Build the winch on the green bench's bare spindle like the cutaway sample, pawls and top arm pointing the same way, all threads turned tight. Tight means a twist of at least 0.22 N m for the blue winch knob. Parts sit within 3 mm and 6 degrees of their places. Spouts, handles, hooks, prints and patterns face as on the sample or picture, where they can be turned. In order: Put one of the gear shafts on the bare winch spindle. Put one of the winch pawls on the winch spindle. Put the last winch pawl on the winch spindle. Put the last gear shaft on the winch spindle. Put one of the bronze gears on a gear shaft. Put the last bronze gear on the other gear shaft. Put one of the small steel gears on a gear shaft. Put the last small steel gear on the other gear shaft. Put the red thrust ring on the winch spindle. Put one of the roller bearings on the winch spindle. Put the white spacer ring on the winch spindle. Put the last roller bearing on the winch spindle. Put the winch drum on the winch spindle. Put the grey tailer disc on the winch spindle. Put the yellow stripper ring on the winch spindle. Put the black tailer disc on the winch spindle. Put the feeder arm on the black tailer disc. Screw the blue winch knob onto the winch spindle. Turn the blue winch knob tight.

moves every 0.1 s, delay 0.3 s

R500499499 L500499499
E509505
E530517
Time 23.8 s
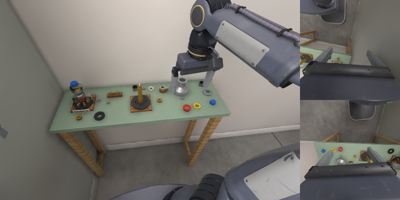C547 R534586344500600500403500475110e569537275 L395580290500600500403500475110e429536221 E486547

R501500499 L501500499 E552530
E559534
E544525
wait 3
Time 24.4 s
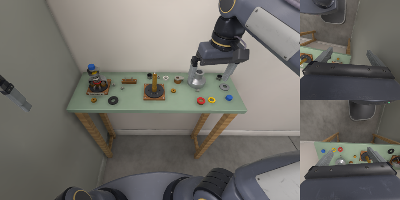C553 R554584337500600500400500493110e576535263 L408578310500600500400500493110e428535236 E497553

hold
hold
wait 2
B506495497
B516487492
B528477487
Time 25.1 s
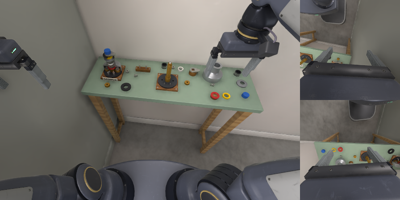C555 R560584334500600500400500499110e578535259 L412578315500600500400500499110e428534240 E500555

B537469482
B544463479
B548459476
B549458476
B545461477
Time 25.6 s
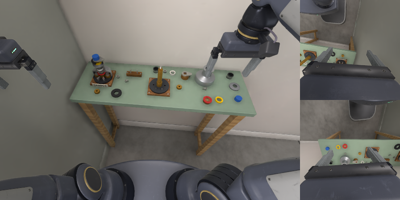C555 R560584334500600500400500499110e578535259 L413578315500600500400500499110e429534241 E500555

B541465480
B532473484
B522481489
B510491495
hold
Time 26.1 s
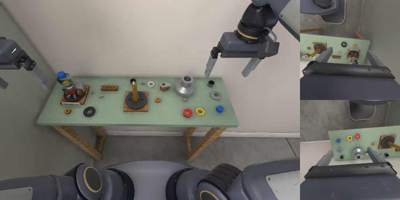C555 R559584334500600500400500499110e576535257 L412578315500600500400500499110e427534238 E500555

hold
hold
hold
hold
hold
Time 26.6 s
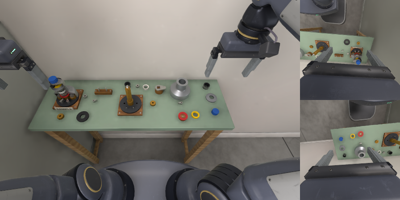C555 R560583334500600500400500499110e578535259 L412578315500600500400500499110e429534240 E500555

hold
R499498496498506500460 L502499499498494500460
R498496494496513500460 L504498499496486500460
R496494492494522501460 L507497500494478499460
R495493490492527502500 L509496499492473498460
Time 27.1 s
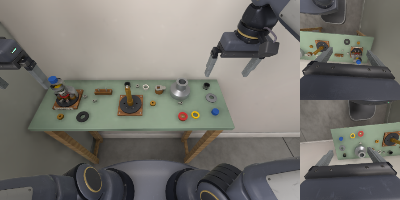C555 R560583334500600499400500502110e577535259 L413578315500600499400500496110e428534241 E500555

R494491488490532503460 L511495500490469497460
R493491487490533504460 L512495500490467496460
R492490487491534506460 L513495501491466494460
R492490487492535507467 L514495500492465493500
R492490488492534508500 L514495501493466492500
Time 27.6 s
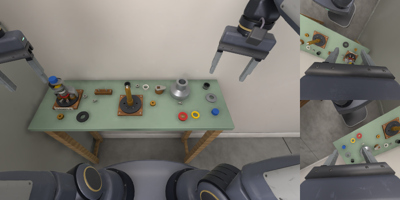C555 R557580329493599486412500547063e576534261 L417576316507599486413500451070e424534248 E500555

R491490489493534509500 L514494502493465492500
R491490490495534509500 L514494503494466491500
R492490491496533509500 L514494503496467490500
R493491491496532509500 L513494503497468490500
R494492493498528509500 L511495503498472492500
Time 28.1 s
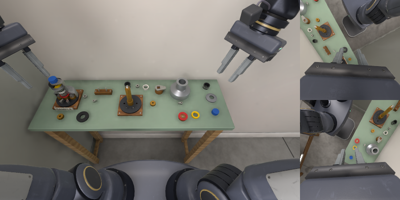C555 R552575323467594486460499592030e579535256 L425573318533593486462500408030e422535251 E500555

R495493495499522507500 L509497503499478494500
R496495497500514505500 L506497502500485496500
R498498498500507502500
L501499500500498499500
hold
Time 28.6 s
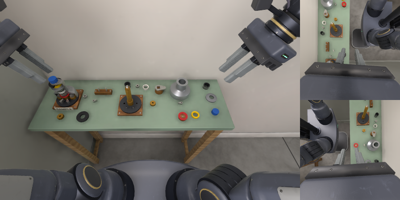C555 R549571321453588499498500600030e583538247 L430571320546589500501500400030e426534247 E500555

hold
R500499499
hold
hold
L500499498
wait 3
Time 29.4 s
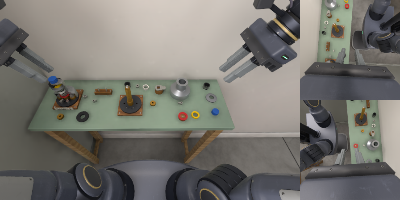C555 R549571321453588500499500600030e584538246 L430571320547588500501500400030e426534246 E500555

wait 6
R500499498
hold
hold
R500500499
hold
hold
hold
hold
hold
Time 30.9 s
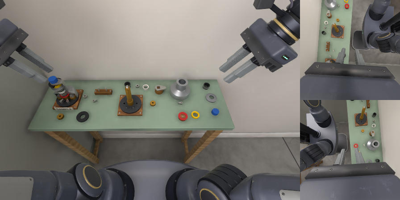C555 R549571321453588500499500600030e584538246 L430571319547588500501500400030e426534246 E500555

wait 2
R491504503500500500491 L499506501501506502495
R481508508 L498513504501514504500
R469514514500500499500 L497521507501523507500
R461517517 L496525510502528509500
R456520519500500498500 L496528511504532511500
R454521520 L495530512505534511500
R453522521501500498500 L495531513506536510500
R453521520 L495530514508535509500
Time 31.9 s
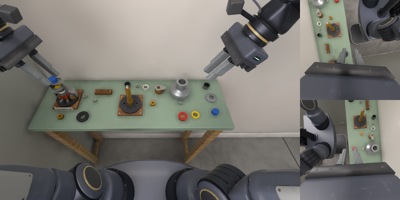C555 R536577327454589499499500600021e581536253 L428580323535593488468500405025e421535254 E500555

R454520520501500499500 L496529514509534508500
R453521520500500499500 L497530515510535507500
R453521521500500498500 L497530516511535506500
R453521520e468500532 L497530516511535505500
R454521520501501499500 L498529516512535503500
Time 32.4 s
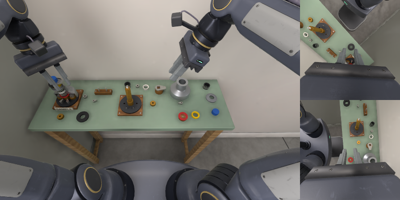C555 R512589337457590499499500600021e570534269 L426596330510599486419501442025e418536260 E500555

R453521520501501499500 L499529516512535502500
R454521520501500499500 L499528516512534500500
R454521520501500499500 L500528516512535499500
R454521520500500498500 L501529517512535497500
R453521520 L502529516512535496500
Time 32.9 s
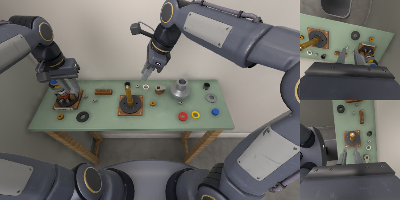C555 R488600348460592499499500600021e553536286 L425612339500600504400500501025e418537261 E500555

R453521521500500499500 L503529516511535495500e486508512
R453521521501500499500 L503528515510536494500
R454521520501500499500 L503528514509536492500
R455523520501500499500 L504528514509535491500
R460528518501500499500 L504528512507532491500
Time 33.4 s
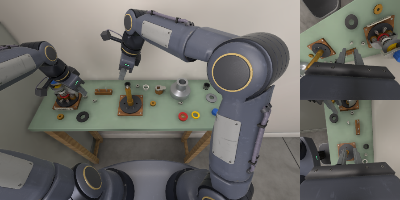C555 R461612360463593499499501600021e532545300 L425628349517597520422501563025e412539265 E500555

R467533514500500499500 L504527509505527493500
R478538510 L503525505503518495500
R487539506 L502520501502509498500
R496531502 L502510499
R499522499501500500500
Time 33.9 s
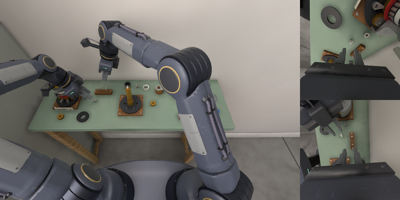C555 R443626367466594499498501600021e514562310 L427642354538591516461500592025e399551277 E500555

R501511499
L500499499
hold
hold
hold
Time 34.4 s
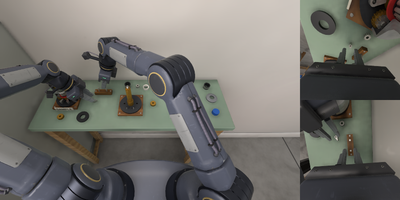C555 R440638369466594499498500600021e512565312 L427646354540591515465500594025e398552278 E500555

hold
R502498499
L502498500
hold
hold
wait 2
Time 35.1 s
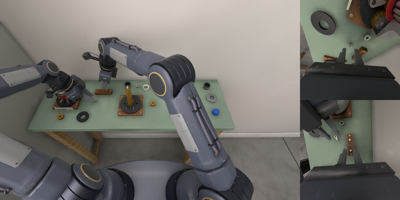C555 R441638369466594499498500600021e512565312 L427645355540591515465500594025e398552278 E500555

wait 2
R501505499
R501510499
R500514499
R500514500
R500514499
R501512499
R501507499
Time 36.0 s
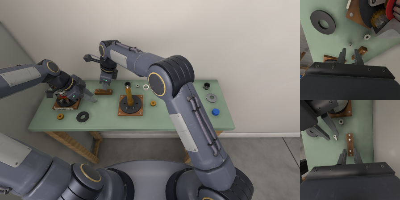C555 R440643369466594499498500600021e512567313 L427645355540591515465500594025e398552278 E500555

hold
hold
R501499499500500500479
hold
R501499499
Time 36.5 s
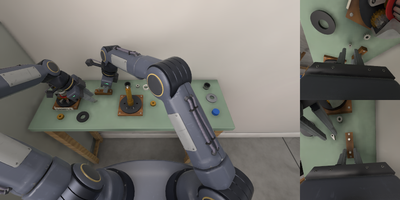C555 R440647369466594499498500600021e511568314 L427645355540591515465500594025e398552278 E500555

hold
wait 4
R501492499
R501485499
R501478499
R501475499
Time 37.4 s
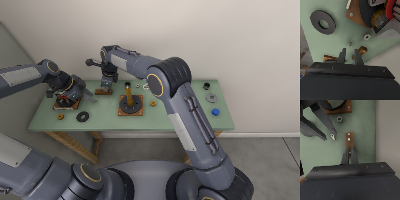C555 R440647369466594499498500600006e511568314 L427645355540591515465500594025e398552278 E500555

R501465499
R501455498
R504445497
R509443495
R521448490
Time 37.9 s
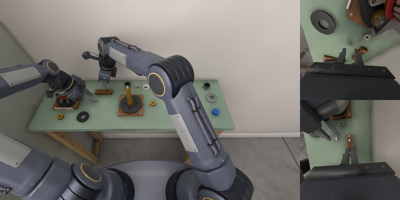C555 R440631369466594499499500600006e512564311 L427645355540591515465500594025e398552278 E500555

R534457483
R545470477
R551482474
R554488473
R553491474
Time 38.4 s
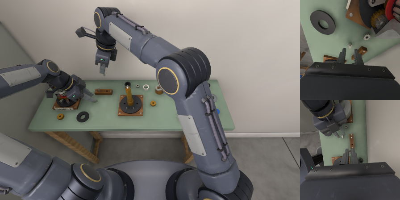C555 R450609364466594500499500600006e523550303 L427645355540591515465500594025e398552278 E500555

R550501476
R545515479
R530530485
R517541491
R507548496 L500500499
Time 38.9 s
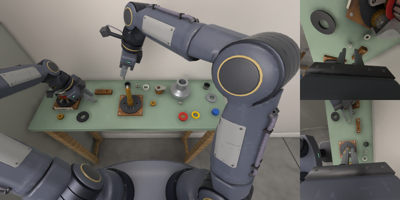C555 R478607351465594500499500600006e545538290 L427645355540591515465500594025e398552279 E500555

R503548498
R501546499
R501543499
R501532499
R501521499
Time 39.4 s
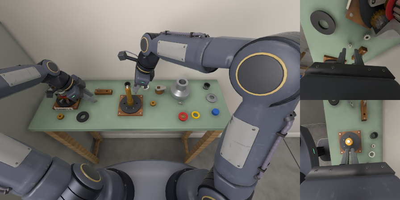C555 R482628349466594499498500600006e545539294 L427646355540591515465500594025e398552279 E500555

R500510498
R501503499
hold
hold
hold
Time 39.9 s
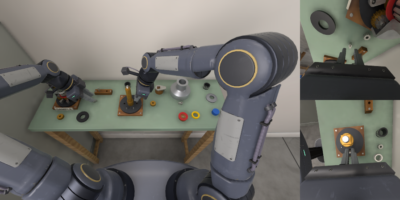C555 R482640349466594499498500600006e542542298 L427646355540591515465500594025e398552278 E500555

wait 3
R500503498
R500506498
R500508499
R501507500
R501504499
hold
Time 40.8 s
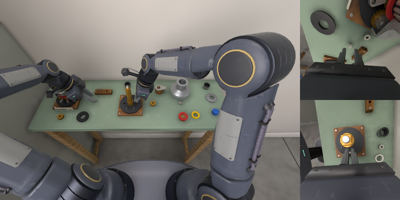C555 R482642349466594499498500600006e542543299 L427646355540591515465500594025e398552279 E500555

hold
hold
R501505499 L501506499
R501509499 L501513499500499500500
R501508499 L500517499
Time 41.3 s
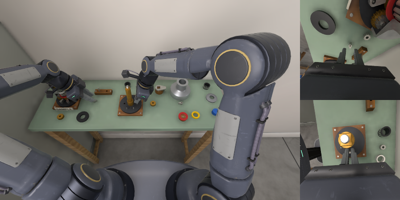C555 R482644349466594499498500600006e542543299 L427646355540591515465500594025e398552278 E500555

L500516498500499500500
L501510498
R501500499
hold
hold
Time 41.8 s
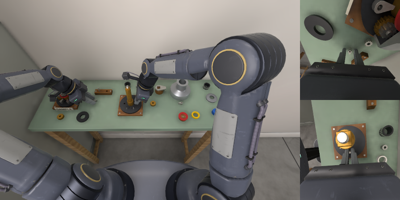C555 R482646349466594499498500600006e541544301 L427653354540590516464500593025e396555281 E500555

L500499499500500500475
hold
hold
hold
hold
hold
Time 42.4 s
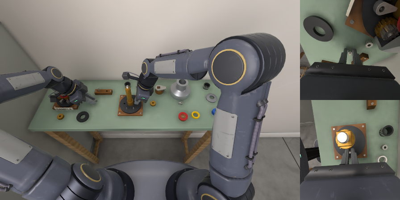C555 R482646349466594499498500600006e541544301 L427653354540590516463500593010e396555281 E500555

hold
hold
R501500499500500500510
hold
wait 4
R501494499 L502493499500499500500
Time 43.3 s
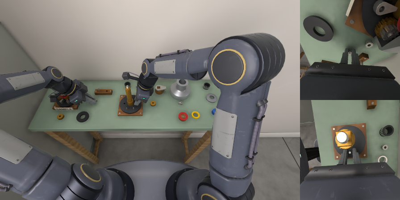C555 R482647349466594499498500600016e541544301 L427653354540590516463500593010e396555281 E500555

R503485499500499500500 L505482498500498500500
R511481498501493497520 L516477495500493500500
R524484497502483492500 L532479490500485500500
R535493497502474488500 L546486486500478500500
R540500497503470486500e509501502 L552491484500475500500
R540503498504470487500e508500501 L552494484500475500500
R536504498506473489500e507498497 L546495485500477500500
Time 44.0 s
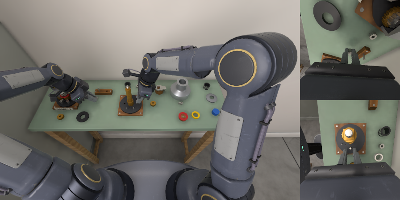C555 R488640349473596496483499599032e544542298 L435645352537590521450500587010e404546275 E500555

R534503499506474489500e506496495 L544495485500477500500
R533503499507475490500 L541496486500479500500
R535503500509473490500 L540496487500480499500
R537504500511471491500 L531499490500484499500
R539504501512469491500 L522502493500489499500
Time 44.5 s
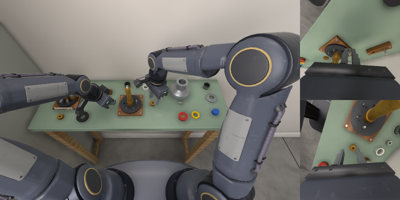C555 R508642349498600499434500575036e548541297 L461642344523591535417499556010e418538272 E500555

R539503502513469492500 L512503496500494500500
R538503502514469494500
R535502501513470496500
R531502501512473497500
R523503501510480498500 L500499499
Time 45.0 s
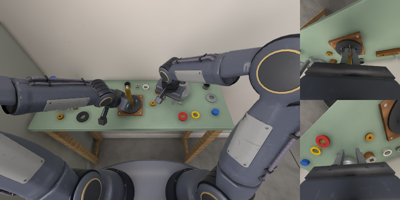C555 R525644350507598519407500536036e557537288 L471643342518590539409500541010e423537275 E500555

R515506500507487499500
R507505500503493500500
hold
hold
hold
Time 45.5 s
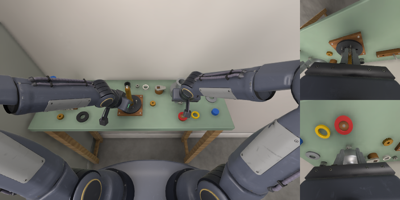C555 R537647351500593537400500500036e565536282 L471643342517590539409500541010e423537275 E500555

hold
hold
R499500499 L499500499
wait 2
L500500499500499500500
hold
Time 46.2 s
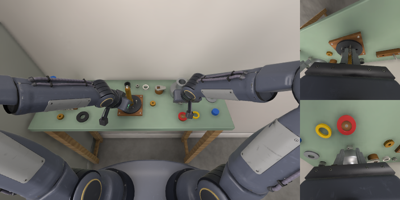C555 R537647351499593537400500498036e565536282 L470643342518590539409500541010e423537275 E500555

hold
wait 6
L500501499500502500500
L501503499
L501506499500502500500
L500506499
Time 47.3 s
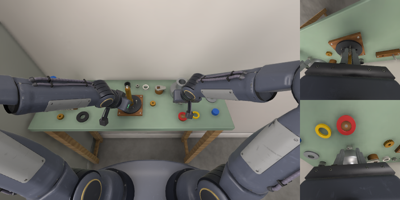C555 R537647351499593537400500499036e565536282 L470643342517591539409500541010e423537275 E500555

L500504499
hold
hold
hold
R500506499 L500504499
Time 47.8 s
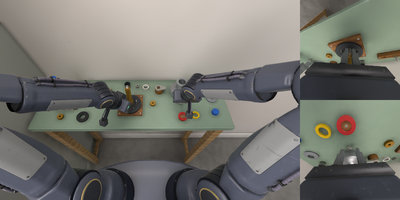C555 R537647351499593537400500499036e565536282 L471646342518591538410500543010e424537277 E500555

R500512498501501500500 L500508499
R500515498 L500507499
R500513498500501500500
R500508498
hold
hold
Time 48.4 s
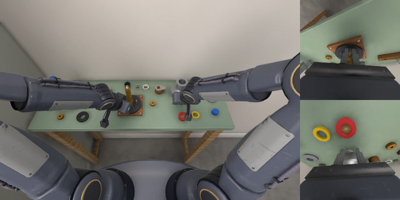C555 R537652351499593538400500500036e561537286 L471648342518590538410500543010e425537279 E500555

R500499499500500500475
hold
hold
hold
hold
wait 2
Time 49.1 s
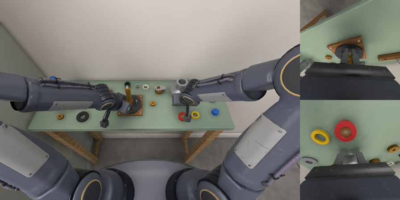C555 R537653350500593537400500500022e561537287 L471648342518590538410500543010e425537279 E500555

hold
L500501499500500500510
hold
hold
L500500499
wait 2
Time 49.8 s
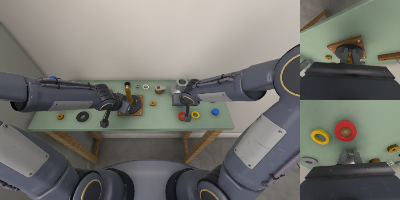C555 R537653350500593537400500500021e561537287 L471648342518591538410500543020e425538279 E500555

R497496499500502500500 L500493499
R492489498500506500500 L500483499
R480485497501514500500 L499468500500499500503
R467487494501524500500 L499456499
R459492493500530499500 L500446499
R461497493500529499500 L500443499
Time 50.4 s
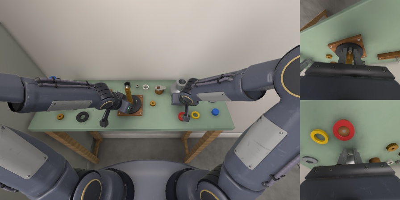C555 R534650350503593537400499509021e559536285 L470642342518591538410500543020e422537274 E500555

R469504495500523500500 L496445503498494501500
R485510497500512501500 L487455507494484502500
R496511499500504501500 L480474511490474503500
L476496514487468503500
L473512515486465502500
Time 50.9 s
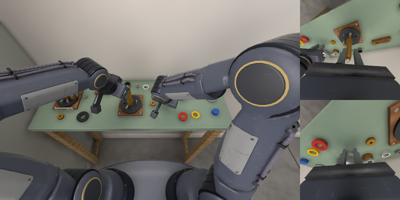C555 R518649348519593533412501548021e539537288 L469617343515591538407500537023e421535260 E500555

L473518515486464500500
L474519513487464498500
L475518513487464496500
R500500499 L476518513488464495500
L477518514488464493500e496513531
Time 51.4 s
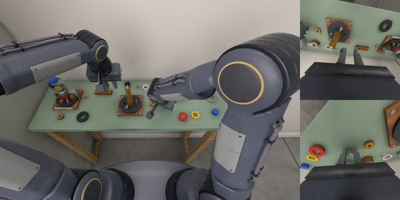C555 R517651347518593533413500549021e538537288 L456618350497598518402501480023e423537275 E500555

L478518515489464491500
L479518515490464490500
L480517516492465489500
L480517517494465488500
L480516517496466488500
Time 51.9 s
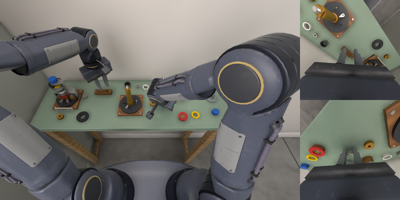C555 R517652347518593533413500549021e538537288 L444628357506600496434500425023e421543290 E500555

L481515517497467488500
L485513514498473490500
L491512509499482493500
L495509505500490496500
hold
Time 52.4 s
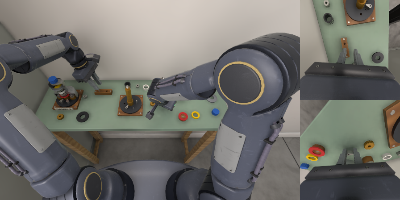C555 R517651347518593533413500549021e538537288 L434636366530595497489500401023e416549297 E500555

L501500500501499500500
hold
hold
hold
hold
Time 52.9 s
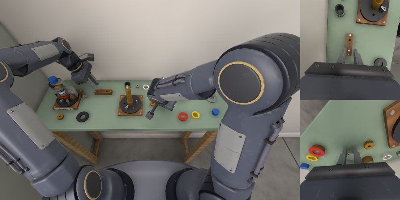C555 R517651347518593533413500549021e538537288 L432640368535594501502500400023e414551297 E500555

hold
L502498499
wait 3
R501503499
R501506499
hold
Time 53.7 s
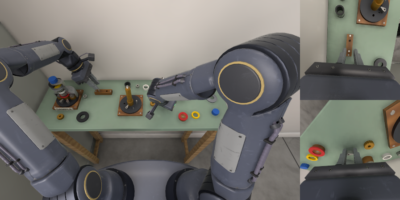C555 R517651347518593533413500549021e538537288 L432639368535594501502500400023e414550297 E500555

hold
R501500499
hold
R501500499500501500510
R501500499500501500509
R501500499500500500500
hold
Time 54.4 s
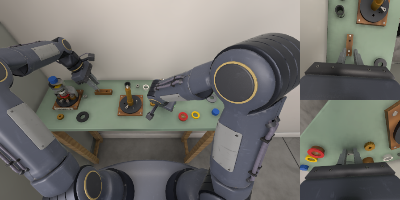C555 R517653347518593533413500549021e537538289 L432639369535594501502500400023e414550297 E500555

hold
hold
R501498499
R501489499500499500500
R501480499500495500495
R501479500501485500500
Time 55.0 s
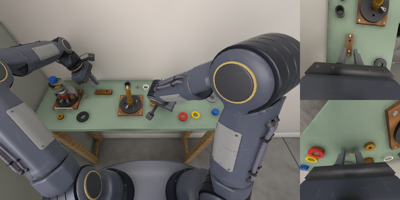C555 R517653347518593533413500549030e537538289 L432639368535594501502500400023e415551297 E500555

R502486501501474500500
R502493502501467500500
R502497502501465500500
R502499501501463500500
R502499500502463500500
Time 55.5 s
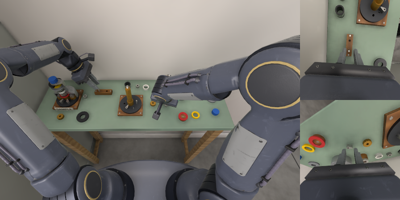C555 R518646348507592538402500520025e549535284 L432639369535594501502500400023e414551297 E500555

R502499499502463500500
R501499499501463500500
R501499499501463501500
R502499499501464501500
R503499498501466501500
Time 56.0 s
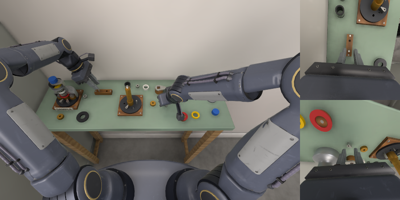C555 R518645349483591536410500457025e565537285 L432639369535594501502500400023e414551297 E500555

R502500498501469500500
R501503498501477500500
R501505498500485500500
R501504499500493501500
hold
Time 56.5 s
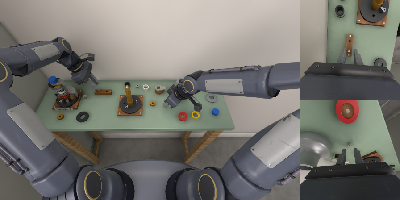C555 R519646348464591522448500415025e580543289 L432639368535594501502500400023e414550297 E500555

hold
hold
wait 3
R500505499
R500512499
R500515499500499499500
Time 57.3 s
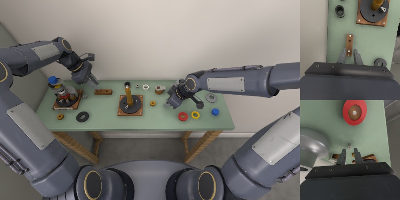C555 R519647348463590521451500413025e582545291 L432639368535594501502500400023e414550297 E500555

R501513499
R500507499
hold
hold
hold
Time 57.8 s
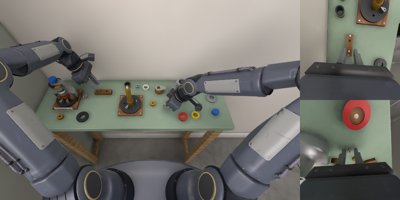C555 R519653348463591520452500412025e581547295 L432639368535594501502500400023e414550297 E500555

R500499499500500501475
hold
hold
hold
hold
hold
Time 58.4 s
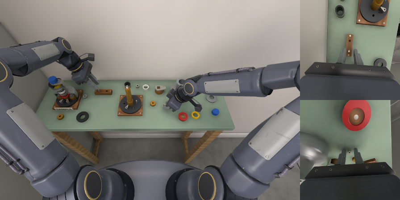C555 R519653348463591520452500412011e582547295 L432639368535594501502500400023e414550297 E500555

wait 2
R495491499500503500500
R487483498500506500500
R472479495501512499500
R459479493501517499500
R449478491500521500500
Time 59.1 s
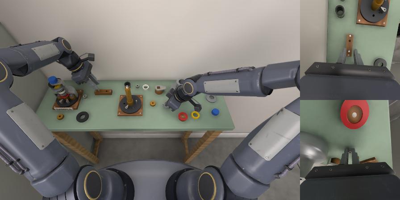C555 R516650348463591522448500415010e579545293 L432639368534594501502500400023e414550297 E500555

R449477492500522501500e454487492
R448478491500523500500e454490492
R449481491500522500500
R454494491500520501500
R466508493501515501500
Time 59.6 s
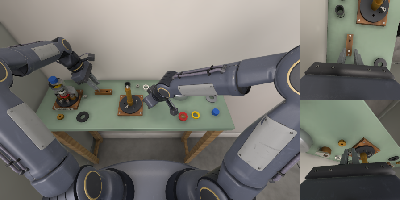C555 R493639344474591533422500437010e558537288 L432639368535594501502500400023e414550297 E500555

R481516496501509501500
R493516497
R501510499
R502504499
hold
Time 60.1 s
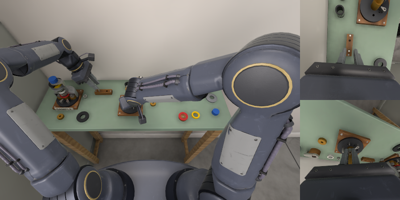C555 R478642342481590539410500456010e539537288 L432639369535594501502500400023e415550297 E500555

hold
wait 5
R502499499
R502499499500501500500
hold
hold
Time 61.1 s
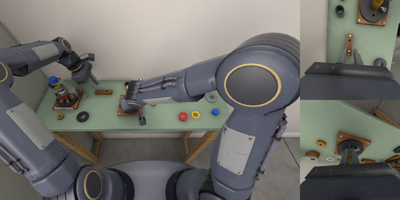C555 R478643342481590539410500456010e538537288 L432639369535594501502500400023e415550297 E500555

hold
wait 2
R501501499500495500500
R502503499500491500500
R502505499500493500500
R501506498
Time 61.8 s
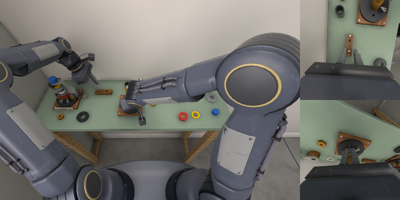C555 R478643342481590538411500455010e539538288 L432639369535594501502500400023e415550297 E500555

R500504498
hold
hold
R501504499 L500504500
R501508499 L499510501
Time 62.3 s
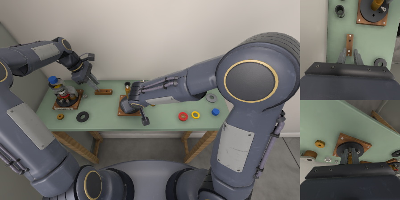C555 R479646342479591537414500450010e539538290 L432639368535594501502500400023e415550297 E500555

R501507499 L499514501
L501513500
L502511499
L501510499
L501506499
hold
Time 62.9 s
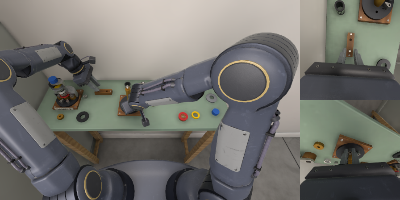C555 R478648342478590537414500450010e537539290 L432646369535594501502500400023e414553300 E500555

L501499499
L501498499500500500477
hold
L501499499
hold
hold
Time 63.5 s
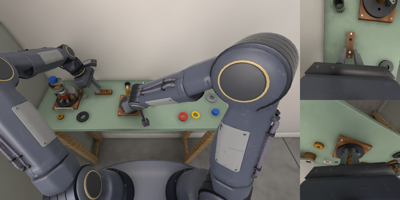C555 R478648342478590537414500450010e537539290 L432647369535594500502500400017e414553300 E500555

hold
hold
hold
R501500499500500500510
R501500499500500500509
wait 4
R501494499
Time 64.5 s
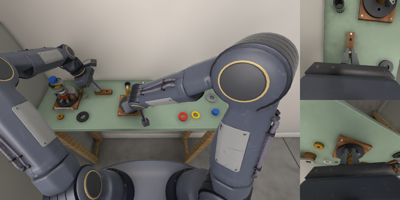C555 R478648342479590537414500450019e537539290 L432647369535594501502500400006e414553300 E500555

R501484499
R501470499
R501459499
R501451499500500500525
R501446499
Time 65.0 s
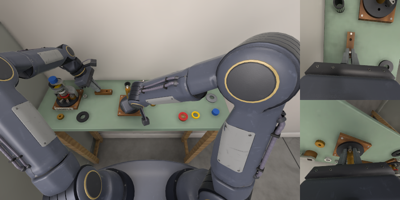C555 R479642342479590537414500450019e542537289 L432647369535594501502500400006e414553300 E500555

R501444499
R501445500499502499500
R505453501496508498500
R511469502492519497500
R517490504489528496500
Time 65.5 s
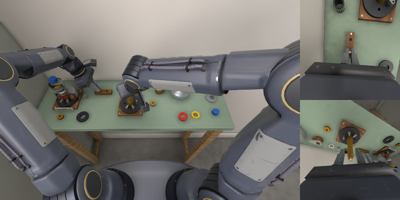C555 R479615342479591537413500450044e553534281 L431647369535594501502500400006e414553301 E500555

R518510504487532496500
R519524504486533498500
R519528504486533500500
R518528503486533501500 L501496499
R516528503486533503500 L501490499
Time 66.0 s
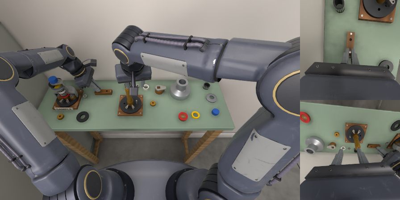C555 R486612344498597523400500494044e548535285 L432647369535594501502500400006e414553300 E500555

R515528503487534505500 L501484499
R515527503487534506500 L502481499
R514526503488533508500 L510484494
R513527505489533509500 L522490486
R513527505491533511500 L535496479
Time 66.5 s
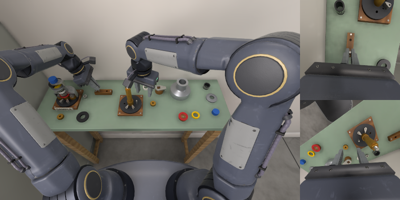C555 R494627346499600498414500551044e544539293 L432642369535594500502500400006e414552299 E500555

R512526506492533512500 L543498474
R513525506493532512500 L548499472
R511523506495529512500 L549500471e509490488
R508519505497523509500 L544500474e507492491
R506516504498516507500 L540499476e508493493
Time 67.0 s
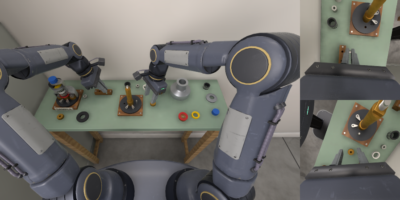C555 R500641349476596488457500591044e550543300 L449640359534594501502500400006e419545292 E500555

R503510502500508504500 L530501482e507495496
R502505500 L519504488
R500501499500501500500 L509504493
R500499499 L504502497
hold
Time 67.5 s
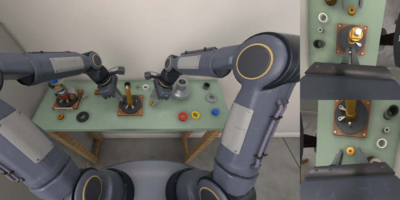C555 R502648351463593493481500598044e554544302 L466641349534594501502500400006e422542288 E500555

hold
L500499499
hold
hold
R499500499 L499499499
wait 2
R500499499
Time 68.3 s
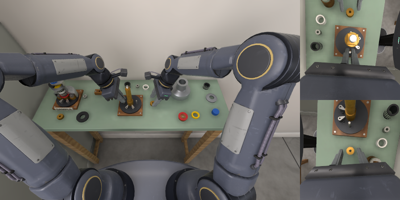C555 R502648351463593493481500598044e553544302 L467642349535594500502500400006e422542288 E500555

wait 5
L501501500
L501503501
L500506501
L500506500
L500504499
hold
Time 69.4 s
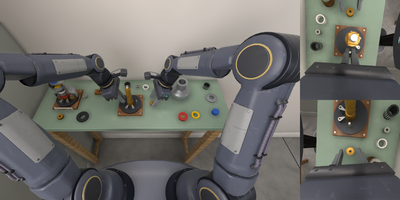C555 R502648351463593493481500598044e553544302 L467643349535594500502500400006e423542290 E500555

hold
hold
R500505498 L501505499
R500510498 L501509498
R500513499 L500508499
R500511499
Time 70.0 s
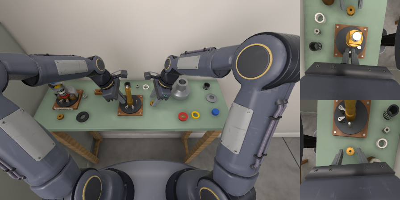C555 R502648351463593493481500598044e553544303 L467644349535594500502500400006e423543291 E500555

L500500499
R501502499 L500500498500500501500
hold
hold
R500499499
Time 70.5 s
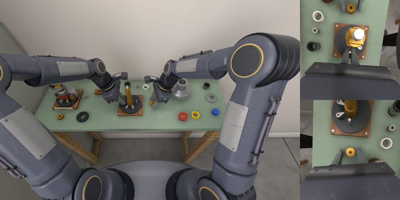C555 R502653351463593493481500598044e553546305 L467647349535594501502500400006e423543292 E500555

R500499499501500500475
hold
hold
hold
hold
hold
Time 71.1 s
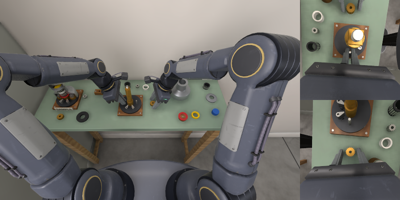C555 R502653351463593493481500598034e553546305 L467647349534594501502500400006e423543292 E500555

hold
hold
L500500499500500500510
hold
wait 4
L500494499
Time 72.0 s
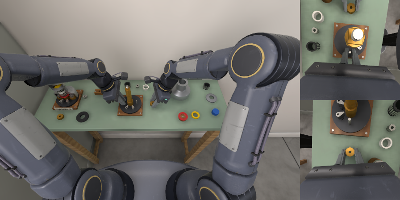C555 R502653351463593493481500598028e553546305 L467647349534594500502500400016e423543292 E500555

L498483499
R497494498 L486478496500497500528
R493485498 L469481492500494500500
R482476497 L454489488500491499500
R469470496 L447494487500490499500
R460469495 L443497487500489499500
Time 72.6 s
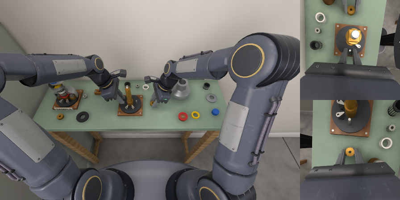C555 R501652351463593493481500598028e552545303 L463641348534594501504500400016e421541285 E500555

R460472495 L444498487500489500500
R468484496 L443498487500488500500
R483500497 L445498487500489500500
R495509498 L445498487500489500500
R500506499 L446498487501489500500
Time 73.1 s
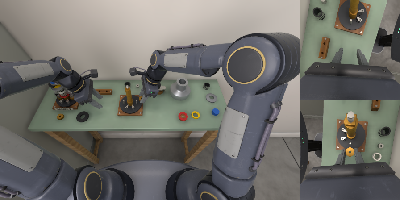C555 R485638349464593493481500598028e545542299 L436639342535593508523500403044e417539272 E500555

L445497487501489500500
L443498486500489499500
L450505488500490499500
L457516490500491500500
L472522493500494501500
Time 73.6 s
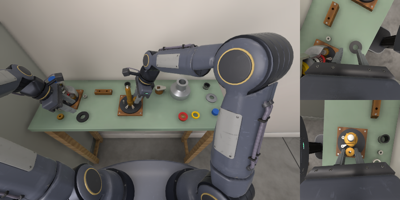C555 R482640349463593493481500598028e543543300 L404638335534593516543500410044e415539268 E500555

L487523496
L497516498
L501507499
hold
hold
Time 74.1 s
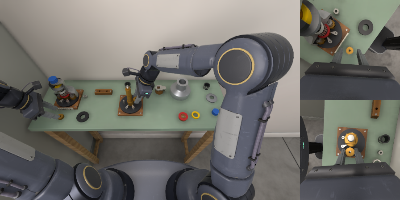C555 R482640349463593493481500598028e543543300 L391647332532593519551500414044e410542273 E500555

hold
hold
L502499499
R502499499
hold
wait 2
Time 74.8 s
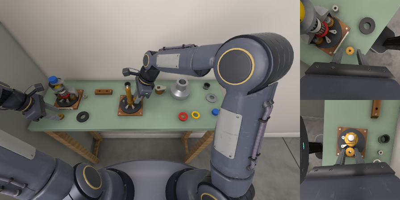C555 R482640349463593493481500598028e543543300 L392648332532593519551500414044e410542273 E500555

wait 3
R501501500
R500503500
R500505500
R501506499
hold
hold
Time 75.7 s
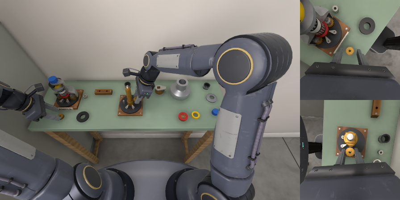C555 R482641349463593493481500598028e543544301 L392648332532593519551500414044e410542273 E500555

hold
R501506499 L501505499
R501513499 L501510499
R501515499 L501513499
R501511499 L501511500
R501506499
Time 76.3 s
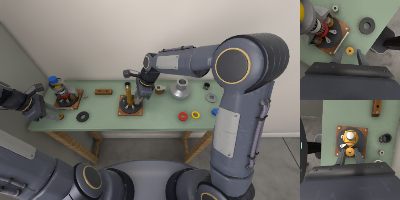C555 R482644349464593493481500598028e542545303 L392649332532593519551500414044e409543275 E500555

L501501499
hold
hold
L501499500500500500475
hold
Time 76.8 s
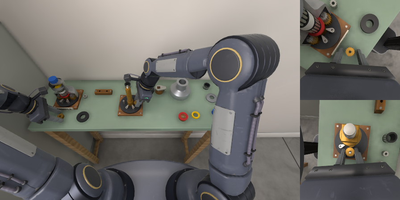C555 R482648349463593493481500598028e542546304 L392653332532593519551500414044e408544276 E500555

L501499499
hold
hold
hold
hold
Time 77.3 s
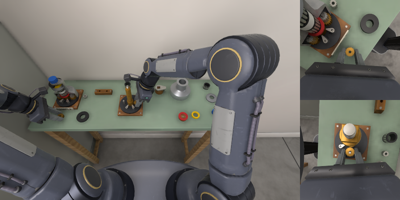C555 R482648349463593493481500598028e542546304 L392653332532593519551500414028e408544276 E500555

hold
R501501499500500500510
R501501499500500500508
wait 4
R501493499 L502493499
R501483499 L504484500
R501469499 L514478502501503500500
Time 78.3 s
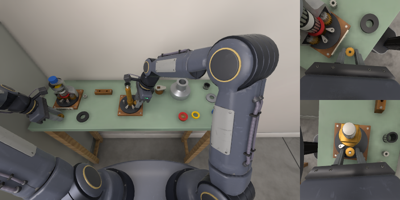C555 R482649349464593493481500598036e542546304 L392653332532593519551500414028e408544276 E500555

R501458499 L529479505500508500500
R501448500 L544484508500511500500
R501443500 L552490510500513500500
R500448507499505501500 L554493510500514499500
R499454520499514503500 L556494511500515499500
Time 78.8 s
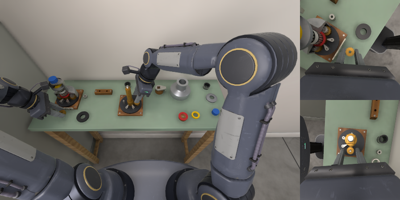C555 R482630349463593493481500598036e545541297 L404644335534593515541500409028e412541272 E500555

R499474536500523505500 L555494511500515500500
R498497547501530506500 L556494511500514500500e503501509
R498518550501532506500 L555494510500514500500
R498530548501531506500 L555495510500514499500
R500537539502525505500 L555494511501514499500
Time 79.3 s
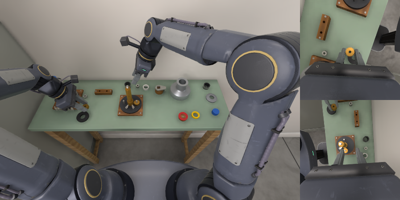C555 R481615362458591504510500600036e544540295 L429642341536593507519500402028e415540275 E500555

R501542528502518504500 L554494511501514500500
R501545516502512503500 L551494510500514500500
R501546507e497515520 L546495508500512500500
R500538502e499514518 L536498506500509499500
R501530500e500512515 L524501503500506500500
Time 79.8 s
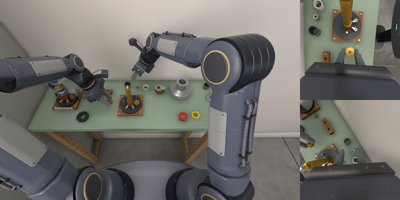C555 R480634380456587523547501588036e537547304 L457640346537593497494500400028e420541284 E500555

R501518498 L512503502500503500500
R501508498
L501500499
hold
hold
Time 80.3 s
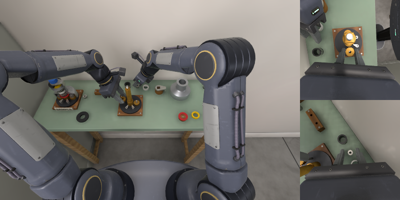C555 R480647381456587524548500588036e537551310 L467640349537593494484500401028e422543290 E500555

hold
hold
L500499499
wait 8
L501501499
L501503500
L501505500
L501506500
hold
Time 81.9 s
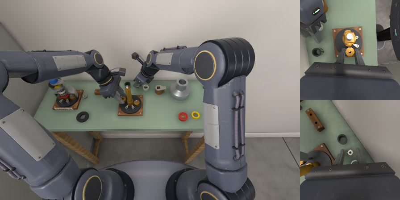C555 R480647381456587524548500588036e537552310 L467641349537593494484500401028e422543291 E500555

hold
hold
R500505499 L500506498
R500510499 L500513499
R500514498 L500515499
R500511499 L501511500
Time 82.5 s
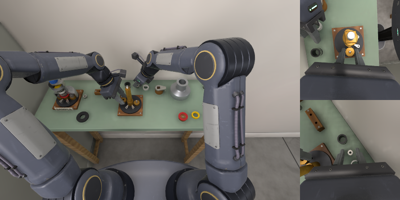C555 R480647381456587524548500588036e537552311 L467643349537593494484500401028e422544292 E500555

R500506498 L501506499
hold
hold
R501499500500501500474
hold
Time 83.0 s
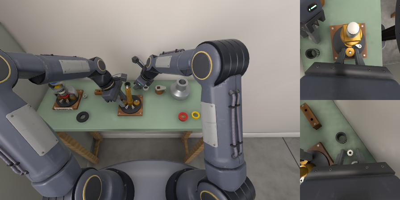C555 R480653381456587524548500588036e537554313 L467648349537593494484500401028e422546295 E500555

R500499499
hold
hold
hold
hold
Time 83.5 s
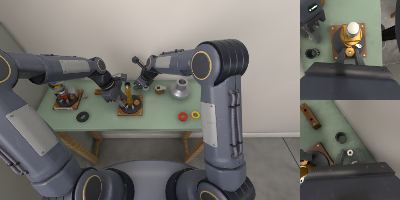C555 R480653381456587524549500587032e536554313 L467648349537593494484500401028e422546295 E500555

hold
hold
hold
L500500499501500500510
hold
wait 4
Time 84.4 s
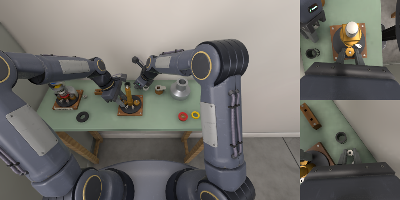C555 R480653381456587524549500587018e536554313 L467648349537593494485500401028e422545295 E500555

R501494499 L497496499500501502500
R501483499 L489490501501500505500
R500468499 L474488505502500511500
R500455499 L456492510503500519500
R500448496500499500500 L445496513504500524496
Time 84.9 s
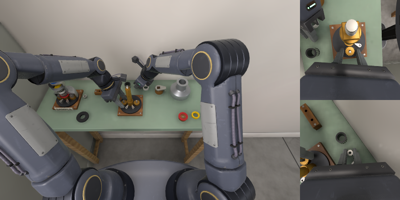C555 R480650381456587524549500587018e536553311 L465647349535594494484500401038e423545294 E500555

R501445493500497500500 L439497514505500527500
R501446482500494500500 L435496515505500528500
R502453469500491500500 L436495515505500528500e507500505
R502461457500487500500 L437496514505500527500
R502472449500484500500 L443498513504500525500
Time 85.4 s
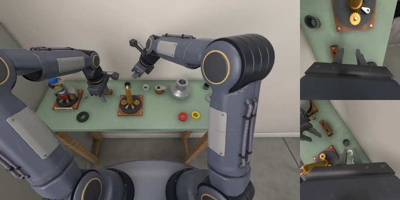C555 R480625378455587523546500589018e539544300 L438644356496600501484500401038e427542291 E500555

R502488447500483500500 L455503510503500520500
R502508453500485500500 L476511506502500512500
R502527463499488500500 L490513502
R501539480 L498508500
R501544493500498500500
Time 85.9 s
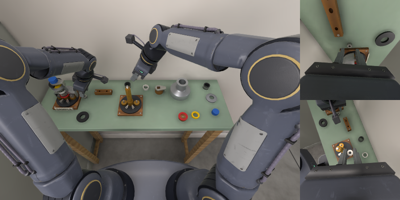C555 R481615354451586511522499598018e550536287 L413645362460591506484500401034e430544296 E500555

R500544498
R501538499
R501527499
R501516499500500500500
hold
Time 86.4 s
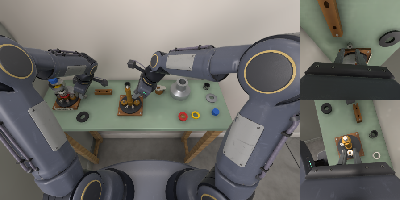C555 R481636349451587508516500599018e549539294 L412648362459591507484500401034e431544298 E500555

hold
hold
hold
hold
hold
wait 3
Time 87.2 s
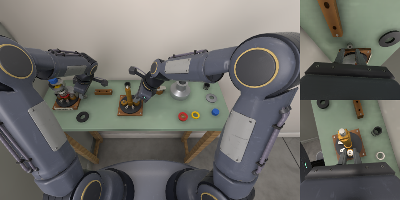C555 R481640349451587508516500599018e548540296 L412648362459591507484500401034e431544298 E500555

hold
hold
R500501499
R500503499
R500505499
R501506499
R501504499
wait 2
R501503499 L500505499500500501500
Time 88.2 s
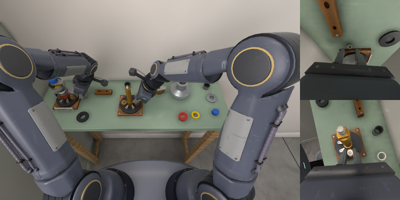C555 R481642349451587508516500599018e548541297 L412648362459591507484500401034e431544298 E500555

R501507499 L501510499
R501508499 L501513500
R500505498 L501511500
R500502498 L500507499
hold
hold
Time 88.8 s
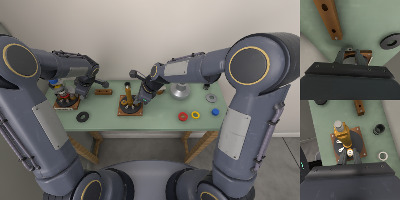C555 R481645349451587508516500599018e547542299 L412652362458591506484500401034e432546301 E500555

L501499499501500500475
hold
hold
hold
hold
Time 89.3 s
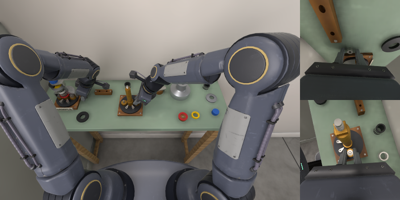C555 R481645349450587508516500599018e547542299 L412653362458591507484500401034e432546301 E500555

hold
hold
hold
R501501499500500500510
hold
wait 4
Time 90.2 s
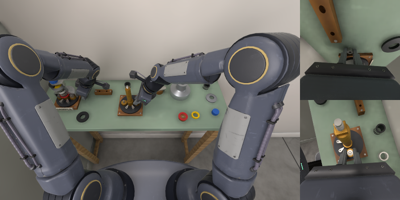C555 R481645349450586508516500599024e547542299 L412653362458591507484500401018e432546301 E500555

R503496498 L501493499500501500500
R509490496500499500500 L502483499500503500500
R521489493500498501530 L507477498500510500500
R535494488500497502500 L515478497500521500500
R545500485500496502500 L522485497500531500500
R551501483501495502500 L526490496500536500500
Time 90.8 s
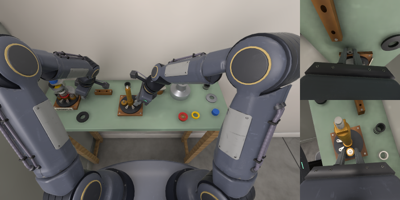C555 R485643348450586507515500599028e551541297 L414648362459591510478500402018e431544297 E500555

R552502482501495502500 L527493495500537500500
R551502482500495502500 L527494495500537500500
R551502483500496502500 L527494495500537500500
R551501483500496502500 L527495495500537500500
R550501483500495502500 L528494494500538500500
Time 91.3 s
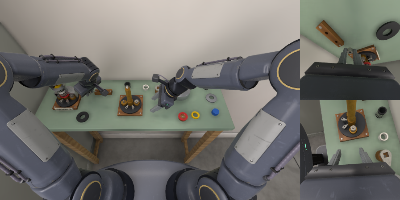C555 R509643341446584504507499600058e568539289 L426643360471591531426500432018e427539284 E500555

R545502484499495502500 L528494493500538500500
R536503488 L528494493500537500500
R524505492500498501500 L528495493500537500500
R513505495 L528494492500538500500
R505503497500499500500 L528495491500538500500
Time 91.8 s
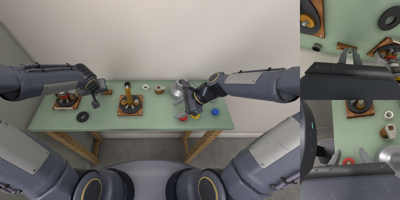C555 R531644334443582500500500600058e578539281 L438640358494590542401500486018e422537276 E500555

L528494491500538500500
L527494490500539500500
L527494490500539500500
L527495489500538500500
L526497489500536500500
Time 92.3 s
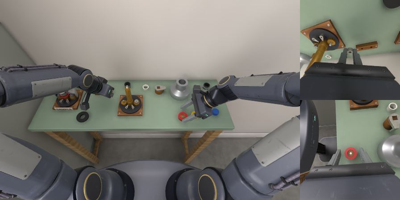C555 R536646332443582499499500600058e579539281 L453638355521591537413500549018e416539274 E500555

L523500490500533500500
L516505493500524500500
L508511495500513500500e492511515
L503511498
L500507498
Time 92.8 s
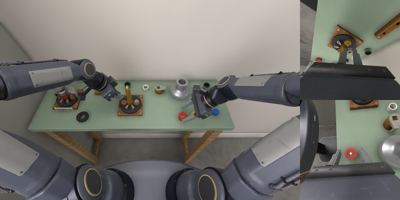C555 R536646332443582499499500600058e579539281 L466637350538591518458500591018e412543281 E500555

L500501499
hold
hold
hold
hold
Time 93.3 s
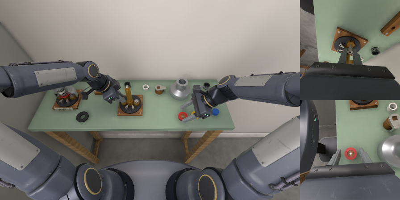C555 R536646332443582499499500600058e579539281 L467640349539591515464500593018e410545283 E500555

R499500499
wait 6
L501501499
L501503499
L501505499
L500506499
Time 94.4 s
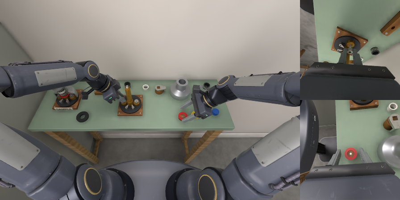C555 R536646332443582499499500600058e579539281 L467640349539591515464500593018e410545283 E500555

L500504499
hold
hold
R500504499 L500503499
R500509499 L500507499
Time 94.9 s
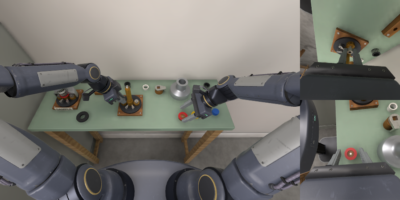C555 R536646332443582499499500600058e579539281 L467642349539591515464500593018e410546285 E500555

R500511499 L500508499
R500508499 L500505499
R500505499 L500502499
hold
hold
hold
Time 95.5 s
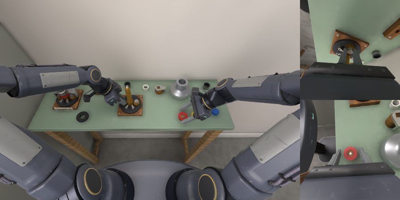C555 R536650332443582499499500600058e579541285 L467645349539591515464500593018e410547286 E500555

R500499499500500500475
hold
hold
hold
hold
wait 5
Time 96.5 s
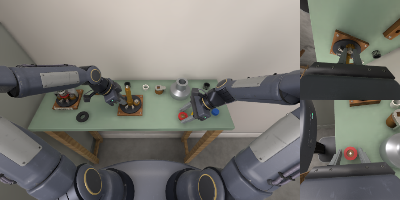C555 R536650332443582499499500600044e579541285 L467645349539591515464500593018e410547286 E500555

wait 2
L500501499500501500510
hold
L500501499500500500500
L500500499
R500495499 L497495496
R500488499 L491488492
R493480501 L483479487
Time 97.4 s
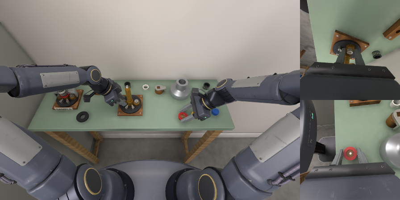C555 R536650332443582499499500600044e579541285 L467646349540591515465500593028e410547287 E500555

R480476504 L476471482
R467472508 L471466478
R457469511 L468463476
R452467512 L467462475
R452468513 L468462476
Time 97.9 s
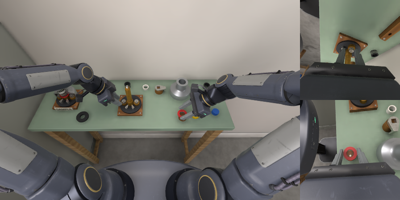C555 R531642333443582499499500600044e577538280 L460637344539591515464500593028e411541271 E500555

R452468513 L468462475
R451468513 L468461475
R451467512 L468462476
R452467512 L471466478
R452468513 L476473482
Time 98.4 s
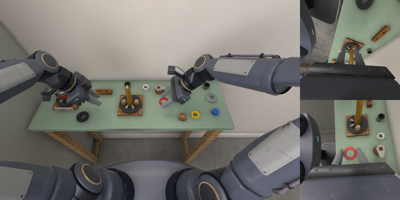C555 R507626340443582499498500600044e570537282 L443617332539591516464499593028e426534249 E500555

R452468512 L483480487
R455476511 L489488492
R461492510 L495494495
R473507507
R487514503
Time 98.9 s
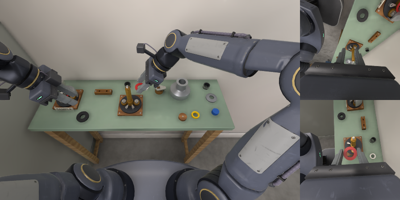C555 R482610347443582499498500600044e558537288 L431603323540591515464500593028e434532242 E500555

R497512500
hold
hold
hold
R501500499
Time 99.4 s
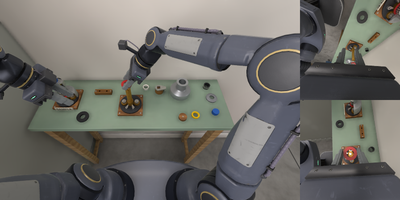C555 R472613349443582499499500600044e553539293 L431602322539591515465500593028e434532241 E500555

hold
R502500499
hold
hold
hold
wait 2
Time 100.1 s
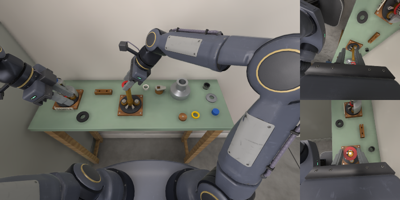C555 R473614349443582499499500600044e554539293 L431602322539591515465500593028e434532242 E500555

hold
R500507499e502503505
R500515499
R501516499
R501512499
R500510499
R500513499
R501519499
R501525498
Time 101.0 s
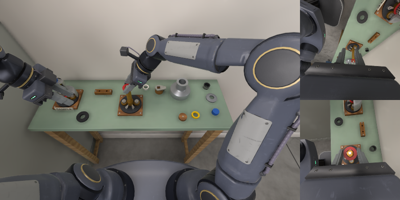C555 R473620349443582499499500600044e554540296 L431602322539591515465500593028e434532241 E500555

R501528498
R501529499
R501528499
R501525499
R501519499
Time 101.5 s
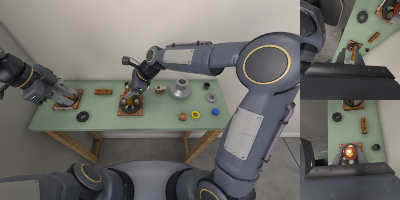C555 R473631349443582499498500600044e552543301 L431602322539591515465500593028e434532241 E500555

R500512499
R501506499
R501501499
hold
hold
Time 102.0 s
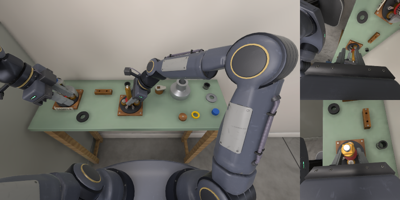C555 R472641349442582499499500600044e551546306 L431602322539591515465500593028e434532241 E500555

R501501499500500500510
hold
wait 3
L501499499
R500493499 L502501502500496501520
R500483499 L504504506499489503500
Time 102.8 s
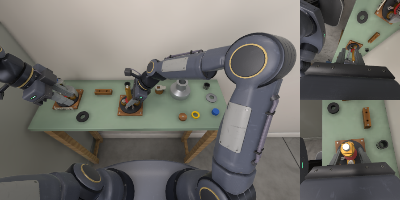C555 R473642349443582499499500600054e551547306 L431602322539591515465500593028e434532241 E500555

R501470499500500500494 L506508512497480506500
R501458499 L509512517495472508500
R503450500 L510515520494467509500
R507447501 L511516521493464508500
R517455504500502500500 L511516520491464507500
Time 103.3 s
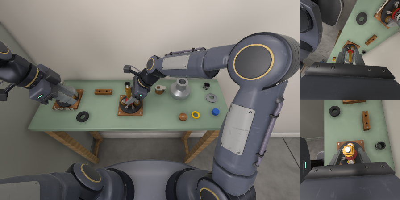C555 R473634349443582499499500600051e552543300 L432605326531593519447500585037e435532242 E500555

R529470508500503500500 L511515519491465506500
R539486511500504500500 L511513517491467504500
R544499512500504500500 L511512517491467503500e449521546
R547507512500504500500 L512513517491466502500e453526555
R550511514500505500500 L513515519490464502500
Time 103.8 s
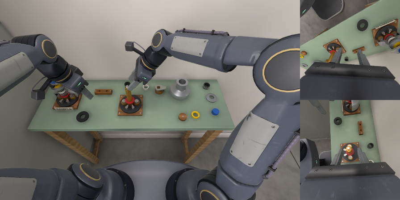C555 R481613352443582501502500600048e559538291 L437613337507598516408500540048e421535254 E500555

R551512514500505500500 L515515518489464500500
R552512514500505500500 L516516518488463498500
R553512515500505500500 L516515518489462497500
R553512515500505500500 L517515519490462496500
R553512514500505499500 L517515519491462494500e501519533
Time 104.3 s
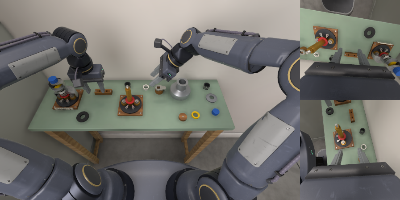C555 R506617359443582506510500599048e568539289 L444621346501600499402500481048e406548282 E500555

R553512514500505499500 L518515521491462492500
R551512514500505500500 L518515521492463491500
R552513515500505500500 L519514522494463490500
R552513515500505500500 L518514522495463490500
R552512514500505500500 L518514523497463489500e495510509
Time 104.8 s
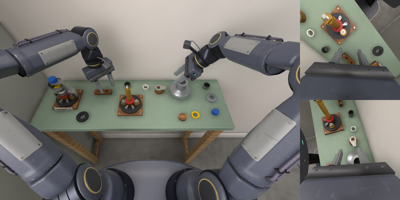C555 R533624368444582511519500598048e575542291 L452629357517598486436500424048e406556298 E500555

R553512515500505500500 L518514525498462488500
R552513515500505499500 L518514526500462488500
R550515514500505499500 L517514526501463488500
R541521511500505500500 L515513524503465489500
R530528507 L513511523504468490500
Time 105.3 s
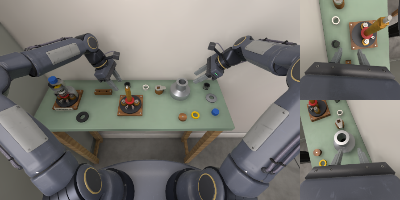C555 R559631376445582515527500596048e581549298 L462637369541591498496500400048e405561302 E500555

R516527504 L509510517503476493500
R507523501501501500500 L506510511502484495500
R501512500 L503507505502492497500
hold
R499499499500500499500
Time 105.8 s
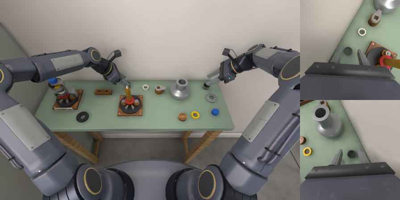C555 R575643381445582518532501595048e586557305 L468643381549583526548500412048e406560303 E500555

hold
hold
hold
hold
hold
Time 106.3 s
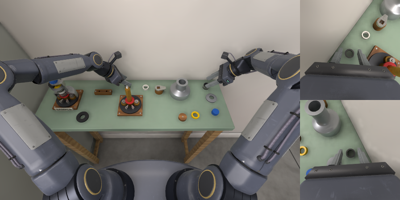C555 R575645381446582519533500594048e586557305 L469645382549582530551500414048e406560303 E500555

L499504499e498505503
L500509499e497508505
L500513499
L500512499
L500512499
L500510499
L500506499
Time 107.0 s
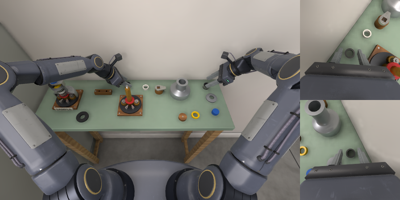C555 R575645381446582519533500594048e586557305 L469649382549582529551500414048e405563305 E500555

hold
hold
L499499499500500501475
hold
L500499499500500500500
hold
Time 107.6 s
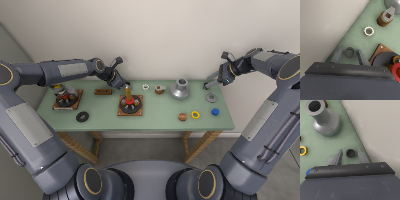C555 R575645381446582519533500594048e586557305 L468652382549582529551500414048e405564306 E500555

hold
hold
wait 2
L500488499
L500475499
L500459500
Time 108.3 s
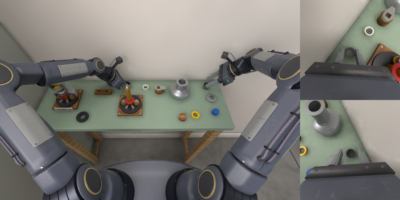C555 R575645381446582519533500594048e586557305 L468652382549582529551500414033e406564306 E500555

L500450498e504482483
L501444494500501500500e503481479
L502443487500502500500
L505448474500504500500
L508456462500506500500
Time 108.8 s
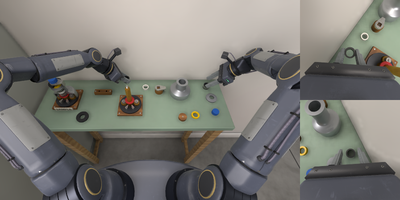C555 R575645381446582519533500594048e586557305 L469635382549582529551500414033e407556298 E500555

L510467452500507500500
L511475447500508499500
L510483449499508499500
L509489455499507500500
L506500471499505500500
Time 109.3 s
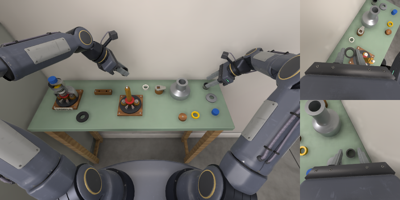C555 R575645381446582519533500594048e586557305 L472613365551582526544501410033e410544279 E500555

L502509486e497500496
L500510496
L499504499
hold
hold
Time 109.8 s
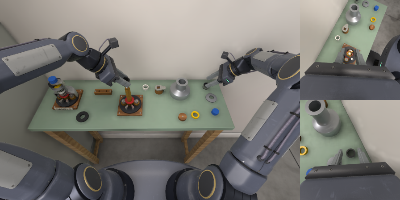C555 R575645381446582519533500594048e586557306 L476611350553582520536500407033e411541270 E500555

hold
hold
L499500499
hold
hold
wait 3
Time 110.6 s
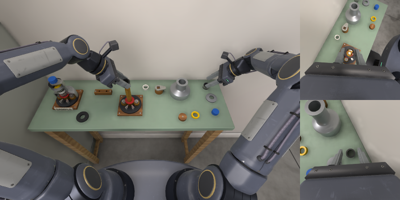C555 R575645381446582519533500594048e586557305 L476612350553582520536500407033e411541270 E500555

hold
L500508499
L500516499
L500517499
L499513499
L499515499
L500520499
L500526499
L500530499
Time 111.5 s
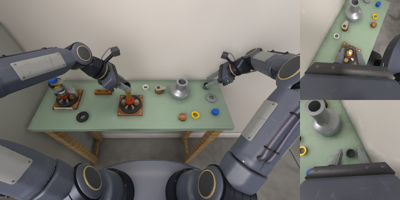C555 R575645381446582519533500594048e586557305 L476620350554582520536500407033e410542274 E500555

L499531499
L499531498
L499524498
L499516499
L500507499
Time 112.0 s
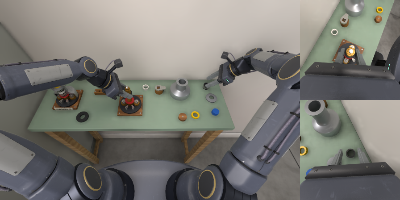C555 R575645381446582519533500594048e586557305 L476633350554582520536499407033e407546282 E500555

L500502499
hold
hold
L499500499500500500510
hold
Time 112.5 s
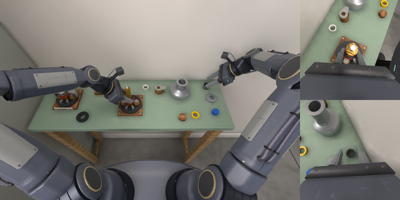C555 R575645381446582519533500594048e586557305 L476639350553582520536500407033e406548284 E500555

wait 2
L500500499
hold
L500493499e498500498
L500482499e500496491
L499468499e504491482
L500455499e508486476
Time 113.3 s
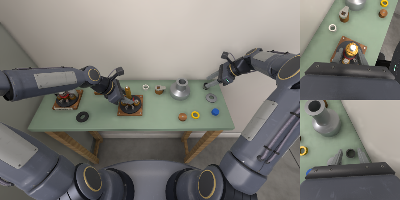C555 R575645381446582519533500594048e586557305 L476639350553582520536500407043e406548284 E500555

L503448503500500500505
L507449510
L514466521500501501500
L521494534
L526520540500500501500
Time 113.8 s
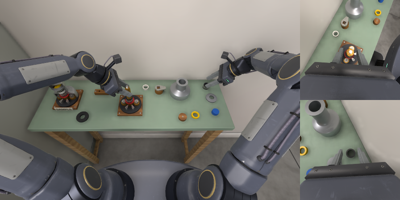C555 R575645381446582519533500594048e586557306 L477618352553582520536500407045e410542275 E500555

L527531541500500501500
L525535537500500501500e512527553
L521540533e513528548
L515544525500499501500e512526540
L511545516e509523531
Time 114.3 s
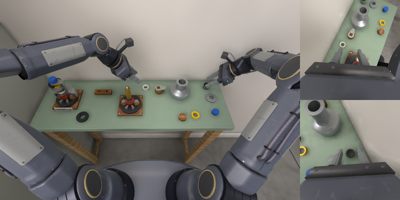C555 R575645381446582519533500594048e586557305 L488622369552583519535500406048e414552299 E500555

L506541508
L501531503501500500500
L499519500
hold
L499502498
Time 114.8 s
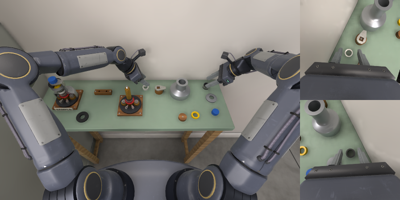C555 R575645381446582519533500594048e586557305 L494645379551584519535500406048e418562313 E500555

hold
hold
hold
hold
hold
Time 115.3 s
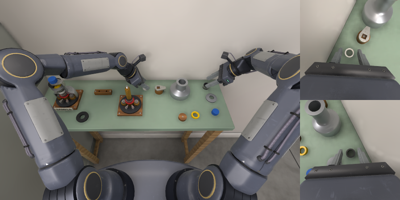C555 R575645381446582519533500594048e586557305 L494647378551584519535500406048e418563314 E500555

L500505500
L500510500
L500513500
L500511500
L500507499
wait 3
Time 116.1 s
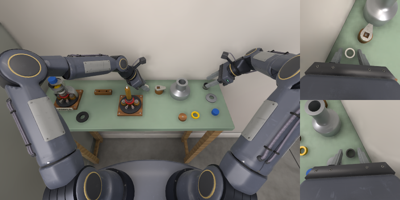C555 R575645381446582519533500594048e586557305 L494652379551584519535500406048e418566316 E500555

L499499500500500500475
hold
hold
hold
hold
hold
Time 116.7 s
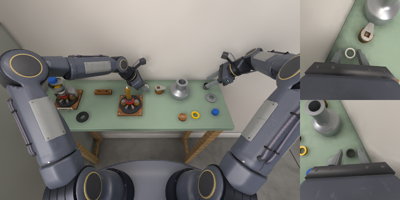C555 R575645381446582519533500594048e586557305 L494653379551584519535500406038e418566316 E500555

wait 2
L500490499
L500478499
L500465499
L499457498e498486486
L498450497
L496449494
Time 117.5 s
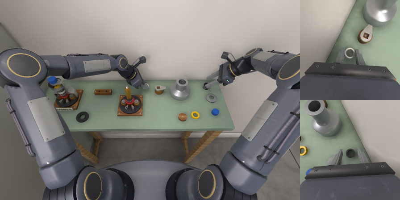C555 R575645381446582519533500594048e586557305 L494647379551584519535500406032e418562313 E500555

L492451486
L486456477
L480463468
L476473462e484482458
L473478458
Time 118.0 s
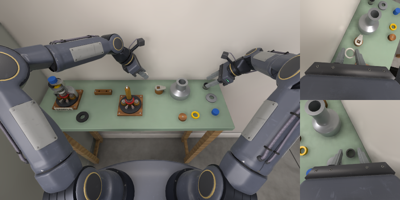C555 R575645381446582519533500594048e586557305 L492623375551584520535500407032e416551300 E500555

L473482458
L477488463
L481495469
L487504480
L494510491
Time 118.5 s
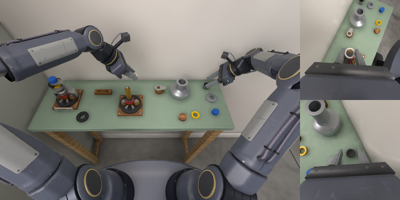C555 R575645381446582519533500594048e586557305 L480610357551584520536501407032e412542277 E500555

L498508498
L499503499
hold
hold
hold
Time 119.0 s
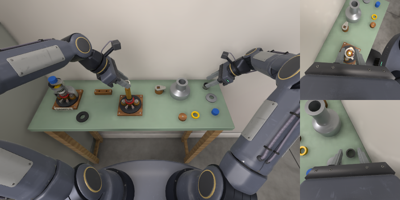C555 R575645381446582519533500594048e586557305 L476612350551584519535500406032e412540271 E500555

hold
hold
R500504499 L500508499
R499509499 L501515499
R499513499 L501516499
R499512499 L500512499
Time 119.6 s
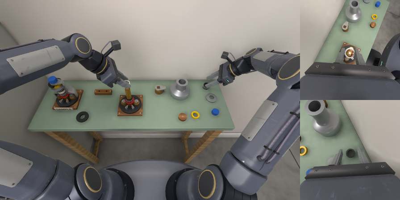C555 R575645381446582519533500594048e586557306 L476613350551584519535500406032e412540272 E500555

R500511499 L499510498
R500509499 L499512498
R500506499 L500518499
L500524499
L500527499
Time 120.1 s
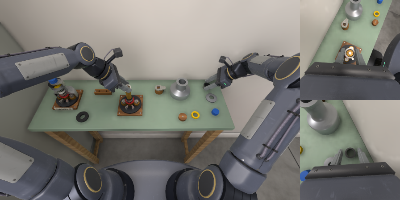C555 R575651381446582519533500594048e587559308 L476621350551584519535500406032e411542274 E500555

L499525499
L500519499e493508512
L500511499
L500506498
L499502499
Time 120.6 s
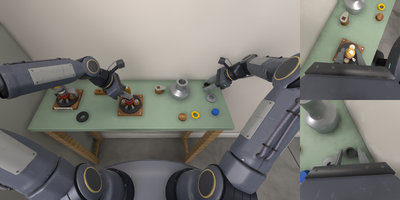C555 R575652381446582519533500594048e587560308 L476633350551584519535500406032e409545281 E500555

R500499499500500500475
hold
hold
hold
hold
hold
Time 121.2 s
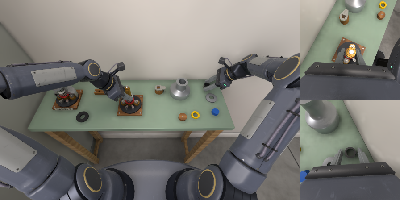C555 R575652381446582519533500594048e587560308 L476634350551584519535500406032e408546282 E500555

hold
hold
hold
R499499499
R498499499
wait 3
L499500499500500500510
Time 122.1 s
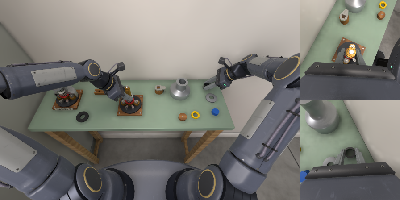C555 R575652381446582519533500594033e587560308 L476634350551584519535500406032e408546282 E500555

hold
hold
hold
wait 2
R500497499 L499498498500500500530
R500488499 L497489498
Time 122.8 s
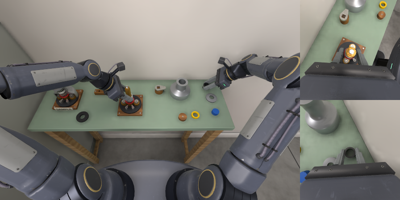C555 R575652381446582519533500594033e587560308 L476634350551584519535500406042e408546282 E500555

R499476499 L492481496500501500500
R498463498 L476488492500504500500
R495454497 L460501487500507501500
R485450495 L448512484500509501500
R473455492 L447516482500510501500
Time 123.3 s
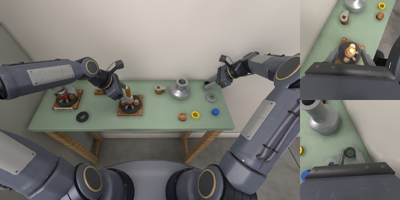C555 R575646381446582519533500594033e586556305 L474630349551584519534500406072e408544277 E500555

R460465488 L445518482499510501500
R452477485 L446518482499510502500e486507492
R448485483 L447518483500510502500e485509494
R447488483 L447518482500510502500e485510495
R447489483 L450517483500509502500
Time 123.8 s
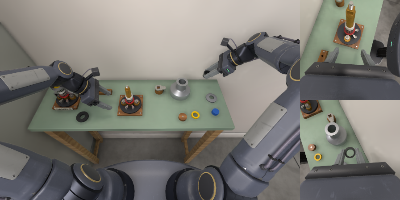C555 R562625377446582519533500594033e579545294 L448636341552585510519500402072e403546270 E500555

R446489483 L455516485500508501500
R447489483 L467514489500505501500
R447489484 L480511493500503501500
R447488484 L492507496
R447488483
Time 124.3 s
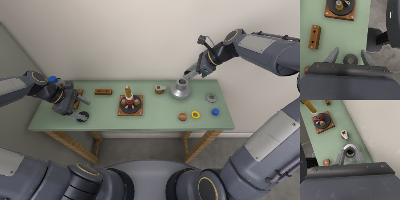C555 R535619369446582519533500594033e573539286 L423645333551586502503501400072e396550268 E500555

R447488482
R448489483 L501499499
R448489484
R448489484
R446488483
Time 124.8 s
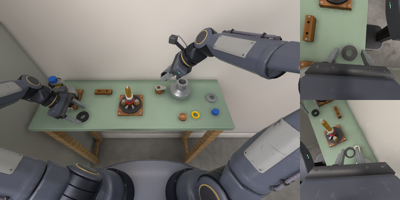C555 R508613361446582519533500594033e567536282 L420648332550586501502500400072e395551268 E500555

R448490483
R453493484
R462499487
R476506492e490501508
R490511496e496502508
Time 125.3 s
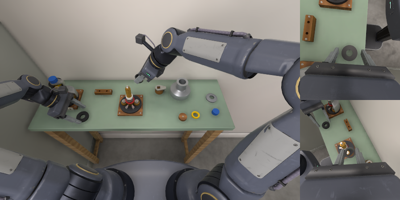C555 R481609352446582519533500594033e557535283 L420648332550586501502500400072e395551268 E500555

R500509499
hold
hold
hold
hold
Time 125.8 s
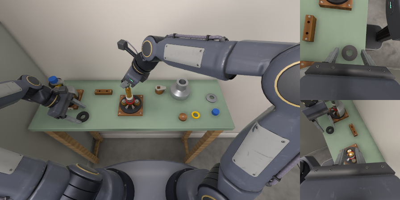C555 R472612350446582519533500594033e554535285 L420648332550586501502500400072e395551268 E500555

hold
R503499499 L502499500
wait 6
R502508499
R503516498
R502517498 L501499499
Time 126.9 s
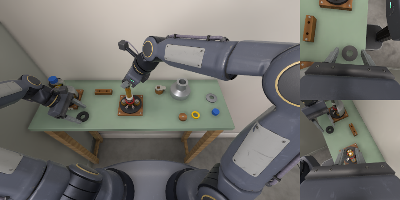C555 R473612350446582519533500594033e554535285 L420648332550586501502500400072e395551268 E500555

R501512499
R501513499
R501517499
R501523499
R501526499 L501499499
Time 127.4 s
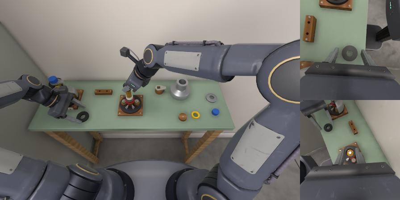C555 R473619350446582519533500594033e554536288 L420648332550586501502500400072e395551268 E500555

R501522499
R501515498
R501506498
hold
hold
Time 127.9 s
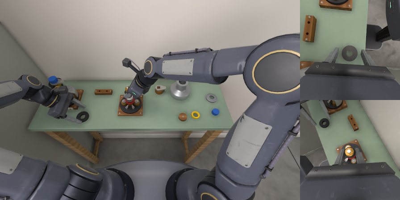C555 R473630350446582519533500594033e552539293 L420648332550586501502500400072e395551268 E500555

R501500499
R501500499500500500510
R501500499500500500509
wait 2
R501497499500500500529
R501488499
R502476499
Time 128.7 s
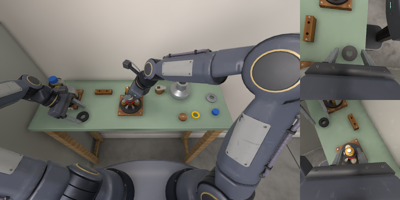C555 R473631350446582519533500594043e552539293 L420648332550586501502500400072e395551268 E500555

R503462500
R507455501
R520458506500498500500
R536470510500497499500
R548490515499496498500
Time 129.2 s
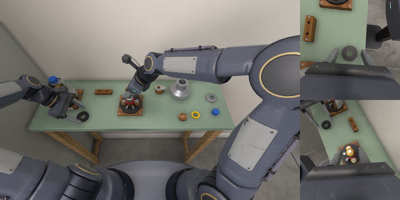C555 R474620350446582519533500594066e554536287 L420648332550586501502500400072e395551268 E500555

R552505516499496498500
R553515516500496499500
R553517516500496499500
R553517515500496498500
R552516516500496498500
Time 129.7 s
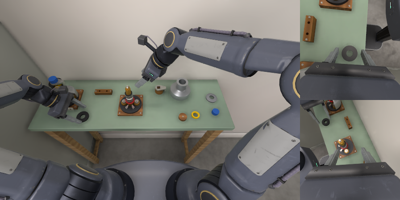C555 R494613357447583515527500596072e564536285 L420648332550586501502500400072e395551268 E500555

R552516516500496498500
R552516516499496498500
R550515515499496498500
R544514513500497499500
R531512509500498499500
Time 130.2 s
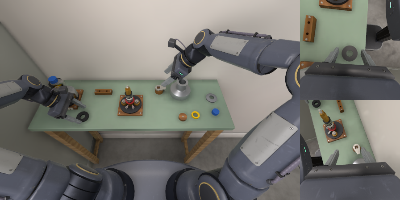C555 R520621365448585511520500598072e571540291 L420648332550586501502500400072e395551268 E500555

R519511505
R509507502
hold
hold
hold
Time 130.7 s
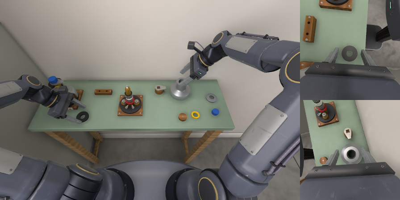C555 R537628371449586508516500599072e574544296 L420648332550586501502500400072e395551268 E500555

hold
hold
R499499499
hold
hold
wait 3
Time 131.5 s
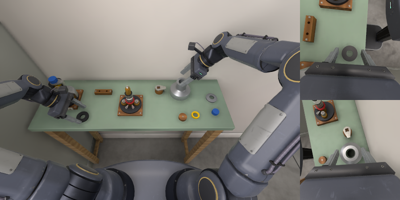C555 R537628371449586508516500599072e574544296 L420648332550586501502500400072e395551268 E500555

hold
R501506499
R500513499
R500516499
R500514498
R501509498
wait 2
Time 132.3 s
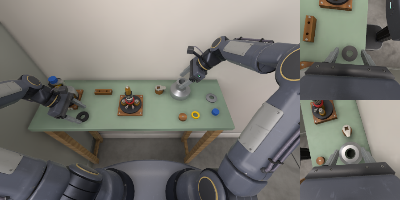C555 R537634371449586508516500599072e574545298 L420648332550586501502500400072e395551268 E500555

R500499499501500500475
hold
hold
R501499499
hold
hold
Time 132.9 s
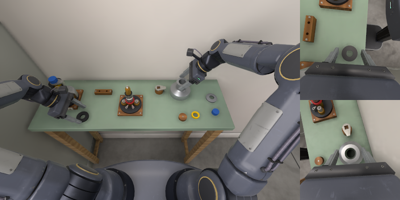C555 R537635371449586509516499599057e574545298 L420648332550586501502500400072e395551268 E500555

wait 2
R500489499
R500477499
R496462498
R490455495
R479454492
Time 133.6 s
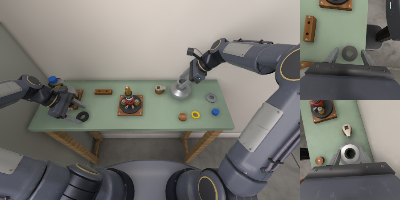C555 R537631371449586509516500599057e574544296 L420648332550586501502500400072e395551268 E500555

R469457489
R459465486
R454471484
R452474483
R452475483
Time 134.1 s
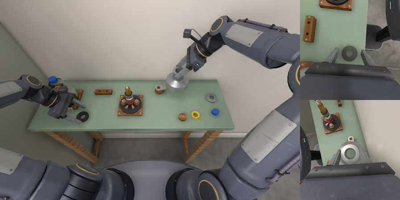C555 R525610367449586509516500599057e570539288 L420648332550586501502500400072e395551268 E500555

R453475483
R453476483
R453475483
R453476483
R453475483
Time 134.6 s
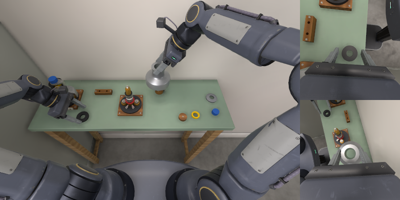C555 R498597358449586509516500599057e564536284 L420648332550586501502500400072e395551268 E500555

R455480483
R462493486
R471509489
R484517494
R495516496
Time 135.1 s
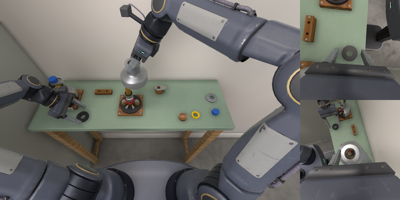C555 R477589351450586509516499599057e556535284 L420648332550586501502500400072e396551268 E500555

R501508498
hold
hold
hold
hold
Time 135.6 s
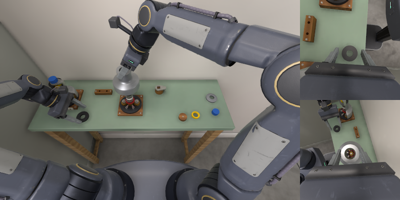C555 R473595349449586509516500599057e554535285 L420648332550586501502500400072e396551268 E500555

R502499499
hold
R503499499
hold
R502499499
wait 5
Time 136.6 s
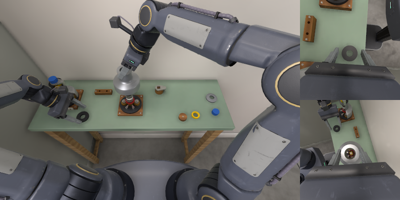C555 R473595349449586509516500599057e554535285 L420648332550586501502500400072e395551268 E500555

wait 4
R500508499
R500518499
R501526499
R502526499
R501527499e501504510
R501527499
R501523499
R502516498
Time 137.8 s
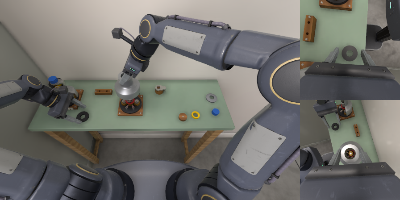C555 R473607349449586509516499599057e554537288 L420648332550586501502500400072e395551268 E500555

R501511498
R501510499
R501515499
R502521499
R502524499
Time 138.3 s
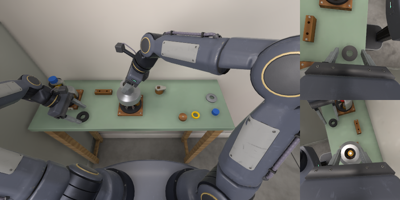C555 R473616349449586509516499599057e553538291 L420648332550586501502500400072e395551268 E500555

R501524499
R501519499
R501512499
R502505499
hold
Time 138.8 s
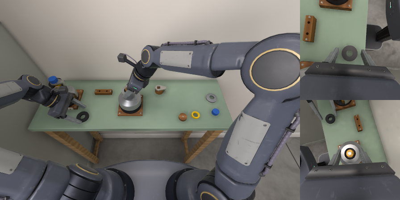C555 R472627349449586509516500599057e551540295 L420648332550586501502500400072e395551268 E500555

R502500499
R501500499
R501500499500500500510
R501500499500500500509
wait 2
R501500499
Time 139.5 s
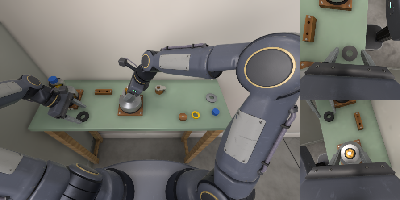C555 R473629349449586509516500599057e551540296 L420648332550586501502500400072e395551268 E500555

hold
R501497499
R501489499
R504479499
R517475501
R531477502500500500506
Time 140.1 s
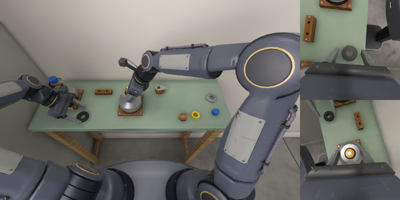C555 R473629349449586509516500599066e551540296 L420648332550586501502500400072e395551268 E500555

R544490504
R550505504
R554514505
R555515505
R553514504
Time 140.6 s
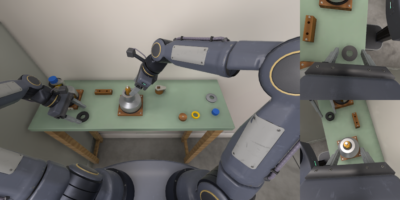C555 R486621351449586509516500599066e561538290 L420648332550586501502500400072e395551268 E500555

R553514504500500499500
R554514505
R553514505
R553514505
R553514505
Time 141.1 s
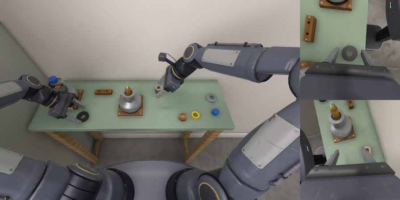C555 R513628354449586509516500599072e571539287 L420648332550586501502500400072e395551268 E500555

R553514505
R554515505
R552514505
R553514505500500499500
R554514505
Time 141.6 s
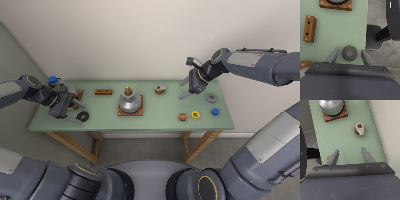C555 R540636357449586509516500599072e579542288 L420648332550586501502500400072e395551268 E500555

R553514504
R549513504
R543512504
R532511503500500499500
R519510501
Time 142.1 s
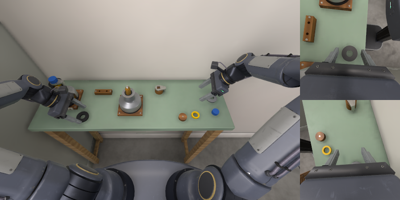C555 R567643361450586508516500599072e586548293 L420648332550586501502500400072e395551268 E500555

R507506500
R502502499
hold
R500499499
hold
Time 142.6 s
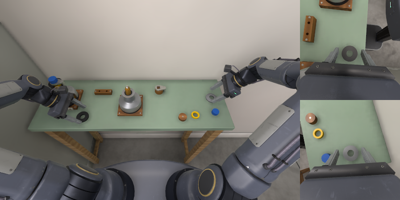C555 R578648362451587508516500599072e589551296 L420648332550586501502500400072e395551268 E500555

hold
hold
R499499500
hold
hold
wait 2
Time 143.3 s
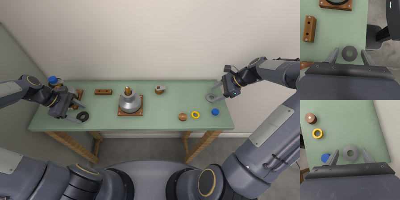C555 R578648362451587508516500599072e588551296 L420648332550586501502500400072e395551268 E500555

hold
hold
R500505499
R500510498
R500512498
R500510499
R500506499
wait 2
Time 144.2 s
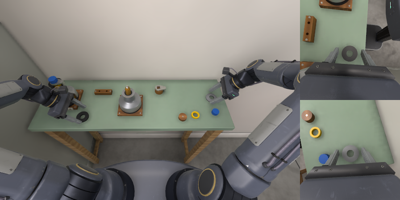C555 R578653362451587508516500599072e589553298 L420648332550586501502500400072e395551268 E500555

R500499499500500500476
hold
hold
hold
hold
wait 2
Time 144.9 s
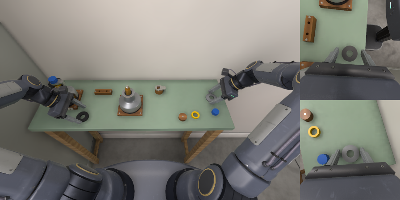C555 R578653362451587508516500599056e589553298 L420648332550586501502500400072e395551268 E500555

hold
R495491498500500500490
R487483497
R472478496
R458477495e488485486
R450477494
R448476493
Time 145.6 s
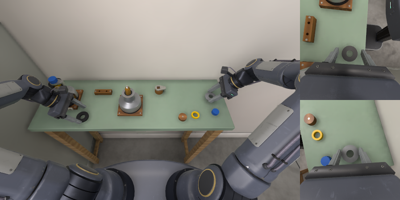C555 R572648361451587508516500599056e587550295 L420648332550587501502500400072e395551268 E500555

R448476493
R447475493
R448476494
R448476493
R447475494
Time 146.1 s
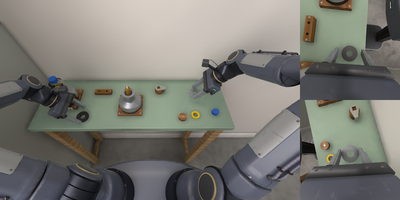C555 R546636358451587508516500599055e579542288 L420648332550586501502500400072e395551268 E500555

R448476493
R449476493
R449476493
R447475494
R447475494
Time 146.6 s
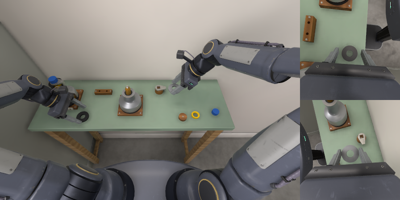C555 R517623355451587508516500599055e572538284 L420648332550586501502500400072e395551268 E500555

R448476494
R448476493
R448476493
R449478493
R456492493
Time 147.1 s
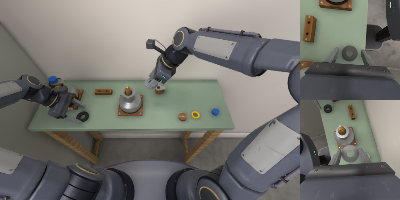C555 R493612352451587508516500599055e564537286 L420648332550586501502500400072e395551268 E500555

R465507495
R481516497
R494516499
R501510499
hold
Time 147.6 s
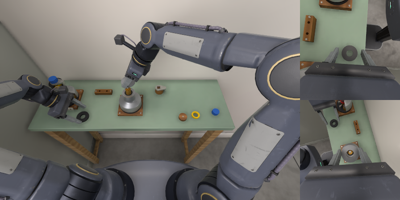C555 R472610350451587508516500599055e553537290 L420648332550586501502500400072e396551268 E500555

hold
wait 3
R503499499
hold
hold
hold
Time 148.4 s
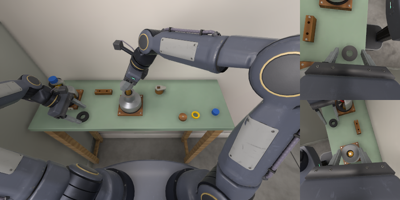C555 R472613350451587508516500599055e553538291 L420648332550586501502500400072e395551268 E500555

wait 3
R500508498
R500516498
R501517499
R501513499
R501513499
R501516499
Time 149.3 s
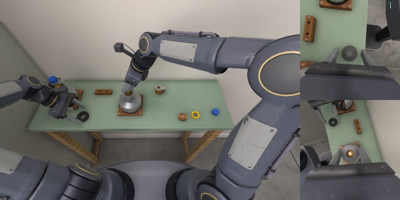C555 R472617349451587508516500599055e552538292 L420648332550586501502500400072e395551268 E500555

R502516499
R501512499
R501506499
hold
hold
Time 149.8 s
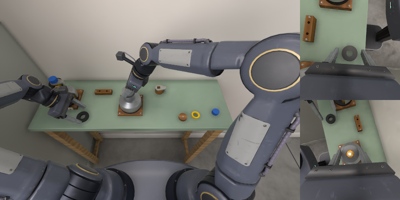C555 R473625349451587508516500599055e551540295 L420648332550586501502500400072e395551268 E500555

R501500499500500500511
hold
hold
hold
R503494498
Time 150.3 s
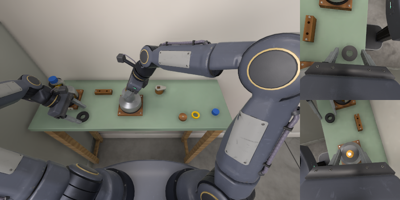C555 R472626350450587508516500599066e551540295 L420648332550586501502500400072e395551268 E500555

R506484498
R517483496500499500487
R534494493500498500500e525497490
R548508490500497500500
R555515489500496500500
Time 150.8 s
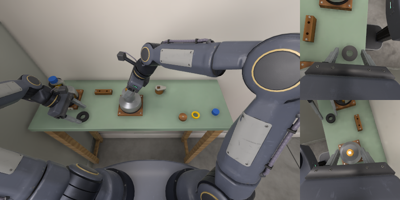C555 R475621349451587508516500599066e554538292 L420648332550586501502500400072e396551268 E500555

R554517489500496500500
R556519489500496500500
R556519489500497500500
R554519489500497500500
R555519489500497500500
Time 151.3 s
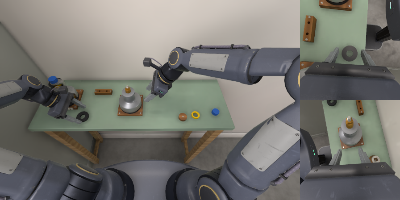C555 R501628345450586505510500600053e569538286 L420648332550586501502500400072e395551268 E500555

R556519489499496499500
R555519489499496499500
R555519489500496500500
R554519489500497500500
R551518490500497500500
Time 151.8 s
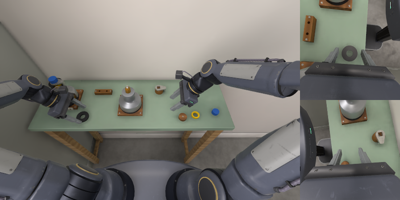C555 R529638340450586502504500600053e578539281 L420648332550586501502500400072e395551268 E500555

R539515492500497499500
R527513494
R514510497
R506505499
hold
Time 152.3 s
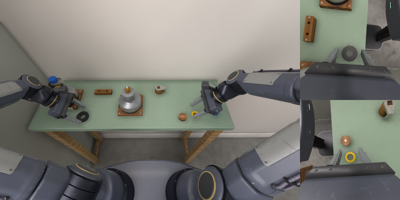C555 R551647336450586499499500600053e583541281 L420648332550586501502500400072e395551268 E500555

R500499499
hold
hold
hold
R499500499
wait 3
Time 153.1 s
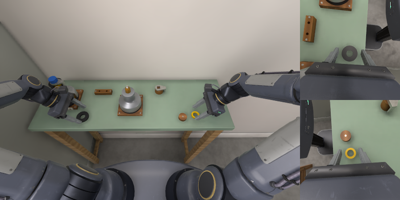C555 R552648336450587499499500600053e583541281 L420648332550586501502500400072e395551268 E500555

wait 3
R500504499
R501509499
R501511499
R500510499
hold
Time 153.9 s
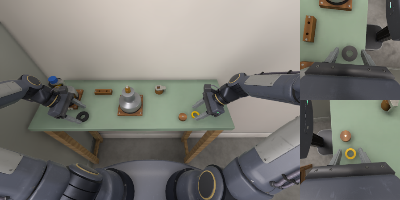C555 R552650336450587499499500600053e584542283 L420648332550586501502500400072e395551268 E500555

hold
hold
R501500499500500500475
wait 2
R500499499
hold
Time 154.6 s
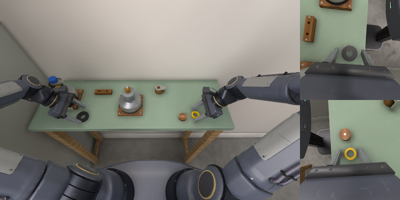C555 R552653336450587499499500600053e584543285 L420648332550586501502500400072e395551268 E500555

hold
hold
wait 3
R500488499
R499475499
R493461500
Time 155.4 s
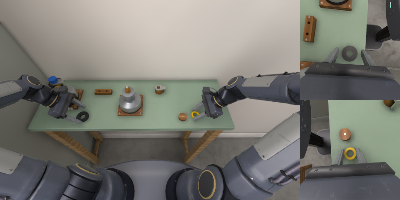C555 R552653336450587499499500600038e584543285 L420648332550586501502500400072e395551268 E500555

R485455502
R471456505
R459463507
R451472508
R447478509
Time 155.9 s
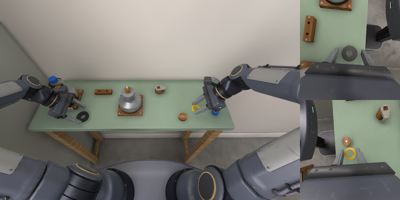C555 R546635337450587499499500600038e581538274 L420648332550586501502500400072e395551268 E500555

R444480509
R445481509
R445481509
R446481509
R445481509
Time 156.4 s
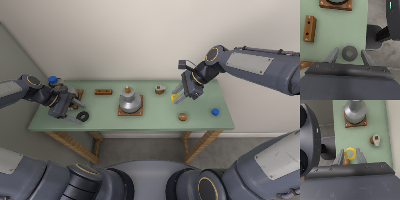C555 R519623341451587499499500600038e576537277 L420648332550586501502500400072e395551268 E500555

R446481508
R446481509
R446482509e476505523
R451486508
R457491507
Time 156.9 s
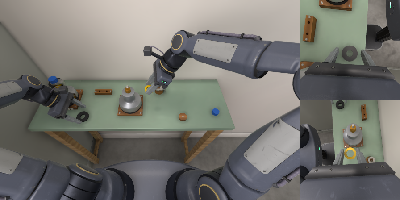C555 R490613346451587499499501600038e565538288 L420648332550586501502500400072e395551268 E500555

R473501504
R489510501
R499509499
hold
hold
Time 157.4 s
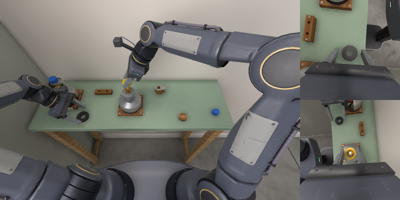C555 R473612349450587499499500600038e555540296 L420648332550586501502500400072e396551268 E500555

R501499499
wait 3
R502500499
hold
R502499499
hold
hold
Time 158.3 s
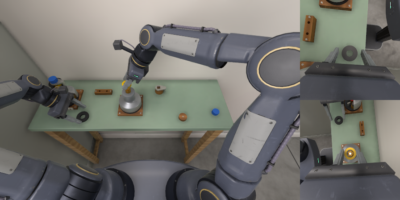C555 R473613349450587499499500600038e555541296 L420648332550586501502500400072e395551268 E500555

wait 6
R501507498 L501504499
R501515498 L501509499
R501518499 L501511499
R501514499 L501509499
R501510499 L501505499
R501510499
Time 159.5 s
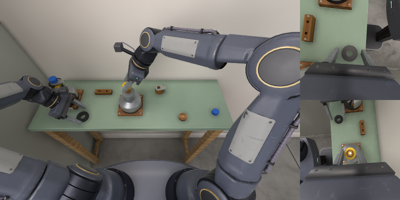C555 R473618349450587499499500600038e555541297 L420651332550586501502500400072e394553269 E500555

R501510499
R502508499
R502504499
R501501499
hold
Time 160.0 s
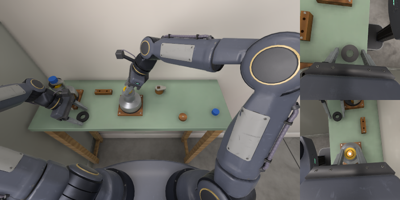C555 R473623349450587499499500600038e554542299 L420653332550586501502500400072e393553270 E500555

L501499499500501500475
hold
hold
hold
hold
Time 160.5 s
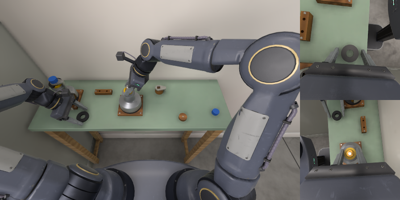C555 R473623349450587499499500600038e554542299 L420653332550586501501500400071e393553270 E500555

hold
hold
hold
R501500499500500500510
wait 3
R502493499 L503495500
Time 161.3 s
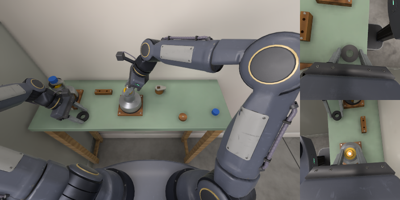C555 R473623349450587499499500600042e554542299 L420653332550586501501500400056e393553270 E500555

R502483498501499500500 L506486501
R510476497501493499500 L515477503
R523475495501483497500 L527471506
R537485493500474496500 L537468509e514488499
R545500492501468495500 L541466511e513490500
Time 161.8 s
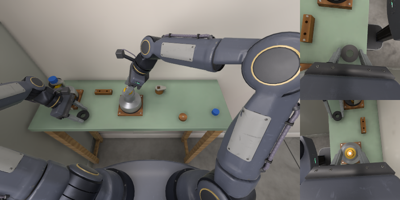C555 R474618349451587498495499600048e556541297 L422648333550586501501500400056e396551269 E500555

R548511491502465494500 L541465511e513491501
R550515491503464493500 L542465511
R551516492504463494500 L542465511
R551516493505463495500 L542465511500500500500
R551516493505463495500 L542465511
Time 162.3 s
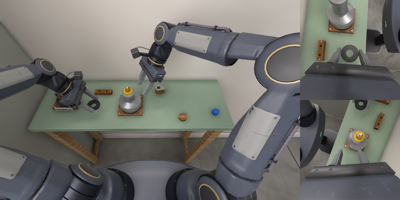C555 R495618345466591478444500583048e563543300 L442631339550587501501500400056e403545269 E500555

R550515494506464496500 L542465511
R550515494506463497500 L542465511
R549515495507464498500 L541466511
R550515495507463498500e519500488 L538475510e502506521
R549515496507464499500 L532494508
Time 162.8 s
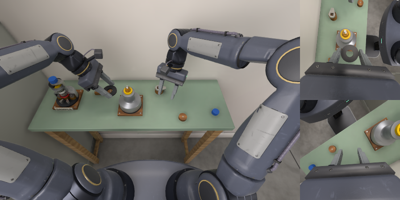C555 R521627343490596473406499533048e569544298 L463614345550587500501500400056e408543273 E500555

R548515496507464500500 L522508506
R548515496507463501500 L511514503
R547515496507463502500 L502512500
R546514497506464503500 L499506498
R546514497506464503500
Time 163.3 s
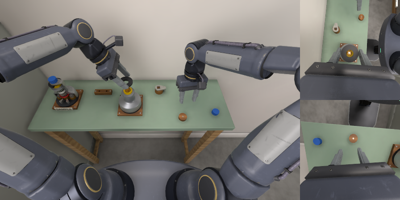C555 R546635341505599484405499469048e579543290 L477611349550587500501500400056e408546282 E500555

R546515496505464504500
R543514496505465504500
R541513496504467505500
R533512496503473504500
R521511497502482503500
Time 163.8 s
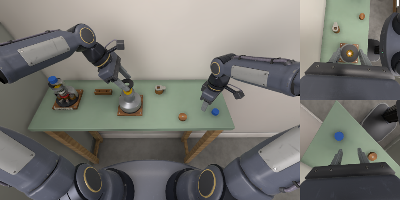C555 R569642340504600497441500419048e586542279 L476612349550587501501500400056e408546282 E500555

R511508499501490501500
R504503499500496500500
hold
hold
hold
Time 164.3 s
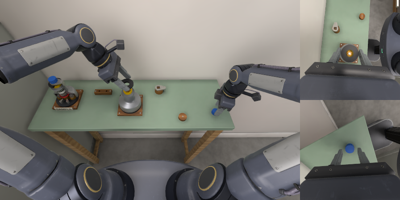C555 R579647340500600500467500406048e589543277 L476612349550587501501500400056e408546282 E500555

hold
hold
R499500499
L499500499
R499499499
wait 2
L499507499
L499515499
L499517499
L500514499
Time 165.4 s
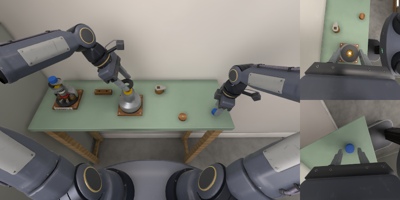C555 R579647340500600500467500406048e589543277 L476613349550587501501500400056e408546283 E500555

L500511499
L500509499
hold
hold
hold
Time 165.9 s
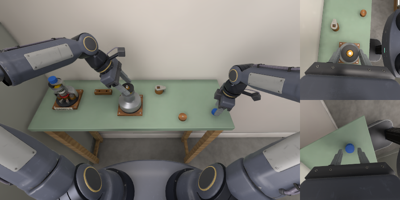C555 R579647340500600500467500406048e589543277 L476620349550587501501500400056e407548285 E500555

L499500499500500500510
hold
hold
hold
hold
hold
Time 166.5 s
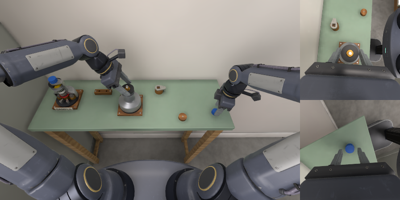C555 R579647340500600500467500406048e589543277 L476621349550587501501500400066e407548285 E500555

L501494499
L501484499
L508479504500500500485
L520481512500500501500
L532494520
R500500500 L539511525500500501500e514517544
L541524526500500501500e518521547
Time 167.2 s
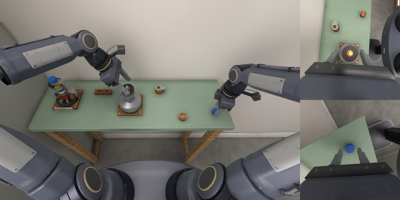C555 R579647340500600500467500406048e589543277 L478615351550587501501500400066e409547287 E500555

L541527526e523521545
L540526525501499501500e528520541
L540527525501499501500
L534530522501500501500
L525535516
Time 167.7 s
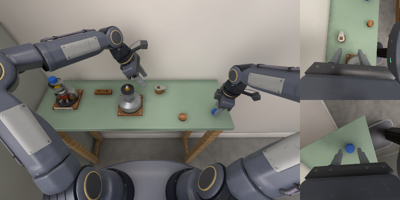C555 R579647340500600500467500406048e589543277 L498623364548588500501499400051e419557309 E500555

L514533509
L505527503
L501517501
hold
hold
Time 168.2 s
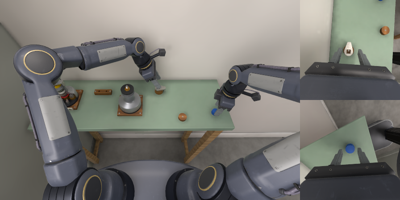C555 R579647340500600500467500406048e589543276 L511639373547588500501500400051e429566321 E500555

hold
hold
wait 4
L499504499
L499509499500499500500
L499511499e499508505
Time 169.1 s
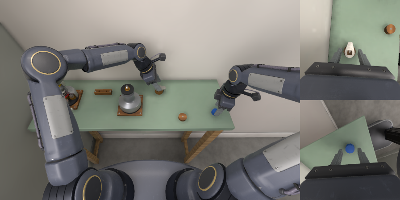C555 R579647340500600500467500406048e589543277 L511643373547588501501500400051e429567321 E500555

L500509499
L500505499
hold
hold
L499499499500500500475
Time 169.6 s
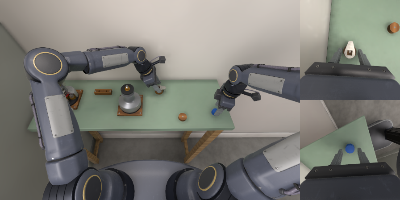C555 R579647340500600500467500406048e589543276 L511647373547588501502500400051e429569323 E500555

hold
hold
hold
hold
hold
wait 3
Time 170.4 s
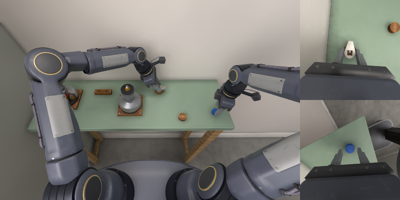C555 R579647340500600500467500406048e589543277 L511647373547588501502500400035e429569323 E500555

hold
L500494499
L500487499
L500478499
L499472499
L497464498
L493457495
L483455488e487482480
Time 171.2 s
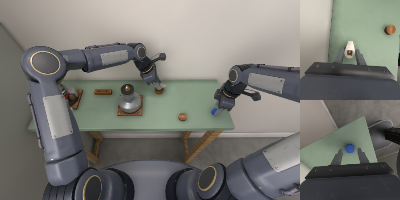C555 R579647340500600500467500406048e589543276 L511639373547588501502500400035e429566320 E500555

L474460481e479481475
L465465477e474480469
L462471475e475481466
L460473473e475482463
L460475472
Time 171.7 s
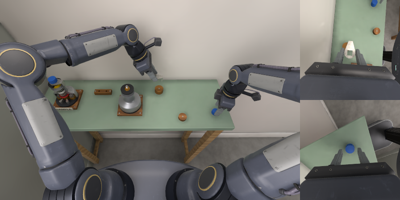C555 R579647340500600500467500406048e589543277 L502619367547588501502500400035e422556309 E500555

L460475472
L461479473
L467493478
L476510483
L487517491
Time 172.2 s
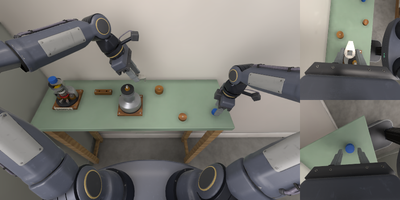C555 R579647340500600500467500406048e589543277 L482607353547588501502500400035e412546287 E500555

L495515496
L498509499
L499503499
hold
hold
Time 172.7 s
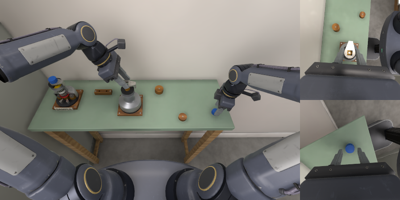C555 R579647340500600500467500406048e589543277 L476613349547588501502500400035e410545282 E500555

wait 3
R500506499 L500503499500501500500
R500512499 L501507500
R500515499 L501508500500501500500
R500513499 L500507499
R500508498 L499506498
L499506499
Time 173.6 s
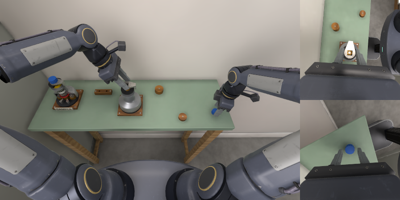C555 R579651340500600500467500406048e590544279 L476615349547588500501500400035e409546283 E500555

L499506499
L500506499
hold
hold
hold
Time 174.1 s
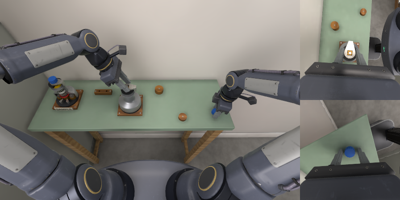C555 R579654340500600500467500406048e591545280 L476618349547588500501500400035e409546284 E500555

R499499499500500500474
hold
hold
hold
hold
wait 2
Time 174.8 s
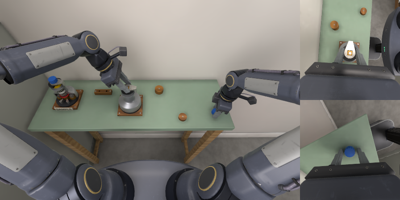C555 R579653340500600500467500406032e591545280 L476619349547588500501500400035e409546284 E500555

hold
L499500499500500500510
hold
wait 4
R500494499 L498495497
R499483499 L494489495e497498492
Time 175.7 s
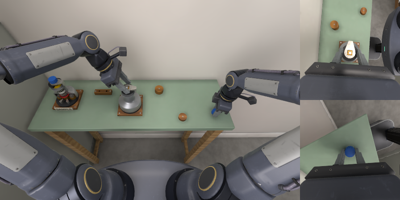C555 R579653340500600500467500406031e591545280 L476619349547588500501500400045e409546285 E500555

R492471500 L485485490
R481463501 L474486483
R468464502 L465487477
R456471503 L459487473
R448479504 L458487473
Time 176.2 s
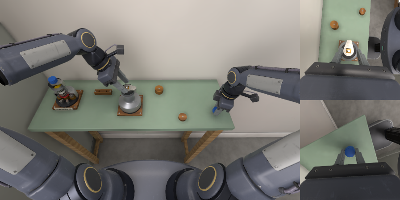C555 R575644340500600500467500406031e588542275 L470614346547588500501500400045e408544277 E500555

R445482505 L457487473
R445483505 L457487473
R445483505e494504521 L458487472
R444482505 L460487473
R445482505 L464488476
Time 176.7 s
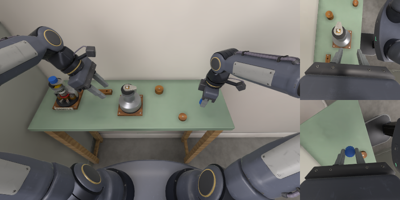C555 R553633342500600500467500406031e583540279 L451608334547588501501500400045e418536257 E500555

R444482505 L470491481
R446483505 L478494486
R446483505 L487496491
R446483504 L494498495
R445482504 L499499498
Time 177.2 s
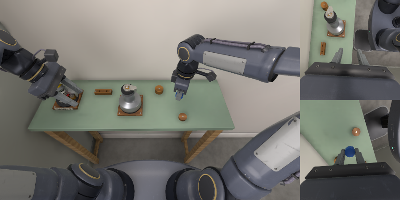C555 R525624345500600500467500406031e576543292 L433603323547588500501500400045e428533249 E500555

R445482504
R445482505
R446483505
R448485504
R454490503
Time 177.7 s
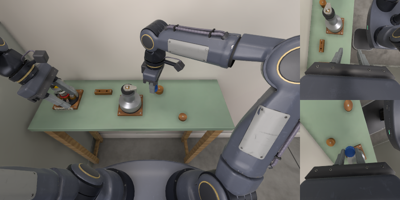C555 R497615347500600500467500406031e559546305 L431602321547588500501500400045e429533249 E500555

R466498502
R482508501e486509509
R495511500501493500500e498507508
R501506500501480501500
R501501499500465501500
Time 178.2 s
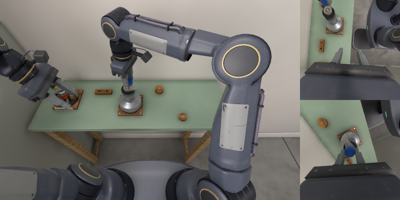C555 R475611349500600500467500406031e543551311 L431602321547588500501500400045e429533249 E500555

R501499499500453500500
R501499499500447500500
R502499499500444500500
R502500499500443500500
R501499499500443500500
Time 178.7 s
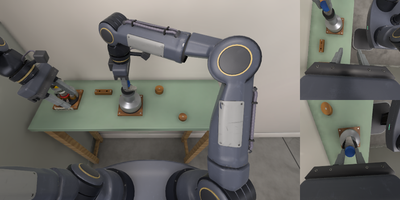C555 R474613349500600500519500402031e545554315 L431602321547588500501500400045e429533249 E500555

R501499499501444500500e503512511
R501499499500443500500
R501500499500449500500
R501500499500457500500
R501499499500470500500
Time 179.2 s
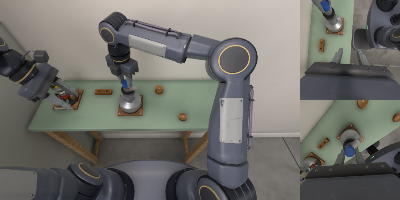C555 R474613349500600500593500462031e547560320 L431602321547588500501500400045e429533249 E500555

R501499499500485500500
hold
hold
hold
hold
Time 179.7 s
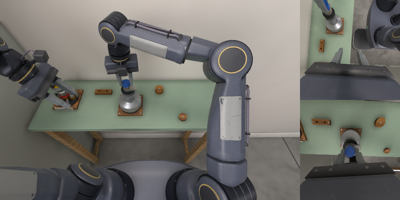C555 R474613349500600500599500516031e547562321 L431602321547588500501500400045e429533249 E500555

hold
R502499498 L502499499
hold
hold
hold
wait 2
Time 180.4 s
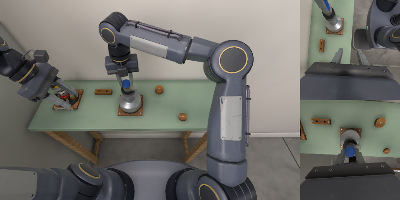C555 R474613349500600500599500516031e547561321 L431602321547588500501500400045e429533249 E500555

hold
R502501499
R502503499
R502504499
R501505499
R501505499
R501505499
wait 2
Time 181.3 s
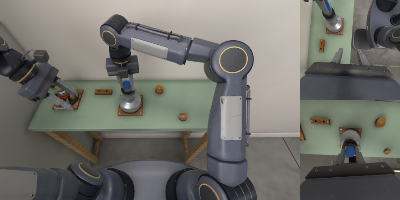C555 R474616349500600500599500516031e548562322 L431602321547588500501500400045e429533249 E500555

R501501499500513501500
R501501499500527501500
R501501499500542500500e499494495
R501501499500551500500
R501501499500555501500
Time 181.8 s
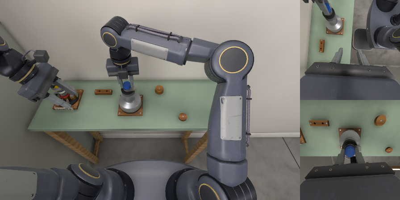C555 R475616349500600500600500499031e548561321 L431602321547588500501500400045e429533249 E500555

R501501498500555500500
R501501498500556500500e497492492
R501501498501556500500
R501501498500557500500
R501501498500556500500
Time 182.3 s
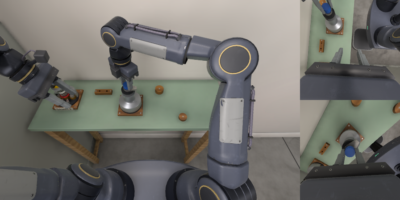C555 R474616349500600500551500414031e546556317 L431602321547588500501500400045e429533249 E500555

R501501498500557500500
R501501498500556500500
R501501498500557500500e495493492
R501501498500556500500
R501501498500555500500
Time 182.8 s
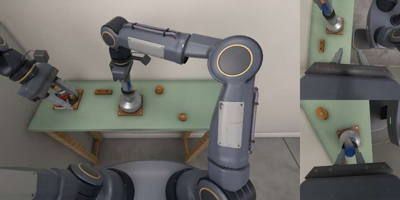C555 R474616349500600500466500406031e543552312 L431602321547588500501500400045e429533249 E500555

R501501498500557500500
R501501498500557500500
R501501498500557500500
R501501498500556500500
R501501498500555500500e493496493
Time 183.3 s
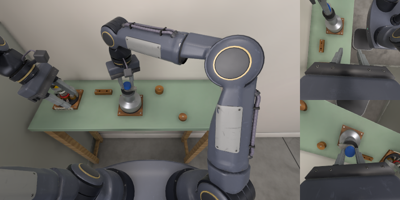C555 R474616349500600500403500475031e540548307 L431602321547588500501500400045e429533249 E500555

R501501498500556500500
R501501498500557500500
R500501498500556500500
R500501498500556500500
R500501498500556500500
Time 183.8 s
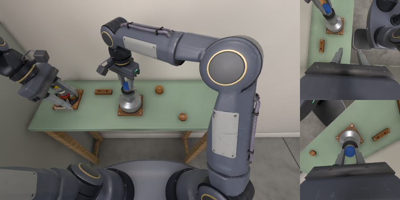C555 R475616349500600501432500574031e536545302 L431602321547588500501500400045e429533249 E500555

R500501498500556500500
R500501498500555500500
R500501498500555501500
R500501498500543501500
R500501498500532500500
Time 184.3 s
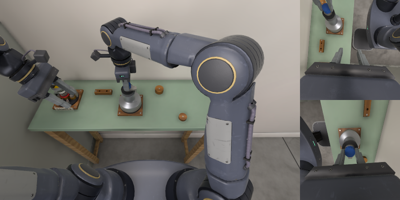C555 R475616349500600500513500599031e531543297 L431602321547588500501500400045e429533249 E500555

R500501498500525500500e489499492
R500502498499523500500e476498481
R501502498499523500500e461500470
R501502498500524500500e450507465
R501502498500524500500e445516466
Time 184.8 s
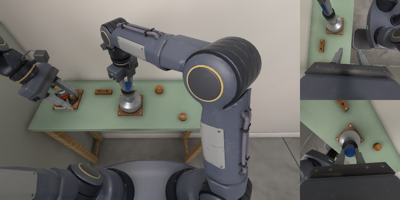C555 R475617349500600500568500573031e525542291 L431602321547588500501500400045e429533249 E500555

R500501498500520500500e452519473
R500501498500512500500
hold
hold
hold
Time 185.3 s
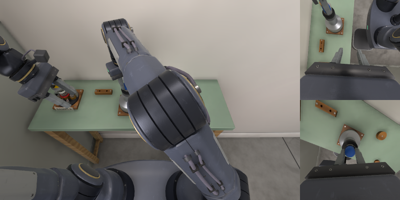C555 R475617349500600500588500548031e504547277 L431602321547588500501500400045e429533249 E500555

R500501499500500501512
hold
hold
R501500498
R502499498500494500500
R501499498500481500500
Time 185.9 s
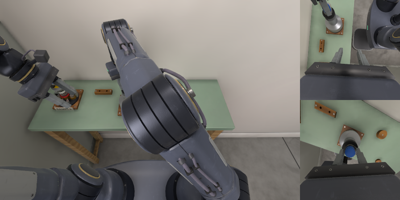C555 R474617349500600500588500548043e504548277 L431602321547588500501500400045e429533249 E500555

R501499499500467500500
R501499499500455500500
R502499500500449500500e512494506
R501499499500446500500
R501499499500444500500
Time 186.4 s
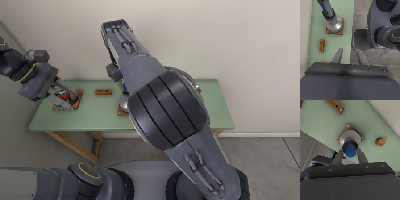C555 R475617349500600500561500579043e507546279 L431602321547588500501500400045e429533249 E500555

R501500499500445501500
R501499499500445501500
R501499499500445500500
R501499499500445500500
R501499499500445500500
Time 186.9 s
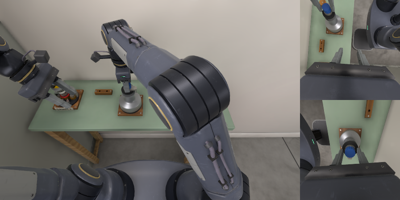C555 R475617349500600500469500595043e515543283 L431602321547588500501500400045e429533249 E500555

R501499499500444500500
R501500499500445500500
R501500499500444500500e510500508
R501499499500444500500
R501499498500444500500
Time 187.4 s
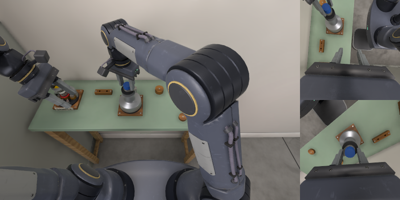C555 R475617349500600500402500519043e522542289 L431602321547588500501500400045e429533249 E500555

R501499499500445500500
R502500499500444500500
R501499499500444500500
R501499499500444500500
R501499499500444500500
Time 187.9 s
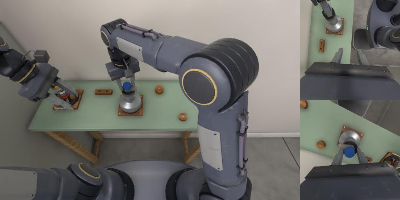C555 R474617349500600500423500436043e527542293 L431602321547588500501500400045e429533249 E500555

R501500499500444500500
R501500498500445500500
R501500498500446500500
R502499499500446500500e507503507
R501499499500445500500
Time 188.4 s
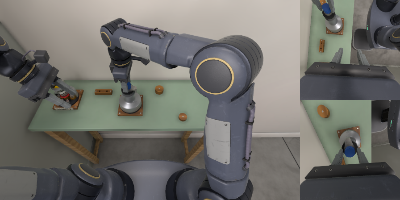C555 R474617349500600500511500401043e533544298 L431602321547588500501500400045e429533249 E500555

R501499499500444500500
R501500499500444500500
R501500499500445500500
R501499499500448500500
R501499499500457501500
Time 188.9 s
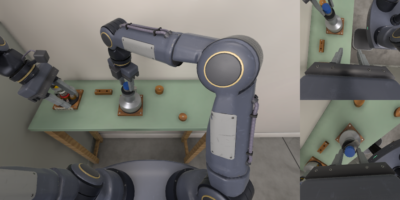C555 R475617349500600500588500453043e537546303 L431602321547588500501500400045e429533249 E500555

R501499499500470501500
R501500499500484500500
R501499499
hold
hold
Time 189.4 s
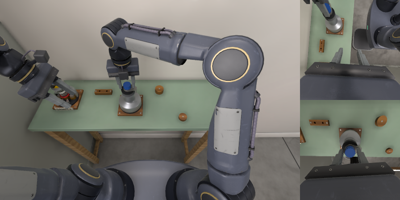C555 R474617349500600500599500516043e540548306 L431602321547588500501500400045e429533249 E500555

R501499499500501500478
hold
hold
hold
hold
hold
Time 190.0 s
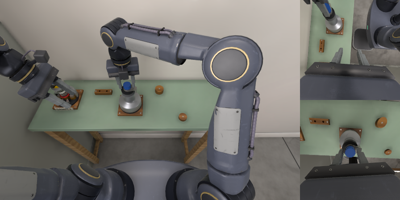C555 R474617349500600500599500516038e539548306 L431602321547588500501500400045e429533249 E500555

hold
hold
R501500498500513501500
R501500498500527501500
R501500498500541500500
R501500498500550500500
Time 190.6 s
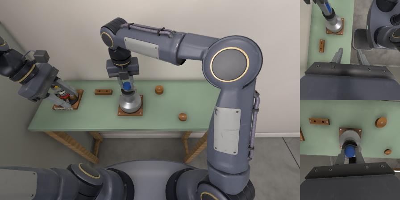C555 R475617349500600500600500510031e539548306 L431602321547588500501500400045e429533249 E500555

R501500498500554500500
R501500498500555500500
R501500498500556500500
R501500498500555500500
R501500498500555500500
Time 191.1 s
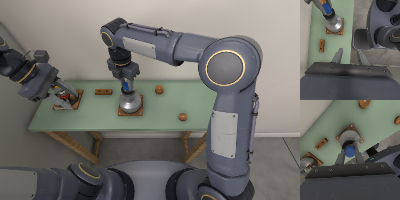C555 R475617349500600500566500425031e536545302 L431602321547588500501500400045e429533249 E500555

R501500498500556500500e488496488
R501500498500556500500
R501500498500556500500
R501500498500555500500
R501500498500555500500
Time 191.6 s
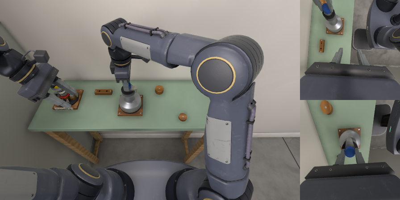C555 R475617349500600500484500401031e531543296 L431602321547588500501500400045e429533249 E500555

R501500498500555500500
R501500498500555500500
R501500498500555500500
R501500498500557500500
R501500498500556500500
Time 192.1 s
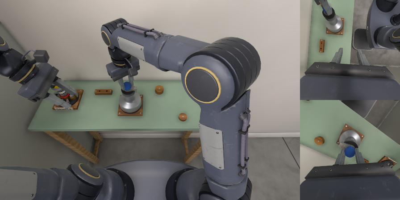C555 R475617349500600500410500457031e526542292 L431602321547588500501500400045e429533249 E500555

R501500498500556500500e484501489
R501500498500555500500
R501500498500556500500
R501500498500555500500
R500500498500556500500
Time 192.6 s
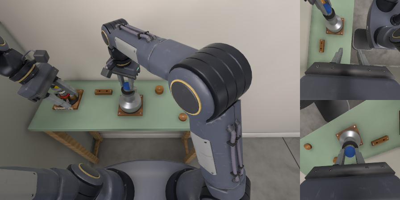C555 R475617349500600500414500552031e519542286 L431602321547588500501500400045e429533249 E500555

R500500498500555500500
R500500498500555500500
R500500498500555500500
R500500498500555500500
R500500498500555500500e482507491
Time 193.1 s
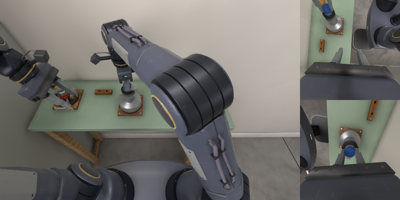C555 R475617349500600500504500600031e512544282 L431602321547588500501500400045e429533249 E500555

R500500498500554501500
R500500498500547501500
R500500498500536500500e485508493
R500500498500521500500
R500500498500508500500
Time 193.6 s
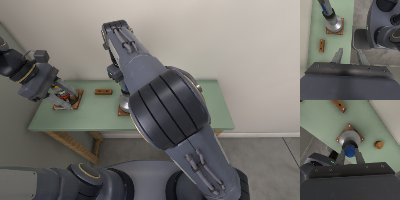C555 R475617349500600500577500564031e505547278 L431602321547588500501500400045e429533249 E500555

hold
hold
R500500498500499501513
hold
hold
R501500499
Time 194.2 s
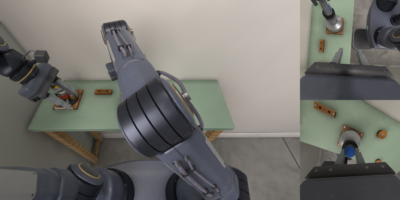C555 R475617349500600500588500548031e502548276 L431602321547588500501500400045e429533249 E500555

R502499500500498500500
R502499500500487500500
R501499499500473500500
R502499499500459500500
R501499499500450500500
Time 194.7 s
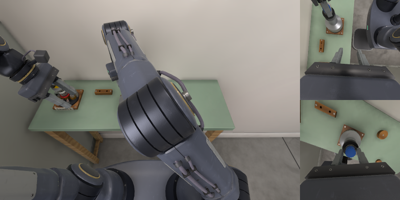C555 R474618349500600500584500554044e503548277 L431602321547588500501500400045e429533249 E500555

R501499499500446500500e513495507
R501499499500445500500
R501499499500444500500
R501499499500445501500
R501499499500445501500
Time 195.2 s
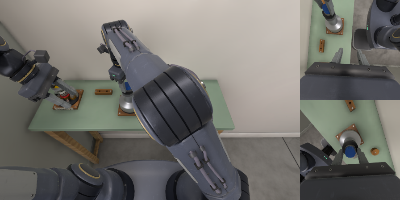C555 R474617349500600500525500597044e509545280 L431602321547588500501500400045e429533249 E500555

R502499499500446500500
R501499499501444500500
R501499499500444500500
R501499498500443500500
R501500499500445500500e510499508
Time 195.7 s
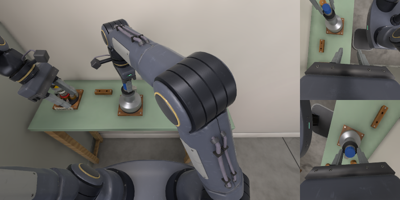C555 R475617349500600500428500569044e517543285 L431602321547588500501500400045e429533249 E500555

R501500499500445500500
R501499499500444500500
R501499499500444500500
R501499499500445500500
R501499499500445500500
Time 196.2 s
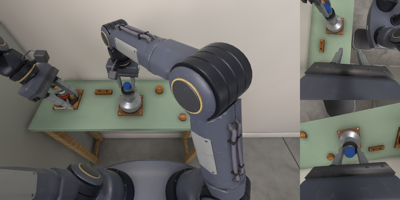C555 R474617349500600500401500487044e523542290 L431602321547588500501500400045e429533249 E500555

R501499499500444500500
R501499499500444500500
R501499499500445500500
R501499499500445500500
R502500498500445500500e508502507
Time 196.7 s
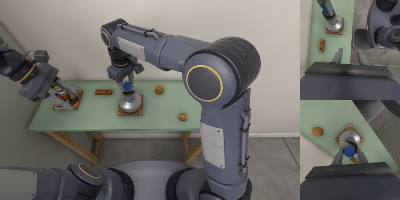C555 R474617349500600500464500407044e529543295 L431602321547588500501500400045e429533249 E500555

R502499498500444500500
R501499499500445500500
R501499499500445500500
R501500499500444500500
R501500499500445500500
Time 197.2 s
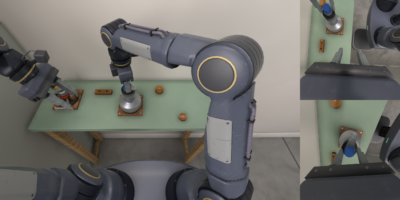C555 R475617349500600500548500413044e534544300 L431602321547588500501500400045e429533249 E500555

R501499499500447500500
R501499499500454501500
R501499499500464501500
R501500499500479500500
hold
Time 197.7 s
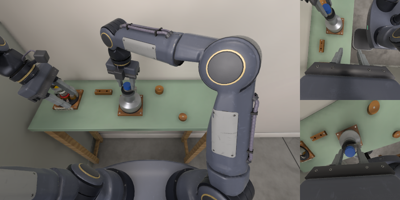C555 R474617349500600500600500497044e538547305 L431602321547588500501500400045e429533249 E500555

R501499499500499500500
hold
R501499499500500500478
hold
hold
hold
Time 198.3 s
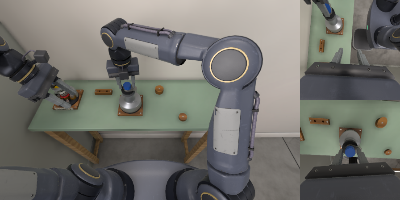C555 R474617349500600500599500516044e539548306 L431602321547588500501500400045e429533249 E500555

hold
hold
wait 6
R501499498500513501500
R501499498500528501500
R501499498500542500500
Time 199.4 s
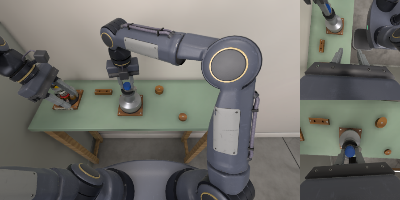C555 R474617349500600500599500516031e539548306 L431602321547588500501500400045e429533249 E500555

R501499498500549500500
R501499498500555500500
R501499498500556500500e489494488
R501499498500556500500
R501499498500555500500
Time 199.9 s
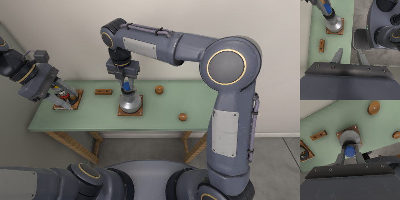C555 R475617349500600500585500448031e536546302 L431602321547588500501500400045e429533249 E500555

R501499498501556500500
R501499498500556500500
R501499498500556500500
R501499498500556500500
R501499498500556500500
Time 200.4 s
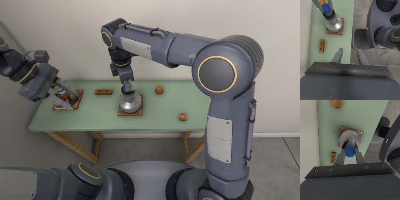C555 R475617349500600500514500401031e531543297 L431602321547588500501500400045e429533249 E500555

R501499498500556500500
R501499498500555500500
R501499498500555500500
R501499498500556500500e485500488
R501499498500556500500
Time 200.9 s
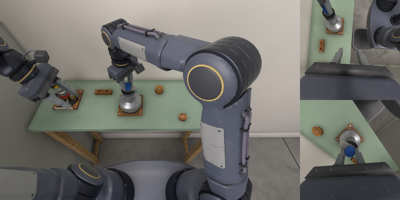C555 R475617349500600500426500433031e527542292 L431602321547588500501500400045e429533249 E500555

R501499498500555500500
R501499498500555500500
R501499498500555500500
R501499498500555500500
R500499498500555500500
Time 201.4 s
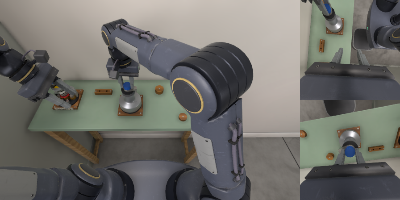C555 R475617349500600500403500525031e520542287 L431602321547588500501500400045e429533249 E500555

R500499498500555500500
R500499498500556500500
R500499498500556500500e482506490
R500499498500556500500
R500499498500555500500
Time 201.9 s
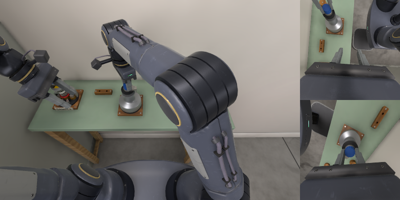C555 R475617349500600500474500597031e513543282 L431602321547588500501500400045e429533249 E500555

R500499498500556500500
R500499498500554501500
R500499498500547501500
R500499498500537500500e484509493
R500499498500521500500
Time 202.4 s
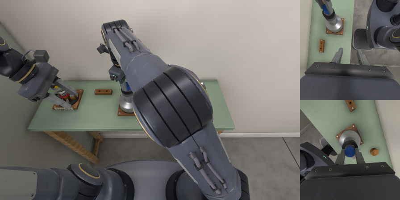C555 R475617349500600500558500581031e505547278 L431602321547588500501500400045e429533249 E500555

hold
hold
hold
R500499498500499501512
hold
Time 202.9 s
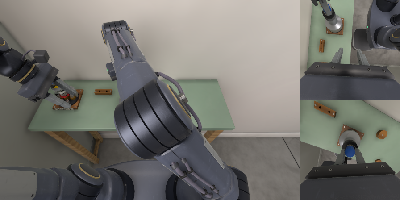C555 R475617349500600500588500548031e501549276 L431602321547588500501500400045e429533249 E500555

hold
hold
R502499500500493500500
R502500500500481500500
R502499499500466500500
R501499499500454500500
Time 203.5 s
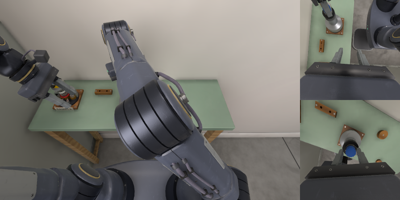C555 R474617349500600500586500551043e502549276 L431602321547588500501500400045e429533249 E500555

R501499499500447500500e512494507
R501499499500445500500
R501499499500445500500
R501499499500445500500
R501499499500444500500
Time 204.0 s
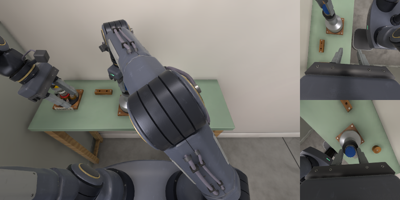C555 R475617349500600500525500597043e507546279 L431602321547588500501500400045e429533249 E500555

R501499499500445500500
R501499499500449500500
R502499499500458501500
R501499499500472501500
R501499499500486500500
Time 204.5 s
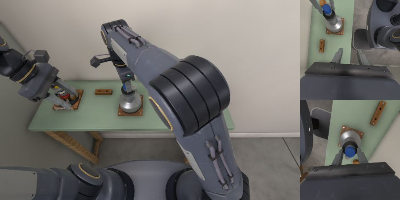C555 R474617349500600500442500582043e515543284 L431602321547588500501500400045e429533249 E500555

hold
hold
hold
R502499498500500500478
hold
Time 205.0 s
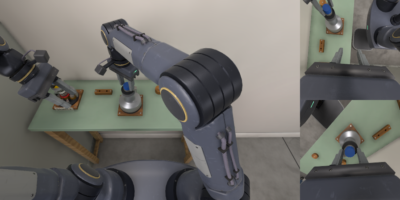C555 R474617349500600500418500558043e517543285 L431602321547588500501500400045e429533249 E500555

R501499499
hold
hold
hold
hold
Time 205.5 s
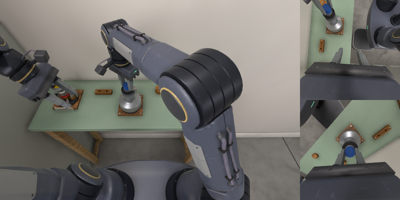C555 R474617349500600500418500558031e517543285 L431602321547588500501500400045e429533249 E500555

hold
R501500499500510500500
R501500499500522500500
R501500499500533500500e489502493
R501500499500539500500
R501500499500542500500
R502500499500542500500
R502500499500536500500
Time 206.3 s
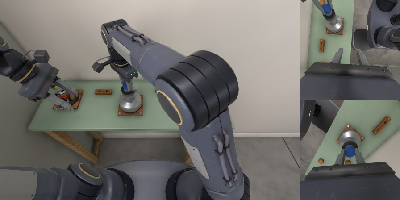C555 R474617349500600500442500581031e514543283 L431602321547588500501500400045e429533249 E500555

R502500498500528500500
R502500498500516500500
hold
hold
hold
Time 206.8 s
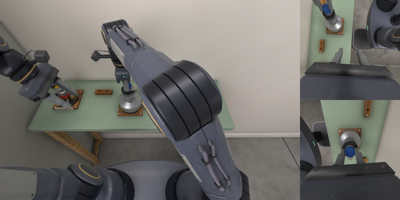C555 R475617349500600500499500600031e510545280 L432603321547588500501500400045e429533249 E500555

R502500498500507500500
R502500498500514500500
R502500498500518500500
R502500498500517500500
R502500498500511500500
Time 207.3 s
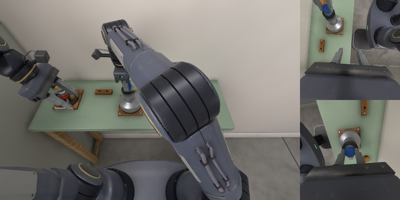C555 R475617349500600500509500600031e509545280 L432602321547588500501500400045e429533249 E500555

hold
hold
R502500498500506500500
R502500498500514500500
R502500498500518500500
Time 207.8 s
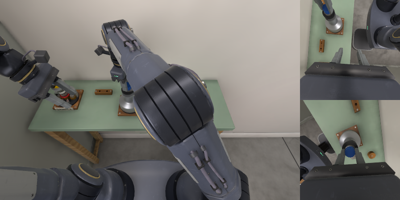C555 R475617349500600500528500596031e508545279 L432602321547588500501500400045e429533249 E500555

R502500498500517500500e492504495
R502499498500511500500
hold
hold
R502499498501506500500
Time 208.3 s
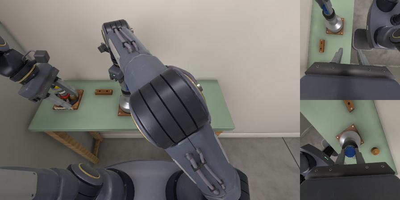C555 R475617349500600500551500586031e505547278 L432602321547588500501500400045e429533249 E500555

R502499498501514500500
R502499497500518500500
R501499497500517500500
R501499497500511500500
hold
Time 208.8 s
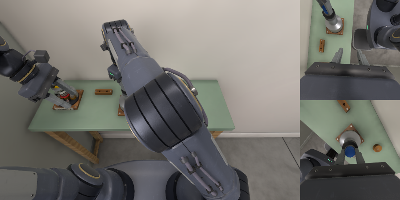C555 R475617349500600500563500578031e504547277 L432602321547588500501500400045e429533249 E500555

hold
R501499497501506499500
R501499497501514499500
R501499497500518499500
R501499497500517499500
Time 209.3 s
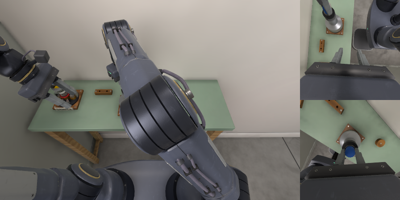C555 R475617349499600500573501568031e503548277 L432602321547588500501500400045e429533249 E500555

R501499497500511499500
hold
hold
R501499497500499499512
hold
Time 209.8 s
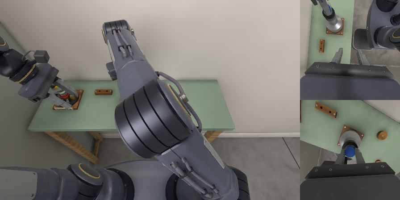C555 R475617349499600500588501548031e501549276 L431602321547588500501500400045e429533249 E500555

hold
hold
hold
hold
R501500500501498500500
R501500499501489500500
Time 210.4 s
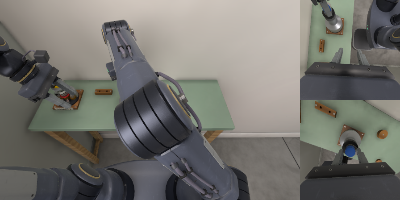C555 R475617349500600500588500548043e501549276 L431602321547588500501500400045e429533249 E500555

R501499499500477500500
R502499499500465500500
R502499499500457500500
R501500499500453500500
R500499499500452500500
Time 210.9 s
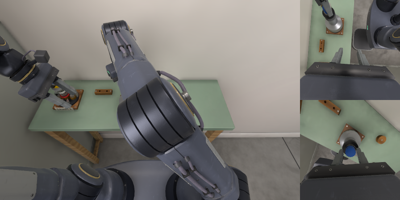C555 R475617349500600500570500571043e503548277 L431602321547588500501500400045e429533249 E500555

R501499499500452500500
R501499499500452500500e511496506
R502500499500453500500
R501499499500455500500
R501499499500460500500
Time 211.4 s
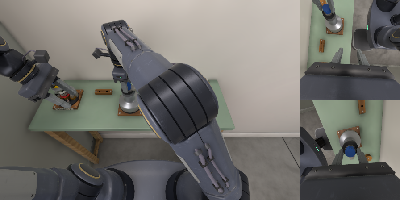C555 R475617349500600500494500600043e510544281 L431602321547588500501500400045e429533249 E500555

R501499499500468500500
R501499499500482500500
R501500498500493500500
hold
hold
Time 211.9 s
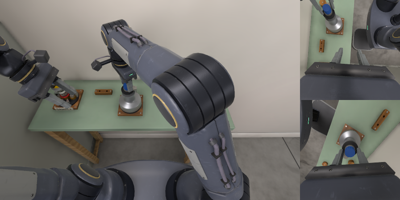C555 R475617349500600500437500578043e515543283 L431602321547588500501500400045e429533249 E500555

R501499499
R501499499500500501478
hold
R501499499500500500500
hold
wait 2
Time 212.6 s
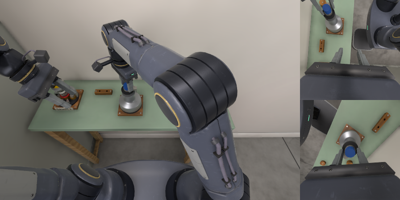C555 R475617349500600500437499578036e515543283 L431602321547588500501500400045e429533249 E500555

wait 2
R501499499500507500500
R501499499500515500500
R501499499500519500500
R501499499500518500500
R501499499500511500500
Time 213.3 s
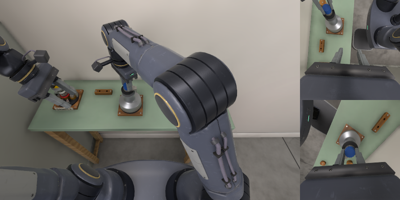C555 R474617349500600501445499583031e514543283 L431602321547588500501500400045e429533249 E500555

hold
hold
R502499499500507500500
R502499499500515500500
R502499498500519500500
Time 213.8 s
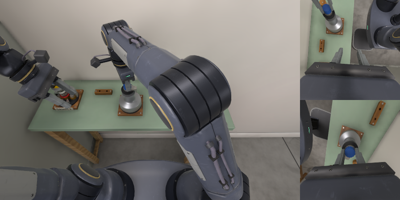C555 R474617349500600501459499591031e513543282 L431602321547588500501500400045e429533249 E500555

R502499498500518500500
R501499498500511500500
hold
hold
hold
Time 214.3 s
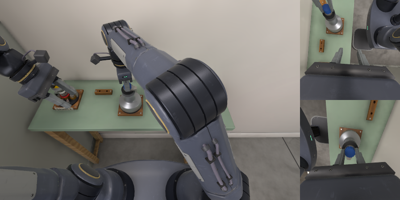C555 R475617349500600501483499599031e511544281 L432602321547588500501500400045e429533249 E500555

R502499498500507500500
R502499498500515500500
R502499498500518500500
R502499498500517500500
R502499498500511500500
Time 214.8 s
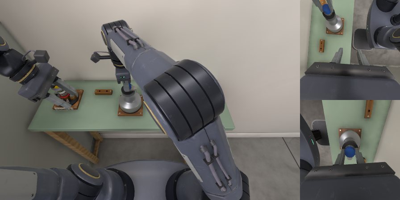C555 R475617349500600501497499600031e511544280 L432602321547588500501500400045e429533249 E500555

hold
hold
R502499498500508500500
R502499498500515500500e493504497
R502499498500518500500
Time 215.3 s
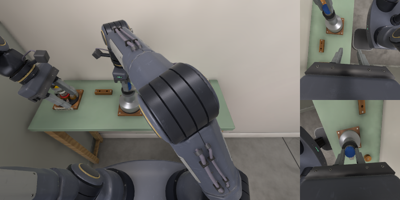C555 R475617349500600501510499599031e509545280 L432602321547588500501500400045e429533249 E500555

R502499498500517500500
R501499498500511500500
hold
hold
hold
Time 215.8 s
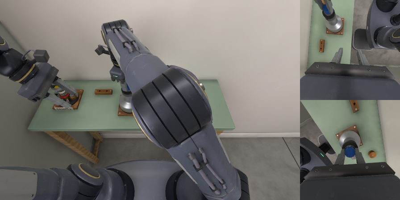C555 R475617349500600501535499594031e507546278 L432602321547588500501500400045e429533249 E500555

R502499498500507500500
R502499498500515501500
R502499498500519501500
R501499498500517500500
R501499498499511500500
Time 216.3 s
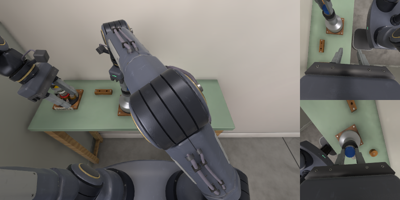C555 R475617349500600501545499589031e506546278 L432602321547588500501500400045e429533249 E500555

hold
hold
R501499497499508500500
R501499497499515500500
R501499497499518500500
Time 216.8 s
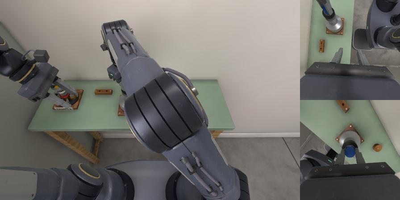C555 R474617349500600501559499581031e505547277 L431602321547588500501500400045e429533249 E500555

R501499497499518501500
R501499497500512501500
hold
R501499497499503500500
hold
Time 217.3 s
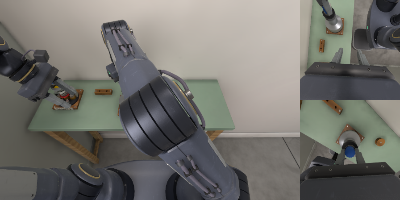C555 R475617349500600501576499565031e503548276 L431602321547588500501500400045e429533249 E500555

hold
R501499497499502501513
hold
hold
R501499499500501500500
R502498500
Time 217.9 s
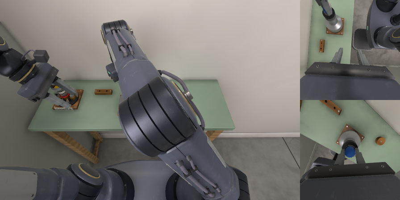C555 R475617349500600500577500564038e503548276 L431602321547588500501500400045e429533249 E500555

R502490500
R502480499
R505470496500499500500
R510466493500496500500
R522469486500491500500
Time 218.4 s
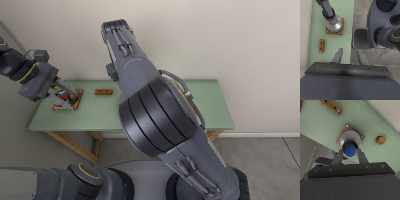C555 R475615349500600500578500563044e504547276 L431602321547588500501500400045e429533249 E500555

R533476479500485500500e526479478
R540484474500482500500
R542487472500481500500
R539489474500483500500
R534491479500485500500
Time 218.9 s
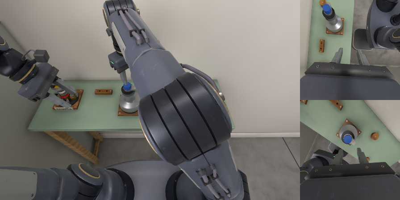C555 R484601343500600501567499574044e515539268 L432602321547588500501500400045e429533249 E500555

R525493484499489500500
R518495489499493499500
R510497493500496499500
hold
hold
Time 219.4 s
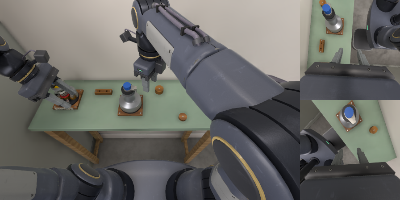C555 R501596333499600500545500589044e531532260 L431602321547588500501500400045e428533249 E500555

hold
hold
hold
hold
hold
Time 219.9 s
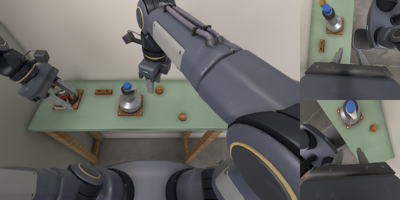C555 R502596332500600500544500590044e532532260 L431602321547588500501500400045e429533249 E500555

hold
hold
hold
hold
hold
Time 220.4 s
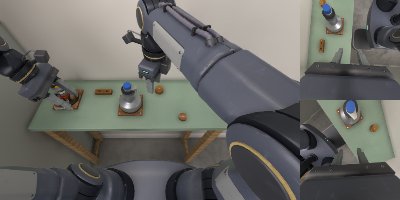C555 R502596332500600500544500590044e532532260 L431602321547588500501500400045e429533249 E500555

done
